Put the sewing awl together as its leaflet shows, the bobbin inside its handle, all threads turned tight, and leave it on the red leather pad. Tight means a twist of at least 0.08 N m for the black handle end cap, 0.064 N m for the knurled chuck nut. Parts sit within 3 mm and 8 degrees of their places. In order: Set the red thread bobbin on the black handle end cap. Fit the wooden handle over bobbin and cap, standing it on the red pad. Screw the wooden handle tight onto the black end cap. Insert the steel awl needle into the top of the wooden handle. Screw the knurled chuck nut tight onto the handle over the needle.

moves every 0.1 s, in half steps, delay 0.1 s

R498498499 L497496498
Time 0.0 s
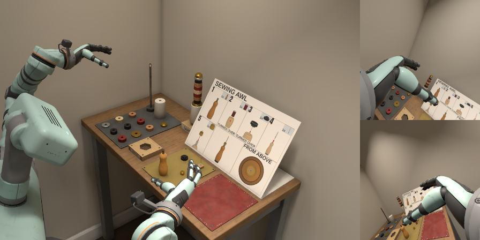C531 R505644427472514595591473531080t513490603i518589604m503590605e498706337 L450616535594532509506513401081t513510603i518411604m503411605e368656542

R497488498e496480481 L495488497
R493470496501500498500e489442450 L492472495501500498500e494476498
R490454494e480414438 L490454494e489458495
R492448495e476406445 L493448493e485446493
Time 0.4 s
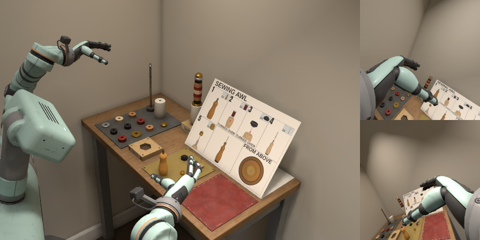C531 R504638426472514595591472531080t513490603i518589604m503590605e496695329 L449610535595531509506513401081t513510603i518411604m503411605e367651541

R498448496e476410456 L496448495e484442492
R503458499e475420465 L502456501e484446492
R506474502e474434470 L508472503e483456494
R508492503499500502500e482458477 L508490503499500502500e489476498
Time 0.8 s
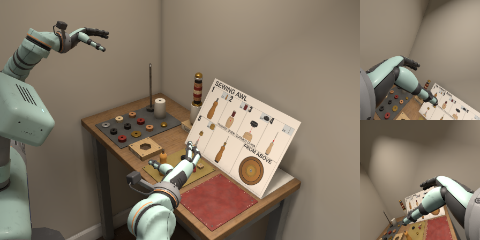C531 R504629426472514595591472531080t513490603i518589604m503590605e491676320 L449601535595531510506513401081t513510603i518411604m503411605e363640540

Re493482489 L504500500
R501500498
hold
hold
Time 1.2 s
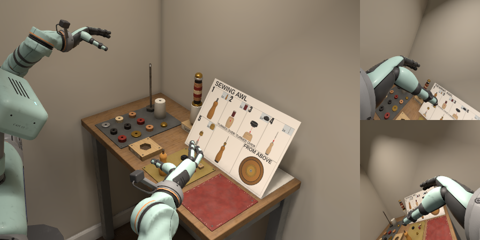C531 R505630427472514595591473531080t513490603i518589604m503590605e489674319 L450602536594532509506512401081t513510603i518411604m503411605e363639540

hold
B506501506
B518503518
B531505532
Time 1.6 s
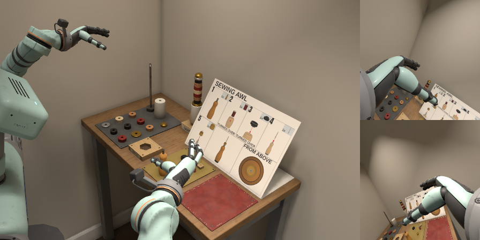C531 R506629430470514594590472533080t513490603i518589604m503590605e495674323 L448600537594531512508513401081t513510603i518411604m503411605e363639541

B543508543
B551510551
B554510554
B553510553
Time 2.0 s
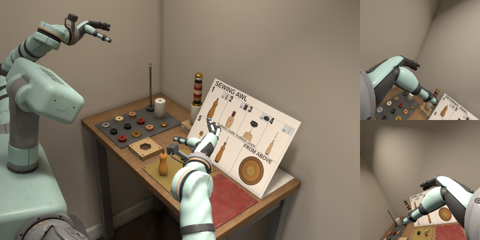C531 R521630461456514589585474546080t513490603i518589604m503590605e523674352 L448602559591532525522512403081t513510603i518411604m503411605e361639548

B548509549
L487494493 B539507539
B526504526
B512502512
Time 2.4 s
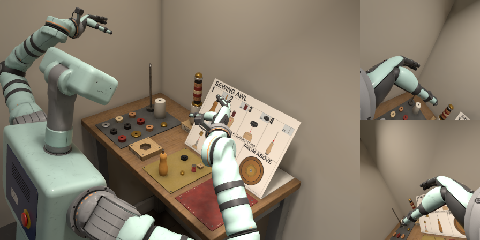C531 R528630487446514583578473556080t513490603i518589604m503590605e543674378 L444602575588532536534512407081t513510603i518411604m503411605e359639554

hold
hold
hold
hold
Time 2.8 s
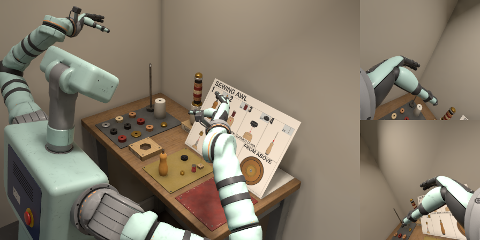C531 R526629486445514583578473556080t513490603i518589604m503590605e544674379 L442601574588531537534513407081t513510603i518411604m503411605e359639554

hold
hold
hold
hold
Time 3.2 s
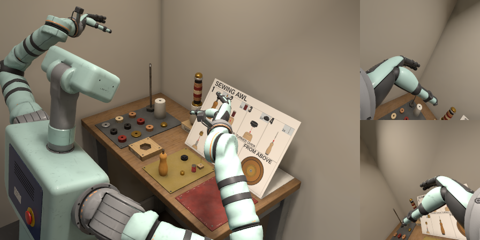C531 R527629487445514583578473556080t513490603i518589604m503590605e544674379 L443601575587532537534512407081t513510603i518411604m503411605e359639554

hold
hold
hold
Li501500500
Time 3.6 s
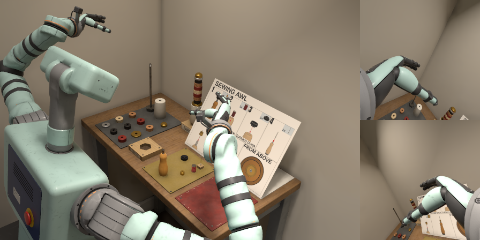C531 R527629487445514583578473556080t513490603i518589604m503590605e544674379 L443601575587532537534513407081t513510603i518411604m503411605e359639554

Li502500500m501500500
Lm502500500
hold
hold
hold
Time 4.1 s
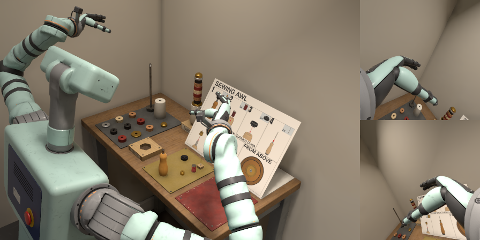C531 R527629487445514583578473556080t513490603i518589604m503590605e544674379 L443601575587532537534513407081t513510603i520411604m505411605e359639554

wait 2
Ri499500500m500496500
Ri498500500m500476497
Ri496500500m501455480
Ri496500500m501454466
Rm501471461
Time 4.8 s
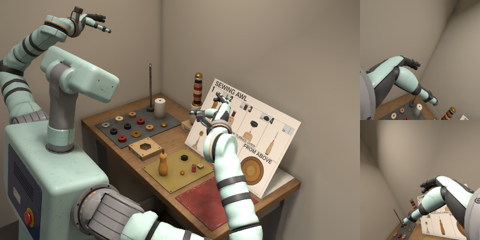C531 R527629487445514583578473556070t513490603i515589604m504556596e544674379 L443601575587532537534513407081t513510603i520411604m505411605e359639554

Rm501489475
hold
Rm500499496
R499500498t500502501i500498501 L500498497t500498501i500505501m500502500
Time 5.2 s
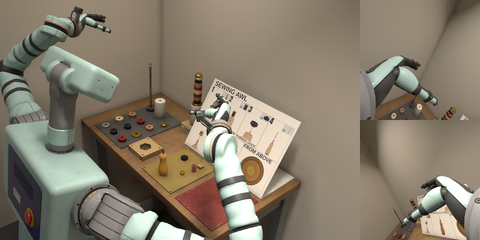C531 R527629487445514583578473556060t513490603i513588604m505537564e544674379 L443601575587532537534513407081t513510603i520411604m505411605e359639554

R500516494498502501500t500507501i500492501 L509510492508508503500t500493501i500510501m500508500
R502536487494504502500t500511501i500488501 L521528485516518510500t500488501i500514501m500512500
R506564482491506505500t500512501i500488500 L537550476526530515500t500488501i500512500m500512500
R509590479490508506500i500491500 L552568468537540518500i500511500m500512500
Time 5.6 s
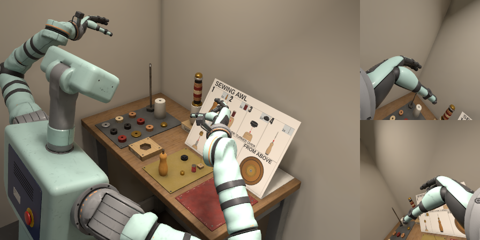C531 R528636485447516583580476555048t513496604i513578606m505537562e541678374 L447606573589533531525522406070t513504604i520423606m505419605e359646555

R509604477487510506500t500507499i500496500 L562578465542548522500t500494499i500511500m500512500
R510610475485510507500t500504498i500497500 L565582462544552523500t500497498i500510500m500512500
R512612474485510507500t500498500i500496500 L567584461547552523500t500493499i500505500m500505500
R509610474484510506500t501512500i501482498m501500498 L567582461546552523500t500489500i500503500m500505500
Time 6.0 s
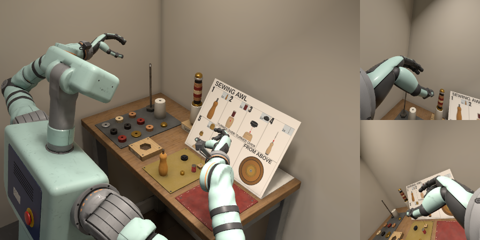C531 R531660480452521585585486551036t513506605i513571605m505537562e532688363 L461624565590542511486552416048t513494605i520435606m505433605e360665557

R509610474484510506500t500503500i499500500m501500500 L568582460545552525500t500492500i500505499m500504499
R510612475485510507500t500514499i500490499m500500499 L568584460545552525500t500499500i500501500m500502500
R511614482485508507500t499497499i499509500m500500501 L568584460545552525500t500497500m500501500
R512612492487508506500 L570582461545552525500t500489498i500504499m500505499
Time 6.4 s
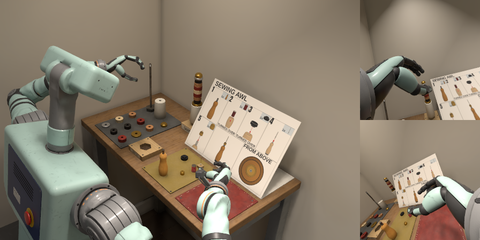C531 R533685475457528586589496546023t513513605i513563605m505537562e522696356 L476644556582557495448570451037t513487605i520439605m505437605e363668558

R513606512 L571584460545552525500t500499500i500499500m500501500
R511596531t500497500i500504500 L568584462544552523500t500499500e559426528
R507572533 L566582467544550523500t500503501e580464531
R504546523 L566580467547548523500
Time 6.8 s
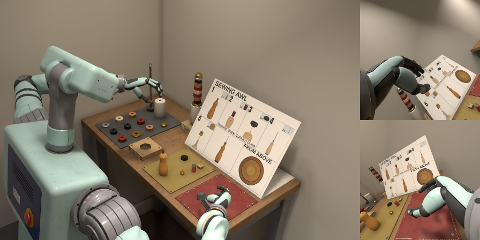C531 R536708479459530586590499543032t512508604i513570605m505537562e517705361 L491663547566574489426567500033t513483604i520438605m505438605e375656564

R501522510 L568580460547550523500
L569582454545552525500
R499496498 L569582451546552526500
L570582453548550525500
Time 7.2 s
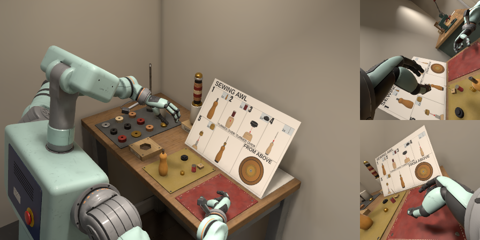C531 R536713482459531586590499543033t512508604i513570605m505537562e517707362 L506683539549587495425545549034t513484605i520437605m505438605e401666568

L570582456546548523500
L566580457544548523500
L551572464535538520500
L534564476527526513500
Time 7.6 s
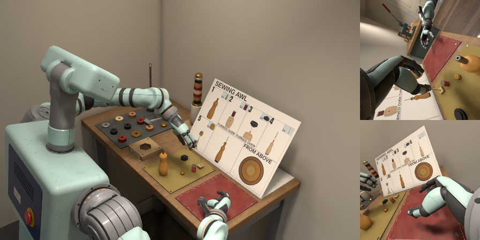C531 R537713481459531586590500543033t512508604i513570605m505537562e517707362 L521702530533594510445511583034t513484605i520437605m505438605e427670562

L516554488517514507500
L503542497
L497522500
L497504500
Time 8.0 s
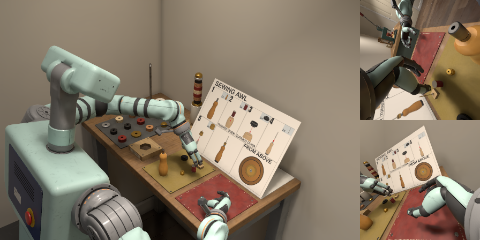C531 R537713481459531586590499543033t512508604i513570605m505537562e516707362 L524713528530594517453499588034t513484605i520437605m505438605e432674559

hold
hold
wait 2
R497494500 L497496500
L496494501
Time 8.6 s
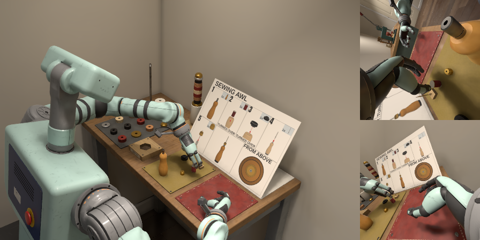C531 R537713481459531586590499543033t512508604i513570605m505537562e517707362 L524713528530594517453500588034t513484605i520437605m505438605e432674559

R497494500
hold
hold
hold
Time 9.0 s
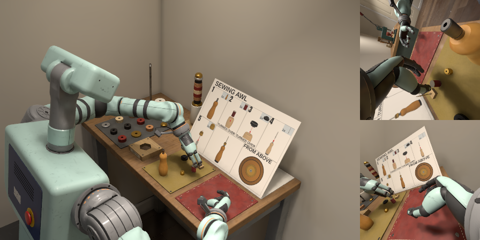C531 R536712481459531586590499543033t512508604i513570605m505537562e517707362 L524713528530594517453500588034t513484605i520437605m505438605e431674559

L498508504
L498520510
L499526511
L499526511
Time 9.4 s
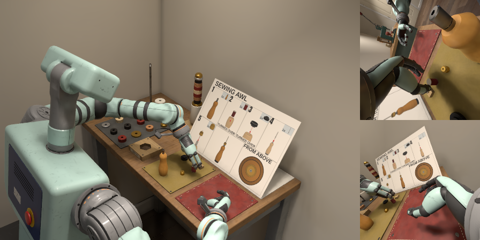C531 R536712481459531586590499543033t512508604i513570605m505537562e517707362 L524717530530594517453500588034t513484605i520437605m505438605e431676559

L498524507
L497518500
L497508500
L497500500
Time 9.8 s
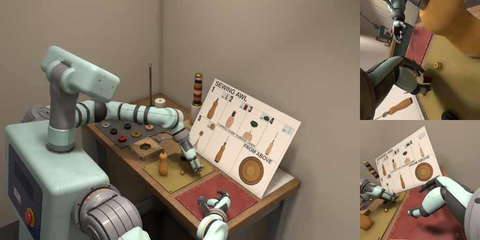C531 R536712481459531586590499543033t512508604i513570605m505537562e517707362 L524722531530594517453500588034t513484605i520437605m505438605e431679558

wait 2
Lt500496500i500503500m500502500
Lt500493500i500505500m500505500
hold
Lt500494500i500505500m500505500
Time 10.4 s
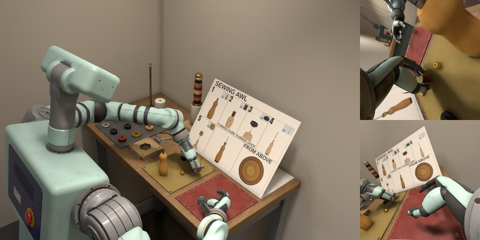C531 R536712481459531586590499543033t512508604i513570605m505537562e517707362 L524722531530594517453500588025t513479605i520441605m505442605e431679558

Lt500495500i500505500m500505500
Lt500495500i500505500m500505500
Lt500495500i500505500m500505500
Lt500495500i500505500m500505500
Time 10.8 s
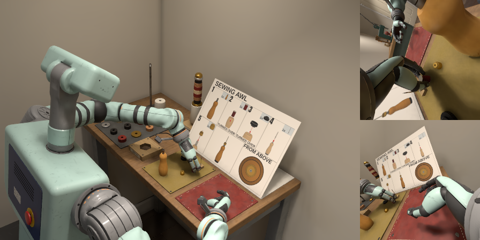C531 R536712481459531586590499543033t512508604i513570605m505537562e517707362 L524721531530594517453500588015t513473605i520447605m505447605e431679558

Lt500499500i500505500m500501500
Lt500495498i500502499m500501499
Lt501491497i499502499m500503499
Lt501486495i499504498m500505498
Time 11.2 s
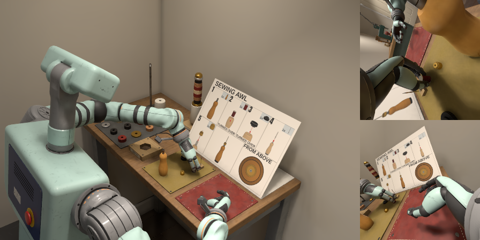C531 R536712481459531586590499543033t512508604i513570605m505537562e517707362 L524721531530594517453500588013t513472605i520448606m505448605e431679558

L499494498t501488496
L497480500i499506498m500506497
L495464504
L484462530
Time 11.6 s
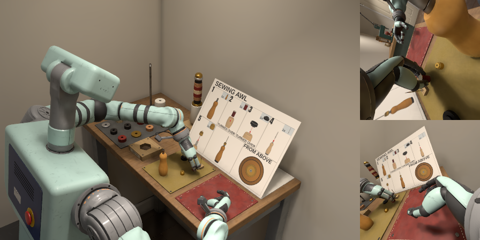C531 R536712481459531586590499543033t512508604i513570605m505537562e517707362 L524718531530594517453500588011t513471604i520448605m506448605e430677559

L470468557
L463478574
L463490574
L473502555
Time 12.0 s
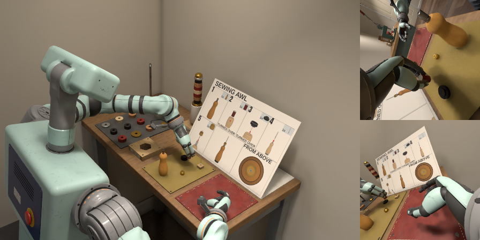C531 R536712481459531586590499543033t512508604i513570605m505537562e517707362 L517713546530594516453500588011t513471604i520448605m506448605e423674563

L484508530
L492506512
hold
hold
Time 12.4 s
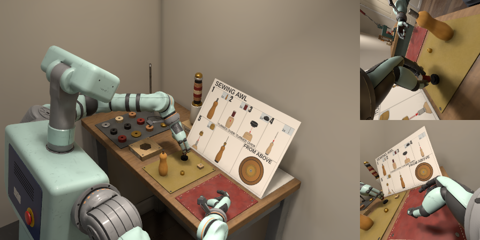C531 R536712481459531586590499543033t512508604i513570605m505537562e517707362 L515715550530594516453500588011t513471604i520448605m506448605e421675563

hold
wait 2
L500496497
hold
hold
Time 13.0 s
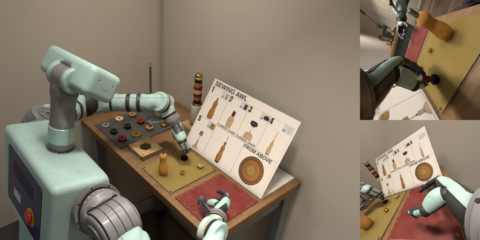C531 R536712481459531586590499543033t512508604i513570605m505537562e517707362 L515715550530594517453500588011t513471604i520448605m506448605e421675563

hold
L497506500
L497514500
L497514500
L497508500
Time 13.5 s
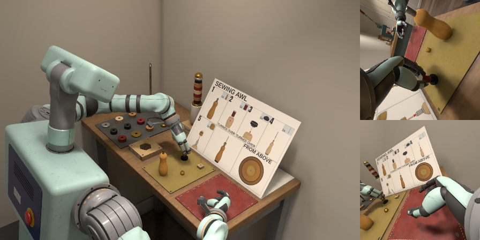C531 R536712481459531586590499543033t512508604i513570605m505537562e517707362 L515718550530594516453500588011t513471604i520448605m506448605e421676563

hold
hold
Lt501492498i500504499m499504499
Lt500497500i500501500m500501500
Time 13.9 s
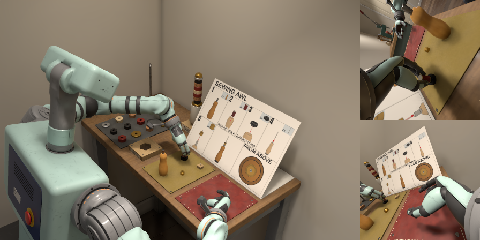C531 R536712481459531586590499543033t512508604i513570605m505537562e517707362 L515718550530594517453500588011t513472604i520448605m506448605e421676563

Lt500501500i500499500m500499500
Lt500501500i500498500
Lt500502500i500498500m500498500
Lt500502500i500497500m500497500
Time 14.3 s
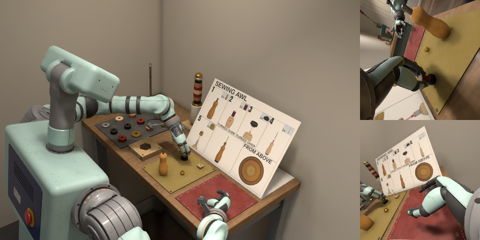C531 R536712481459531586590499543033t512508604i513570605m505537562e517707362 L515718550530594517453500588015t513474605i520447605m506447605e421676563

Lt500506500i500494500m500494500
Lt500512500i500489500m500489500
Lt500513500i500488500m500488500
Lt500510500
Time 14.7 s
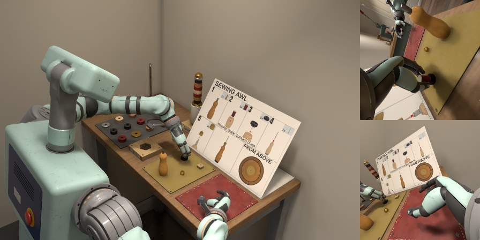C531 R536712481459531586590499543033t512508604i513570605m505537562e517707362 L515718550530594517453500588030t512481605i520439605m506439605e421676563

Li500496500
hold
hold
hold
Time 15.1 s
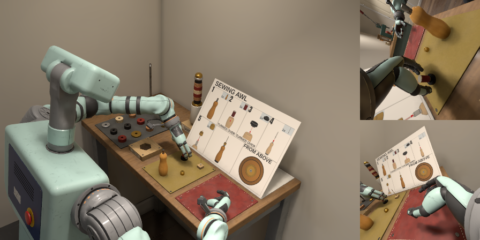C531 R536712481459531586590499543033t512508604i513570605m505537562e517707362 L515718550530594517453500588044t512488605i520433605m506432605e421676563

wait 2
L499494498
L499476498
L497456497
L495446494499496498500
L492448491497490500500
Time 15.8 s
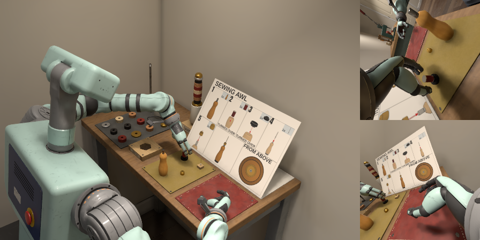C531 R536712481459531586590499543033t512508604i513570605m505537562e517707362 L515712549530594517452500588044t512488605i520433605m506432605e420673564

L490458488496480501500
L488472486491470502500e482474510
L487478485491466502500
L487480485491466502500
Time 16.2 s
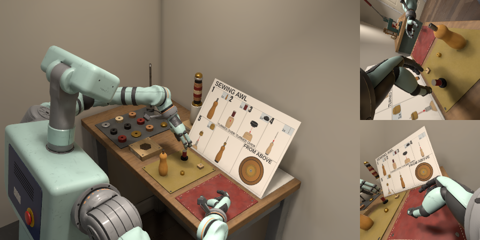C531 R536712481459531586590499543033t512508604i513570605m505537562e517707362 L513705547526595518437503578044t512488605i520433605m506432605e416667566

L486480483491466502500
L484480482493464501500
L486480481493464501500
L486482481490464501500
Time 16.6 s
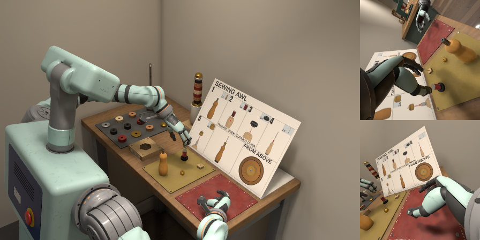C531 R536712481459531586590499543033t512508604i513570605m505537562e517707362 L510701544520596519419506558044t512488605i520433605m506432605e412662567

L484482482490464501500
L486480483491466502500
L486480483491466502500
L484482482491464502500
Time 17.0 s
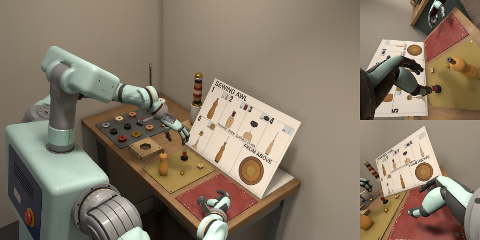C531 R536712481459531586590499543033t512508604i513570605m505537562e517707362 L507698540515598517406508534044t512488605i520433605m506432605e411659568

L484482482491464502500
L484480482491464502500
L486480483491464502500
L486480483493464501500
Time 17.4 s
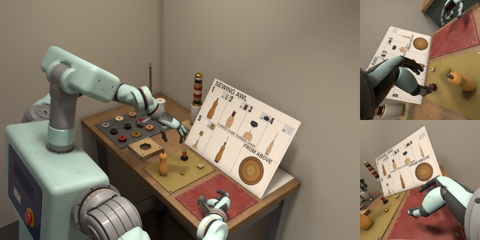C531 R536712481459531586590499543033t512508604i513570605m505537562e517707362 L504694536509599514401508506044t512488605i520433605m506432605e412655568

L484482482494466502500
L484482482491466502500
L486480483491464502500
L486480483491464502500
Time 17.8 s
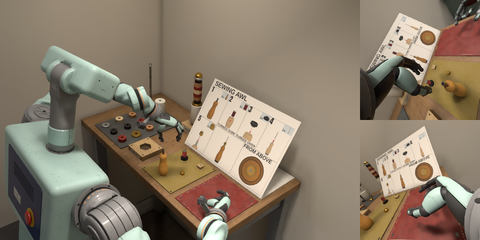C531 R536712481459531586590499543033t512508604i513570605m505537562e517707362 L501691532505599509402507479044t512488605i520433605m506432605e416651567

L484482482491464502500
L484482482493464504500
L486484483493466504500
L488490486493466501500
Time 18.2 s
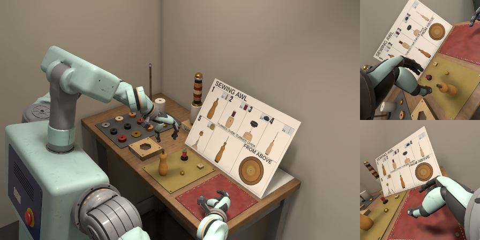C531 R536712481459531586590499543033t512508604i513570605m505537562e517707362 L498687528501600504412503453044t512488605i520433605m506432605e421645566

L490506488493474501500
L491522489496482501500
L492534494
L495536497
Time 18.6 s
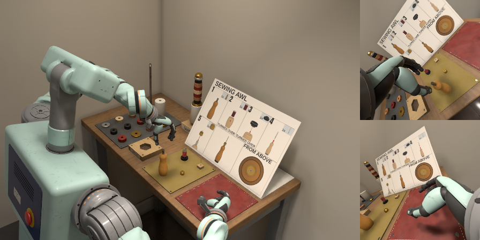C531 R536712481459531586590499543033t512508604i513570605m505537562e517707362 L496690526500600500421500438044t512488605i520433605m506432605e424645565

L496522498
L497506500500500500500
L499498498
L499496498
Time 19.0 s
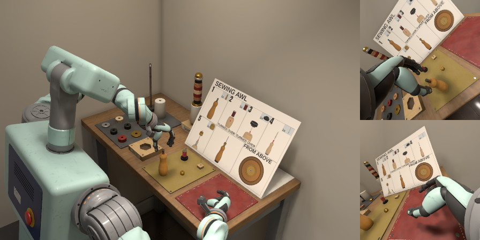C531 R536712481459531586590499543033t512508604i513570605m505537562e517707362 L495695526500600500421500438044t512488605i520433605m506432605e424647565

L497498500
L498510501
L500524500
L500530500
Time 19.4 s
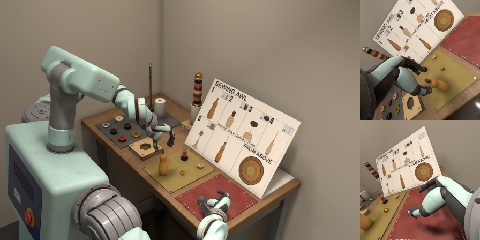C531 R536712481459531586590499543033t512508604i513570605m505537562e517707362 L496697526500600500421500438044t512488605i520433605m506432605e425649565

L497532500
L497526500
L497520497
L499510498
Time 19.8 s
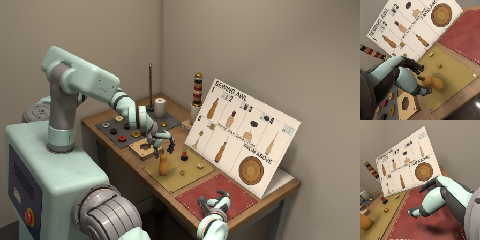C531 R536712481459531586590499543033t512508604i513570605m505537562e517707362 L496704526500600500421500438044t512488605i520433605m506432605e425653565

L497502500
hold
hold
Lt500495500i500503500m500503500
Lt500493500i500505500m500505500
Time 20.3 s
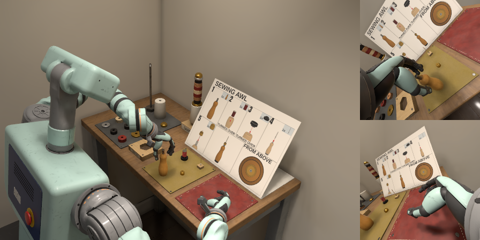C531 R536712481459531586590499543033t512508604i513570605m505537562e517707362 L496705526500600500421500438043t512488605i520433605m506432605e425653565

Li500505500
Lt500494500i500505500m500505500
Lt500495500i500506500m500505500
Lt500495500i500506500m500505500
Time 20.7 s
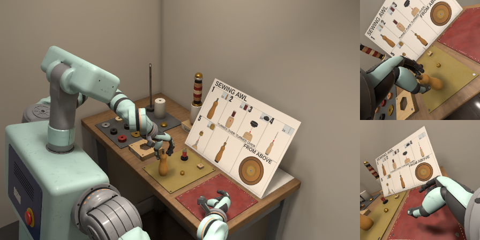C531 R536712481459531586590499543033t512508604i513570605m505537562e517707362 L496705526500600500421500438029t512480605i520439605m506439605e425653565

Lt500495500i500506500m500505500
Lt500495500i500506500m500505500
Lt500500499i500501500m500505500
Lt501495498i499503499m500501499
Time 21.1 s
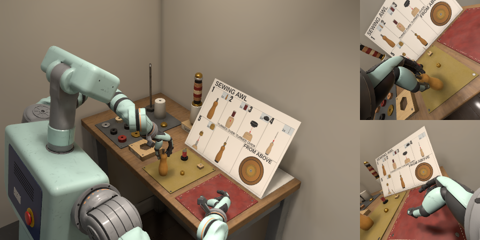C531 R536712481459531586590499543033t512508604i513570605m505537562e517707362 L496705526500600500421500438023t512479605i520444606m506444606e425653565

Lt501485496i499506498m500504498
Lt502478493i499510497m499507497
L499494498t501482495i499508498m499506498
L499476498t502484495i499509497m500507497
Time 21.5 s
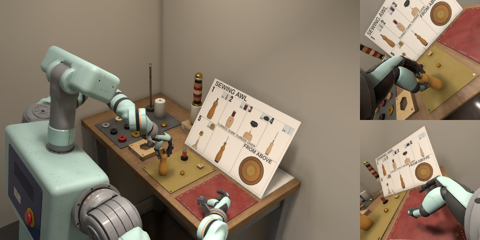C531 R536712481459531586590499543033t512508604i513570605m505537562e517707362 L496705526500600500421500438020t512476604i521444605m505443605e425653565

L498458501500498500500t502484495
L505450509500494500500
L514452517500486500500t502483495
L525466529500476500500i498509498
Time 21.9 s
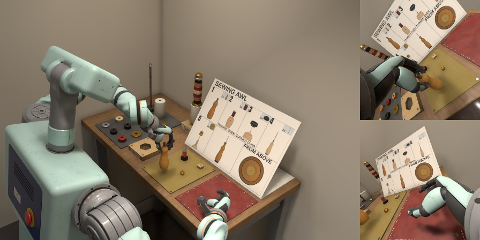C531 R536712481459531586590499543033t512508604i513570605m505537562e517707362 L497695528500600500425500434020t512476604i521444605m506444605e425647564

L531480536500468500500
L534486542500464500500t503482494i498510497m499508497
L535488544502464499500t503480493i498511497m499509497
L535486544502464499500t503478492i498512496
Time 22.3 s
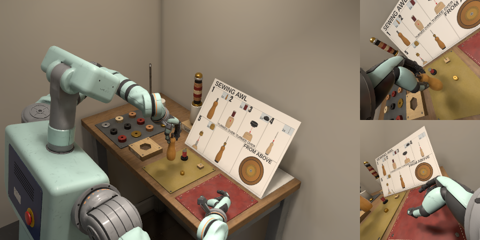C531 R536712481459531586590499543033t512508604i513570605m505537562e517707362 L505692537500600500444499417020t512476604i521444605m505444605e431643562

L535486544502464499500
L534488542502464499500
L532490541502466499500m500510496
L525496532502474499500
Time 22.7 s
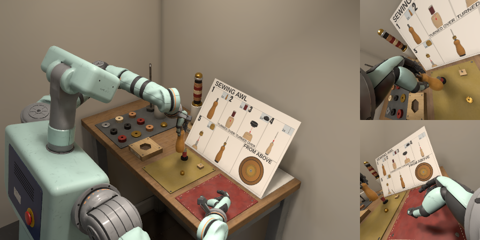C531 R536712481459531586590499543033t512508604i513570605m505537562e517707362 L513690547500600500469499405019t512476604i521445605m505444605e439640558

L515506521502484499500
L506504510502492499500
hold
hold
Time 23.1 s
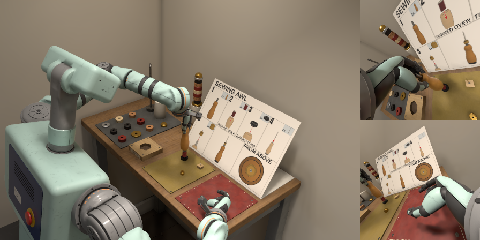C531 R536712481459531586590499543033t512508604i513570605m505537562e517707362 L516692550500600500476500403019t512476604i521445605m505444605e441641556

L497498500
L497502500
L497506500
L498508501
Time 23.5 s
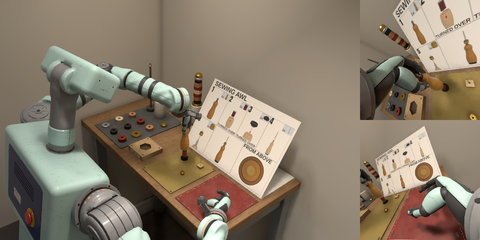C531 R536712481459531586590499543033t512508604i513570605m505537562e517707362 L516693550500600500476500403019t512476604i521445605m505444605e441642556

L498508501
L497508500
L497508500
L497508500
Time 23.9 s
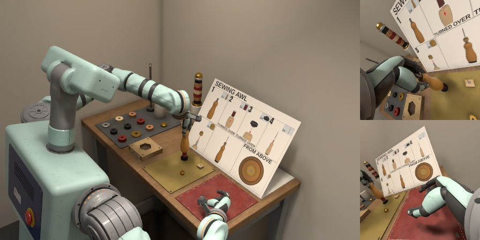C531 R536712481459531586590499543033t512508604i513570605m505537562e517707362 L516695550500600500476500403019t512476604i521445605m505444605e441643557

L497508500
L499508498
L499508498
L497508500
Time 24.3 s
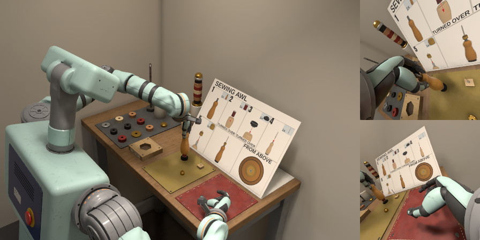C531 R536712481459531586590499543033t512508604i513570605m505537562e517707362 L516698550500600500476500403019t512476604i521445605m505444605e442645557

L497508500
L497506500
L497506500
L497508500
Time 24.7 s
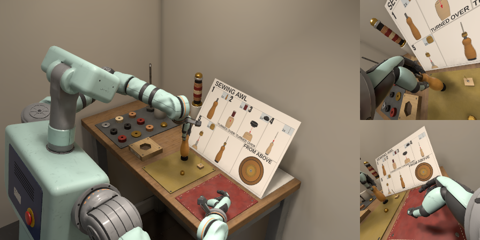C531 R536712481459531586590499543033t512508604i513570605m505537562e517707362 L516700550500600500476500403019t512476604i521445605m505444605e442646557

L497508500
L497504500
hold
hold
L496500498
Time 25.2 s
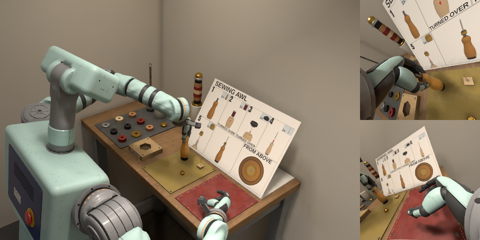C531 R536712481459531586590499543033t512508604i513570605m505537562e517707362 L516701550500600500476500403019t512476604i521445605m505444605e442647557

hold
L496502498
L497502500500506500500
L497502500498540501500
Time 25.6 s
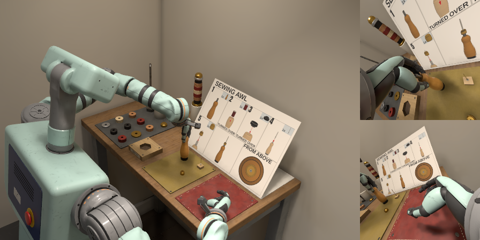C531 R536712481459531586590499543033t512508604i513570605m505537562e517707362 L516702550500600501474501403019t512476604i521445605m505444604e441647557

L497502500498578501500
L496502501499596498500
L494502502499600498500
L496502501499600498500
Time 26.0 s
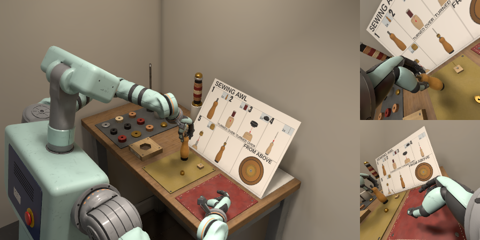C531 R536712481459531586590499543033t512508604i513570605m505537562e517707362 L515702550499600500421500439019t513476604i521445605m505444604e428654564

L497502500499600498500
L498502501500600500500
L498502504499600498500
L497502503499598498500t503479493i497513496m500509497
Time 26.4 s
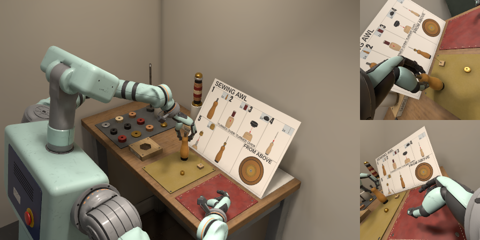C531 R536712481459531586590499543033t512508604i513570605m505537562e517707362 L515702550499600501400499510019t513476604i521445605m505444604e420658566

L498502501499598498500
L500502500500600500500
L500502500500600500500
L500502500498600501500
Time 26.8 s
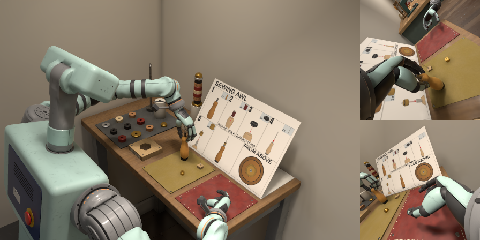C531 R536712481459531586590499543033t512508604i513570605m505537562e517707362 L516702550500600501433499574020t513476605i520445605m505444604e430664562

L499502498498594501500
L499502498500558500500
hold
L497502500500504500500
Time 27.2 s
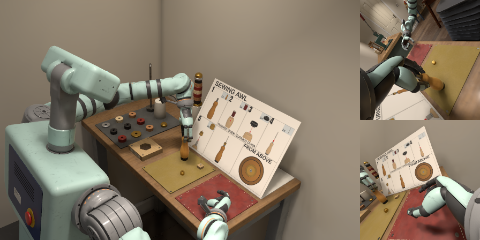C531 R536712481459531586590499543033t512508604i513570605m505537562e517707362 L516702550500600500471500596020t514476605i520445605m505444604e442663556

hold
hold
L497478500
L499458496501496502500
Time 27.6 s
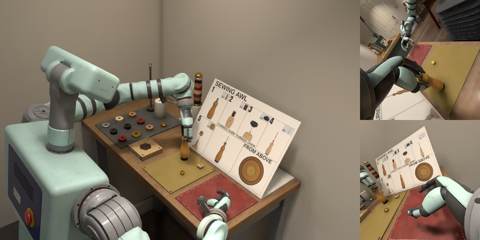C531 R536712481459531586590500543033t512508604i513570605m505537562e517707362 L516700550500600500472500596020t514476605i520445605m505444605e442662556

L503452476500470500500
L506460455500440500500t501478492m500508497
L510480441500418500500
L513496433500406500500
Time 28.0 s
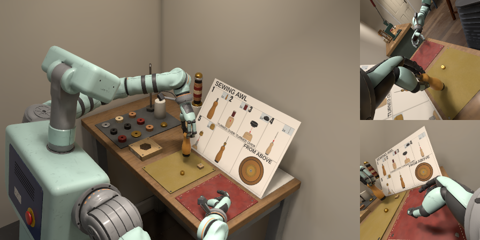C531 R536712481459531586590499543033t512508604i513570605m505537562e517707362 L518693542499600501437499577020t513476604i520445605m505444605e434659561

L518502429500400497500
L518502426500400497500
L517502425497400497500
L515502426497400497500
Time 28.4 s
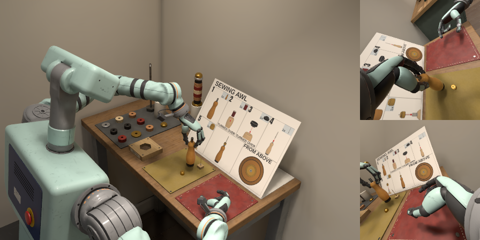C531 R536712481459531586590499543033t512508604i513570605m505537562e517707362 L522695527499600500401498513020t512476604i520445605m505444605e433652562

L517502427500400497500
L519502428502400499500
L519502428502400499500
L517502427503398500500
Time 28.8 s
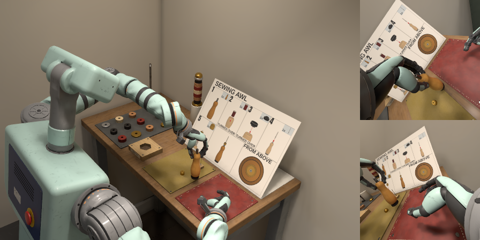C531 R536712481459531586590499543033t512508604i513570605m505537562e517707362 L526696511499600499419499441020t512476604i520445605m505444605e452642548

L515500429503398500500
L515502434504406499500
L510512454504436499500
L503520476502468499500
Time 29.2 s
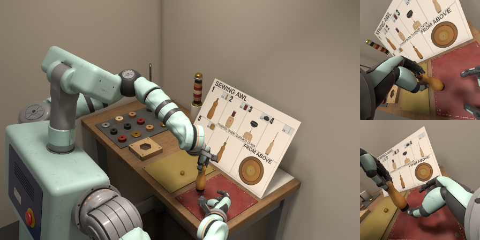C531 R537712481459531586590499543033t512508604i513570605m505537562e517707362 L530699498500600500471500404020t512476604i520445605m505444605e469633523

L498516494500486500500
hold
L497496500
hold
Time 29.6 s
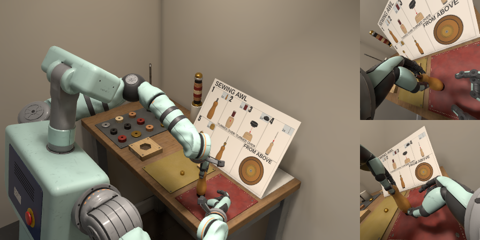C531 R536712482459531586590499543033t512508604i513570605m505537562e517707362 L530701497499600500477500403020t512476604i520445605m505444605e470634520

hold
hold
hold
L497500503500500497500
L497502503502500496500
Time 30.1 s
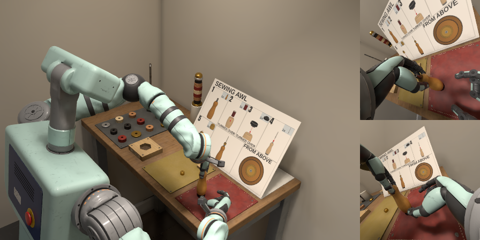C531 R536712481459531586590499543033t512508604i513570605m505537562e517707362 L530701497500600500477500403020t512476604i520445605m505444605e470634520

L497504503
L497504500502508499500
L497502500500548500500
L496502501500588500500
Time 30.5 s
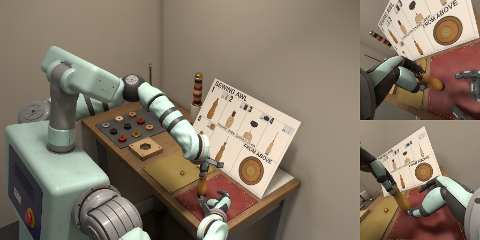C531 R536712481459531586590499543033t512508604i513570605m505537562e517707362 L530702497501600501470502405020t512476604i520445605m505444605e469636524

L494502502500606500500
L495502504499612498500
L497502503497612500500
L496502501499612498500
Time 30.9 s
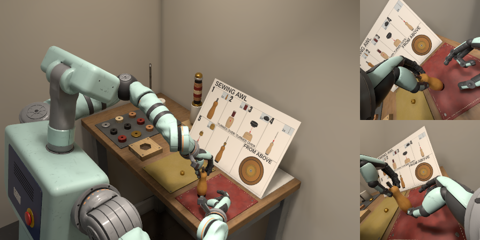C531 R536712481459531586590499543033t512508604i513570605m505537562e517707362 L530702498501600500411501455019t512476604i520445605m505444605e457647544

L497502503499612498500
L497502503499612498500
L498502504497610500500
L501500504497610500500
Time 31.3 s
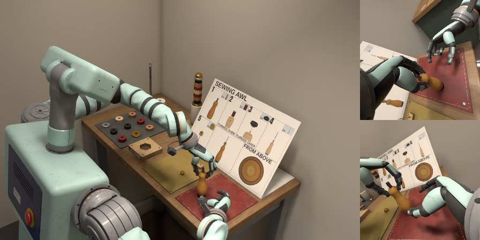C531 R536712481459531586590499543033t512508604i513570605m505537562e517707362 L530702498500600500407500536019t512476604i520445605m505444605e449656552

L501500502499612498500
L501500502499612498500
L500500500497612500500
L499502498498612501500
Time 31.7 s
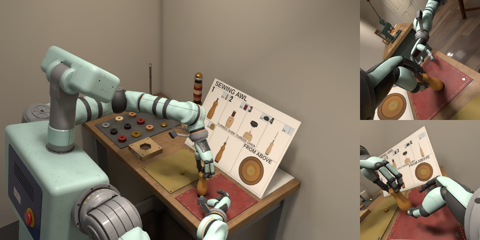C531 R536712481459531586590499543033t512508604i513570605m505537562e517707362 L530702498499600499464501593019t512476604i520445605m505444605e458663543

L499500498500612500500e581494388
L499500498500604500500
L497496497500564500500
L496490498502516499500
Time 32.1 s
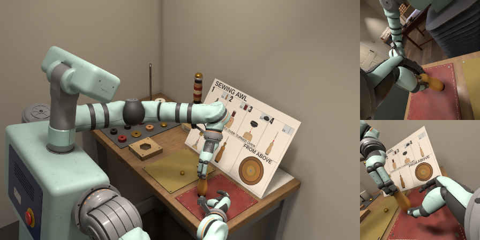C531 R537712481459531586590499543033t512508604i513570605m505537562e517707362 L531702498498600498539502592020t512476604i520445605m505444605e472660521

L493492501503458500500e474522549
L491494502501412502500e442548595
L493494504500394500500
L496494501499390498500
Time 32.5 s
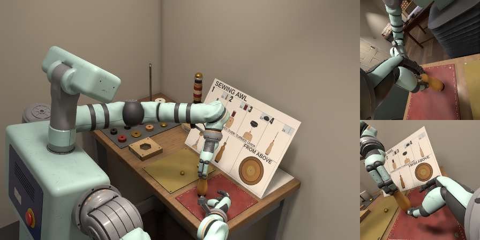C531 R536712481459531586590499543033t512508604i513570605m505537562e517707362 L530702498498600500500500600020t512476604i520445605m505444605e461667538

L496494498500388497500
L495496497499388498500
L495496497497390497500
L496496498497390497500e483474520
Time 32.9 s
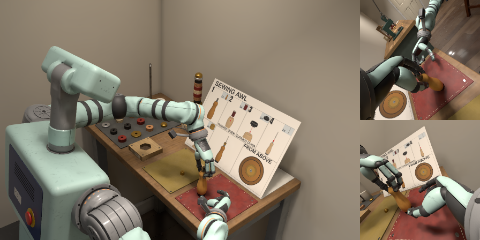C531 R536712481459531586590499543033t512508604i513570605m505537562e517707362 L530701498499600500425499567020t512476604i520445605m505444605e450665550

L496496498499390498500
L497496497499390498500
L500496497500390497500
L500496497502388499500
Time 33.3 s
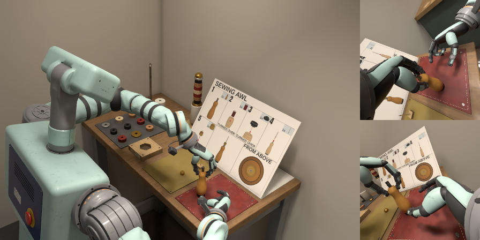C531 R536712481459531586590499543033t512508604i513570605m505537562e517707362 L530702498500600498401500490020t512476604i520445605m505444605e454658547

L500494497503388500500
L499494498503390500500e564432415
L500494500503390500500
L498494501504396499500
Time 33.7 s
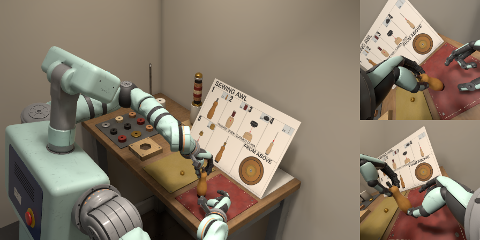C531 R537712481459531586590499543033t512508604i513570605m505537562e517707362 L530702497501600499441500420020t512476604i520445605m505444605e467644531

L497498500504434499500
L497502500503484500500
L497502503501542502500t504479493
L496502501498588501500
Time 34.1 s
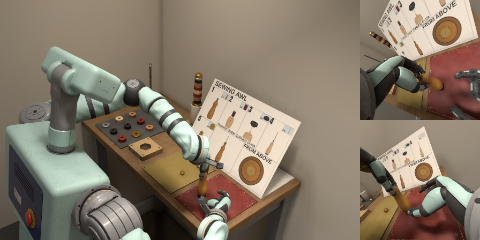C531 R536712481459531586590499543033t512508604i513570605m505537562e517707362 L530702497502600502470502405020t512476604i520445605m505444605e469642526

L496502501498608501500e446582597
L495502504500612500500
L497502503499612498500
L496502501499612498500
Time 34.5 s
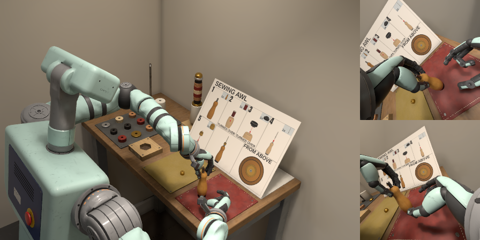C531 R536712481459531586590499543033t512508604i513570605m505537562e517707362 L530702497501600500411501454020t513476605i520445605m505444604e457657544

L497502503499612498500
L498500504499612498500
L500500506499610498500
L501502504499612498500
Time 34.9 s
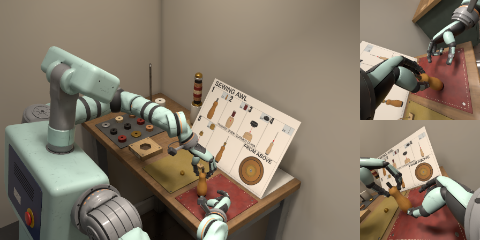C531 R536712481459531586590499543033t512508604i513570605m505537562e517707362 L530702498500600500407500536020t514476605i520445605m505444604e449664551

L500502503497612500500
L500500500497612500500t501478493
L500500500497612500500
L500500500500612500500
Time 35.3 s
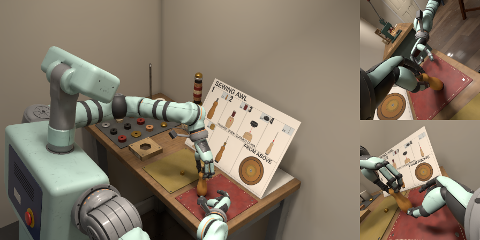C531 R536712481459531586590499543033t512508604i513570605m505537562e517707362 L530702498499600499464501593020t513476605i520445605m505444604e458667542

L499500498500612500500
L499500498500604500500
L499498498500566500500
L496496498502524499500
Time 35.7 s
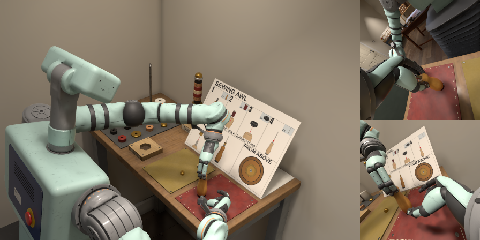C531 R537712481459531586590499543033t512508604i513570605m505537562e517707362 L531702498498600498539502592020t513476605i520445605m505444604e472661521

hold
hold
hold
hold
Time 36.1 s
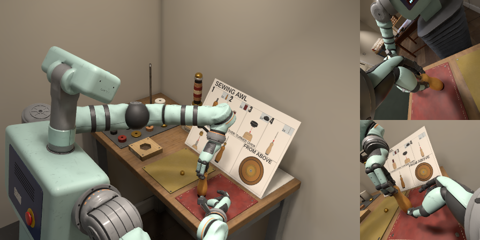C531 R536712482459531586590499543033t512508604i513570605m505537562e517707362 L531702498499600499543501590020t513476605i520445605m505444605e472660520

L496496498t501484495i499509497m500506498
L493496498t500494498i500503499m500502499
L493496498t500501500i500499500m500499500
L493496498500492500500t500501500i499499500m500499500
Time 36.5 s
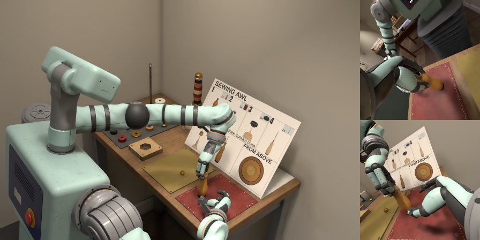C531 R537712481459531586590499543033t512508604i513570605m505537562e517707362 L531702498498600500543501590021t512477605i521444605m506443605e472661521

L495498497502454499500t500502500i499498500m500498500
L494500500503412497500t500502500i500498500m500498500
L494500502500394497500t501507500i500494500m500494500
L494496502497390497500t501509500i500491500m500491500
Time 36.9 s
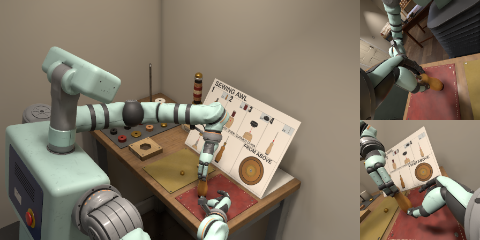C531 R537712481459531586590499543033t512508604i513570605m505537562e517707362 L530703497499600502500498600026t512480605i520442605m505441605e461666538

L497496500499388498500t500507500i500494500
L496496498499388498500
L496496498499390498500m500500501
L496496498499392498500
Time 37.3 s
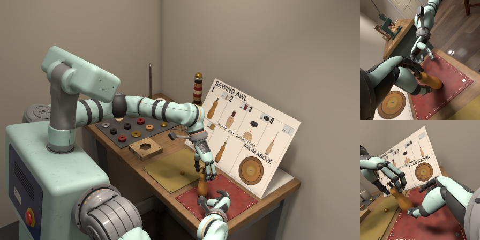C531 R536712481459531586590499543033t512508604i513570605m505537562e517707362 L530703498499600501425498567041t513487605i520435605m506433605e450663550

L497498500499390498500m500502500
L499496498500390497500
L499496498502390499500
L499496498502390499500
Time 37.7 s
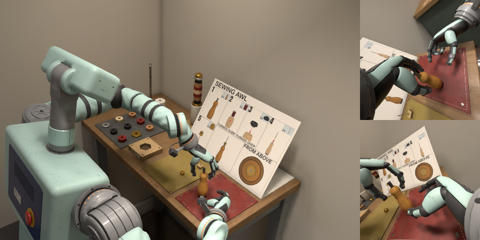C531 R536712481459531586590499543033t512508604i513570605m505537562e517707362 L530703497499600500401499490041t512487605i520435605m506435605e455654547

L500496500502390499500
L497496500503388500500
L497496500503388500500
L497494500503398500500
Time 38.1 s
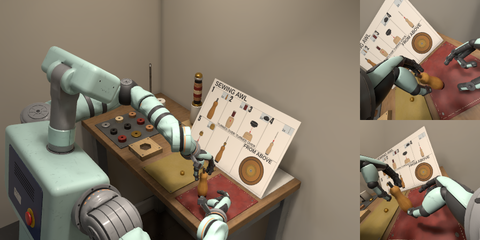C531 R536712481459531586590499543033t512508604i513570605m505537562e517707362 L530703497500600499441499419041t512488605i520435605m506435605e467643530

L497494500504436502500
hold
L496494501500496500500
hold
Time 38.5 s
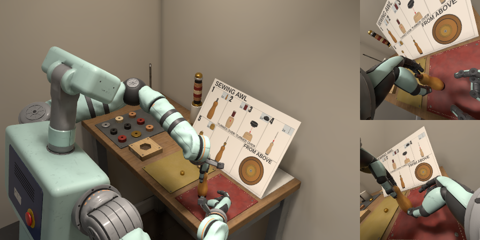C531 R537712481459531586590499543033t512508604i513570605m505537562e517707362 L530703497500600500476500403041t512488605i520435605m506435605e470639522

hold
hold
hold
L500498497t500494500i500505500m500505500
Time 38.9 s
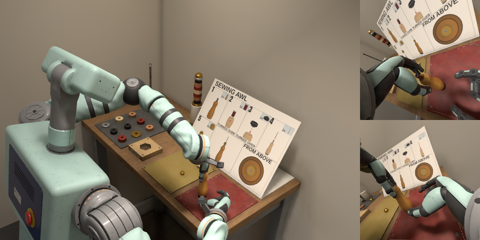C531 R536712481459531586590499543033t512508604i513570605m505537562e517707362 L530702497500600500477500403041t512488605i520435605m506435605e470639522

L502496496
L500496497i500505500m500505500
Lt500495500i500506500m500505500
Lt500495500i500505500m500505500
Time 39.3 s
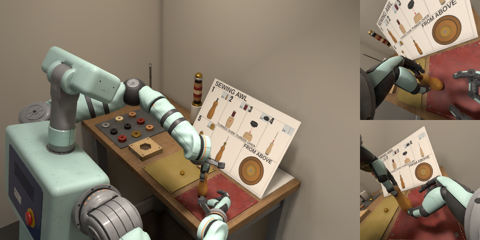C531 R536712481459531586590499543033t512508604i513570605m505537562e517707362 L531702497500600500476500403030t513482605i520440605m505440605e471639521

Lt500495500i500506500m500505500
Lt500494500i500506500m500505500
Lt500498499i500501500m500501500
Lt501490497i499504498m500503498
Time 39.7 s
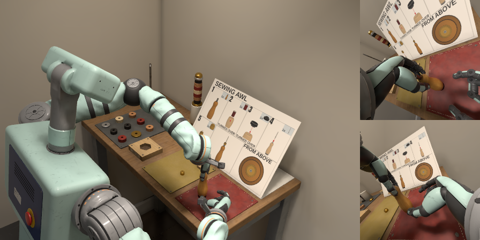C531 R536712481459531586590499543033t512508604i513570605m505537562e517707362 L531702497500600500476500403023t513479605i521445606m506444606e471639521

Lt502482494i498507497m499507497
Lt502477492i498511496m499510496
hold
L497500500m500510496
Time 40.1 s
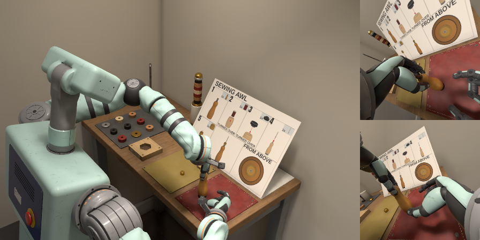C531 R536712481459531586590499543033t512508604i513570605m505537562e517707362 L531702497500600500476500403020t513477604i520445605m505444605e471639521

L497502500500508500500t502480493
L497502500500546500500
L498500501498588501500
L497500503498608501500
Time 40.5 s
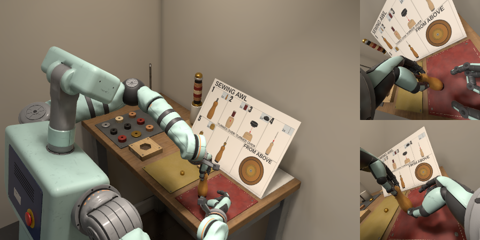C531 R536712481459531586590499543033t512508604i513570605m505537562e517707362 L531703496499600500445500416020t513477604i520445605m505444605e467643530

L497500503499612498500
L496500501499612498500
L496500501499612498500
L497500500499612498500
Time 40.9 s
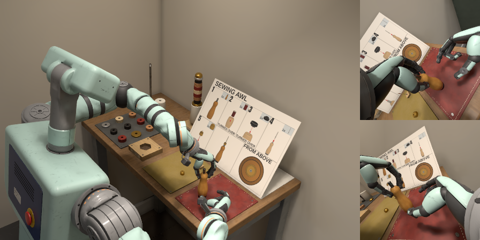C531 R536712481459531586590499543033t512508604i513570605m505537562e517707362 L531703497499600501401499485020t513477604i520445605m505444605e455656546

L498500501499610498500
L498500504499610498500
L497500503497610500500
L498500501497612500500
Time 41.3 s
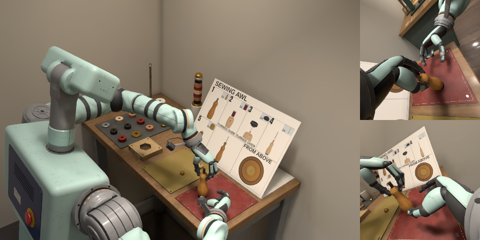C531 R536712481459531586590499543033t512508604i513570605m505537562e517707362 L530703497499600501422498563020t513477604i520445605m505445605e451663549

L500500500497612500500t500480493
L500500500497612500500
L499500498499612498500
L499500498500612500500
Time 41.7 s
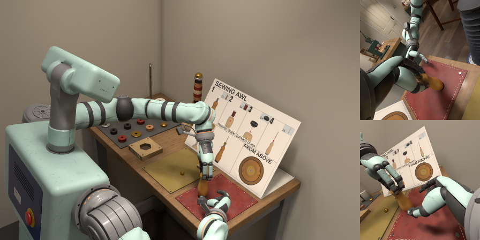C531 R536712481459531586590499543033t512508604i513570605m505537562e517707362 L531703497500600500495500600020t513477604i520445605m505444605e462665537

L496498498500604500500
L496494498500566500500
L496490498502516499500
L496490501503458500500
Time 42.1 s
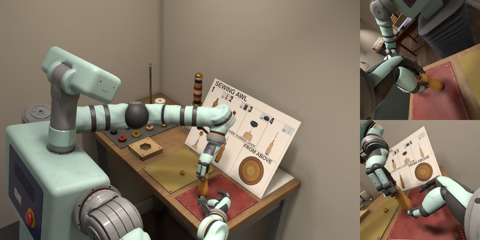C531 R537712481459531586590500543033t512508604i513570605m505537562e517707362 L531702496500600500541500591020t512477604i520445605m505444605e471661522

L494492502501412502500
L494494502500392500500
L496496501499388498500
L497496500499390498500
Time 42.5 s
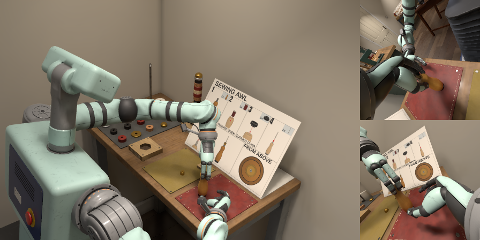C531 R536712482459531586590499543033t512508604i513570605m505537562e517707362 L531702497499600501469498595020t512477604i520445605m505444605e458666542

L497496500499390498500
L496496498497390497500
L496496498499390496500
L496496498499390498500
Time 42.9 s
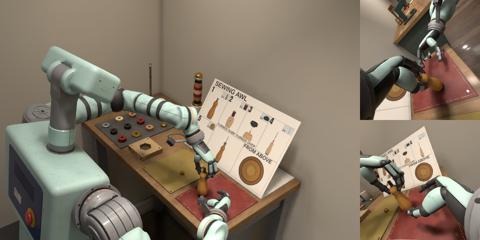C531 R536712481459531586590499543033t512508604i513570605m505537562e517707362 L531702497499600501409499541020t512477604i520445605m505444605e451658550

L499494498499390498500
L499496498502388499500
L499496498502388499500
L500494500502390499500
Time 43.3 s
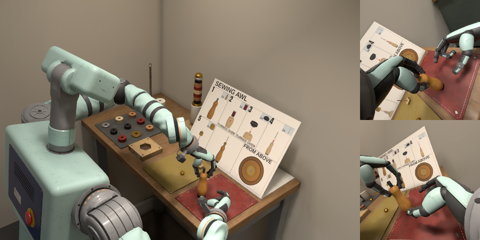C531 R536712481459531586590499543033t512508604i513570605m505537562e517707362 L531702497499600499409499459020t512477604i520445605m505444605e459649543

L498494501503390500500e559440409
L497496500503388500500
L497494500503396500500
L497498500503436500500
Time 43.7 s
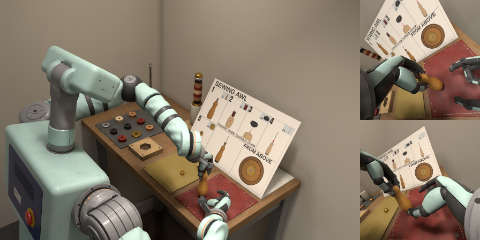C531 R536712481459531586590499543033t512508604i513570605m505537562e517707362 L531702497500600499467499406020t512477604i520445605m505444605e469637523

L497504500503484500500
L497504503501542502500
L496502501500588500500
L496502501500608500500t503480494i498511497
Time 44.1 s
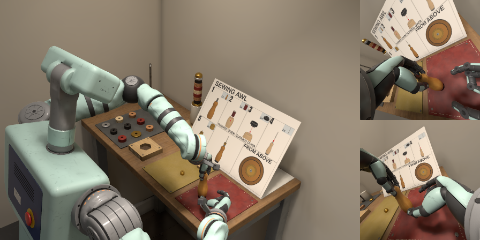C531 R536712481459531586590499543033t512508604i513570605m505537562e517707362 L531703497500600500445500416020t512477604i520445605m505444605e467640529

L497500503500612500500
L498500501497612500500
L497500500497612500500
L497500500499612498500
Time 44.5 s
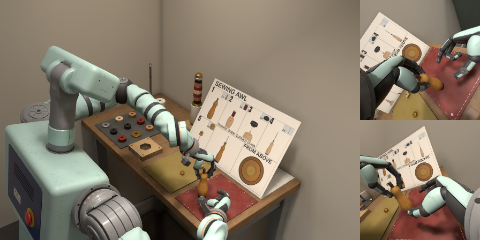C531 R536712481459531586590499543033t512508604i513570605m505537562e517707362 L531703496499600500401499484020t513477604i520445605m505445605e456652546

L497500503499612498500
L498500504499612498500
L500500503499610498500
L500500500499610498500
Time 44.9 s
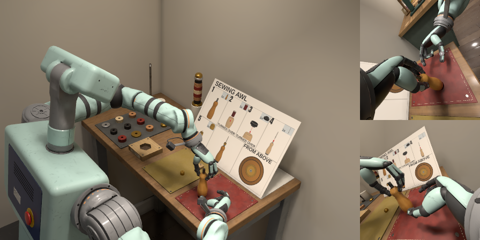C531 R536712481459531586590499543033t512508604i513570605m505537562e517707362 L531703497499600501422498563020t513477604i520445605m505445605e451660549

L500500500497612500500
L498500501497612500500
L497500500497612500500
L499500498499612498500
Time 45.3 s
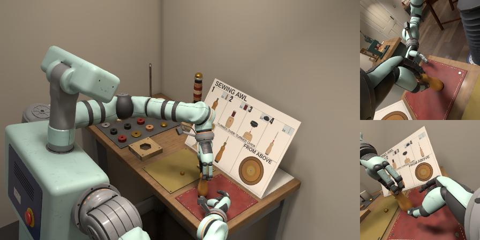C531 R536712481459531586590499543033t512508604i513570605m505537562e517707362 L531703497500600500494500600020t513477604i520445605m505445604e462664537

L499500498500604500500e573482376
L497496497500566500500
L495494497
L494494500502506499500
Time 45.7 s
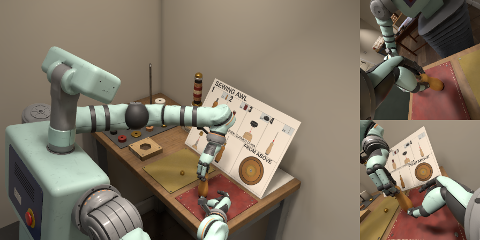C531 R537712481459531586590500543033t512508604i513570605m505537562e517707362 L531703496500600500543501590020t513477605i520445605m505445605e472661521

L494496502
Lt501479493
hold
hold
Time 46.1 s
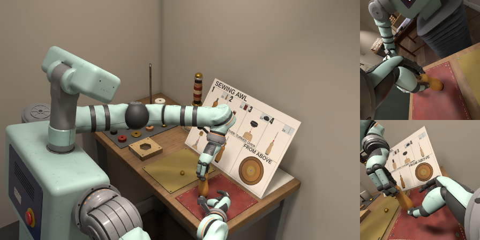C531 R536712481459531586590499543033t512508604i513570605m505537562e517707362 L531703497500600500544500590020t512477604i520445605m505445605e472661521

hold
L493496501
L491496502
hold
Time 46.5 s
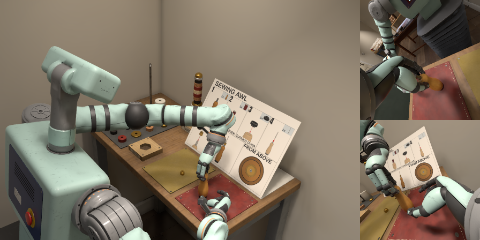C531 R536712481459531586590499543033t512508604i513570605m505537562e517707362 L531703497500600500544500590020t512477604i520445605m505445605e471661522

hold
hold
L496496498t500489497i499506498m500505498
L497496497t501500500i500501500m500501500
Lt500501500i500499500m500499500
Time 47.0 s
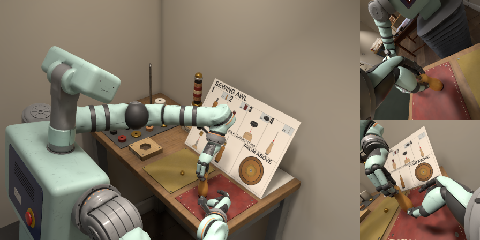C531 R536712481459531586590499543033t512508604i513570605m505537562e517707362 L531703497500600500544500590021t512478605i520445605m505444605e472661521

L496496498500492500500t500501500i500498500m500498500
L497496500500452500500t500501500i500497500m500497500
L496498501500412500500t500502500i500497500m500497500
L494498502500394500500t500508500i500492500m500492500
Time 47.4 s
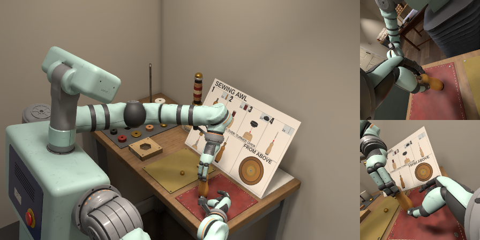C531 R537712481459531586590499543033t512508604i513570605m505537562e517707362 L531703496499600501510499599026t512480605i520442605m505441605e465665532

L496496501499390498500m500492500
L497496500499388498500
L496498498499390498500m500498500
L496498498497390497500i500499500
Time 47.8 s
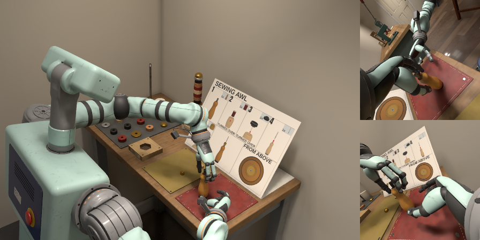C531 R536712481459531586590499543033t512508604i513570605m505537562e517707362 L531703497499600502433498574040t512487605i520435605m505434605e453665548

L496496498497390497500
L496496498499390498500
L499496498500390500500
L499496498502390499500
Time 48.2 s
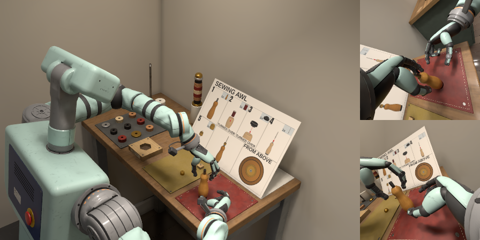C531 R536712481459531586590499543033t512508604i513570605m505537562e517707362 L531703497499600500400499500041t512487605i520435605m505434605e453656548

L499496498502390499500
L499496498502390499500
L497496500503390500500
L497496500504390502500
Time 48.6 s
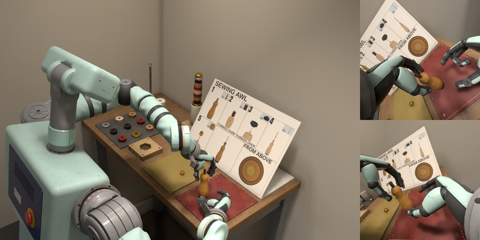C531 R536712481459531586590499543033t512508604i513570605m505537562e517707362 L531703496500600498433499426041t512487605i520435605m505434605e465646534

L497494500504396502500
L497494500503436500500
L497494500503478500500
hold
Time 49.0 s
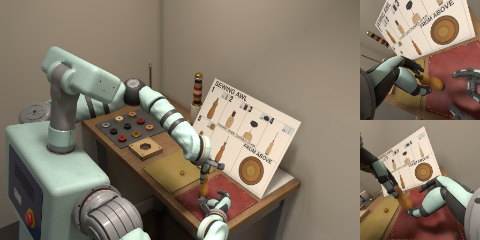C531 R537712481459531586590499543033t512508604i513570605m505537562e517707362 L531703496500600500476500403041t512487605i520435605m505434605e471639521

hold
Lt500496500i500503500m500502500
L499496498t500494500i500505500m500505500
L499496498i500505500
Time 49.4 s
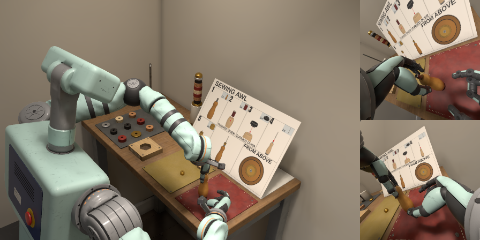C531 R536712481459531586590499543033t512508604i513570605m505537562e517707362 L531703496500600500476500403036t512485605i520437605m505436605e471639521

Lt500495500i500505500m500504500
Lt500495500i500505500m500504500
Lt500495500i500505500m500504500
Lt500495500i500505500m500504500
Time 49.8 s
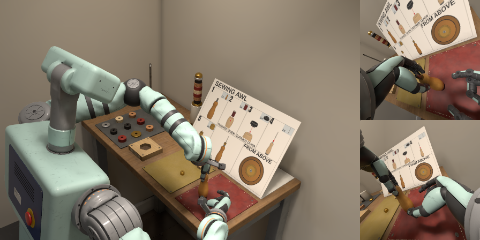C531 R536712481459531586590499543033t512508604i513570605m505537562e517707362 L531703496500600500476500403025t512480605i520443605m505441605e471639520

Lt500499500i500501500m500504501
Lm500504500
Lm500505500
hold
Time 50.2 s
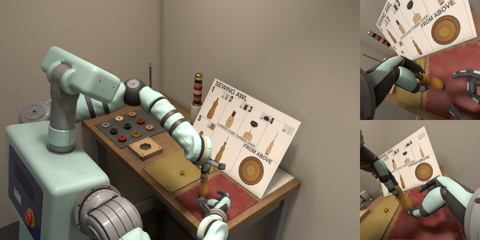C531 R536712481459531586590499543033t512508604i513570605m505537562e517707362 L531703496500600501476500403024t512480605i520443606m505445606e471639520

L497498500t501489498i499505499m500503499
L497500500t502482495i499508498m500505497
L497502500500508500500t501487497i499506499m500503498
L497502500500546500500t501487496i499507498m500505498
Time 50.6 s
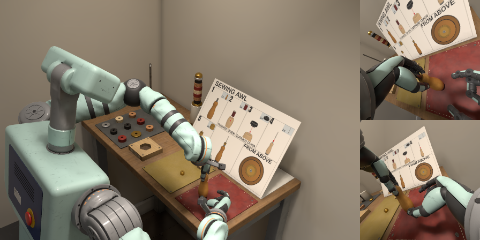C531 R536712481459531586590499543033t512508604i513570605m505537562e517707362 L531703496500600501474501403021t513477605i520444606m505445605e471639521

L497502500497588500500t501485496i499508498m500507498
L496500501497606500500t501483495i499510497m500508497
L496500501499610498500t502481494i499510497m500509497
L497500500499612498500t502479493i498511497m500509496
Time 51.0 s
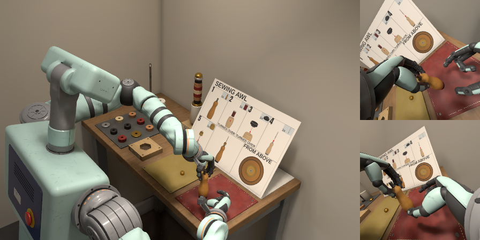C531 R536712481459531586590499543033t512508604i513570605m505537562e517707362 L531703496499600500416500445020t513477605i521444605m505446605e462649539

L497500500499612498500t502478492m500510496
L498500501499612498500
L497500503499612498500i498512496
L497500503499612498500
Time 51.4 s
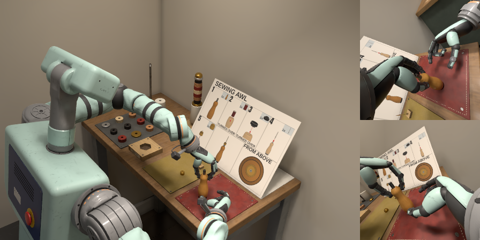C531 R536712481459531586590499543033t512508604i513570605m505537562e517707362 L531703496499600501404499526020t513477604i520444605m505446605e452659549

L498500501497610500500
L500498500497610500500
L500500500497610500500
L500500500497612500500
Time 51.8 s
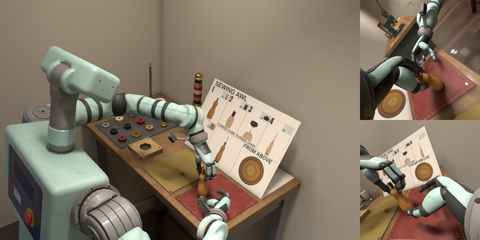C531 R536712481459531586590499543033t512508604i513570605m505537562e517707362 L531703496499600501454499589020t513477604i520444605m505446605e456665545

L497498500499612498500
L496498498500612500500
L497498497500604500500
L497494497500566500500
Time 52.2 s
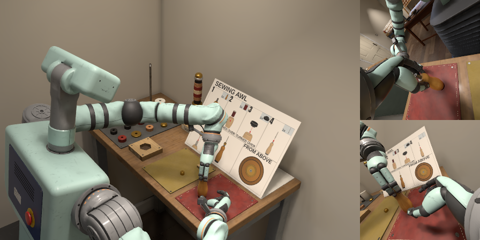C531 R536712481459531586590499543033t512508604i513570605m505537562e517707362 L531703496500600499533501594020t513477604i520444605m505446605e470662525

L496488498502516499500
L494490500503458500500
L494494502501412502500e447542588
L495494504500394500500
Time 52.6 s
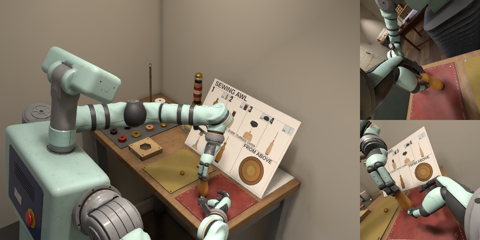C531 R536712481459531586590499543033t512508604i513570605m505537562e517707362 L531702496499600501510499599020t513477604i520444605m505446605e466665532

L496494501499390498500
L496496498499388498500
L497496497499388498500
L497496500499390498500t500479493m500509497e466480537
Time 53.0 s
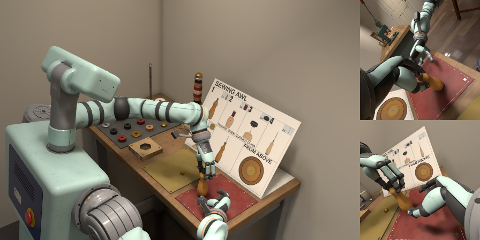C531 R536712481459531586590499543033t512508604i513570605m505537562e517707362 L531702496499600501433498574020t513477604i520444605m505446605e453666547

L497496500499390498500
L497496497499390498500
L497496497500390497500
L499496498500390497500
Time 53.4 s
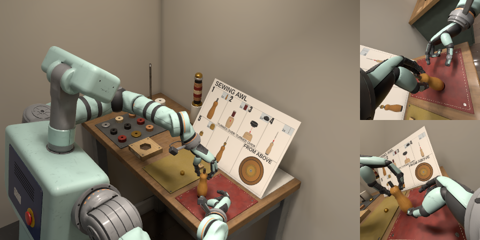C531 R536712481459531586590499543033t512508604i513570605m505537562e517707362 L531702496499600500400499500020t511477604i520445605m506445605e454659548

L500494500502388499500
L497494500503388500500
L497496500503390500500t503479493m499510496e559438418
L497496500503390500500
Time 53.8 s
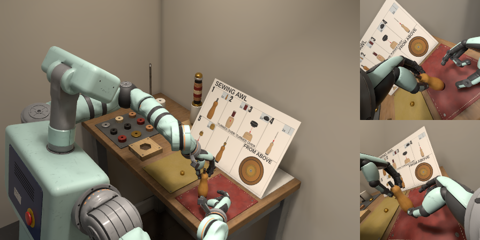C531 R536712481459531586590499543033t512508604i513570605m505537562e517707362 L531703496499600499433499426020t511477604i520445605m506445605e465647534

L497494500503396500500
L497498500503434500500
L497502500503484500500
L498504501500544500500
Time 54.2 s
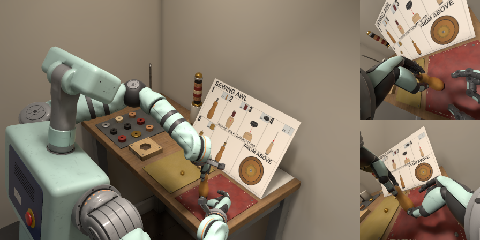C531 R537712481459531586590499543033t512508604i513570605m505537562e517707362 L531703496500600500474500403020t511477604i520445605m505445605e471641522

L497502500500588500500
L496500501500608500500e452576591
L496500501499612498500
L497500503499612498500
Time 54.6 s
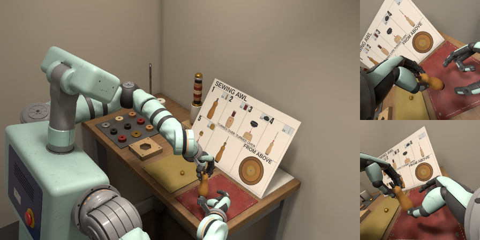C531 R536712481459531586590499543033t512508604i513570605m505537562e517707362 L531703496499600500416499446020t512477604i520445605m505446605e462653539

L498500501500612500500t504479493
L497500500499612498500
L497500500499612498500
L498500504499612498500
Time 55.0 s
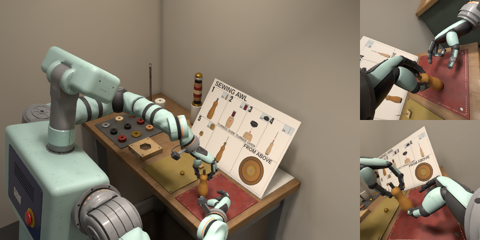C531 R536712481459531586590499543033t512508604i513570605m505537562e517707362 L531703496499600501403499526020t514477604i520444605m505446605e452662549

L500500503497610500500
L500500503497610500500
L500500500497612500500t500478493
L499500498497612500500
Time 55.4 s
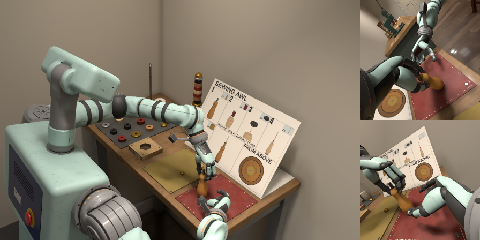C531 R536712481459531586590499543033t512508604i513570605m505537562e517707362 L531703497499600501454499589020t514477604i520444605m505447605e456667544

L499500498499612498500
L499500498499612498500
L497500497500604500500
L496496498500566500500
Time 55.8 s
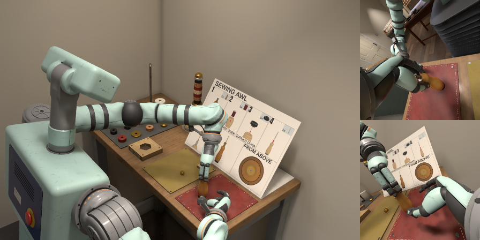C531 R536712481459531586590499543033t512508604i513570605m505537562e517707362 L531703496500600500533500594020t513477605i520445605m505446605e470663524

L496494498
hold
hold
hold
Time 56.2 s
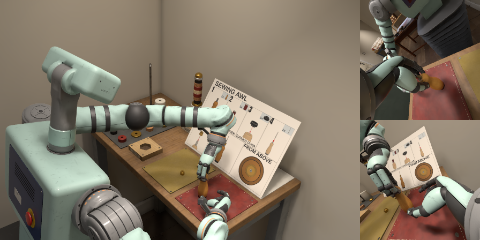C531 R536712482459531586590499543033t512508604i513570605m505537562e517707362 L531703496500600500543500590020t513477605i520445605m505446605e472661520

L496496498500502500500
hold
hold
hold
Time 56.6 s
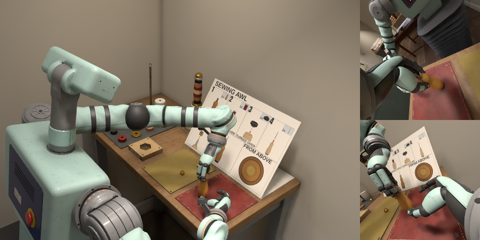C531 R537712481459531586590499543033t512508604i513570605m505537562e517707362 L531703496500600500544500590020t513477605i520445605m505446605e472661520

L493496501t500483495i499509498m500507498
L492494499t500494499i500503499m500502499
L492496499t500501500i500499500m500499500
L493496501500492500500t501501500
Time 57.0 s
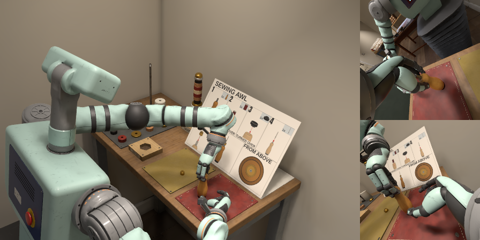C531 R536712481459531586590499543033t512508604i513570605m505537562e517707362 L531703496500600500544500590022t512478605i521444605m505445605e472661521

L493496501500452500500t501502500i499498500m500498500
L494498502502412499500t500502500i500498500m500498500
L494498502500394500500t500505500i500494500m500494500
L496496501499390498500t500508500i500491500m500491500
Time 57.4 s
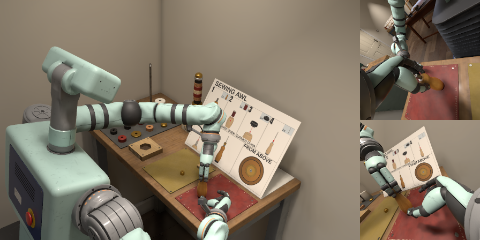C531 R536712481459531586590499543033t512508604i513570605m505537562e517707362 L530703496499600502490498599027t513481605i520441605m505442605e461667537

L497496500499388498500t500506500i500494500
L497498500497390497500
L497496500497390497500m501498500
L496496498499390498500
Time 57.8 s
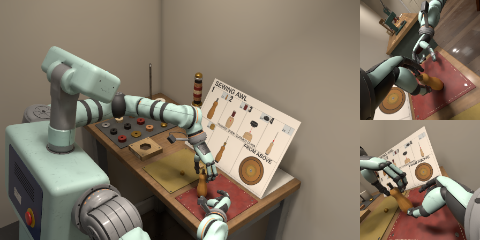C531 R536712481459531586590499543033t512508604i513570605m505537562e517707362 L530703497499600501419499559040t513487605i520435605m505435605e451664549

L496496498499390498500
L497496497499390498500
L499498498502390499500
L500498500502390499500
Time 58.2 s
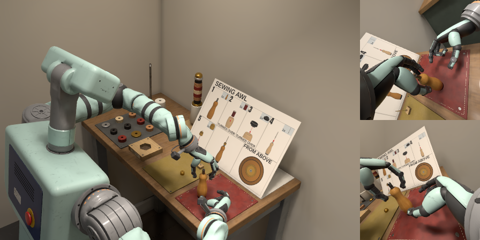C531 R536712481459531586590499543033t512508604i513570605m505537562e517707362 L530703496499600499402499480040t513487605i520435605m506434605e456655546

L500496500502390499500
L497496500503390500500
L497496500504388502500
L497494500504396502500
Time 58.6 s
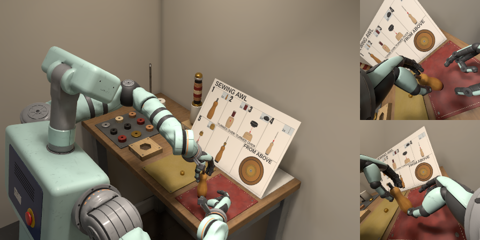C531 R536712481459531586590499543033t512508604i513570605m505537562e517707362 L530703496500600499450499413040t513487605i520435605m506434605e468644529

L497492500503436500500
hold
hold
hold
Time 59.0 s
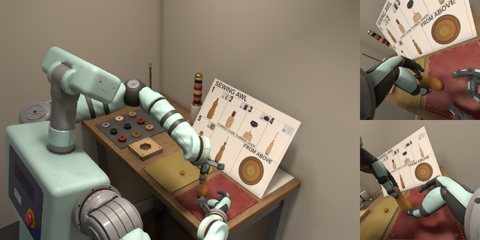C531 R536712481459531586590499543033t512508604i513570605m505537562e517707362 L530703496500600500476500403040t513487605i520435605m506434605e471640522

hold
hold
L499498498
L499498498
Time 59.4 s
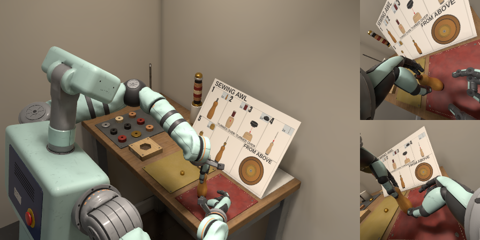C531 R536712481459531586590499543033t512508604i513570605m505537562e517707362 L531703496500600500476500403040t513487605i520435605m506434605e471640521

hold
hold
R495500504t500502500i500498500 Lt500496500i500503500m500503500
R494502508i500499500 L496498501t500494500i500505500m500505500
R493506514t500501500 L494498502i500505500m500505500
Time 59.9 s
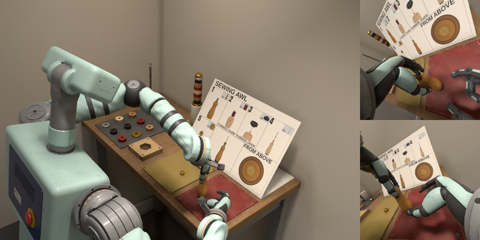C531 R536713482459531586590499543031t513509604i513569605m505537562e516708363 L531703496500600500476500403036t513485605i520437605m506437605e471640521

R493508517 Lt500494500i500505500m500505500
R492508518 Lt500494500i500505500m500505500
R490508516e487522522 Li500505500m500505500
R490508516e483524523 Lt500494500i500505500m500506500
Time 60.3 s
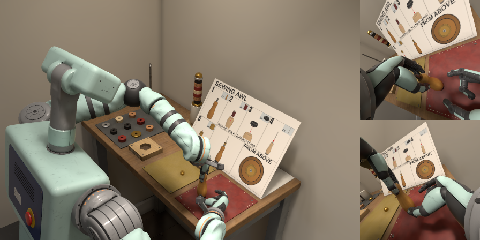C531 R535715486459531586590499543031t513509604i513569605m505537562e515712367 L530703496500600500476500403024t513479605i520443605m506442606e471640522

R492508518e487520522 Lt500500499m500501500
R493508517 Lt501489497i499504499m499504498
R492506515 Lt502479493i498508497m499508496
R492504512 Lt503472490i498512496m499512495
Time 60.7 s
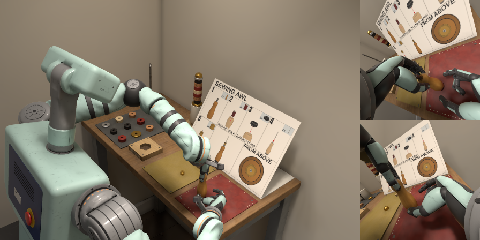C531 R534718489459531586590499543031t513509604i513569605m505537562e512716371 L530703496500600500476500403021t513477604i520444605m505444605e471640522

R495504510 L497496500500498500500t502474490
Li498513496m500512495
L497496500500500500500
R497496500
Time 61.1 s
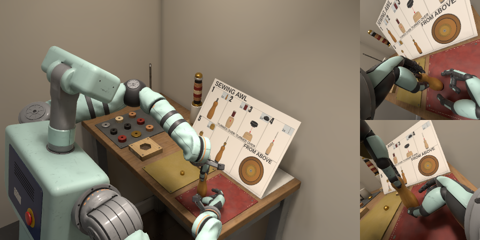C531 R533719491459531586590499543031t513509604i513569605m505537562e512716372 L530703496500600500476500403020t513476604i520444605m505444605e471640521

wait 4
L497496503
hold
hold
hold
L497484500
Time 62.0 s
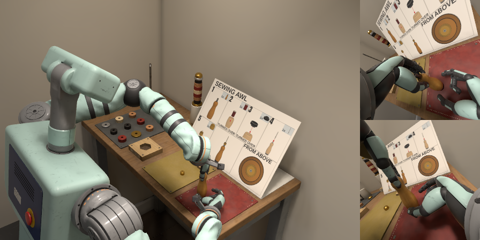C531 R533718491459531586590499543031t513509604i513569605m505537562e512716372 L530703497500600500476500403020t513476604i520444605m505444605e471640522

R496498501 L497474500
R492500509 L497472500
R489502518e487518522 L496474501
R487502522e482522528 L496482501
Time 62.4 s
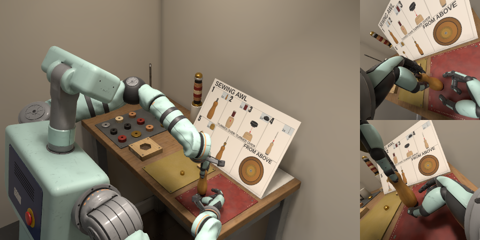C531 R533719492459531586590499543031t513509604i513569605m505537562e510718375 L530699497500600500476500403020t513476604i520444605m505444605e470636521

R487504522e484518527
R489504520e488514526
R489504518e493510522
R491502511e498506513 L497496500
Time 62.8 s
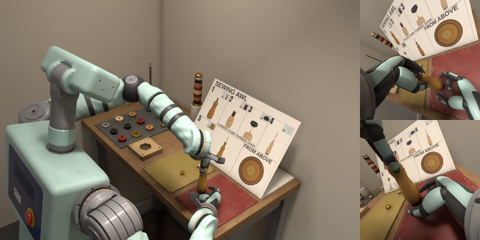C531 R531721497459531586590500543031t513509604i513569605m505537562e507722379 L530698497500600500476500403020t513476604i520444605m505444605e470636521

Re501502507
hold
hold
R497496505 L497496500503500497500
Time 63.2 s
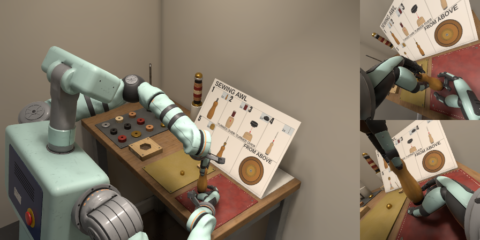C531 R530721497459531586590500543031t513509604i513569605m505537562e507722380 L530697497500600500476500403020t513476604i520444605m505444605e470636521

R496496511 L497496500506500498500
hold
L497498500502500499500
hold
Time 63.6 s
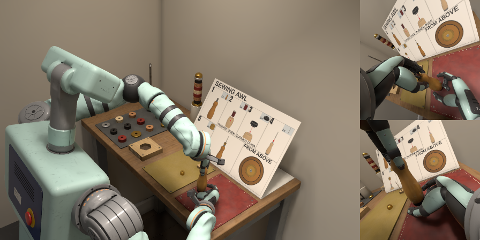C531 R530721499459531586590499543031t513509604i513569605m505537562e507722381 L530698497501600503476503403020t513476604i520444605m505444605e470635520

hold
Rt500503500i500497500
Rt500505500i500495500
Ri500495500
Rt500505500i500495500
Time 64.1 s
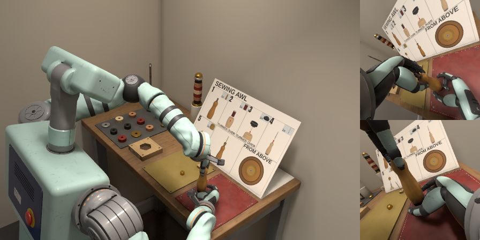C531 R530721499459531586590499543026t513513604i513566605m505537562e507722381 L530698497501600503476503403020t513476604i520444605m505444605e470635520

Rt500504500i500495500
Rt500504500
Rt500504500i500496500
Rt500504500i500496500
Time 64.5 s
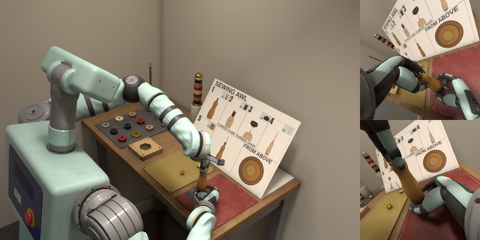C531 R530721499459531586590499543019t513517604i513561605m505537562e507722381 L530698497501600503476503403020t513476604i520444605m505444605e470635520

Rt500504500i500496500
Rt500499500i500496500
Ri500496500
Ri500496500
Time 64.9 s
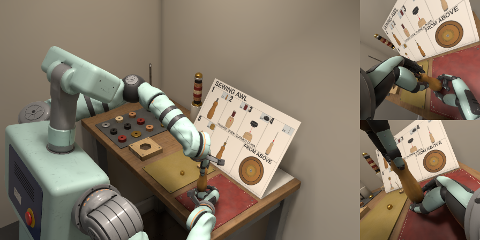C531 R530721499459531586590499543016t513518605i513556605m505537562e507722381 L530698497501600503476504403020t513476604i520444605m505444605e470635520

Ri500496500 Lt502476491i498514495
Ri500496500
Ri500496500
Ri500495500
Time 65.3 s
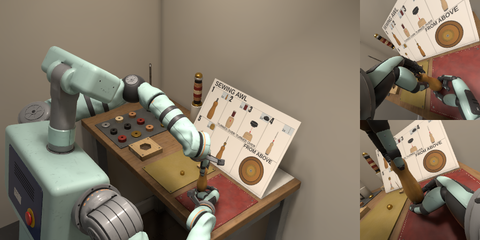C531 R530721499459531586590499543015t513517605i513552605m505537562e507722381 L530698497501600503476503403019t512476604i520445605m505444605e470635520

Ri501495500
Rt500505500i500496499
Rt501512498i502492497m500500498
Rt501518496i502487494m500500497
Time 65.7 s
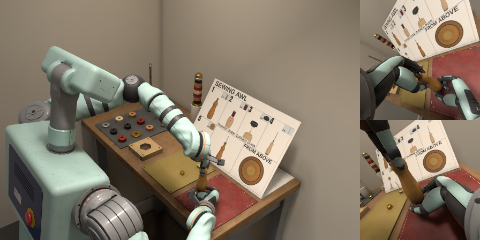C531 R530721499459531586590500543013t513518605i513550605m505537562e507722381 L530698497501600503476503403019t512476604i520445605m505444605e470635520

Rt501517496i502486494
Rt501517496i502486495m500500497
hold
Rm500500497
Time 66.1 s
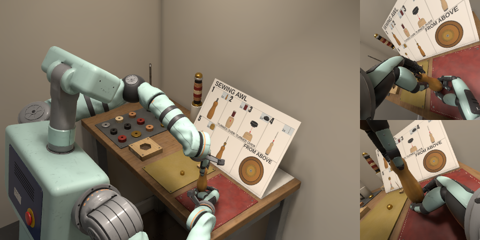C531 R530721499459531586590500543010t513521604i513549605m505537559e507722381 L530698497501600503476503403019t512476604i520445605m505444605e470635520

Rt501515496
L497496500500504500500
Ri503485494m500500498 L496496498500524500500
L496496498500544500500
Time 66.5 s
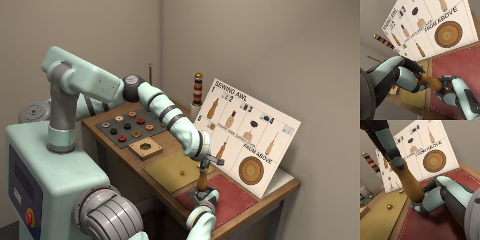C531 R530721499459531586590500543009t513521604i513548605m506537556e507722381 L530697496501600503469503405019t512476604i520445605m505444605e470636522

L497498500499552498500
Rm500500498 L497498500499554498500
L497498500502556499500
R497496500500500500500 L497498500502556499500
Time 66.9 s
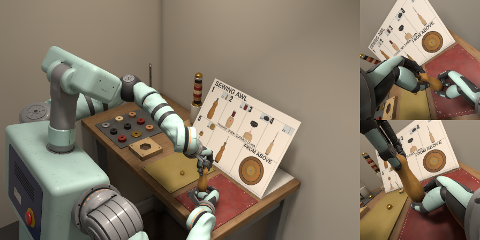C531 R530721499459531586590500543006t514523604i515547604m506537554e507723381 L530697496502600503434503425019t515476605i520444605m505445605e465642533

L497498500499556498500
L496500501499556498500
Ri501489496m500501500 L494500502500556500500t496475490m500509496
L497498503500556500500
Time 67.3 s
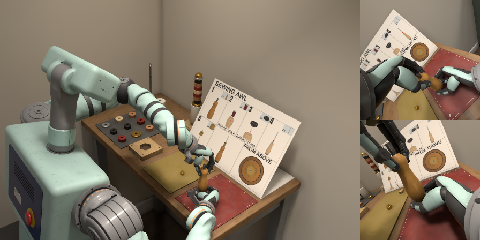C531 R530721499459531586590500543006t514523604i515546604m506538552e507723381 L530697496503600501409503458019t518477605i520444605m505447604e459649543

L497498503499556498500
Rt500507499i500493498m500500501 L496498501499556498500t493475490m500508497
Rt500508498i501492497 L496498501500556500500
Rt500510497i501491496 L498500501500552500500
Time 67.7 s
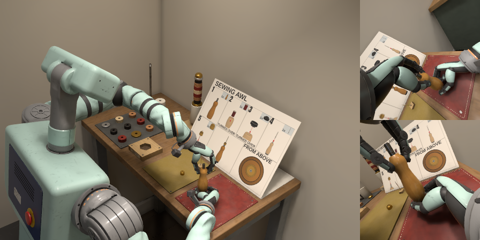C531 R530721499460531586590500543006t514523604i514546604m506538551e506723381 L530697497503600500400503499019t517476604i520444605m504446605e452655549

Rt500509498i501492497 L498500501499534498500t492476490
Rt500508498i501494498
hold
Lt495476491m501511496
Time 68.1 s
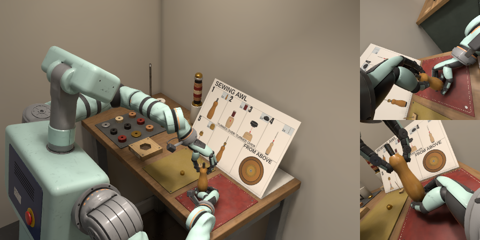C531 R530721499460531586590500543006t514524604i514546604m506538551e506723381 L530697497504600499401504513019t514476604i520444605m504445605e450657551

hold
Rt500509498i501492497
Rt500511497i501490496 L497500497498504501500
Rt500510498i501491497 L496500498498524501500
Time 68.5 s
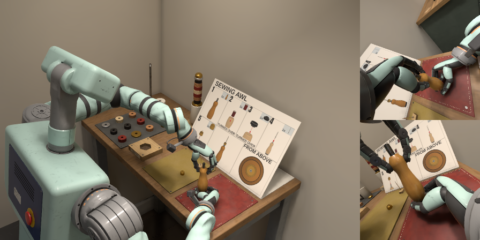C531 R530721499460531586590500543006t514524604i514546604m506538551e506723382 L530697497504600499401504514020t513476604i520444605m505444605e450657551

Rt500507498i501494498 L497500500500546500500
L498500501500554500500
Rt500508498i501493498 L498500501500556500500
Rt500508498i501494498 L497500500500556500500e503528492
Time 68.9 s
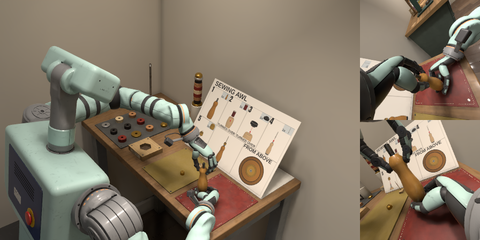C531 R530721499460531586590500543006t514523604i514546604m506538551e506723382 L530697497503600498413504549020t512477604i520445605m506444605e449660552

L497500500498556501500
Rt500510497i501492497 L497500500498556501500
Rt500509498i501493498 L497500500500554500500
Rt500510497i501492497 L500498500500534500500
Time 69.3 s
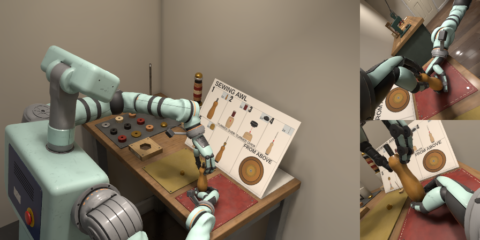C531 R530721499460531586590500543006t514523604i514546604m506538551e506723381 L530697497502600497439504579020t512477604i520445605m506444605e451665549

Rt500512497i502490496 L499500498
Rt500513496
hold
Rt500510497i501493497 L496500498500498500500
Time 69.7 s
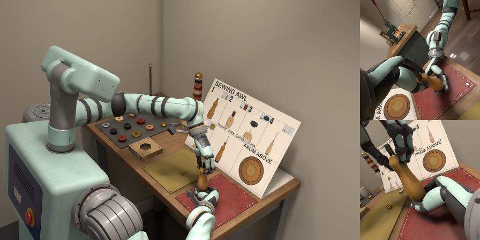C531 R530721499459531586590500543005t514524604i514545604m506538551e506722381 L530697497502600497443504582020t512477604i520445605m506444605e452665548

Rt500503499i500498499m500500501 L496500498500486500500
Rt500499500i500501500 L497500500501474502500
R497494500t500499500i500501500 L497500500501480502500
Rt500498500i500501500 Lt501476491i498512496
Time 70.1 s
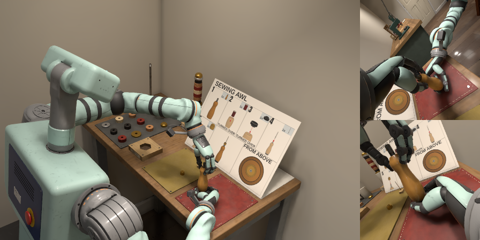C531 R530721499459531586590500543009t514521604i514547604m506538551e506722381 L530697497502600498433503574019t507476604i520446605m506444605e451664549

Rt500498500i500502500 L497498500t505476492m499513495
R499496498t500495500i499508500m500500501
Rt500488500i500518500m500499503 Lt507476492
R500496497t499484500i499521501m500499505
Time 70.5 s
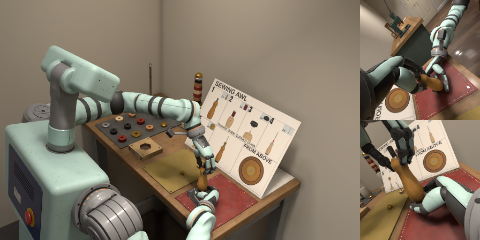C531 R530721499459531586590500543018t514516604i513555604m506538553e507722381 L530698497502600498433503574019t507476604i521447604m506444605e451664549

R502492487t499489500m500499507 Lt508475491
R509488477t499497500
R512486468i500502500m500500505
R514480464m500500504
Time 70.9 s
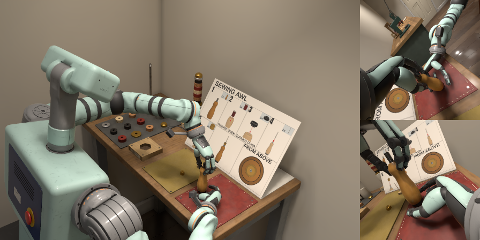C531 R532719495459531586590500543034t512507604i513570605m506537560e509720377 L530698497502600498433503574019t509477604i521447605m506444605e451664549

R516474460 Lt507475490
R516468457 L497498500
R514470464 L497506500
R509476474 L497514500
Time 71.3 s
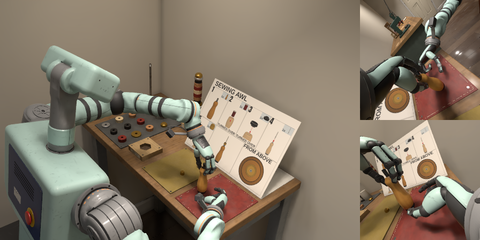C531 R536713486459531586590500543033t512508604i513570605m506537562e512714368 L530698497502600498433503574019t511476604i521446605m506444605e451664549

R502486487 L497516500t506476491m499513494
L497514500
R497496500 L497508500
hold
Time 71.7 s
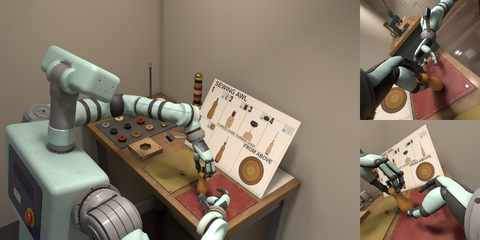C531 R536712484459531586590500543033t512508604i513570605m506537562e513713367 L530702497502600498433503574019t513477604i521445605m505445605e450667549

hold
hold
L497500503501500502500
L497504505503500503500
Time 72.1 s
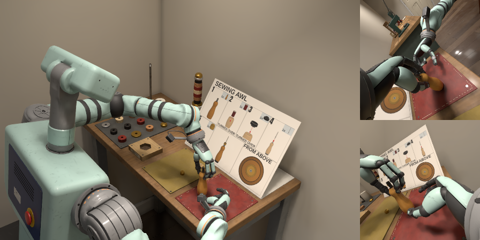C531 R536712484459531586590500543033t512508604i513570605m506537562e513713367 L530702497501600498433502574019t514477604i521445605m505445605e451667549

L498506504
L498504501
hold
Lt502475491i497514496m500511496
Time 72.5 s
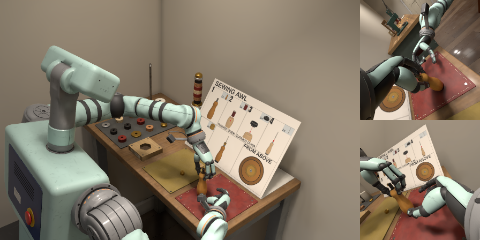C531 R536712484459531586590500543033t512508604i513570605m506537562e513713367 L530704498500600499433501574019t514477604i521445605m505445605e451667549

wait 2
Lt501487497i499507498m500506498
Lt501500500i501500500m500501500
Lt500501500i500499500m500499500
Lt500501500i500498500m500498500
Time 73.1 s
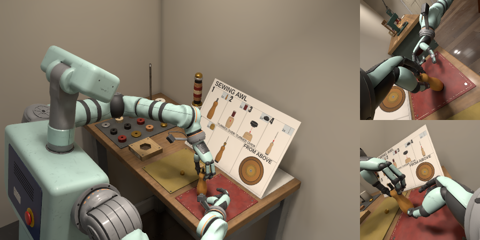C531 R536712484459531586590500543033t512508604i513570605m506537562e513713367 L530704498500600499433501574023t514479605i521444606m505444605e451667549

Lt500501500i500498500m500498500
Lt500502500i500497500m500497500
Lt500509500i500491500m500491500
Lt500513500i499487500m500486500
Lt499511500m500490500
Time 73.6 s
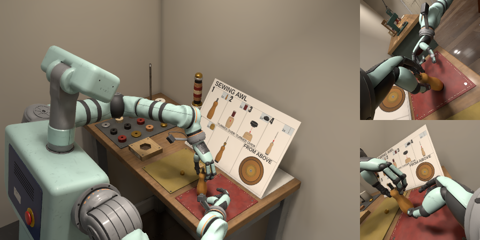C531 R536712484459531586590500543033t512508604i513570605m506537562e513713367 L530704498500600499433501574038t513486605i521435606m505435605e451667549

hold
Li500498500
Lm500499500
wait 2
L497492500500492500500
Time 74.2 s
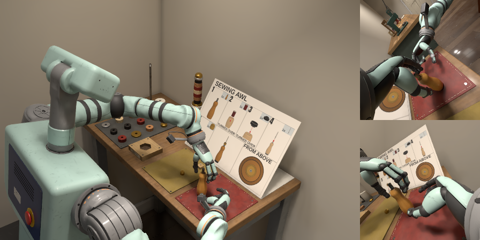C531 R536712484459531586590500543033t512508604i513570605m506537562e513713367 L530704498500600499433501574051t513492605i520429606m505429605e451667549

L497484500500480500500
L496478501500472500500
L496474501500468500500
L497474500500466500500
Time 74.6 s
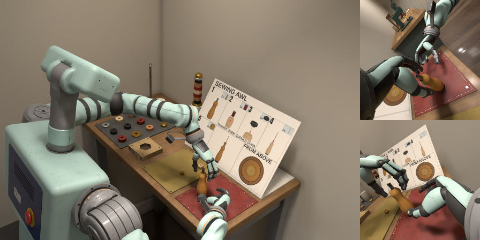C531 R536712484459531586590500543033t512508604i513570605m506537562e513713367 L530701498500600499422501562051t513493605i520429606m505429605e449663551

L497474500500466500500
L497474500501466502500
L497474500501464502500
L499474498502466499500
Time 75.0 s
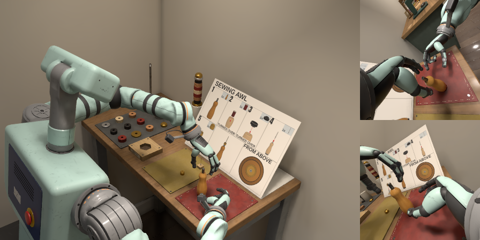C531 R536712484459531586590500543033t512508604i513570605m506537562e513713367 L530696498500600499408500540051t513493605i520429606m505429605e450656551

L497476500502470499500
L497482500500478500500
L497490500500490500500
hold
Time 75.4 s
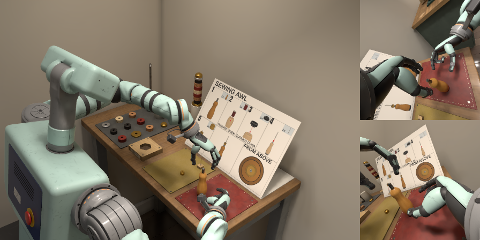C531 R536712484459531586590500543033t512508604i513570605m506537562e513713367 L530692498500600500402500521051t513493605i520429606m505429605e450652551

hold
L497498500500500500500
Lt500502500i499497500m500504499
Lt500507500i497491500m499518491
Lt500513500i495485500m499529476
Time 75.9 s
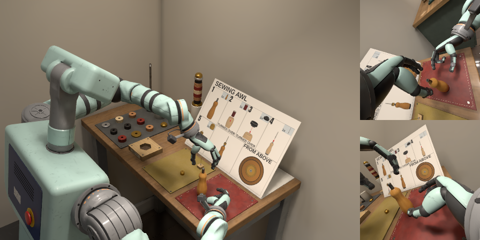C531 R536712484459531586590500543033t512508604i513570605m506537562e513713367 L530692498500600500402500520052t512494605i519426606m505435603e450652551

L497496500t500516498i494485498m500528463
Li495490498m501517470
hold
Lm500502494
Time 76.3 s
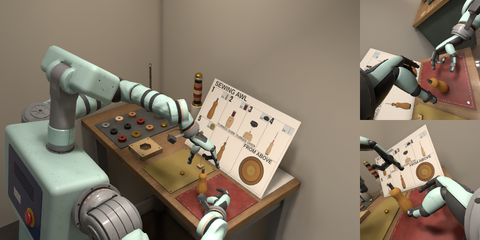C531 R536712484459531586590500543033t512508604i513570605m506537562e513713367 L530692498500600500402500520060t512509603i513411604m505463568e450652551

Lm500501495
hold
hold
hold
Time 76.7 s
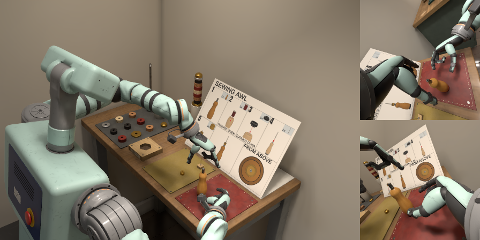C531 R536712484459531586590500543033t512508604i513570605m506537562e513713367 L530692498500600500402500520061t512510603i513411604m505464563e450652551

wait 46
L497488500t500489502i500505502
L497480503t500483502i500511502
L497480515t500484501i500511501
L499488530498500501500t500488500i500512500
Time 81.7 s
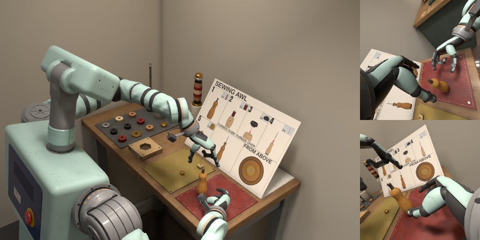C531 R536712484459531586590500543033t512508604i513570605m506537562e513713367 L530689499500600500402500521046t512499605i513418606m505464563e450650551

L498504544t500490500i500510500
L499516554t500487500i500512500
L500520558t500486500i500512500
L500522561498500501500t500490500i500511500
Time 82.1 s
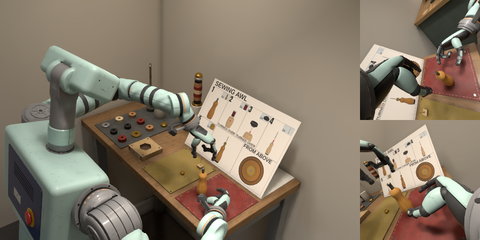C531 R536712484459531586590500543033t512508604i513570605m506537562e513713367 L530692509500600499402500521025t512485605i513432606m505464563e445653555

L500522558t500491500i500512500
L500522558t500500499i500504500
L500522558500498500500t501490497i501511497m500500498
L500522558498498501500t500497500i500504500m500499500
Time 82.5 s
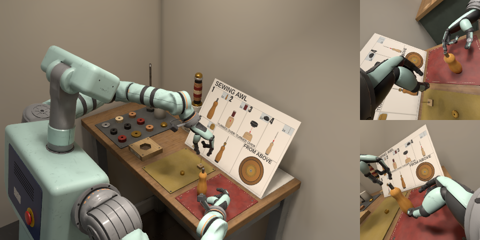C531 R536712484459531586590500543033t512508604i513570605m506537562e513713367 L531697522499600498402499520012t513477604i513443606m505464563e441658557

L500520558t501495499i501507498m500500499
L500522555t501489497i502513496m500500498
L500522545500500500500t500502500i500499500m500500501
L499524533t500495499i500504499m500500499
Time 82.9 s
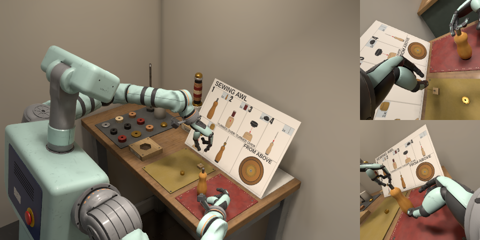C531 R536712484459531586590500543033t512508604i513570605m506537562e513713367 L531703534498600497402498520000t514468602i515454603m505464561e438662558

L499520517t499506502i498493503m500500502
L498516504t500498500i500501500m500500501
L497508500t501489496i502510496m500500498
Lt500503501i500498501m500500501
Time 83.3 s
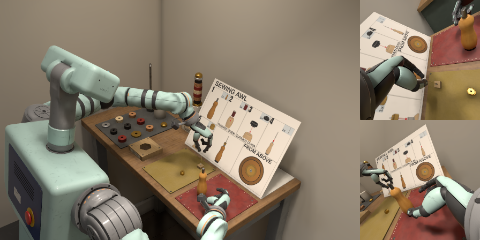C531 R536712484459531586590500543033t512508604i513570605m506537562e513713367 L532707538498600497402498520000t513470603i514451604m505464562e438664558

Lm500500501
hold
L499498498
L499508498
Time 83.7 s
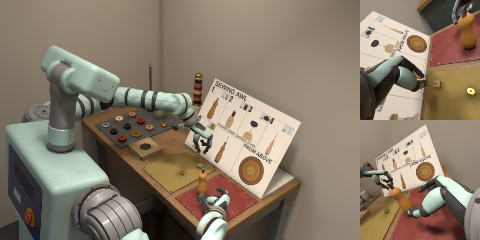C531 R536712484459531586590500543033t512508604i513570605m506537562e513713367 L532707538498600497402498520004t513472604i514449605m505464563e438664558

L497518497i499499500
L497524497
L497526497
L496524498
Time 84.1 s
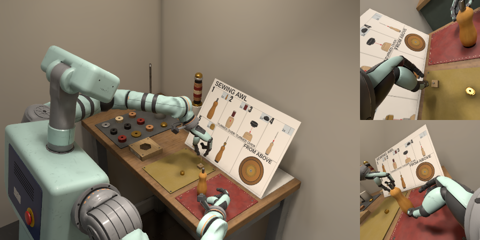C531 R536712484459531586590500543033t512508604i513570605m506537562e513713367 L532712537498600497402498520005t513473604i513448605m505464563e438667558

L496522498
L499512498
hold
hold
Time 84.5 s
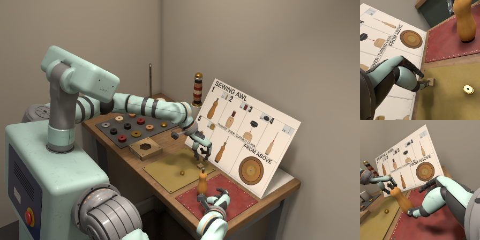C531 R536712484459531586590500543033t512508604i513570605m506537562e513713367 L532716537498600497402498520005t513473604i513448605m505463563e438669557

hold
Lt500495500i501505500
hold
Li501505500
Lt500495500i501506500
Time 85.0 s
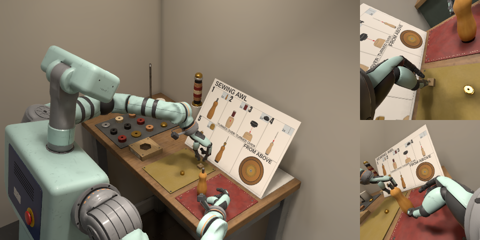C531 R536712484459531586590500543033t512508604i513570605m506537562e513713367 L532716537498600497402498520000t513469604i514452606m505464563e438669557

Li500505500
Lt499496500i500505499
Lt500499499
Lt500498499m500500498
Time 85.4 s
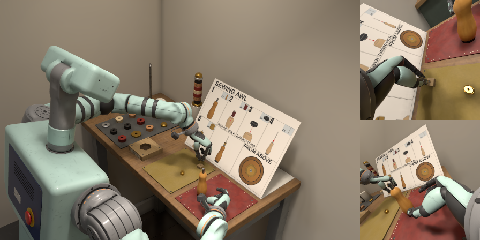C531 R536712484459531586590500543033t512508604i513570605m506537562e513713367 L532716537498600497402498520000t513467605i514456606m505464563e438669557

hold
Lm500500498
hold
Lt500499500i500501500
Lt501500500i500501500m500500501
Lt500501500i500499500
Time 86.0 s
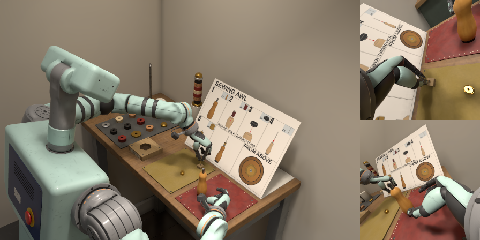C531 R536712484459531586590500543033t512508604i513570605m506537562e513713367 L532716537498600497402498520000t513468605i514456606m505463561e438669557

Lt500502500i500498500
Lt500503500i500497500
Lt500503500i499495500
Lt500507499i498488499
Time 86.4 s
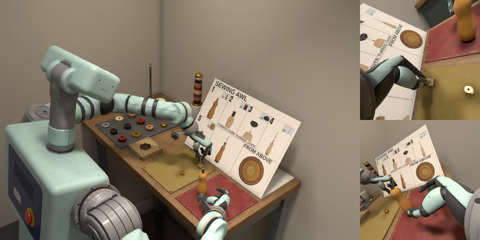C531 R536712484459531586590500543033t512508604i513570605m506537562e513713367 L532716537498600497402498520000t513470605i514457606m505463562e438669557

Lt500505500i499489500
Lt500503500i499492499
Lm500500501
Li500499500
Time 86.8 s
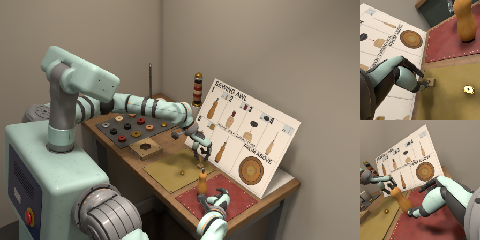C531 R536712484459531586590500543033t512508604i513570605m506537562e513713367 L532716537498600497402498520008t513475605i513447605m505463562e438669557

hold
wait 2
L497490500
L497478500
L497468500
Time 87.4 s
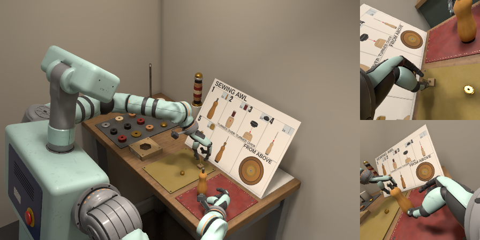C531 R536712484459531586590500543033t512508604i513570605m506537562e513713367 L532715537498600497402498520008t513475605i513446605m505463563e438668558

L499466498
L499466498
L498468501
L498476501
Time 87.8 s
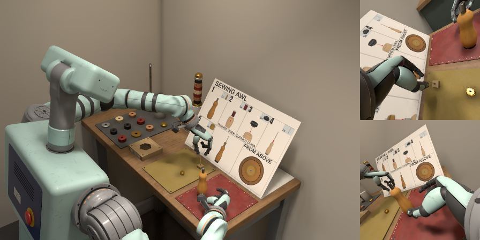C531 R536712484459531586590500543033t512508604i513570605m506537562e513713367 L532708537498600497402499520008t513475605i513446605m505463563e438665558

L497486500
hold
hold
hold
L493502495505500496500t500497499i500502499m500500499
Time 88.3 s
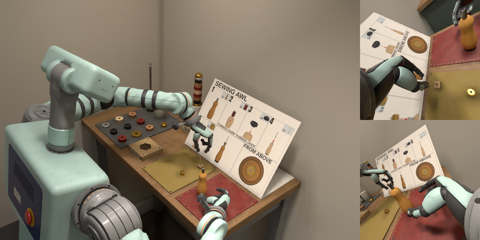C531 R536712484459531586590500543033t512508604i513570605m506537562e513713367 L532706537498600497402498520008t513475605i513446605m505463563e438664558

L489506494508500491500
L490502495506500492500i500501500
Lt500499500m500500499
Lm500500499
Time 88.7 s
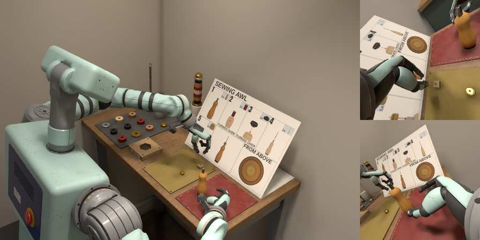C531 R536712484459531586590500543033t512508604i513570605m506537562e513713367 L531707537502600502402502520005t513473604i513448605m505463562e436665559

L499498498m500500499
Li500501500m500500499
Lt500501500i499500500m500500501
L497502497
L497512497
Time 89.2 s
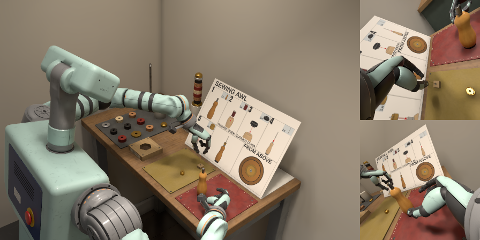C531 R536712484459531586590500543033t512508604i513570605m506537562e513713367 L531708536502600501402502520005t513473604i513448605m505463562e436665559

L499522498m500500501
L500526500
L497526500
L497524500
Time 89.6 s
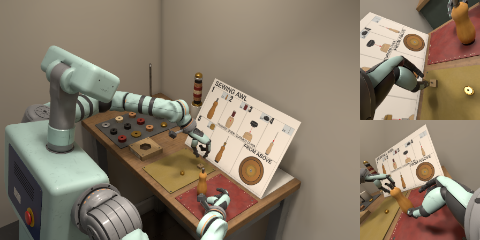C531 R536712484459531586590500543033t512508604i513570605m506537562e513713367 L531714536502600501402502520006t513473604i513448605m505463562e436668559

L497516500
L497506500502500499500
L499498498
hold
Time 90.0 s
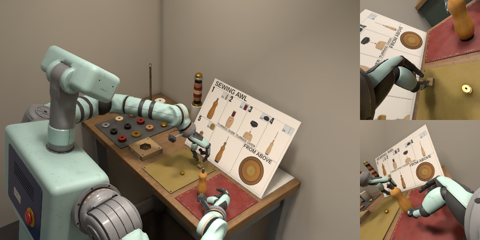C531 R536712484459531586590500543033t512508604i513570605m506537562e513713367 L531717536503600502402502520006t513473604i513448605m505463562e436670558

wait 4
L497496500
hold
hold
Lt500499500i500502500
Lt500496500i501504500
Li501505500
Li501505500
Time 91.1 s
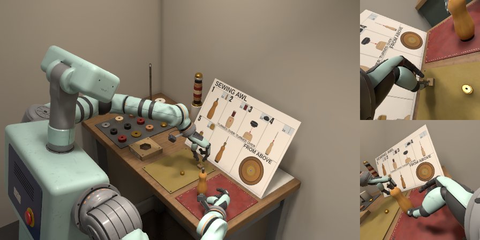C531 R536712484459531586590500543033t512508604i513570605m506537562e513713367 L531716536503600502402502520002t513471604i514451605m505463562e436670558

Lt500497500i500505500
Lt500497500i500505500
Lt500497501i500505500
Lt500497500
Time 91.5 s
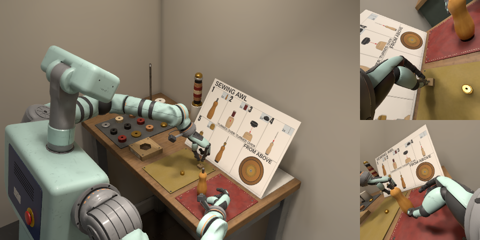C531 R536712484459531586590500543033t512508604i513570605m506537562e513713367 L531716536503600502402502520000t513468604i514455606m505463562e436670558

Lt500499500
Lt500499499m500500499
Lm500500498
hold
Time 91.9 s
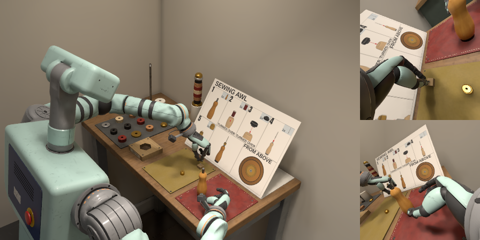C531 R536712484459531586590500543033t512508604i513570605m506537562e513713367 L531716536503600502402502520000t513469605i514458605m505463562e436670558

hold
L497490500
L497484500
hold
hold
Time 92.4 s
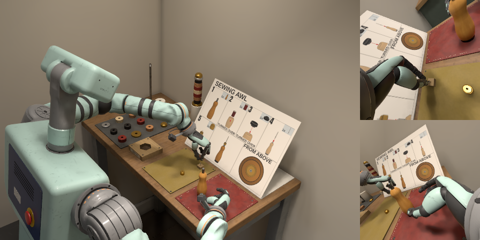C531 R536712484459531586590500543033t512508604i513570605m506537562e513713367 L531715537503600502402502520000t513470605i514458605m505463561e436669559

hold
hold
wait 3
L499496498
hold
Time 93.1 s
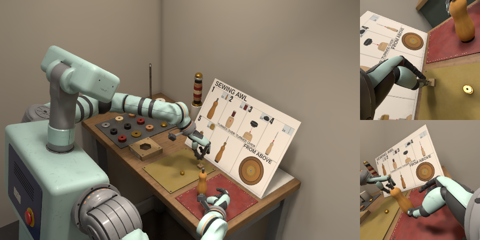C531 R536712484459531586590500543033t512508604i513570605m506537562e513713367 L531715537503600502402502520000t513470605i514458605m505463561e436669559

hold
hold
L497494500
hold
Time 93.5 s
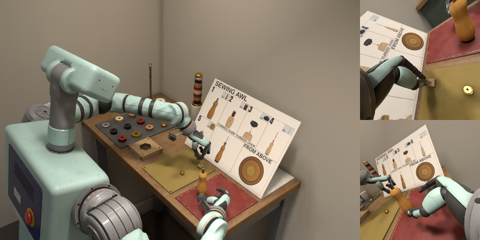C531 R536712484459531586590500543033t512508604i513570605m506537562e513713367 L531714536503600502402502520000t513470605i514458605m505463561e436669559

hold
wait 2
L499486498
L497474497
L495454494
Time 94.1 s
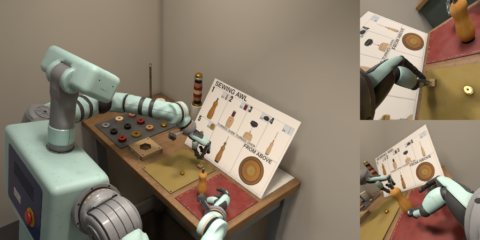C531 R536712484459531586590500543033t512508604i513570605m506537562e513713367 L531713536503600502402502520000t513470605i514458605m505463561e436667559

L497436487
L497428460498500501500e516454500
L498428433
L497428420498500504500
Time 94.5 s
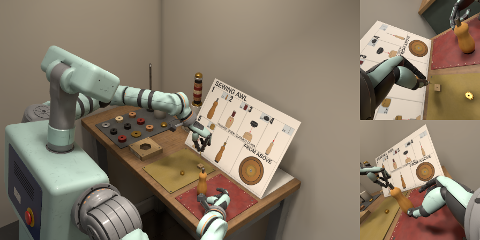C531 R536712484459531586590500543033t512508604i513570605m506537562e513713367 L531700530503600502402502520000t512470605i514458605m505463561e438658559

L498430418
L498436415498500504500
L496442413
L496464413
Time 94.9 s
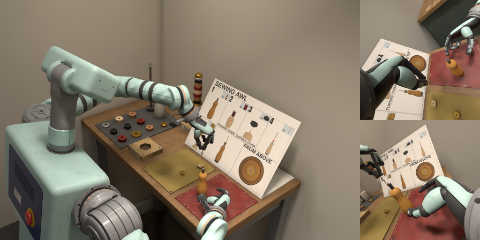C531 R536712484459531586590500543033t512508604i513570605m506537562e513713367 L531686512500600501402500520000t512470605i514458605m505463561e446648554

L497488420
L497504447
L496510477
L496508493497502500500
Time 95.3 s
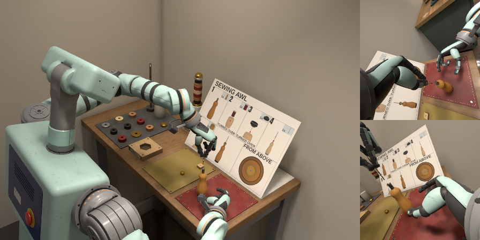C531 R536712484459531586590500543033t512508604i513570605m506537562e513713367 L531684498500600501402500520000t512470605i514458605m505463561e451646550

L496502498
hold
hold
L500498500
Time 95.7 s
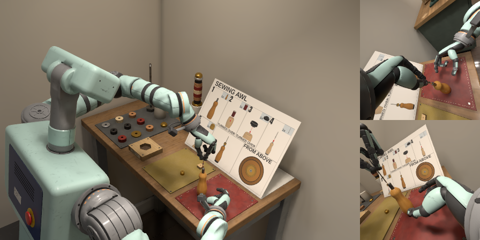C531 R536712484459531586590500543033t512508604i513570605m506537562e513713367 L530685497500600500402500520000t512470605i514458605m505463561e451647550

L500500500
L498500501
L498500501
hold
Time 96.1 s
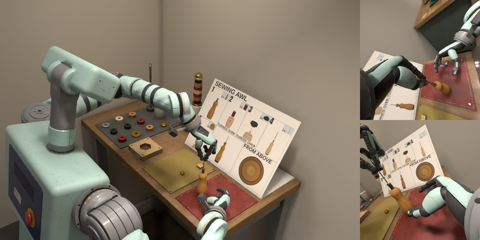C531 R536712484459531586590500543033t512508604i513570605m506537562e513713367 L531686497500600500402500520000t512470605i514458605m505463561e451647550

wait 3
L498498501
L498500501
L497502500
L497502500
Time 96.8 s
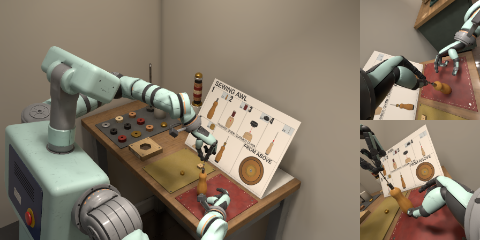C531 R536712484459531586590500543033t512508604i513570605m506537562e513713367 L531686497500600500402500520000t512470605i514458605m505463561e451648550

L497502500
hold
hold
hold
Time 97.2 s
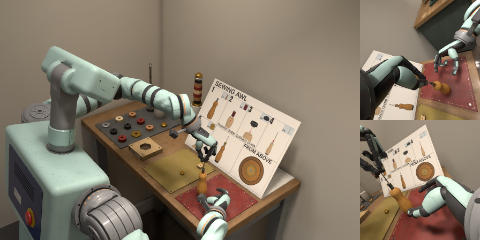C531 R536712484459531586590500543033t512508604i513570605m506537562e513713367 L531687497500600500402500520000t512470605i514458605m505463561e451648550

L497502500502500499500
L496506498
L494508500502500499500
L494508500
L497504500502500499500
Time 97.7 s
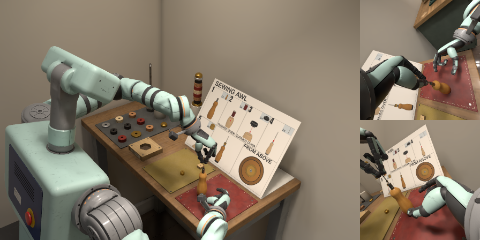C531 R536712484459531586590500543033t512508604i513570605m506537562e513713367 L531689497500600501402500520000t512470605i514458605m505463561e451650550

hold
hold
hold
Lt501499500
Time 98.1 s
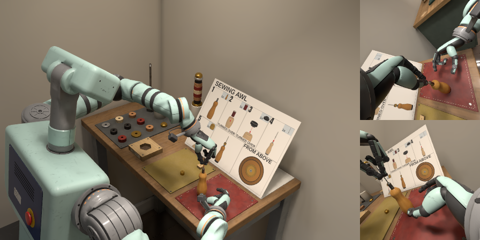C531 R536712484459531586590500543033t512508604i513570605m506537562e513713367 L531690497501600501402500520000t512470605i514458605m505463561e451650550

Lt500499500
Lt500501500i500499500
Lt500502500i500498501
Lt500503500i499496501
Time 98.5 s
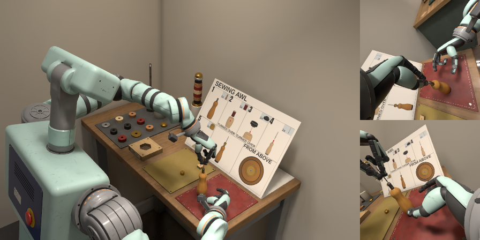C531 R536712484459531586590500543033t512508604i513570605m506537562e513713367 L531689497501600501402500520000t512471605i514458605m505463561e451650550

Lt500503500i499495501
Lt500508500i498488500m500500501
Lt500512500i499485500
Li499486500
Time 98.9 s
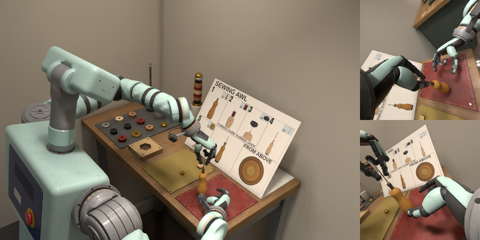C531 R536712484459531586590500543033t512508604i513570605m506537562e513713367 L531689497501600501402500520006t512476605i513451606m505463561e451650550

Lt500505500i500491500m500500501
Lt500500499
hold
Lt500499500
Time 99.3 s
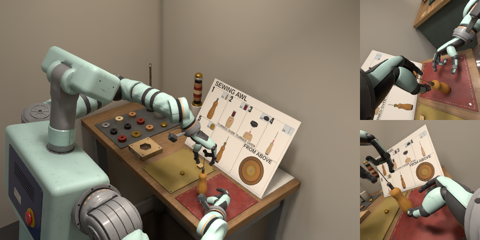C531 R536712484459531586590500543033t512508604i513570605m506537562e513713367 L531689497501600501402500520019t512482605i513439606m505463562e451650550

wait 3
L497486500
L497470500498498501500
L497460500
L497458500498500501500
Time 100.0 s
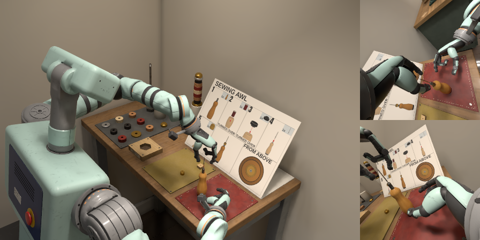C531 R536712484459531586590500543033t512508604i513570605m506537562e513713367 L531686497500600501402500520018t512482605i513439606m505463562e451646550

L497466500
L497482500
hold
hold
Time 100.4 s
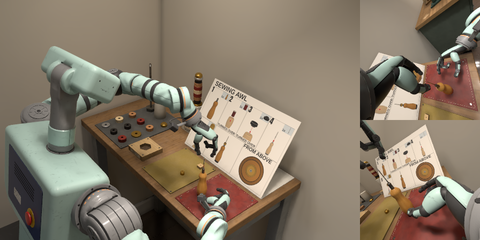C531 R536712484459531586590500543033t512508604i513570605m506537562e513713367 L531680497500600500402500520018t512482605i513439606m505463562e451644549

hold
Lt500503501i500496501m500500504
Lt500512501i502486501m499498517
Lt500521500i504478500m498480536
Lt501524498i505476498m500456538
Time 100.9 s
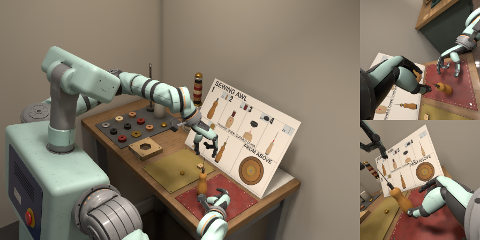C531 R536712484459531586590500543033t512508604i513570605m506537562e513713367 L531680497500600500402500520035t512492606i514427607m504462579e451644549

Lt501519497i505484497m501454526
Li504492498m502464509
Lt500505499m501481501
hold
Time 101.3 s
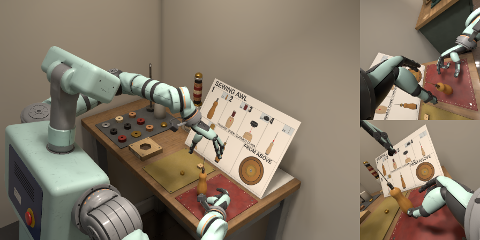C531 R536712484459531586590500543033t512508604i513570605m506537562e513713367 L531681497500600500402500520081t513510603i520412605m505414606e451644549

hold
L496476501t500493502i500503501m500502500
L497454503t500488501i500509501m500509499
L492438509t500488501i500512501m500512500
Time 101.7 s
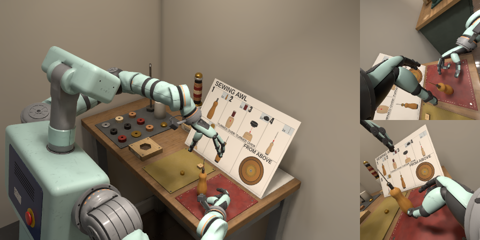C531 R536712484459531586590500543033t512508604i513570605m506537562e513713367 L531676497500600500402500520079t513506605i520414605m505413606e451641549

L486438517t500488500i500511500m500511500
L478488532t500490500i500510500m500512500
L471548546t500488500i500511500m500512500
L466576553t500487500i500511500m500512500
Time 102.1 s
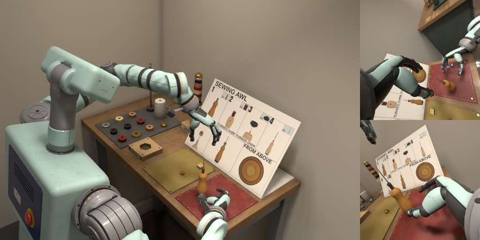C531 R536712484459531586590500543033t512508604i513570605m506537562e513713367 L527674504500600500402500520051t513492605i520429606m505428605e446641553

L465580551t500489500i500511500m500512500
L468578549t500499500i500500499m500501500
L470578547t500499500i500501500m500501500
L468578549t500498500i500503500m500503500
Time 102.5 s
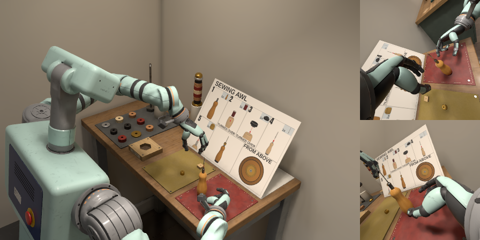C531 R536712484459531586590500543033t512508604i513570605m506537562e513713367 L520692515500600500402500520037t513485605i520435605m505435606e436653560

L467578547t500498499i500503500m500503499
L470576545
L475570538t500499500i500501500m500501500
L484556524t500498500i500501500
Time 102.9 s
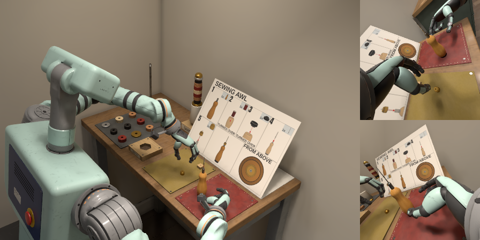C531 R536712484459531586590500543033t512508604i513570605m506537562e513713367 L514710525500600500402500520032t513482604i520438605m505439605e426663564

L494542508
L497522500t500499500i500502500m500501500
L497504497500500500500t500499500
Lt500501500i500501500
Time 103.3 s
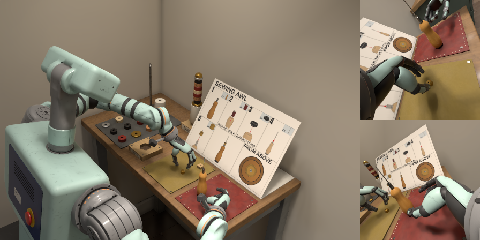C531 R536712484459531586590500543033t512508604i513570605m506537562e513713367 L513716526500600500402500520029t513481604i520440605m505440605e425667564

Lt499500500
hold
L500498503
L500498513
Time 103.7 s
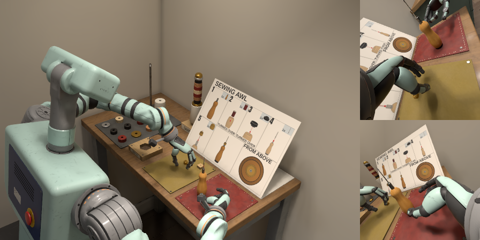C531 R536712484459531586590500543033t512508604i513570605m506537562e513713367 L513716526500600500402500520029t512481604i520441605m505440605e425667564

L502496527
L505496543t501500500
L509498553
L508498546
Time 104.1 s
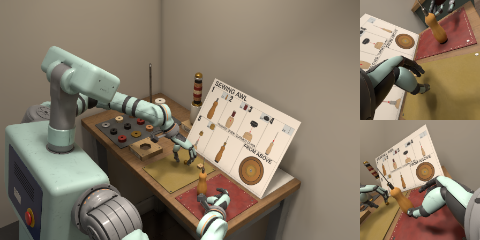C531 R536712484459531586590500543033t512508604i513570605m506537562e513713367 L515716535499600500402499520029t513481604i520441605m505440605e423666564

L505496533
L502496517
hold
hold
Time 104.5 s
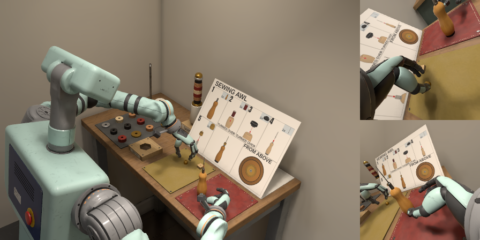C531 R536712484459531586590500543033t512508604i513570605m506537562e513713367 L516716540500600500402500520029t513481604i520441605m505440605e423666564

hold
L501498510
L504500520
L503500516
hold
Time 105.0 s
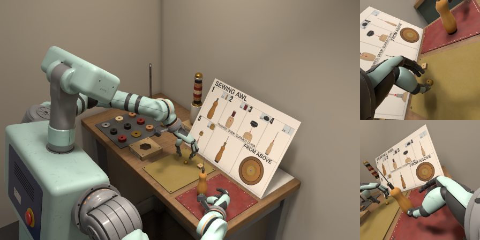C531 R536712484459531586590500543033t512508604i513570605m506537562e513713367 L517716543499600500402500520029t513481604i520441605m505440605e423667564

hold
hold
L499514498
L499532498
L499534498
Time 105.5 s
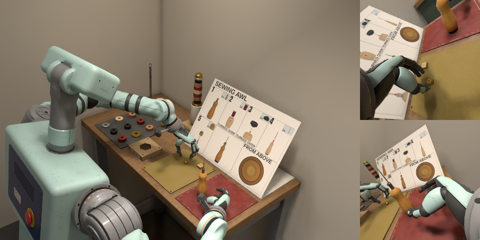C531 R536712484459531586590500543033t512508604i513570605m506537562e513713367 L517719543499600500402499520029t513481604i520441605m505440605e423669564

L499526498
L499514498
hold
hold
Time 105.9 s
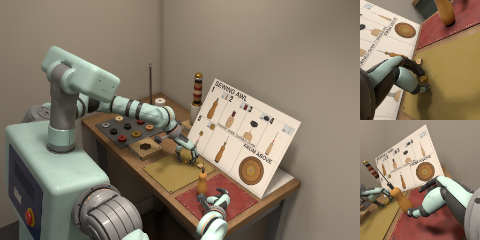C531 R536712484459531586590500543033t512508604i513570605m506537562e513713367 L517724543499600500402499520029t513481604i520441605m505440605e423671563

hold
Lt500496500i500505500m500505500
hold
Lt500496500i500505500m500505500
Lt500496500i500505500m500505500
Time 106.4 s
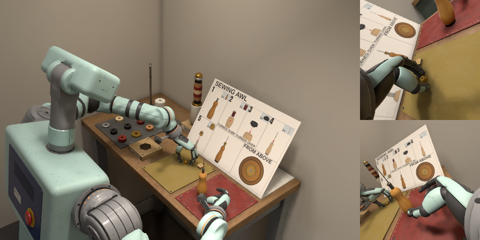C531 R536712484459531586590500543033t512508604i513570605m506537562e513713367 L517724543500600500402500520022t513478604i520444605m505444605e423671563

Lt500496500i500505500m500505500
Li500505500m500505500
Lt499496500i500506500m500505500
Lt499496500i500506500m500505500
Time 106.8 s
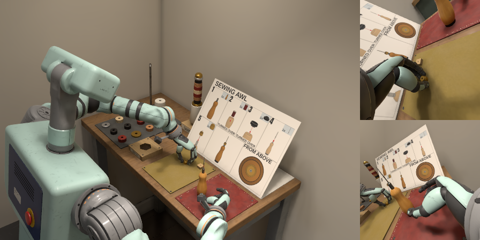C531 R536712484459531586590500543033t512508604i513570605m506537562e513713367 L517724543500600500402500520013t513474604i520449606m505449605e423671563

Lt500501500i500501500m500505500
Lt500498499i500503499m500501499
Lt501492498i499505498m500502498
Lt501485495i498508497m500504497
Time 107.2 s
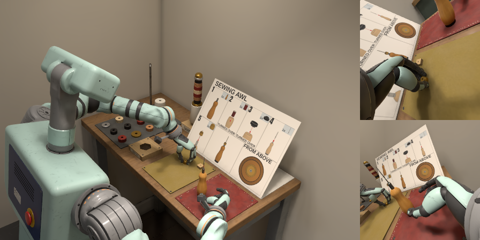C531 R536712484459531586590500543033t512508604i513570605m506537562e513713367 L517724543500600500402500520010t513475605i520452606m505453605e423671563

L499486498t501487496i498506498
L499466498i498507497
L501446486m499505498
L509430461t501488497
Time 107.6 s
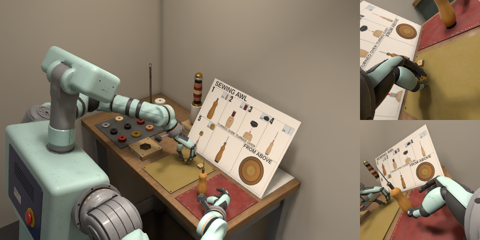C531 R536712484459531586590500543033t512508604i513570605m506537562e513713367 L517720542500600500402500520008t513472604i520452606m506452605e424668564

L514424443
L518424432t502487496i499508498m500506498
L519426428t502485495i498508497m500506497
L518426426i498509497m500507497
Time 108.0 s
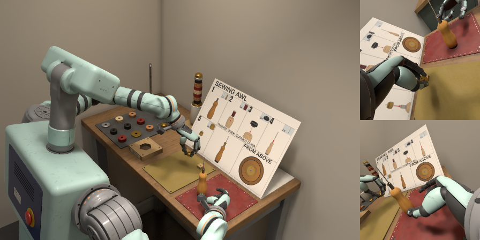C531 R536712484459531586590500543033t512508604i513570605m506537562e513713367 L521704530500600500402500520007t513472604i520452606m505453605e431659562

L517428427t502485494
L518428429
L519426428
L519426428
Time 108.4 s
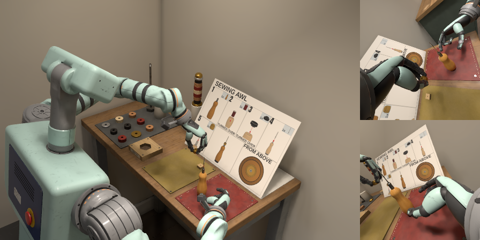C531 R536712484459531586590500543033t512508604i513570605m506537562e513713367 L525688514500600500402500520007t513472604i520452606m505453605e442649557

L516434430
L515448437
L510476454
L503510479
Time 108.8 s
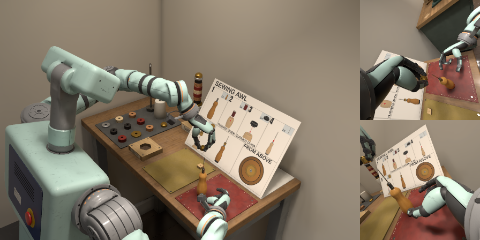C531 R536712484459531586590500543033t512508604i513570605m506537562e513713367 L530676499499600500402499520007t513471604i520452606m505453605e450642550

L499524496
Lt500486495i498510496
L496500501
hold
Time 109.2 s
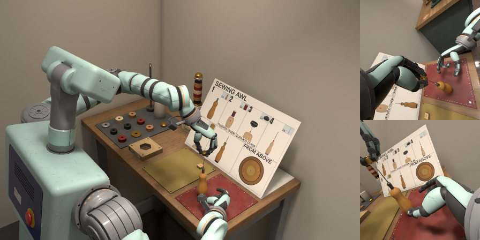C531 R536712484459531586590500543033t512508604i513570605m506537562e513713367 L530680498500600500402500520007t513472604i520452606m505453605e451644550

hold
L497504500
L497512500
L497516500
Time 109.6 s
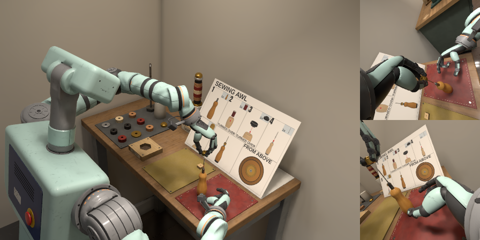C531 R536712484459531586590500543033t512508604i513570605m506537562e513713367 L530681498500600500402500520007t512472604i520453606m505453605e451645550

L497514500
L497514500
L497514500
L497512500
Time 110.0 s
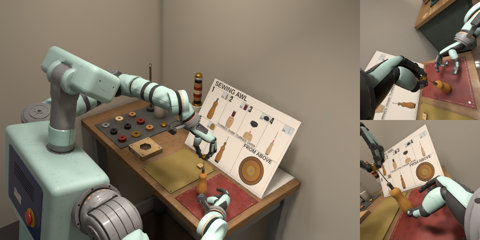C531 R536712484459531586590500543033t512508604i513570605m506537562e513713367 L530685498500600500402500520007t512472604i520453606m505453605e451647550

L497510500
L499516498
L497520497
L497520500
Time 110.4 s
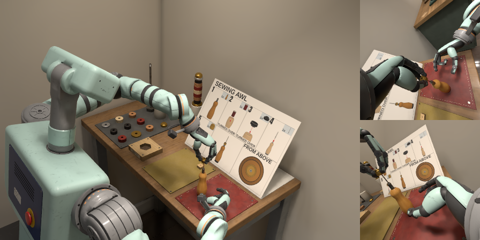C531 R536712484459531586590500543033t512508604i513570605m506537562e513713367 L530689498500600500402500520007t512472604i520453606m505453605e451649550

L497518500
L497514500
L497510500
Lt502486495m500507496
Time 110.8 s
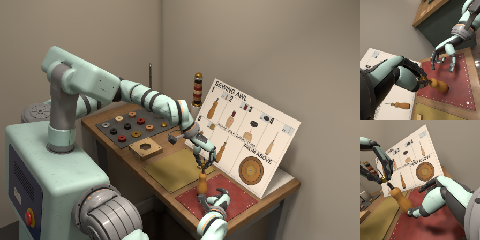C531 R536712484459531586590500543033t512508604i513570605m506537562e513713367 L530693498500600500402500520007t512472604i520453606m505453605e451652550

hold
hold
hold
hold
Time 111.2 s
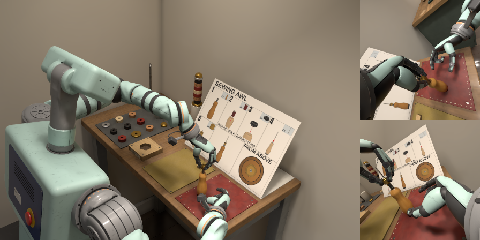C531 R536712484459531586590500543033t512508604i513570605m506537562e513713367 L530693498500600500402500520007t512472604i520453606m505453605e451652550

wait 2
L497498503
hold
L497500500
L497502500
hold
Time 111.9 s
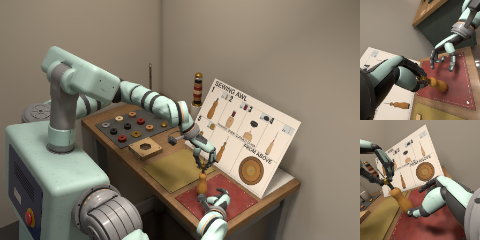C531 R536712484459531586590500543033t512508604i513570605m506537562e513713367 L530694498500600500402500520007t512472604i520453606m505453605e451652551

L497502500
hold
L497504500
hold
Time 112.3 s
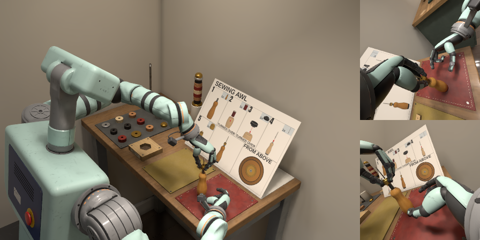C531 R536712484459531586590500543033t512508604i513570605m506537562e513713367 L530694498500600500402500520007t512472604i520453605m505453604e451653551

hold
hold
hold
hold
L497496500
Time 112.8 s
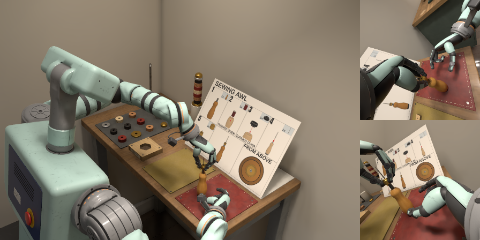C531 R536712484459531586590500543033t512508604i513570605m506537562e513713367 L530694498500600500402500520007t512472604i520453605m505453604e451653551

L497492500
hold
L497494500
R497496500
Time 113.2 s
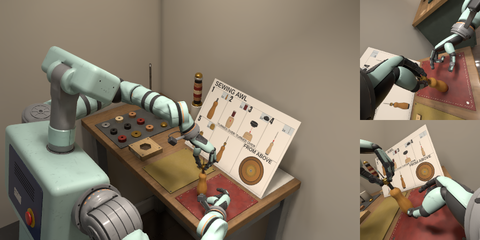C531 R536712484459531586590500543033t512508604i513570605m506537562e513713367 L530694498500600500402500520007t512472604i520453605m505453604e451652551

hold
Lt503485495
hold
hold
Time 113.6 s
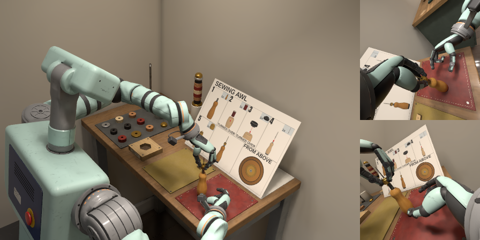C531 R536712484459531586590500543033t512508604i513570605m506537562e513713367 L530693498500600500402500520007t513472604i520453605m505453604e451652550

L499498498
L499500498
hold
L497500500
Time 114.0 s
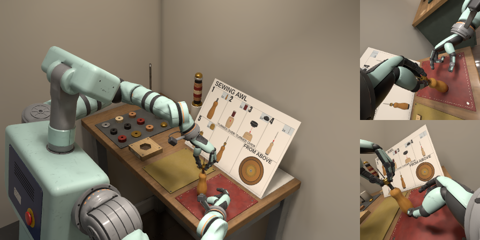C531 R536712484459531586590500543033t512508604i513570605m506537562e513713367 L530694498500600500402500520007t513472604i520453605m505453604e451652550

L497502500
hold
L497500500
L497500500
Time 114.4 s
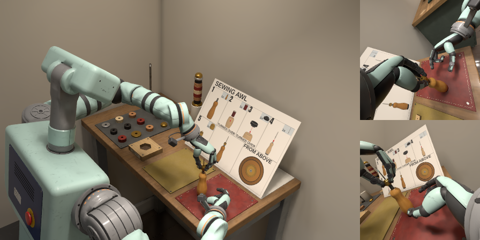C531 R536712484459531586590500543033t512508604i513570605m506537562e513713367 L530695498500600500402500520007t513472604i520453605m505453604e451653550

hold
hold
hold
L497500500t502480492i497512495m499508496
L497502500500508500500t502478492
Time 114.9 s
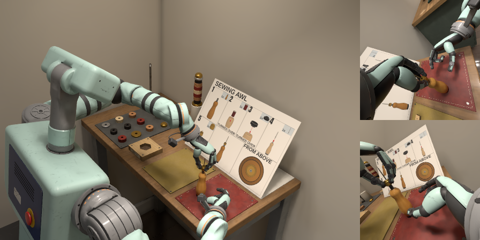C531 R536712484459531586590500543033t512508604i513570605m506537562e513713367 L530695498500600500402500520007t513472604i520453605m505453604e451653550

L497502500500540500500m500509496
L497502500500576500500
L497502500499592498500
L497502500497596500500
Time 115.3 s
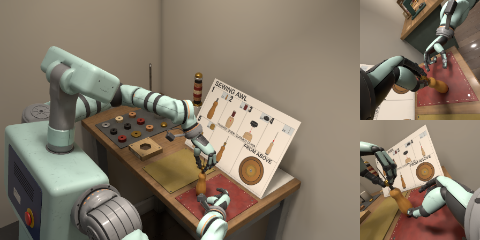C531 R536712484459531586590500543033t512508604i513570605m506537562e513713367 L530695497500600500422500563007t513472604i520453605m506453605e451658550

L497500500498596501500
L497500497500596500500
L497500497499598498500
L496500498499598498500
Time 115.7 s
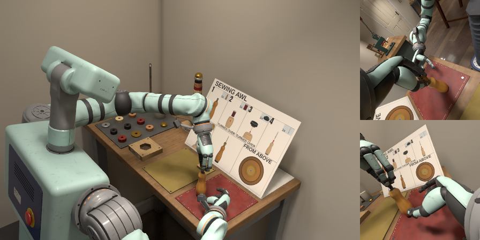C531 R536712484459531586590500543033t512508604i513570605m506537562e513713367 L530695497500600500483500599007t513472604i520453605m506453605e460662540

L496500498500596500500
L496500498502590499500e561480397
L497496500502556499500
L496492498503512500500
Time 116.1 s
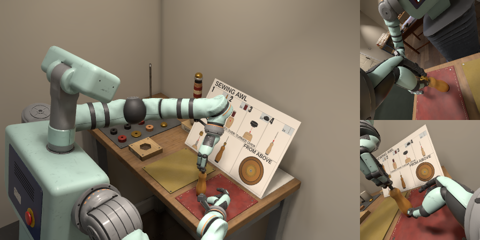C531 R537712484459531586590500543033t512508604i513570605m506537562e513713367 L530695497500600499541501591007t513472604i520453605m506452605e471658523

L496492501501458502500
L495492504501414502500
L495496504500394500500
L497496500500388497500
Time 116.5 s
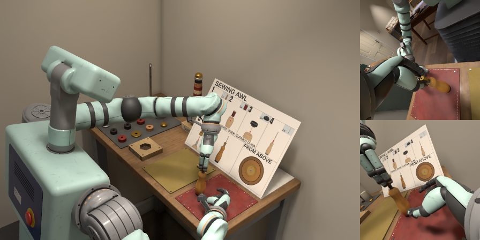C531 R536712484459531586590500543033t512508604i513570605m506537562e513713367 L530694498499600501490499600007t513472604i520453605m506452605e462663538

L499496498499388498500
L499496498499390498500
L497496500499390498500
L497494500499390498500
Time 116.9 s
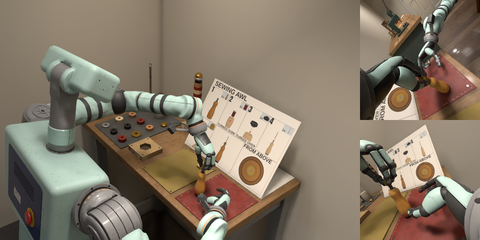C531 R536712484459531586590500543033t512508604i513570605m506537562e513713367 L530695497499600501419498559007t513472604i520453605m507452605e451660550

L497494500499390498500
L497496500499390498500
L497496500500390500500
L498496501502390499500
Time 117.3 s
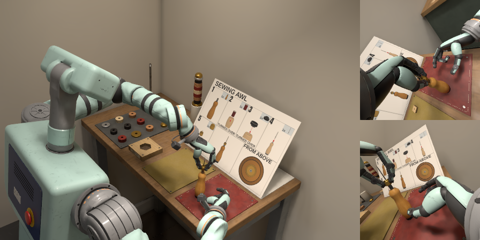C531 R536712484459531586590500543033t512508604i513570605m506537562e513713367 L530694498499600499402499480007t513472604i520453605m507452605e455649547

L498496501503388500500
L496496501503390500500
L496494501503390500500e551430400
L496494501504396502500
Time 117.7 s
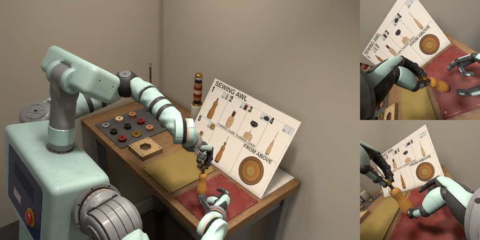C531 R536712484459531586590500543033t512508604i513570605m506537562e513713367 L530695498500600499450499414007t513472604i520453605m507452605e466634529

L496498501503434500500m498511494
L496504498501484502500
L496504501501544502500
L496504501500588500500
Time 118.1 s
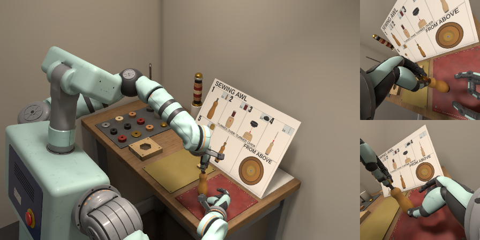C531 R536712484459531586590500543033t512508604i513570605m506537562e513713367 L530695498500600500463500407007t513472604i520453605m505453605e467632525

L497502500497608500500e457582600
L500502500498612501500
L500502500500612500500m499509495
L499502498499612498500
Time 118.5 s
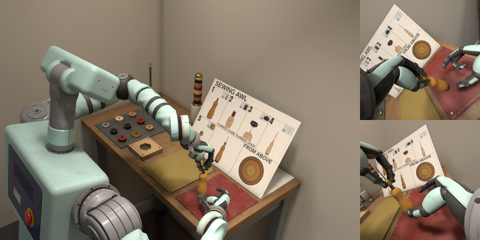C531 R536712484459531586590500543033t512508604i513570605m506537562e513713367 L530695498499600500407499464006t514472604i520453605m505453604e457647544

L497502500499612498500
L496502501499612498500
L497502500499612498500
L498500501499612498500
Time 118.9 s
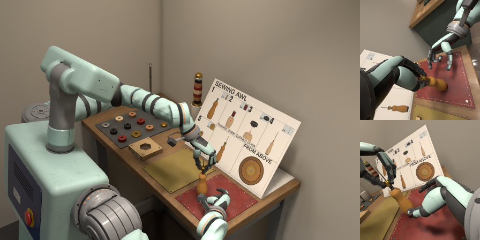C531 R536712484459531586590500543033t512508604i513570605m506537562e513713367 L530695497499600501411499545006t514472604i520453605m504454604e451658550

L498500501497612500500
L499502498497612500500
L497502497497612500500
L496500498499612498500t500479491m500508497
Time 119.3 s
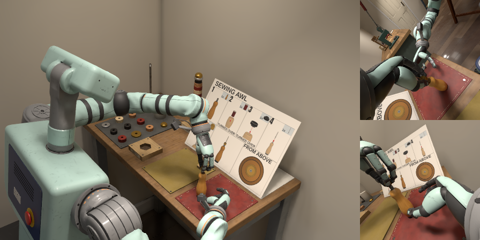C531 R536712484459531586590500543033t512508604i513570605m506537562e513713367 L530695497499600500473499596006t514472604i520453605m504454604e459663542

L496502498499614498500
L496500498500606500500
L497496500500566500500
L497490500502516499500
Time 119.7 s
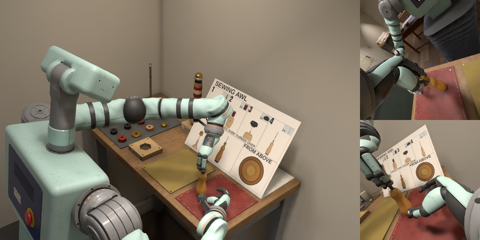C531 R537712484459531586590500543033t512508604i513570605m506537562e513713367 L530695497499600499541501591006t513471604i520453605m504453605e471657523

L496490501502458499500
L496494501500412500500e448522590
L496496501500394500500t502480492m500510495
L496496501500390500500
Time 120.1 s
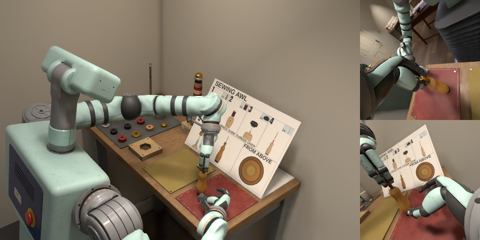C531 R536712484459531586590500543033t512508604i513570605m506537562e513713367 L530694497499600501489499599006t512471604i520453605m504453605e461660539

L497496500499390498500
L500496500497390497500
L498496501497390497500
L497496500499390498500
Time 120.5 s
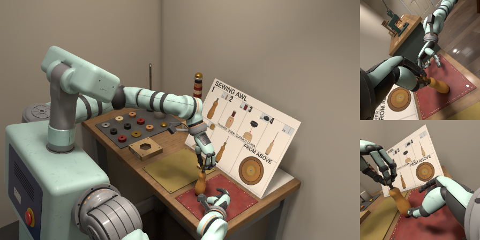C531 R536712484459531586590500543033t512508604i513570605m506537562e513713367 L530695498499600501419499559006t512471604i520453605m504453605e451656550

L497496500499390498500
L497496500502390499500
L497494500502390499500
L498494501502388499500
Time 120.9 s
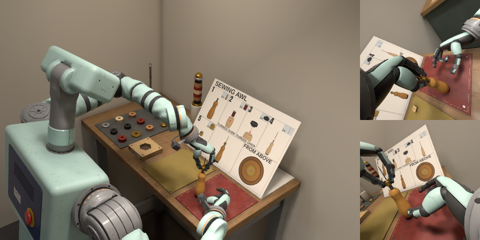C531 R536712484459531586590500543033t512508604i513570605m506537562e513713367 L530695498499600499402499480006t512471604i520453605m504453605e455643546

L498496501503388500500
L498496501503390500500
L496494501503390500500
L496494501503396500500
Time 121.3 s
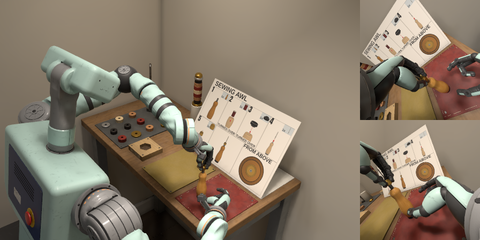C531 R536712484459531586590500543033t512508604i513570605m506537562e513713367 L530695498500600499450499414006t512471604i520453605m504453605e465630528

L496494498503436500500
L496494498503478500500
hold
hold
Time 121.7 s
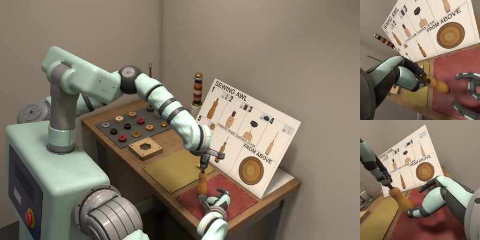C531 R536712484459531586590500543033t512508604i513570605m506537562e513713367 L530694498500600500477500403006t512471604i520453605m504453605e468627519

L497496500
hold
hold
Li497513495m500511494
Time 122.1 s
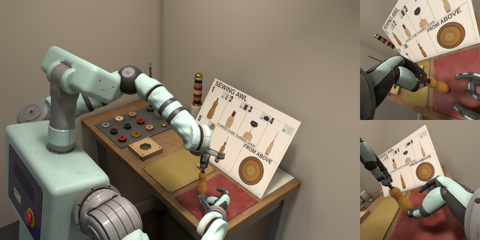C531 R536712484459531586590500543033t512508604i513570605m506537562e513713367 L530694498500600500476500403006t512471604i520453605m504453605e468627519

hold
L497500500504500502500
L497506497510500502500
L497506497511528501500
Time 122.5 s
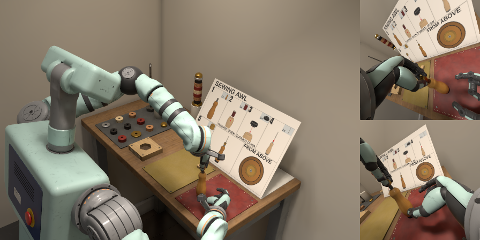C531 R536712484459531586590500543033t512508604i513570605m506537562e513713367 L530695498499600504476504403006t512471604i520453606m504453605e469627517

L497504500506574500500
L495504504500602500500
L495504504497610500500
L497502503497612500500
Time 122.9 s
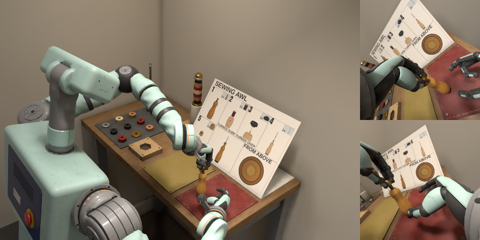C531 R536712484459531586590500543033t512508604i513570605m506537562e513713367 L530695498502600506421505439005t512471604i520453606m504453605e462634535

L497502503499612498500
L497502503497612497500
L497504503499612498500
L497504503499612498500
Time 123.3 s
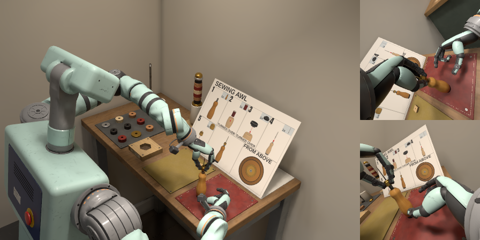C531 R536712484459531586590500543033t512508604i513570605m506537562e513713367 L530695497505600502402504518005t512471604i520453606m504453605e450647551

L500502506497610500500
L502502506496610498500
L501502502496610498500
L500502500496612498500
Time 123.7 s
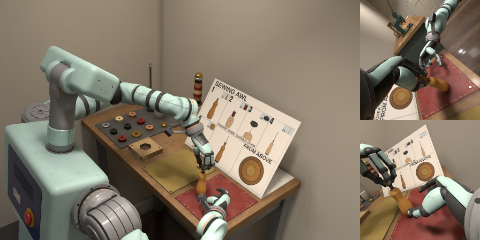C531 R536712484459531586590500543033t512508604i513570605m506537562e513713367 L530695498505600497447505585005t512471604i520453606m504453605e452657550

L499502498497612500500t503480492i497513493
L500500497499612498500e581510398
L500500497499610498500e588496369
L497498497500582500500
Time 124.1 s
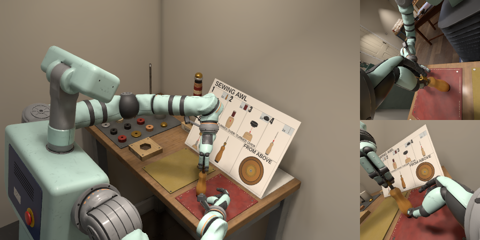C531 R536712484459531586590500543033t512508604i513570605m506537562e513713367 L530695498501600492527507596005t512471604i522454605m504453605e468660529

L496494498503538500500
L493492501503482500500e490514519
L491492502503428500500e450550586
L494494505502398499500
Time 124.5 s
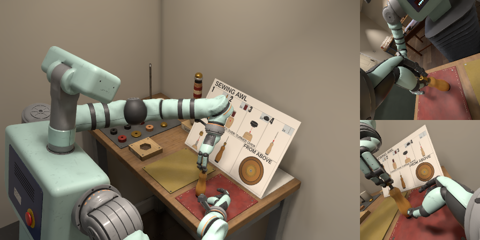C531 R537712484459531586590500543033t512508604i513570605m506537562e513713367 L530695497501600494519505598005t512471604i522454604m504453605e466663531

L495496504499388498500
L496496498499388498500
L497494497499388498500
L497494497497390497500e457490542
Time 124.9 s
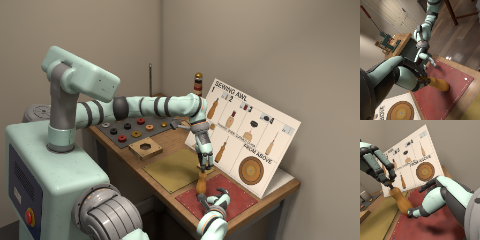C531 R536712484459531586590500543033t512508604i513570605m506537562e513713367 L530695498505600498439504579005t512471604i522454604m504453605e451667548

L496496498497390497500
L496496498499390498500
L497496497499390498500
L499494498499388498500
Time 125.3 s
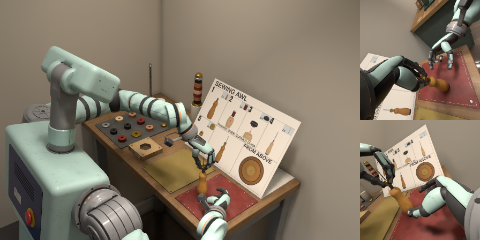C531 R536712484459531586590500543033t512508604i513570605m506537562e513713367 L530695498505600502401505509005t512471604i522454604m504453605e451660550

L499494498500388500500i495513495
L499496498503390500500
L499496498503390500500
L499494498503388500500e560418401
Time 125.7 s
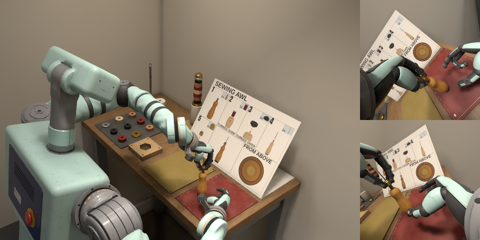C531 R536712484459531586590500543033t512508604i513570605m506537562e513713367 L530695498502600504427504432006t513471604i520453606m504453605e463647537

L497494500504388502500
L497496500504418499500e534440410
L497502500502462499500
L497504503500518500500e495502512
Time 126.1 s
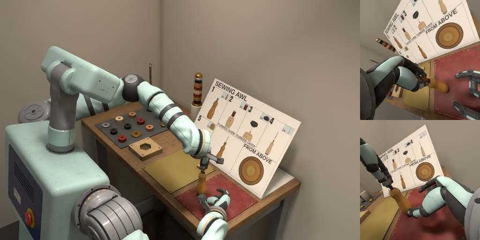C531 R536712484459531586590500543033t512508604i513570605m506537562e513713367 L530695498499600506476506403006t512471604i520453606m504453605e470635520

L495504504500574500500
L496502501500604500500e457574603
L497502503499610498500
L498502504499610498500
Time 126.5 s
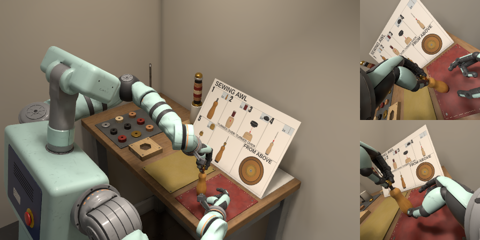C531 R536712484459531586590500543033t512508604i513570605m506537562e513713367 L530695498503600505421505439006t513471604i520453606m504454605e462646538

L496502501499612498500
L496502501499612498500
L498502504500612497500t500480492
L500502503500612497500
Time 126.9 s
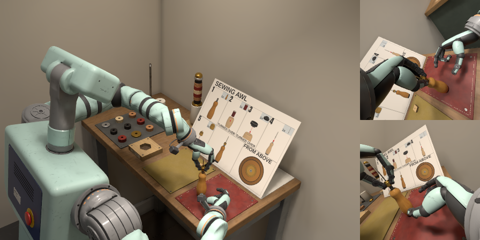C531 R536712484459531586590500543033t512508604i513570605m506537562e513713367 L530696498505600502402505517006t513471604i520453606m504454604e450658551

L500502503499612498500
L501502504497612500500
L501502502496612498500
L501502502496612498500
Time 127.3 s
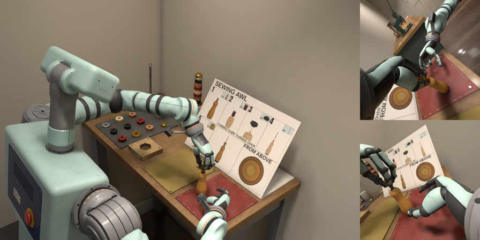C531 R536712484459531586590500543033t512508604i513570605m506537562e513713367 L530696498504600497447505585006t513471604i519453606m504454604e452664548

L500502500499612498500
L499502498499612498500
L499502498500612500500
L499498498500582500500
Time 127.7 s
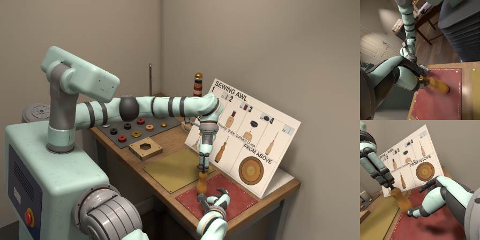C531 R536712484459531586590500543033t512508604i513570605m506537562e513713367 L530696498500600493528507596006t513471604i520453606m504454604e468660529

L499492498502536499500
L496492501502482499500
L493494504502432499500
L493494504500402500500
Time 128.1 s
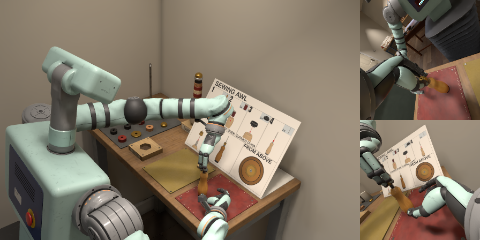C531 R537712484459531586590500543033t512508604i513570605m506537562e513713367 L531695498501600494519506598006t512471604i519453606m504454605e466661532

L493496501499392498500e424522595
L496496498499390498500t500480492
L497496497499390498500
L496496498499390498500
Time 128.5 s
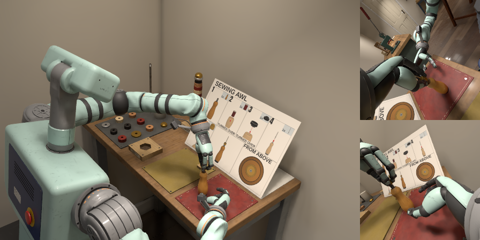C531 R536712484459531586590500543033t512508604i513570605m506537562e513713366 L530695498504600498441504581006t511471604i519453606m504453605e451661549

L496494498499390498500e475456527
L496496498499390498500
L499496498500390497500
L499494498500390497500
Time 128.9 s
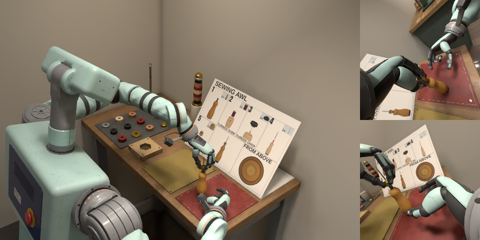C531 R536712484459531586590500543033t512508604i513570605m506537562e513713367 L530695498505600502401504511006t510471604i519454605m504453605e450651551

L497494497500388497500
L499494498502388499500
L499494498503388500500
L499494498504390502500
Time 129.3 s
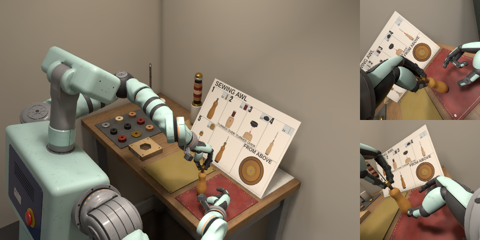C531 R536712484459531586590500543033t512508604i513570605m506537562e513713367 L530695498502600504426504433006t510471604i519454605m504453605e463639536

L500494500504390502500
L497494500503412500500
L497492500504458499500
L497494500502490499500t504480492i498512494
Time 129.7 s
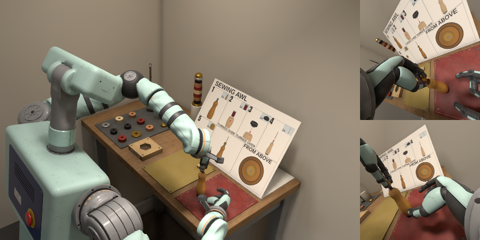C531 R537712484459531586590500543033t512508604i513570605m506537562e513713367 L530695498499600506476506403006t509471604i519454605m504453605e470631518

hold
hold
L497496500
hold
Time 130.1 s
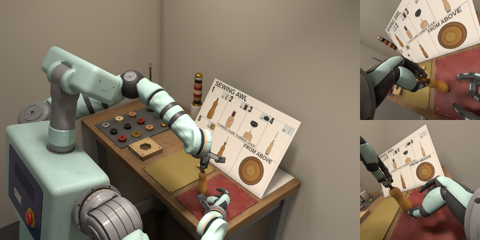C531 R536712484459531586590500543033t512508604i513570605m506537562e513713367 L530695498499600506476506403005t509471604i521456605m504453605e470631518

Lt505479492i496512494m501512493
hold
Lt506479492m500511494
Li497511495m497509495
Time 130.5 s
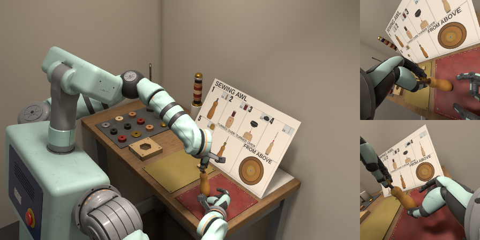C531 R536712484459531586590500543033t512508604i513570605m506537562e513713367 L530695498499600506476506403007t508473604i519456604m508452605e470631518

Lt508478491i498509496
hold
Lt508478491m499512494
hold
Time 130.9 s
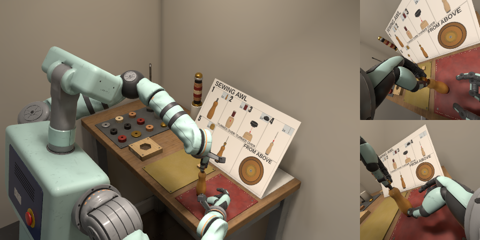C531 R536712484459531586590500543033t512508604i513570605m506537562e513713367 L530695498499600506476506403007t511471604i519454605m505452605e470631518

Li498513495
hold
Lt502479492i497514494m499511494
Li495515493
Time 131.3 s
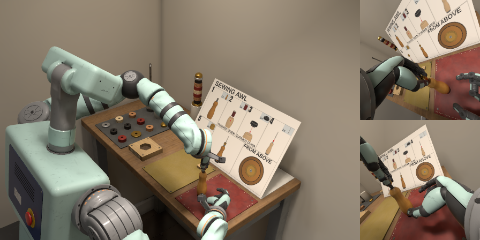C531 R536712484459531586590500543033t512508604i513570605m506537562e513713367 L530695498499600506476506403006t514471604i522454606m505453605e470631518

hold
Li497514494
Li502511495
hold
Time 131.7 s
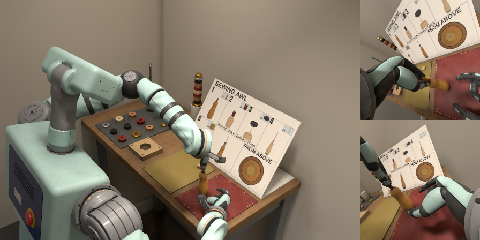C531 R536712484459531586590500543033t512508604i513570605m506537562e513713367 L530695498499600506476506403007t514473605i518453606m504454605e470631518

Lt500478491i499512495
Li497513494
hold
hold
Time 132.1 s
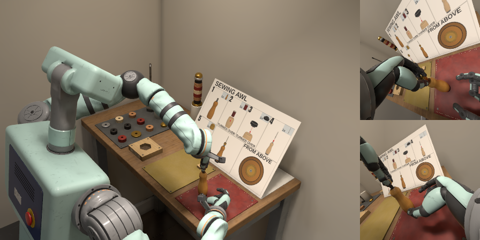C531 R536712484459531586590500543033t512508604i513570605m506537562e513713367 L530695498499600506476506403006t513472604i520453605m505453605e470631518

hold
hold
hold
L497502500500500506500
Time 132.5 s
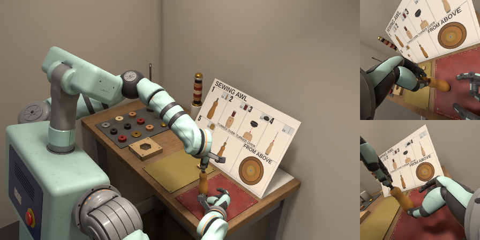C531 R536712484459531586590500543033t512508604i513570605m506537562e513713367 L530695498499600506476506403006t513472604i520453605m505453605e470631518

L498506501499508511500
L499504498499546508500
L497504500500588503500
L496502501500606500500
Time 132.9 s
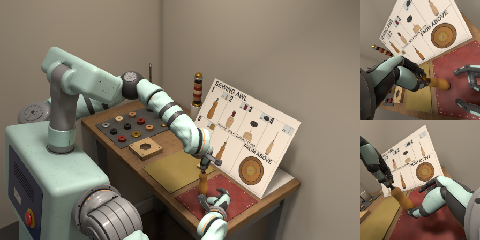C531 R536712484459531586590500543033t512508604i513570605m506537562e513713367 L530695498496600508445504417006t513472604i519454605m505454604e467635526

L496502501499610498500
L494502500499612498500
L494502500499612498500
L496502501497612500500t500479491i498512495m500509495
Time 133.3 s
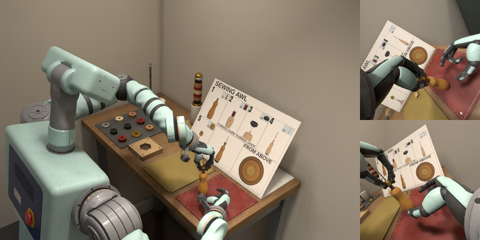C531 R536712484459531586590500543033t512508604i513570605m506537562e513713367 L530695498502600509401504484006t513472604i519454605m505454604e456649546

L496502501497612500500
L497502503497612497500
L497500503497612497500
L498500504499610498500
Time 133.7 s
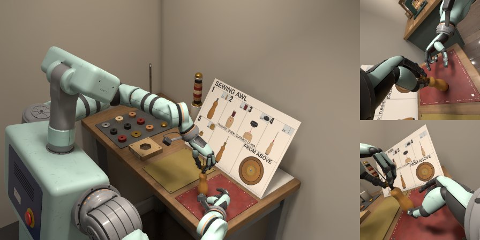C531 R536712484459531586590500543033t512508604i513570605m506537562e513713367 L530696498508600504423503563006t512472604i521454605m505453604e449658552

L498500501497610500500
L499500498497610500500
L497500500497612500500
L497500500499612498500
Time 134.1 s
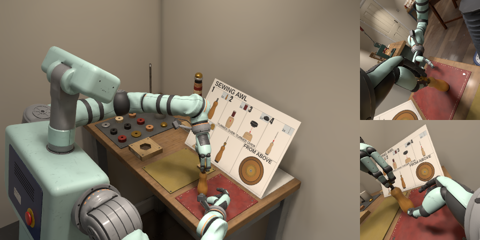C531 R536712484459531586590500543033t512508604i513570605m506537562e513713367 L530696498507600496494505600006t511472604i521454605m505453605e459663542

L497498500499604498500e576482389
L497494500500564500500
L496490498503516500500t504479492i496512495
L494490500503458500500e478530535
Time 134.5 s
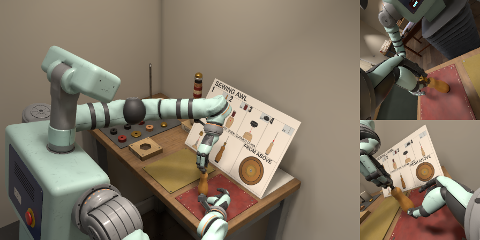C531 R537712484459531586590500543033t512508604i513570605m506537562e513713367 L530695497505600492541505591006t510472604i520454605m505452605e468660528

L496494501503412500500t504485495i498508497m500508496
L495496504500392500500
L497494500499390498500t505481493i499510496m499510495
L497494497499390498500t504479492i497511495
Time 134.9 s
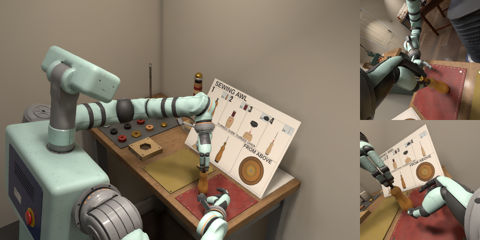C531 R536712484459531586590500543033t512508604i513570605m506537562e513713367 L530695498508600499469503595007t511472604i520454605m506452605e455668544

L497496497499388498500t504478492i497512495m499511495e456496544
L497496497499390498500
L497496497499390498500i498512495
L499496498499390498500
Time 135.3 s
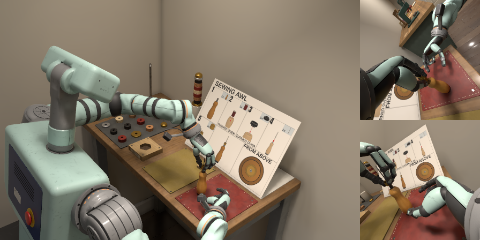C531 R536712484459531586590500543033t512508604i513570605m506537562e513713367 L530695498506600506409503541007t511472604i520454605m507452605e450664550

L499496498500390497500
L499496498502390499500
L500494500502388499500
L500494500503388500500t505478491m498511494
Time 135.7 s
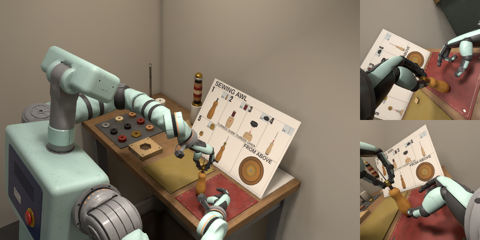C531 R536712484459531586590500543033t512508604i513570605m506537562e513713367 L530695498500600508409503459007t511472604i520454605m507452605e459653542

L500496500503390500500e559422409
L498494501503390500500
L496494501503396500500
L496498501503434500500e525460428
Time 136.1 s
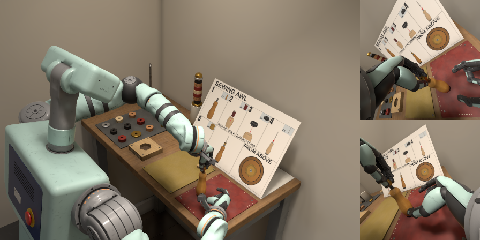C531 R536712484459531586590500543033t512508604i513570605m506537562e513713367 L530695498494600506467504406007t512472604i521454605m507452605e470637522

L497502500501484502500e506482474
L496504501500542500500
L496502501500588500500
L496502501498608501500e457578603
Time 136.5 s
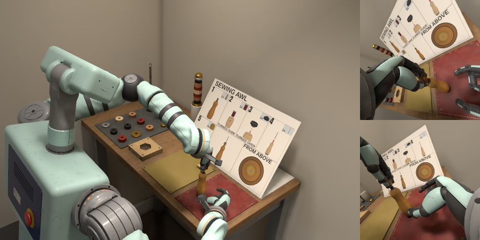C531 R536712484459531586590500543033t512508604i513570605m506537562e513713367 L530695498496600508446504416007t513472604i521454605m507452605e468638527

L497502500500612500500
L497502500499612498500
L497502500499612498500
L496500501499612498500
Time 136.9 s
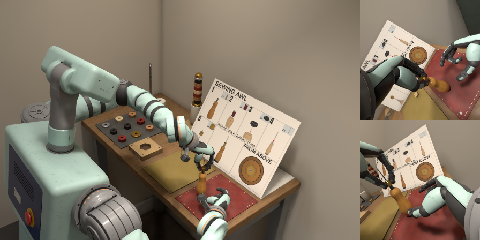C531 R536712484459531586590500543033t512508604i513570605m506537562e513713367 L530696498502600508401503484007t513472604i521454605m506453605e456654546

L496500501499612498500
L497500503499612498500
L498500504499612498500
L498500504497612497500
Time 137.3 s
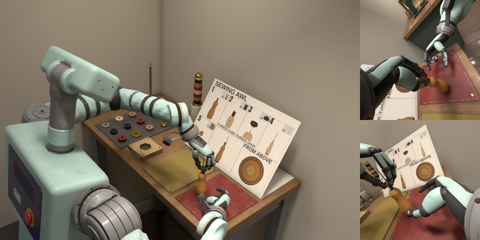C531 R536712484459531586590500543033t512508604i513570605m506537562e513713367 L530696498507600504422503563007t513472604i521454605m506453605e449662551

L498500501496612498500
L498500501497612500500
L500500500499612498500
L499500498499612498500
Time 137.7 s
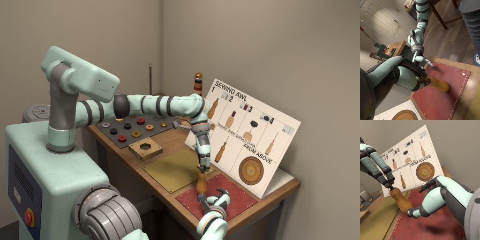C531 R536712484459531586590500543033t512508604i513570605m506537562e513713367 L530696498508600496494504600006t514472604i521453606m506453605e459665541

L497500500500604500500
L497494500500566500500
L496490498502516499500
L494490500502458499500
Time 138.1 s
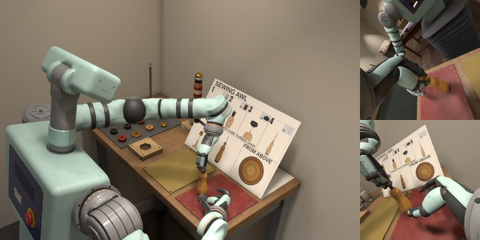C531 R537712484459531586590500543033t512508604i513570605m506537562e513713367 L530695497505600493541505591007t514472604i521453606m506453605e468660528

L496492501500412500500e441524585
L496496501500394500500
L497496500499390498500
L499496498499388498500
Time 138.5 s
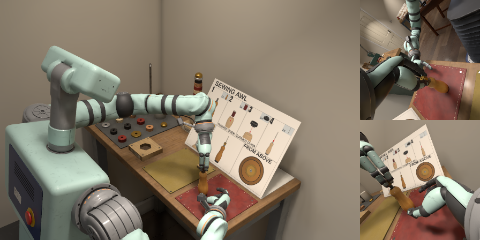C531 R536712484459531586590500543033t512508604i513570605m506537562e513713367 L530695498508600499469503595007t514472604i521453606m506453605e455663546

L497496497499390498500
L497494497499390498500
L497496497499390498500
L499496498500390497500
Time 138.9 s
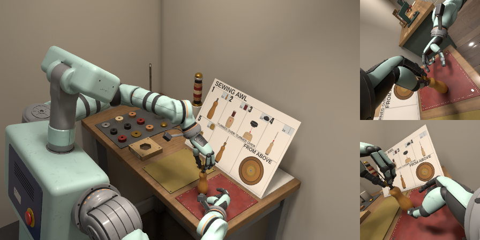C531 R536712484459531586590500543033t512508604i513570605m506537562e513713367 L530695498505600506409503540006t514472604i521453606m506453604e449653552

L499494498500390497500
L500494500502388499500
L500494500502388499500
L500494500503388500500
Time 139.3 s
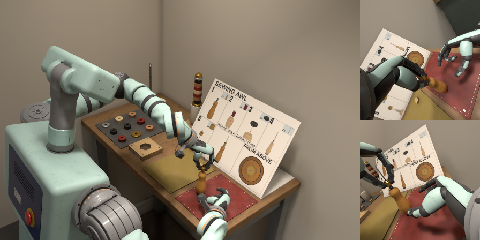C531 R536712484459531586590500543033t512508604i513570605m506537562e513713367 L530695498500600507409503459006t514472604i521453606m506453604e459642541

L500494500503390500500
L498494501504388499500
L497494503506396500500
L497492500503436500500
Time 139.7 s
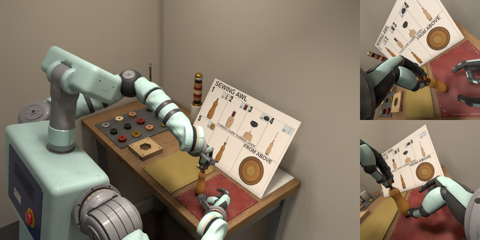C531 R536712484459531586590500543033t512508604i513570605m506537562e513713367 L530695498494600506467504406006t514472604i521453606m506453604e470631519

hold
L496496501500496500500
hold
hold
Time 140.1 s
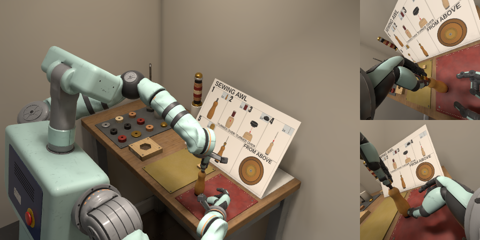C531 R536712484459531586590500543033t512508604i513570605m506537562e513713367 L530695498494600506477504403006t514472604i521453606m506453604e470630516

hold
hold
hold
hold
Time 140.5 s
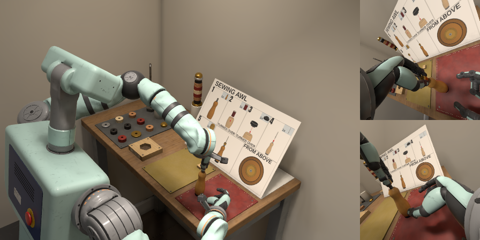C531 R536712484459531586590500543033t512508604i513570605m506537562e513713367 L530695498494600506477504403007t514472604i521453606m506453604e471630516

hold
L496502501496500493500
L494506502493508485500
L494504502492546488500t501478491i497512495m498509496
L496502501496588495500
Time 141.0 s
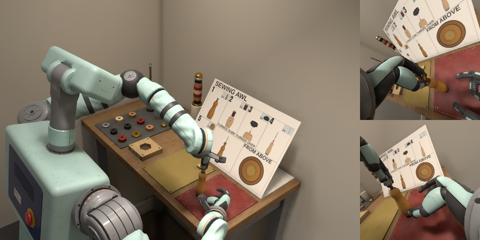C531 R536712484459531586590500543033t512508604i513570605m506537562e513713367 L530695498500600503470503405007t514472604i521453606m506453604e468631524

L498502501499608498500
L498502501499610498500
L498502501499612498500
L498500501499612498500
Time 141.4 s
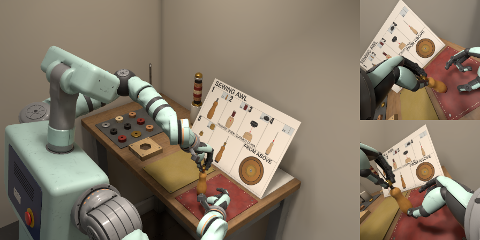C531 R536712484459531586590500543033t512508604i513570605m506537562e513713367 L530696498502600501411502454006t513471604i521454606m505453605e457644544

L498500501499612498500
L500502500499612498500
L500500500499612498500e485556513
L500500500497610500500
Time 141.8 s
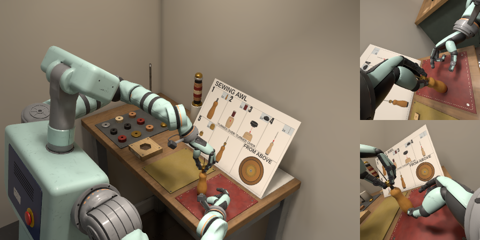C531 R536712484459531586590500543033t512508604i513570605m506537562e513713367 L530696498502600500407502536006t513471604i521454606m505453605e449655552

L500500500497610500500
L500500497497612500500
L499500496497612500500
L498500494497612500500
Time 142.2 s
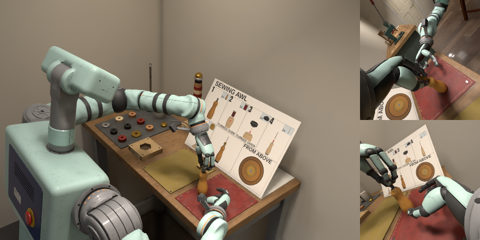C531 R536712484459531586590500543033t512508604i513570605m506537562e513713367 L531696498500600498463502593006t513471604i521454606m505453605e458662543

L496500495499612498500e579488390
L497498497499604498500
L496494495500566500500
L495490497503516500500
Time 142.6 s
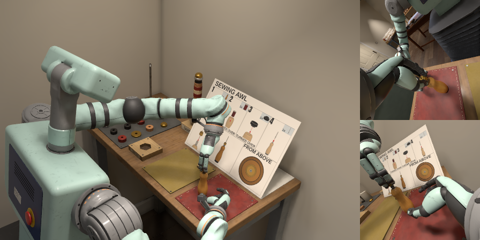C531 R537712484459531586590500543033t512508604i513570605m506537562e513713367 L531696497498600496538505592006t513471604i521454606m505453605e472657521

L493492501503460500500e475526548
L494494502503414500500e443554594
L495496504500392500500
L497496503499388498500
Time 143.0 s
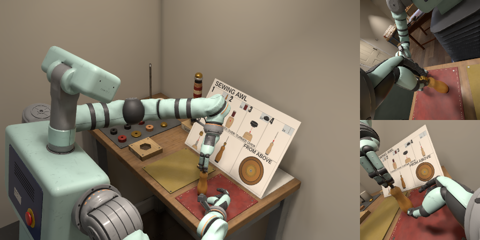C531 R536712484459531586590500543033t512508604i513570605m506537562e513713367 L531695498499600498500502600006t513471604i521454606m505453605e462665537

L497494500499388498500
L496496498499390498500
L496496498499390498500
L496496501499390498500e480474523
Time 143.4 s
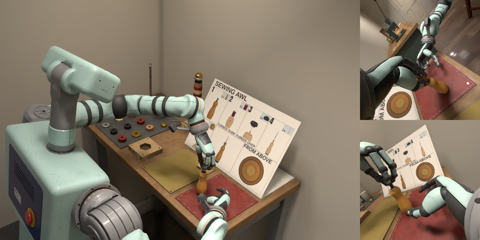C531 R536712484459531586590500543033t512508604i513570605m506537562e513713367 L531695498501600499426501567006t513471604i521454606m505453605e450664550

L496496501499390498500
L496498498499390498500
L497496497499390498500
L499496498502390499500
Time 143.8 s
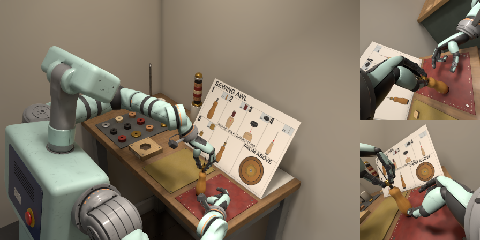C531 R536712484459531586590500543033t512508604i513570605m506537562e513713367 L530695498502600499401502490006t512471604i521454606m505453605e454656547

L497494500503388500500
L496494498503388500500i496513494m500510495e560418414
L496496498504388502500
L497494500504398502500
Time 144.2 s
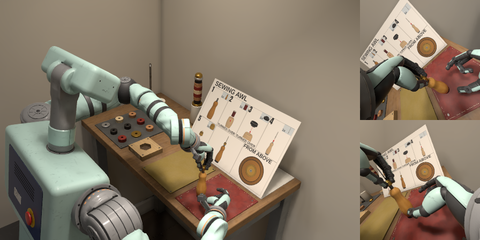C531 R536712484459531586590500543033t512508604i513570605m506537562e513713367 L530695498502600501441502419006t512471604i521454605m505453605e466639530

L497498500503436500500
L497502500502484499500
L497504503500542500500
L497504503498588501500e467566584
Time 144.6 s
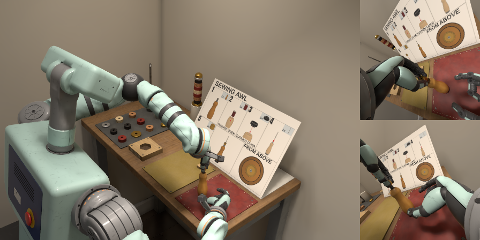C531 R536712484459531586590500543033t512508604i513570605m506537562e513713367 L530696498502600503470503405006t512471604i520454605m505453605e468637526

L497502503500608500500
L498502504500612500500e444594588
L498502501500612500500
L498502501499612498500
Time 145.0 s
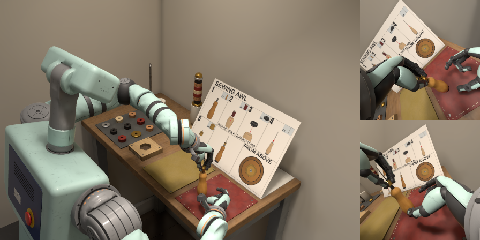C531 R536712484459531586590500543033t512508604i513570605m506537562e513713367 L530696498502600501411502454006t512471604i520454605m505453605e457654545

L498502501499612498500
L498502501499612498500
L500502503497612497500
L500500503497612497500
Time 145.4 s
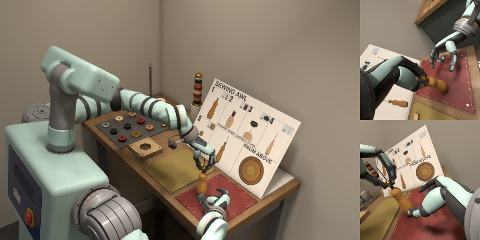C531 R536712484459531586590500543033t512508604i513570605m506537562e513713367 L530696498501600499407501536006t512471604i520454605m505453605e450664551

L501500502499610498500
L502502499499610498500
L500502497497612500500
L497500497498614501500
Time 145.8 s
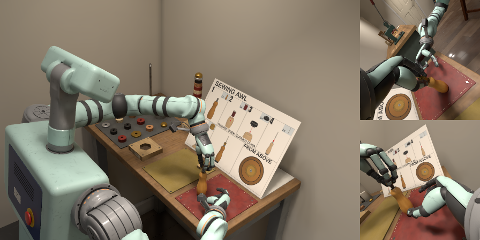C531 R536712484459531586590500543033t512508604i513570605m506537562e513713367 L531696498500600497463503593006t512471604i520454605m505453605e459666541

L497502497500612500500
L497500497499604498500
L497496497499566498500
L496492498502518499500
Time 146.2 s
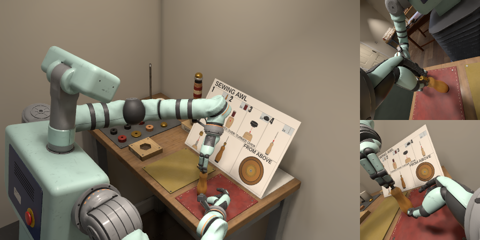C531 R536712484459531586590500543033t512508604i513570605m506537562e513713367 L531696497498600496538504592006t512471604i520454605m505453605e472658521

L494492502503462500500
L494494502503416500500
L494496502502396499500
L496494501499390498500
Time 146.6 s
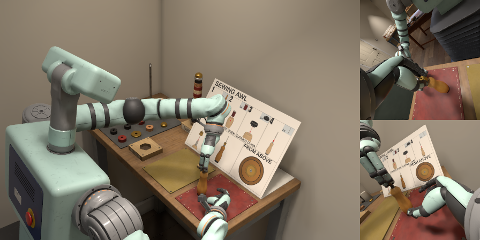C531 R536712484459531586590500543033t512508604i513570605m506537562e513713367 L531695498499600498502502600006t512471604i520454605m505453605e462664537

L497494500499388498500
L497496500499388498500
L497496500497388497500
L496496501497390497500e478468524
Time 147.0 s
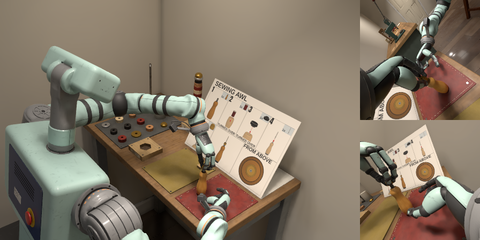C531 R536712484459531586590500543033t512508604i513570605m506537562e513713367 L531695498500600499426501568006t512471604i520454605m505453605e450662550

L494496500499390498500
L496496498499388498500
L499494498502388499500
L499494498502394499500
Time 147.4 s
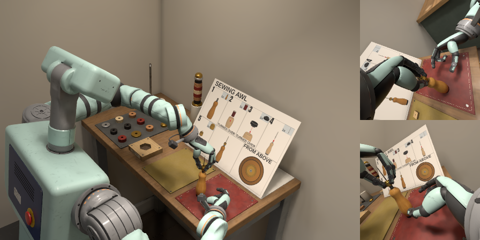C531 R536712484459531586590500543033t512508604i513570605m506537562e513713367 L530695498502600499401502490006t512471604i520454605m505453605e454652548

L499494498503430497500
hold
hold
hold
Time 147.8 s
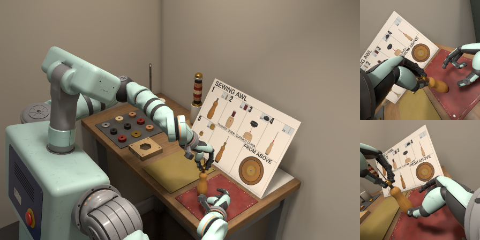C531 R537712484459531586590500543033t512508604i513570605m506537562e513713367 L531695498503600501413503451006t512471604i520454605m505453605e459647542

hold
hold
L497500500504500499500
L497504500507506496500
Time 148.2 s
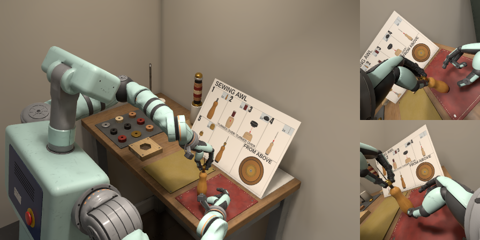C531 R536712484459531586590500543033t512508604i513570605m506537562e513713367 L531695498503600502413503451006t512471604i520454605m505452605e459647542

L496504498506546498500
L494502500502588499500
L495500504499608498500
L497500505499612498500t504478491i497512495
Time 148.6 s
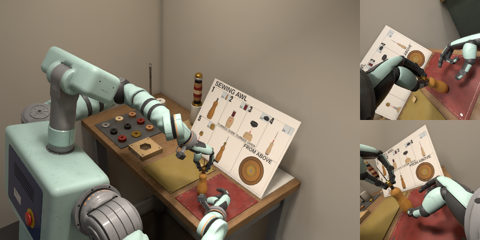C531 R536712484459531586590500543033t512508604i513570605m506537562e513713367 L530696498505600503400505493006t512471604i520454605m505453605e451655550

L498500504499612498500
L500500503499612498500
L500500503497612500500
L500500503497612500500
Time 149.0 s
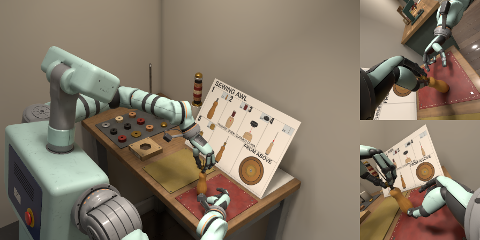C531 R536712484459531586590500543033t512508604i513570605m506537562e513713367 L530696499505600499429505570006t513471604i521454605m505453605e450662550

L500500500497612500500
L499500498497612500500
L500498497497610500500e583484388
L500498497499604498500
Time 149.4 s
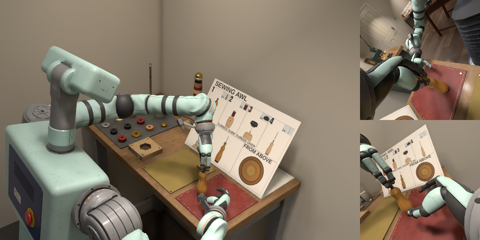C531 R536712484459531586590500543033t512508604i513570605m506537562e513713367 L530696499502600494504506600006t514471604i521453606m505453605e465662533

L497494497500568500500
L495490497503520500500
L493490498503468500500e479524540
L491494502502426499500e450558586
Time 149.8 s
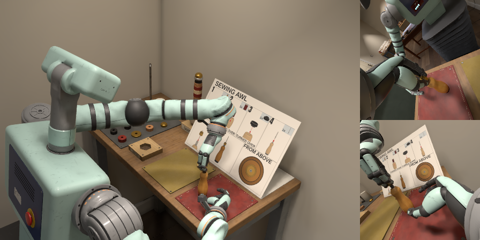C531 R537712484459531586590500543033t512508604i513570605m506537562e513713367 L531695498499600493538506592006t514471604i521453606m505453605e469660526

L493496504500404500500
L496494501500394500500
L496494498499388498500t501478490i496513494m499509495
L495496497499388498500
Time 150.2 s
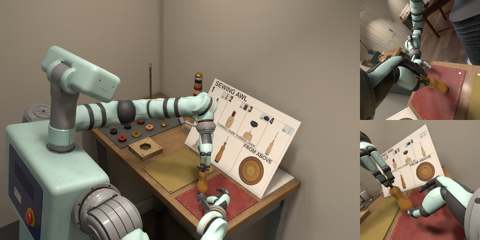C531 R536712484459531586590500543033t512508604i513570605m506537562e513713367 L530695499503600497467504594006t514471604i521453606m505453605e454669545

L495496497499388498500
L497496497497390497500e477484525
L497496497497390497500
L497498497499388498500
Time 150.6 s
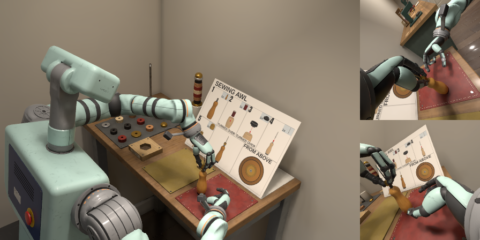C531 R536712484459531586590500543033t512508604i513570605m506537562e513713367 L530695498505600500408505538006t513471604i520453606m504453605e449665551

L499494496502388499500
L500494497502388499500
L500494497502418499500
L499494498503462497500
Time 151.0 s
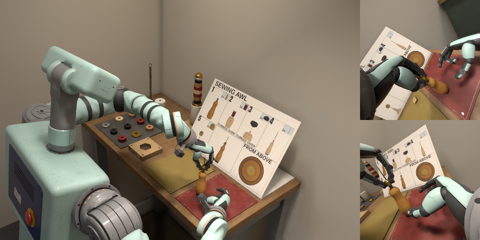C531 R536712484459531586590500543033t512508604i513570605m506537562e513713367 L530695498504600504409505459006t513471604i520453606m504453605e459656543

hold
L497496503
Lt502479491m500510494
hold
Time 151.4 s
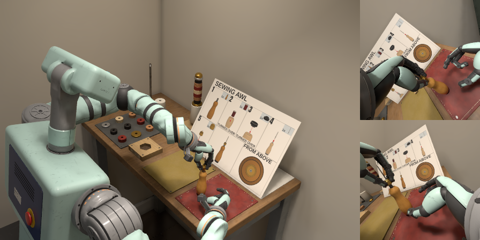C531 R536712484459531586590500543033t512508604i513570605m506537562e513713367 L530695498504600505413507451006t513471604i520453606m504453605e460655542

hold
Rt500498500i500502500 L497500500499500498500
L496508501499500496500
L494508502499530496500
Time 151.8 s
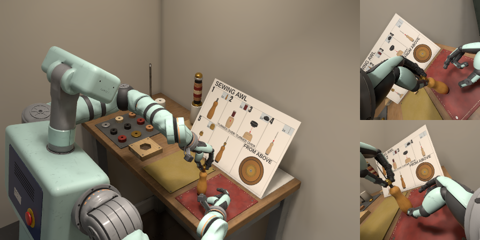C531 R536712484459531586590500543034t512507604i513571605m506537562e513713367 L531695498505600505413507451006t512471604i520453606m505452605e459656542

L496502501499574498500
L494502502497602500500
L495500504499612498500
L497500505499612498500
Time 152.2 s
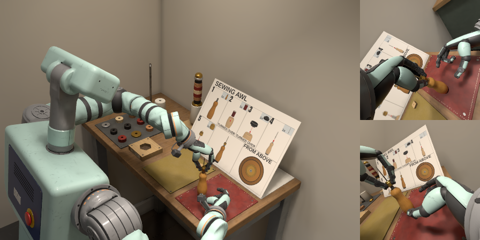C531 R536712484459531586590500543036t512506604i513572605m506537562e513713367 L530696498507600500400507506006t512471604i520453605m505452604e449664551

L500500506499612498500
L501500504497612497500e516534478
L503500503497612500500
L501500502497612500500
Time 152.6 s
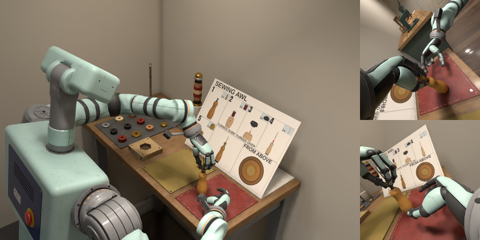C531 R536712484459531586590500543036t512506604i513572605m506537562e513713367 L530696499505600495438507578006t512471604i520453605m505452604e452669548

L500500500497612500500
L500500500499606498500
L500498500499596498500e579464390
L499498498500584500500
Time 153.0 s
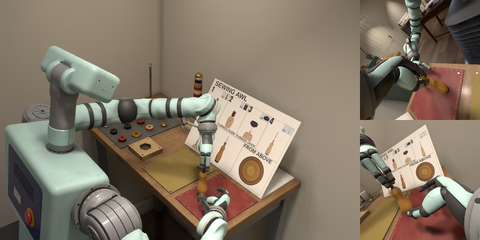C531 R536712484459531586590500543036t512506604i513572605m506537562e513713367 L531696499499600491513509599006t512471604i520453605m505452604e467663529

L497496497502552499500
L496490498502512499500
L493490501503468500500
L491494502503434500500
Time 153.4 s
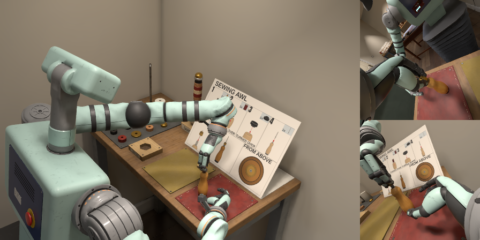C531 R537712484459531586590500543036t512506604i513572605m506537562e513713367 L531695498497600491538509592006t512471604i520453605m505452604e470660524

L491496502500416500500
L493494498499404498500
L495494497499396498500
L495496497499396498500
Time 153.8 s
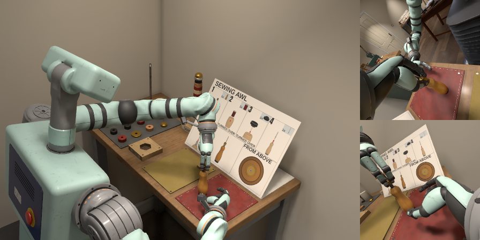C531 R536712484459531586590500543036t512506604i513572605m506537562e513713367 L530695499502600493473507596006t512471604i520453605m505452604e455670544

L495496497499396498500
L496496498497396497500e463492534
L497496497497396497500
L496496495499398498500m500510496
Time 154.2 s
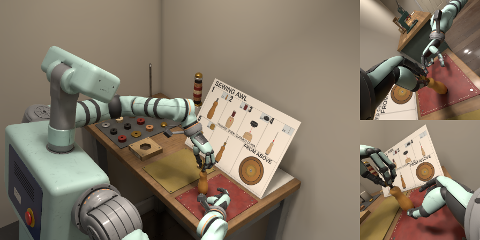C531 R536712484459531586590500543036t512506604i513572605m506537562e513713367 L530696499507600497413507549006t512471604i520453605m505452604e448668551

L498494494500398500500
L499494496500396500500e547470465
L500494497502394499500
L502494499502394499500
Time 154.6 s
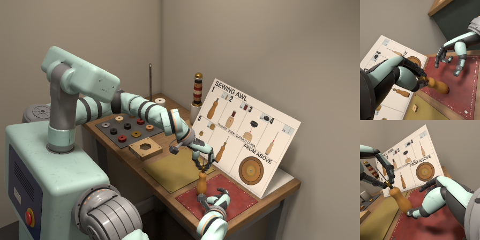C531 R536712484459531586590500543036t512506604i513572605m506537562e513713367 L530696498506600502404507474006t512471604i520453605m505452605e456660545

L500496497503418497500
L499502498504462499500
L497504500503514500500
L494502502500564500500
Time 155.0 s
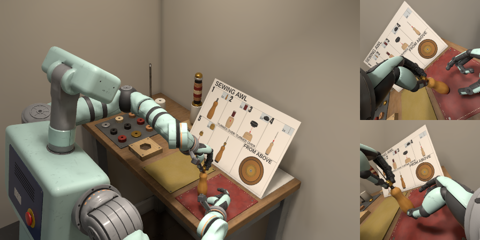C531 R537712484459531586590500543036t512506604i513572605m506537562e513713367 L531696498506600506425508435006t511471604i520453605m505452605e462656539

L494500505500594500500
L495500507500604500500
L497500503499606498500
L498500501499606498500
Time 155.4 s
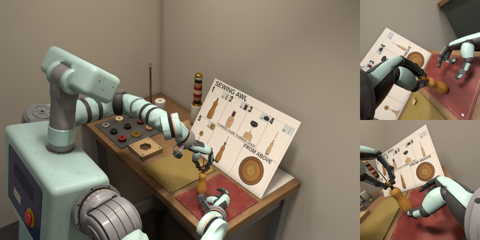C531 R536712484459531586590500543036t512506604i513572605m506537562e513713367 L530696498507600501400507497006t512471604i520453605m505452605e450666550

L500500503499604498500
L500500506499604498500
L500500506499606498500
L501500502497606500500
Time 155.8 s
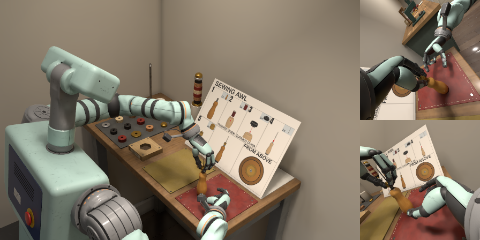C531 R536712484459531586590500543036t512506604i513572605m506537562e513713367 L530696499505600496427507569006t512471604i520453605m505452605e450669549

L502500499497604500500
L500500500497604500500
L500500500499602498500
L502500499499594498500
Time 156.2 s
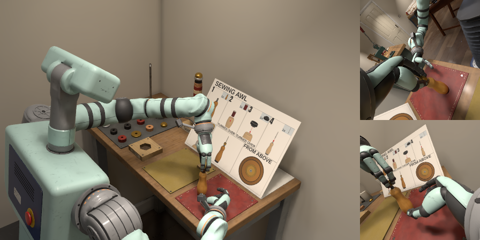C531 R536712484459531586590500543036t512506604i513572605m506537562e513713367 L530696499500600491497509600006t512471604i520453605m505452605e464665535

L499498498500582500500
L496494498502548499500t503480492m499511494
L496490498502508499500
L494490500503466500500
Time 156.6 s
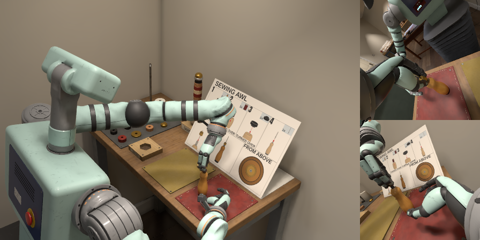C531 R537712484459531586590500543036t512506604i513572605m506537562e513713367 L531696499497600491542509590006t512471604i520453605m505452605e472658520

L491494502503434500500e450556586
R495500507 L491496502500414500500e434568589
R492508518 L494494500499398498500
R488514526 L496496498499392498500
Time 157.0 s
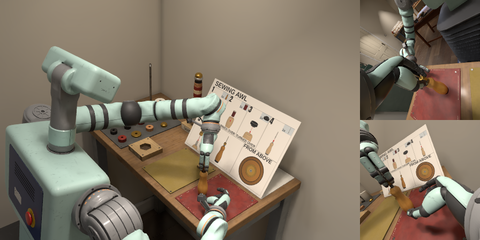C531 R536713485459531586590500543036t512506604i513572605m506537562e513714368 L530695499500600493491507599006t512471604i520453605m504452605e459670540

R488516532 L496496498499390498500
R486514533 L496496498499388498500e445508547
R487510527 L495496497499388496500
R487508522 L496496495500388497500
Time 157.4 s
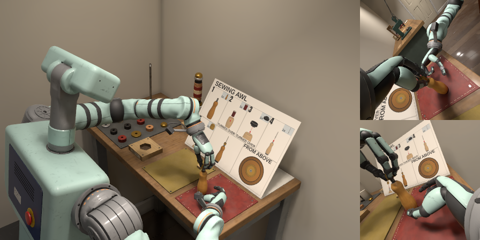C531 R534716492459531586590500543036t512506604i513572605m506537562e511718375 L530696499505600497420506559006t512471604i520453605m504453605e448671550

R487506522 L498494494499390498500
R490506522 L499496496500410497500
R489506520 L500500497500452497500
R490504516 L500502500
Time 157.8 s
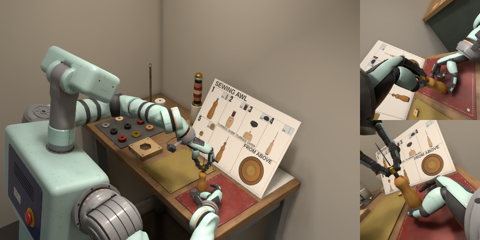C531 R532719497459531586590500543036t512506604i513572605m506537562e509721380 L530696498508600501401508493006t512471604i520453605m504453605e452666548

R494500508
hold
R497496500
hold
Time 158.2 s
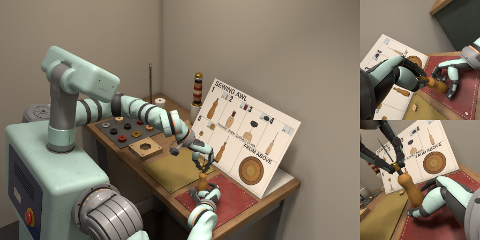C531 R531719499459531586590500543036t512506604i513572605m506537562e508722381 L530696498508600501401508491006t512471604i520453605m504452605e452666548

hold
hold
L497498500
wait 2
Rt500506500i500495500
L499498498
Ri500495500
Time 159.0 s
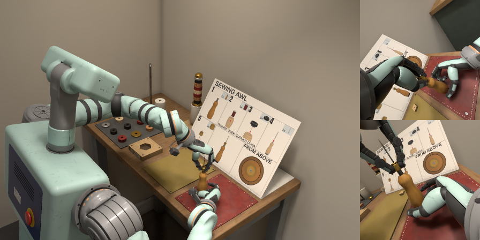C531 R531719499459531586590500543031t512510604i513569605m506537562e508722381 L530696498508600501401508491006t512471604i520453605m504452605e452666548

Rt500504500i500495500
Rt500504500i500495500
Rt500504500i500495500
Rt500504500i500495500
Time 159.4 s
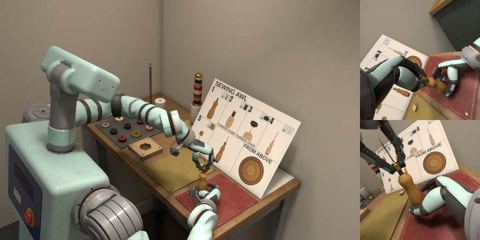C531 R531719499459531586590500543023t513514604i513563605m506537562e508722381 L530696498508600502401508491006t512471604i520453605m504452605e452666548

Rt500504500i500495500
Rt500504500i500495500
Rt500499500i500495500
Ri500495500
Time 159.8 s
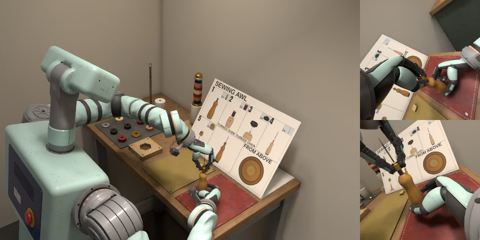C531 R531719499459531586590500543018t513516604i513558605m506537562e508722381 L530696498508600502401508491006t512471604i520453605m504452605e452666548

Ri500495500
Rt500503500i500497500
Rt501512498i502490497m500500498
Rt502521495i503482493m500500497
Rt502523494i504478491
Rt502523493i503478491m500500497
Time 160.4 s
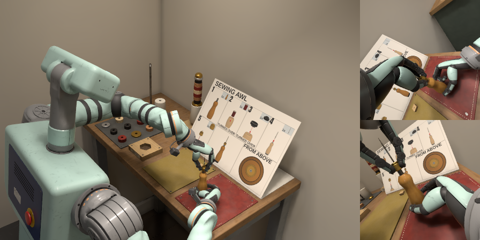C531 R531719499459531586590500543015t513518604i513554605m506537560e508722381 L530696498508600501401508491006t512471604i520453605m504453605e452666548

Rm500500497
Rm500500498
Rt502521494i503481492m500500498
R499498498
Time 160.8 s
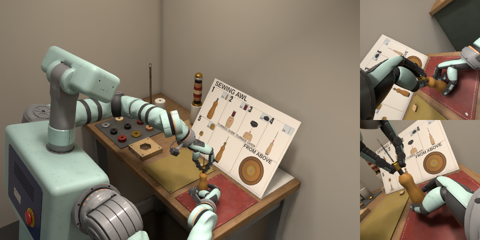C531 R531719499459531586590500543012t513520604i514552604m506538556e508722381 L530696498508600501401508491006t512471604i520454605m504452605e452666548

Rm500500498
hold
R497496500
Rt503520494m500500498
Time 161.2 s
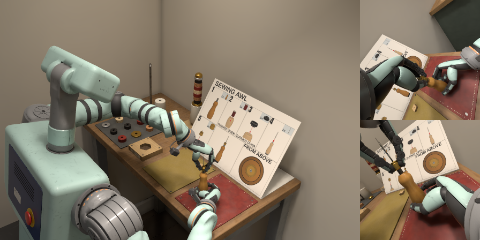C531 R531719499459531586590500543011t513521604i519551605m506538554e508722381 L530696498508600501401508491006t512471604i520454605m504453605e452666548

hold
R496496501
hold
R498494501
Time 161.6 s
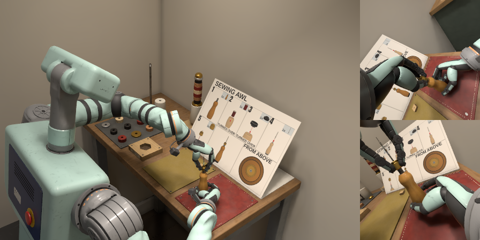C531 R530720499459531586590500543010t514521604i519551605m506538552e508722382 L530696498508600501401508491006t512471604i520454605m504453605e452666548

R498494501
Rt504520494i498481492
R496496501
hold
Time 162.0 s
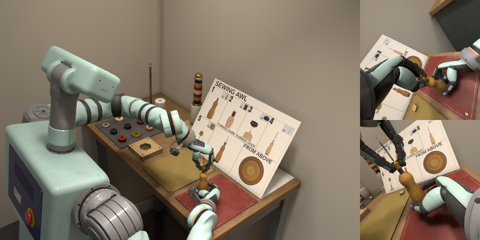C531 R530719500459531586590500543010t515521604i519550605m506538552e508722382 L530696498508600501401508491006t512471604i520454605m504453605e452666548

hold
hold
R498496501
R497496503
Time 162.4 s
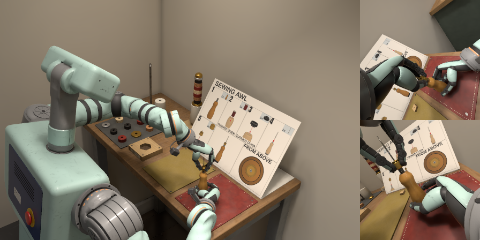C531 R530720500459531586590500543010t515522604i519550605m506538552e508722382 L530696498508600501401508491006t512471604i520454605m504453605e452666548

Rt504520494
hold
R497494500
R496494501
hold
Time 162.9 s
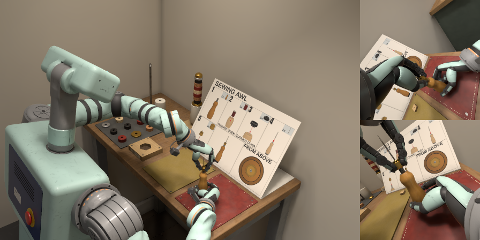C531 R530719500459531586590500543009t516522604i519549604m506538552e508722383 L530696498508600501401508491006t512471604i520454605m504453605e452666548

R498496501t504519494i498483492
hold
hold
Rt505519493i501485493
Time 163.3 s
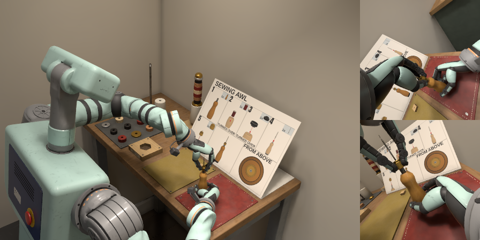C531 R530719500459531586590500543009t516522604i514549604m506538551e508722383 L530696498508600502401508491006t512471604i520454605m504452605e452666548

hold
Ri502486494 Lt502488496i498508497m501507497
Lt500499500i500501500m500501500
Rt503519494 Lt500501500i500499500m500499500
Lt500502500i500499500m499499500
Li500498499m500498499
Lt500503500i500498500m500498500
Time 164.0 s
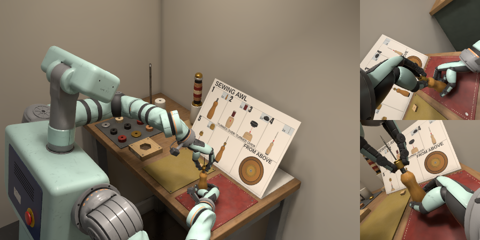C531 R530719500459531586590499543009t517522604i513549604m506539551e508722383 L530696498508600501401508491010t511473604i520451606m504450605e452666548

Lt501507500i500490499m500492499
Rt502519494 L496498498t501506501i500489500m501491500
Lt501504500i499489499m501492499
Li500496500m502495500
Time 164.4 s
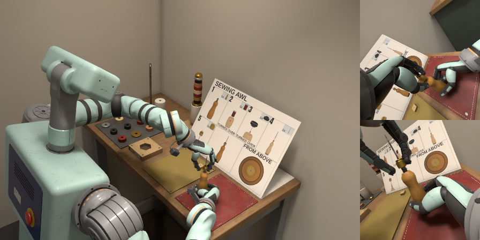C531 R530719500459531586590499543009t518522604i513549604m506539551e508722383 L530696498508600501401508491025t512479604i520442605m504442605e452666548

Rt500519494 Li500501500m502497500
Lm502499500
Lm500502500
Li500501500m499503500
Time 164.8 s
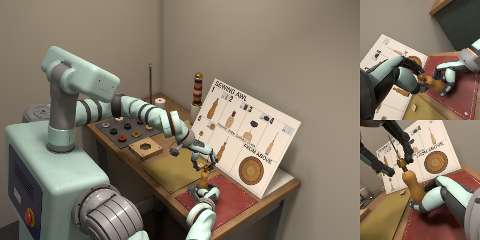C531 R530719500459531586590500543009t518522604i513549604m506539551e508722383 L530696498508600501401508491027t512479604i520441605m506438605e452666548

Rt499519494 Lm499503500
R497498500502500499500 L499496498498500501500m500503500
R496498498503500495500 L499494498498500507500
R495500497505500493500e486508502 L499492498498500510500
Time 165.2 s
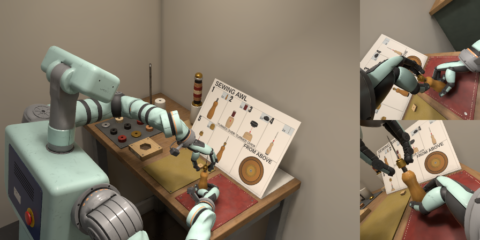C531 R530719500460531586590497543009t517522604i513549604m506539551e507722383 L530696498505600501401505491025t512479604i520442605m506441605e452665548

R495500497505500493500t498519494e480512504 L499492498498500510500
R496500498505500493500 L497494500499500508500
hold
hold
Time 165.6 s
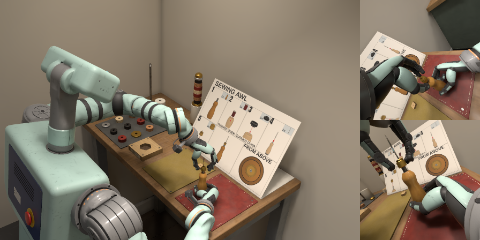C531 R529719500461529587590492543009t517522604i513549604m506539551e504724383 L530696498500600500400500491025t512479604i520442605m506442605e454663547

hold
R497498500 Lt501497500i500504500m500504500
L500496503497500500500
Rt497519494 Li500504500m500504500
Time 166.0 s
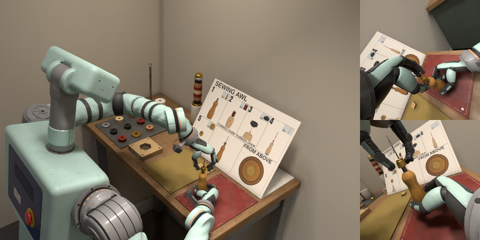C531 R529719500461529587590492543009t517522604i513549604m506539551e504724383 L530695498500600499400500491021t513478604i520444605m506445605e454663547

Lt500497500i500504500m500504500
Li500504500m500504500
Lt500497500i500504500m500504500
Lt500497500i500505500m500505500
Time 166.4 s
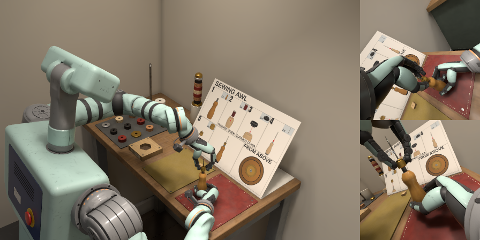C531 R529719500461529587590492543009t516522604i513549604m506539551e504724383 L530695498500600499400500491014t513475604i520449605m506449605e453663547

Lt500497500i500505500m500505500
Lt500502500i500505500m500505500
Rt497519493 Lt500497499i499502499m500501499
Lt501486496i498505498m499505497
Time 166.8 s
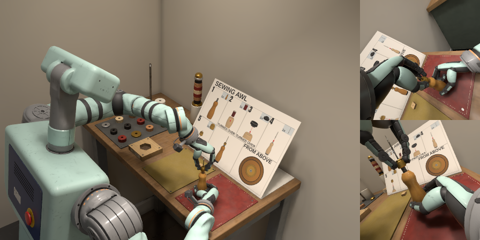C531 R529719500461529587590492543009t516522604i513549604m506539551e504724383 L530695498500600499400500491011t513476604i520453606m506453605e453663547

Lt502476491i498508496m499508495
L499498498t503474490i498511496m499510495
Rt496519494 Li498512495m499511494
L497498500500502500500
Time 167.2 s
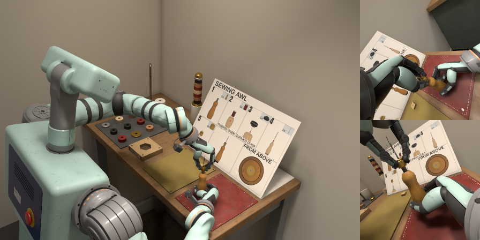C531 R529719500461529587590492543009t516522603i513549604m506539551e504724383 L530695498500600499400500491007t513472604i520453605m505453605e453663547

L497498500500514500500
L497498500500528500500
L497496500500534500500
L497496500500534500500
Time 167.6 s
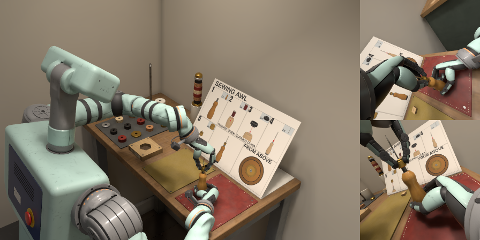C531 R529719500461529587590492543009t516522604i513549604m506539551e504724383 L530695498499600499400499508007t513472604i520453605m505453605e452665548

L500496500500534500500
L500498500500534500500
Rt495520493i503485494 L499496498499534498500e497520497
L497496500499534498500
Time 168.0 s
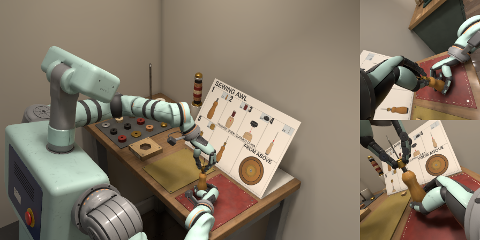C531 R529719500461529587590492543009t516522604i514549604m506539551e504724383 L530695498499600499406500534006t515472604i520452605m505454604e451668548

L497496500500534500500t499477490m500509495
L499496498500534500500
L499496498500534500500
L497496500500534500500
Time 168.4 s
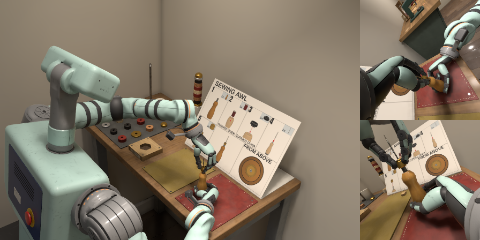C531 R529719500461529587590493543009t515522603i515549604m506539551e504724383 L530696498499600499418500557006t517472604i521452605m505454604e451670548

L497496500500534500500t496478490
L497496500500534500500
L497496500500534500500
L499496498500532500500t494478490i497514494m499508496
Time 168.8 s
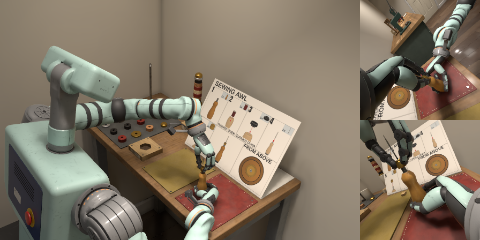C531 R529719500461529587590492543009t515522603i515549604m506539551e504724383 L530695498499600499435500576006t518471604i521451605m505455604e453671546

L499496498500520500500
hold
Lt492479490
hold
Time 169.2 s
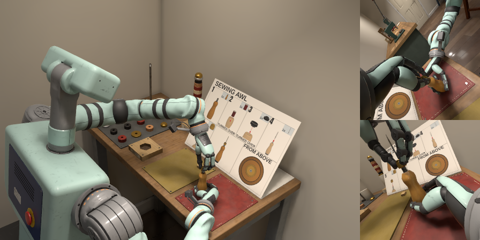C531 R529719500461529587590493543009t515522603i515549604m506539551e504724383 L530696498499600499442500581005t517471604i521451605m504455604e454671544

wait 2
Ri501486494 L497496500
Lt492479490
hold
Lt491480490
hold
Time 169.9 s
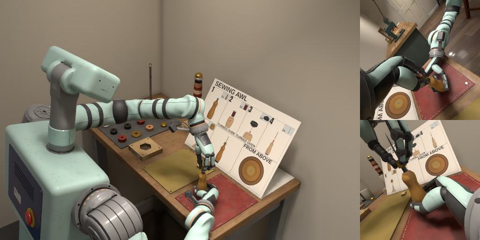C531 R529719500461529587590493543009t515522603i515549604m506539551e504724383 L530695498499600499442500581005t516470603i522452605m503455604e454671545

hold
L497496500500488500500t499482493i496510496
L497496500500474500500t500485495i497509497m501506497
L497496500500468500500t506488496i497508497m501505497
L497496500500470500500t504489497i498508497m501503498
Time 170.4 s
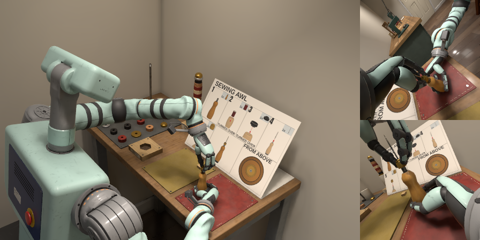C531 R529719500461529587590493543009t515522603i515549604m506539551e504724383 L530695498499600499429500571005t510470603i521451606m504456604e452670546

L499496498500482500500t504492498i498507498m501501499
Lt503495499i498506498m500501500
hold
Li498505498
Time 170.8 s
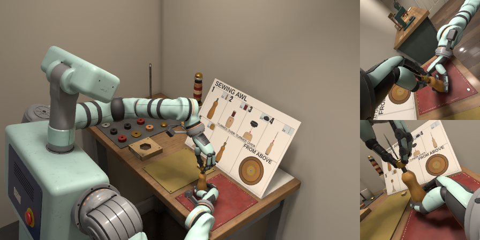C531 R529719500461529587590492543009t515522603i515549604m506539551e504724383 L530695498499600499424500565006t510471604i521451606m505455604e452670547

Rt496515495i501490496 Lt503495499i499503499m500501500
Rt498505499i500496499m500500501 Lt501498500i500501500m500500499
R499500498t500499500i500501500e491504505 Lt500501500i500499500m500499500
R499500496t500499500i500501500e488506505 Li500499500m500498500
R500498494t499499500i500502500e493504501 Lt500502500i500498500m500498500
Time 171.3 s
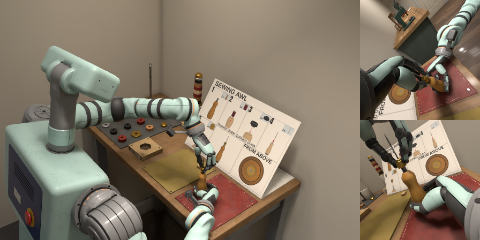C531 R529720500461530587590492543013t516520604i515551605m506539551e503725383 L530695498499600499424500565009t510472604i521449606m505454605e452670547

R502496493t499498500i500502500 Lt500503500i500498500m500497500
R502496493t499495500i500508500m500499502 L497492500t501506500i500493499m500492500
R500498494t498489500i499516500m500499505 L497476500t502511500i500488499m500484500
R501496492t498485500i499520500m500498508 L497458500t502515500i499484499m500481500
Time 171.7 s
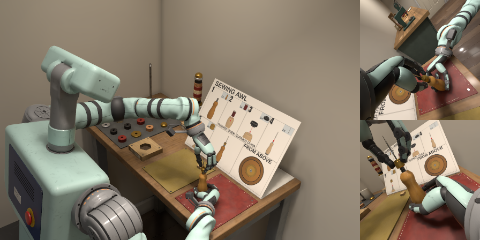C531 R530720498461529587590492543020t515515604i515559605m506538553e503725382 L530693498499600499424500565021t510478604i521443605m505446604e452669547

R506494482i498516501m500499505 L497444500t502515501i499486500m501483501
R511492472t499494500m500500505 L497436500t501510500
R514490464m500500504 L496436501t501505500
R516486460 L491442502500498500500i500499500m500499500
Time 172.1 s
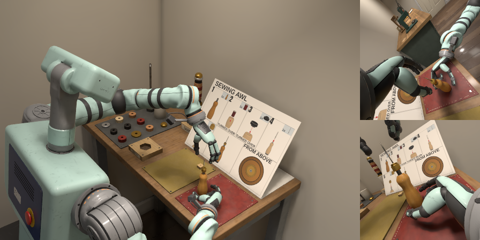C531 R533719493461530587590492543039t513504604i513575606m506537561e505722376 L530681498499600499424500565050t512491604i520430605m506430605e453660548

R517474456498500501500 L481458506498486494500
R519462452495500504500 L471476509494474487500
R521452448495500507500 L462486514493470485500
R521446448495500507500 L459490517494470484500
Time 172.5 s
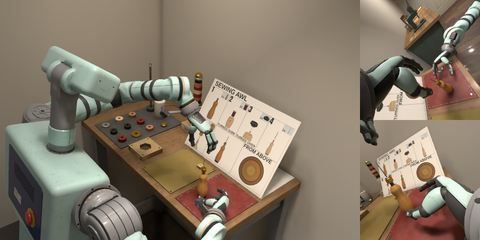C531 R537712482460530587590496543039t513504604i513575606m506537562e510715366 L525675500507600497415508552050t512492604i520429605m505430605e446658554

R516452457497500505500 L461492516494468484500e452516531
R512466471498500504500 L461492513493468485500
R507482486 L461490513493468485500
L461492513494470484500
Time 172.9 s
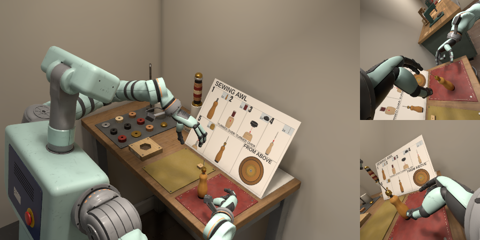C531 R541705475459531586590500543039t513504604i513575606m506537562e513708359 L517673503521598495407521529050t512492604i520429605m505430605e436660560

R497496500 L462492514493472485500
L468492512494474487500
L481494506
L492496499499496498500
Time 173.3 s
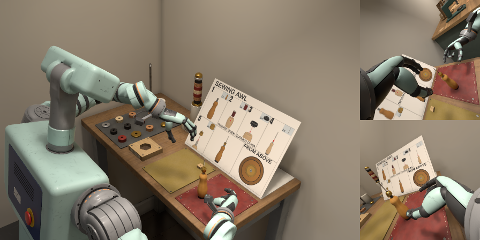C531 R540704475459531586590500543039t513504604i513575606m506537562e513708359 L511672505531595496406531511050t512492604i520429605m505430605e429661563

hold
hold
hold
hold
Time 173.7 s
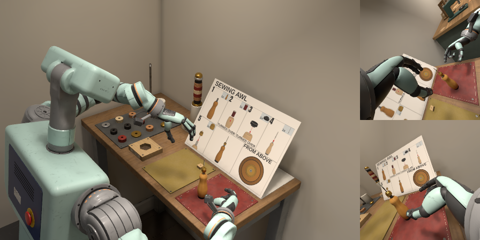C531 R541705475459531586590500543039t513504604i513575606m506537562e513708359 L511672505531595496406531511050t512492604i520429605m505430605e429661563

hold
hold
hold
hold
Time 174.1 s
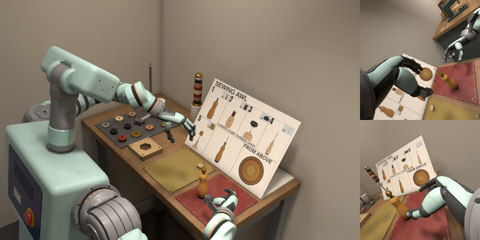C531 R540705475459531586590500543039t513504604i513575606m506537562e513708359 L511672505531595496406531511050t512492604i520429605m505430605e429661563

hold
hold
hold
hold
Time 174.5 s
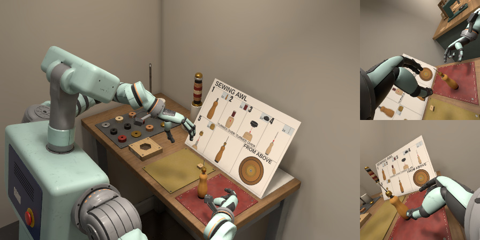C531 R540705475459531586590500543039t513504604i513575606m506537562e513708359 L511672505531595496406531511050t512492604i520429605m505430605e429661563

done
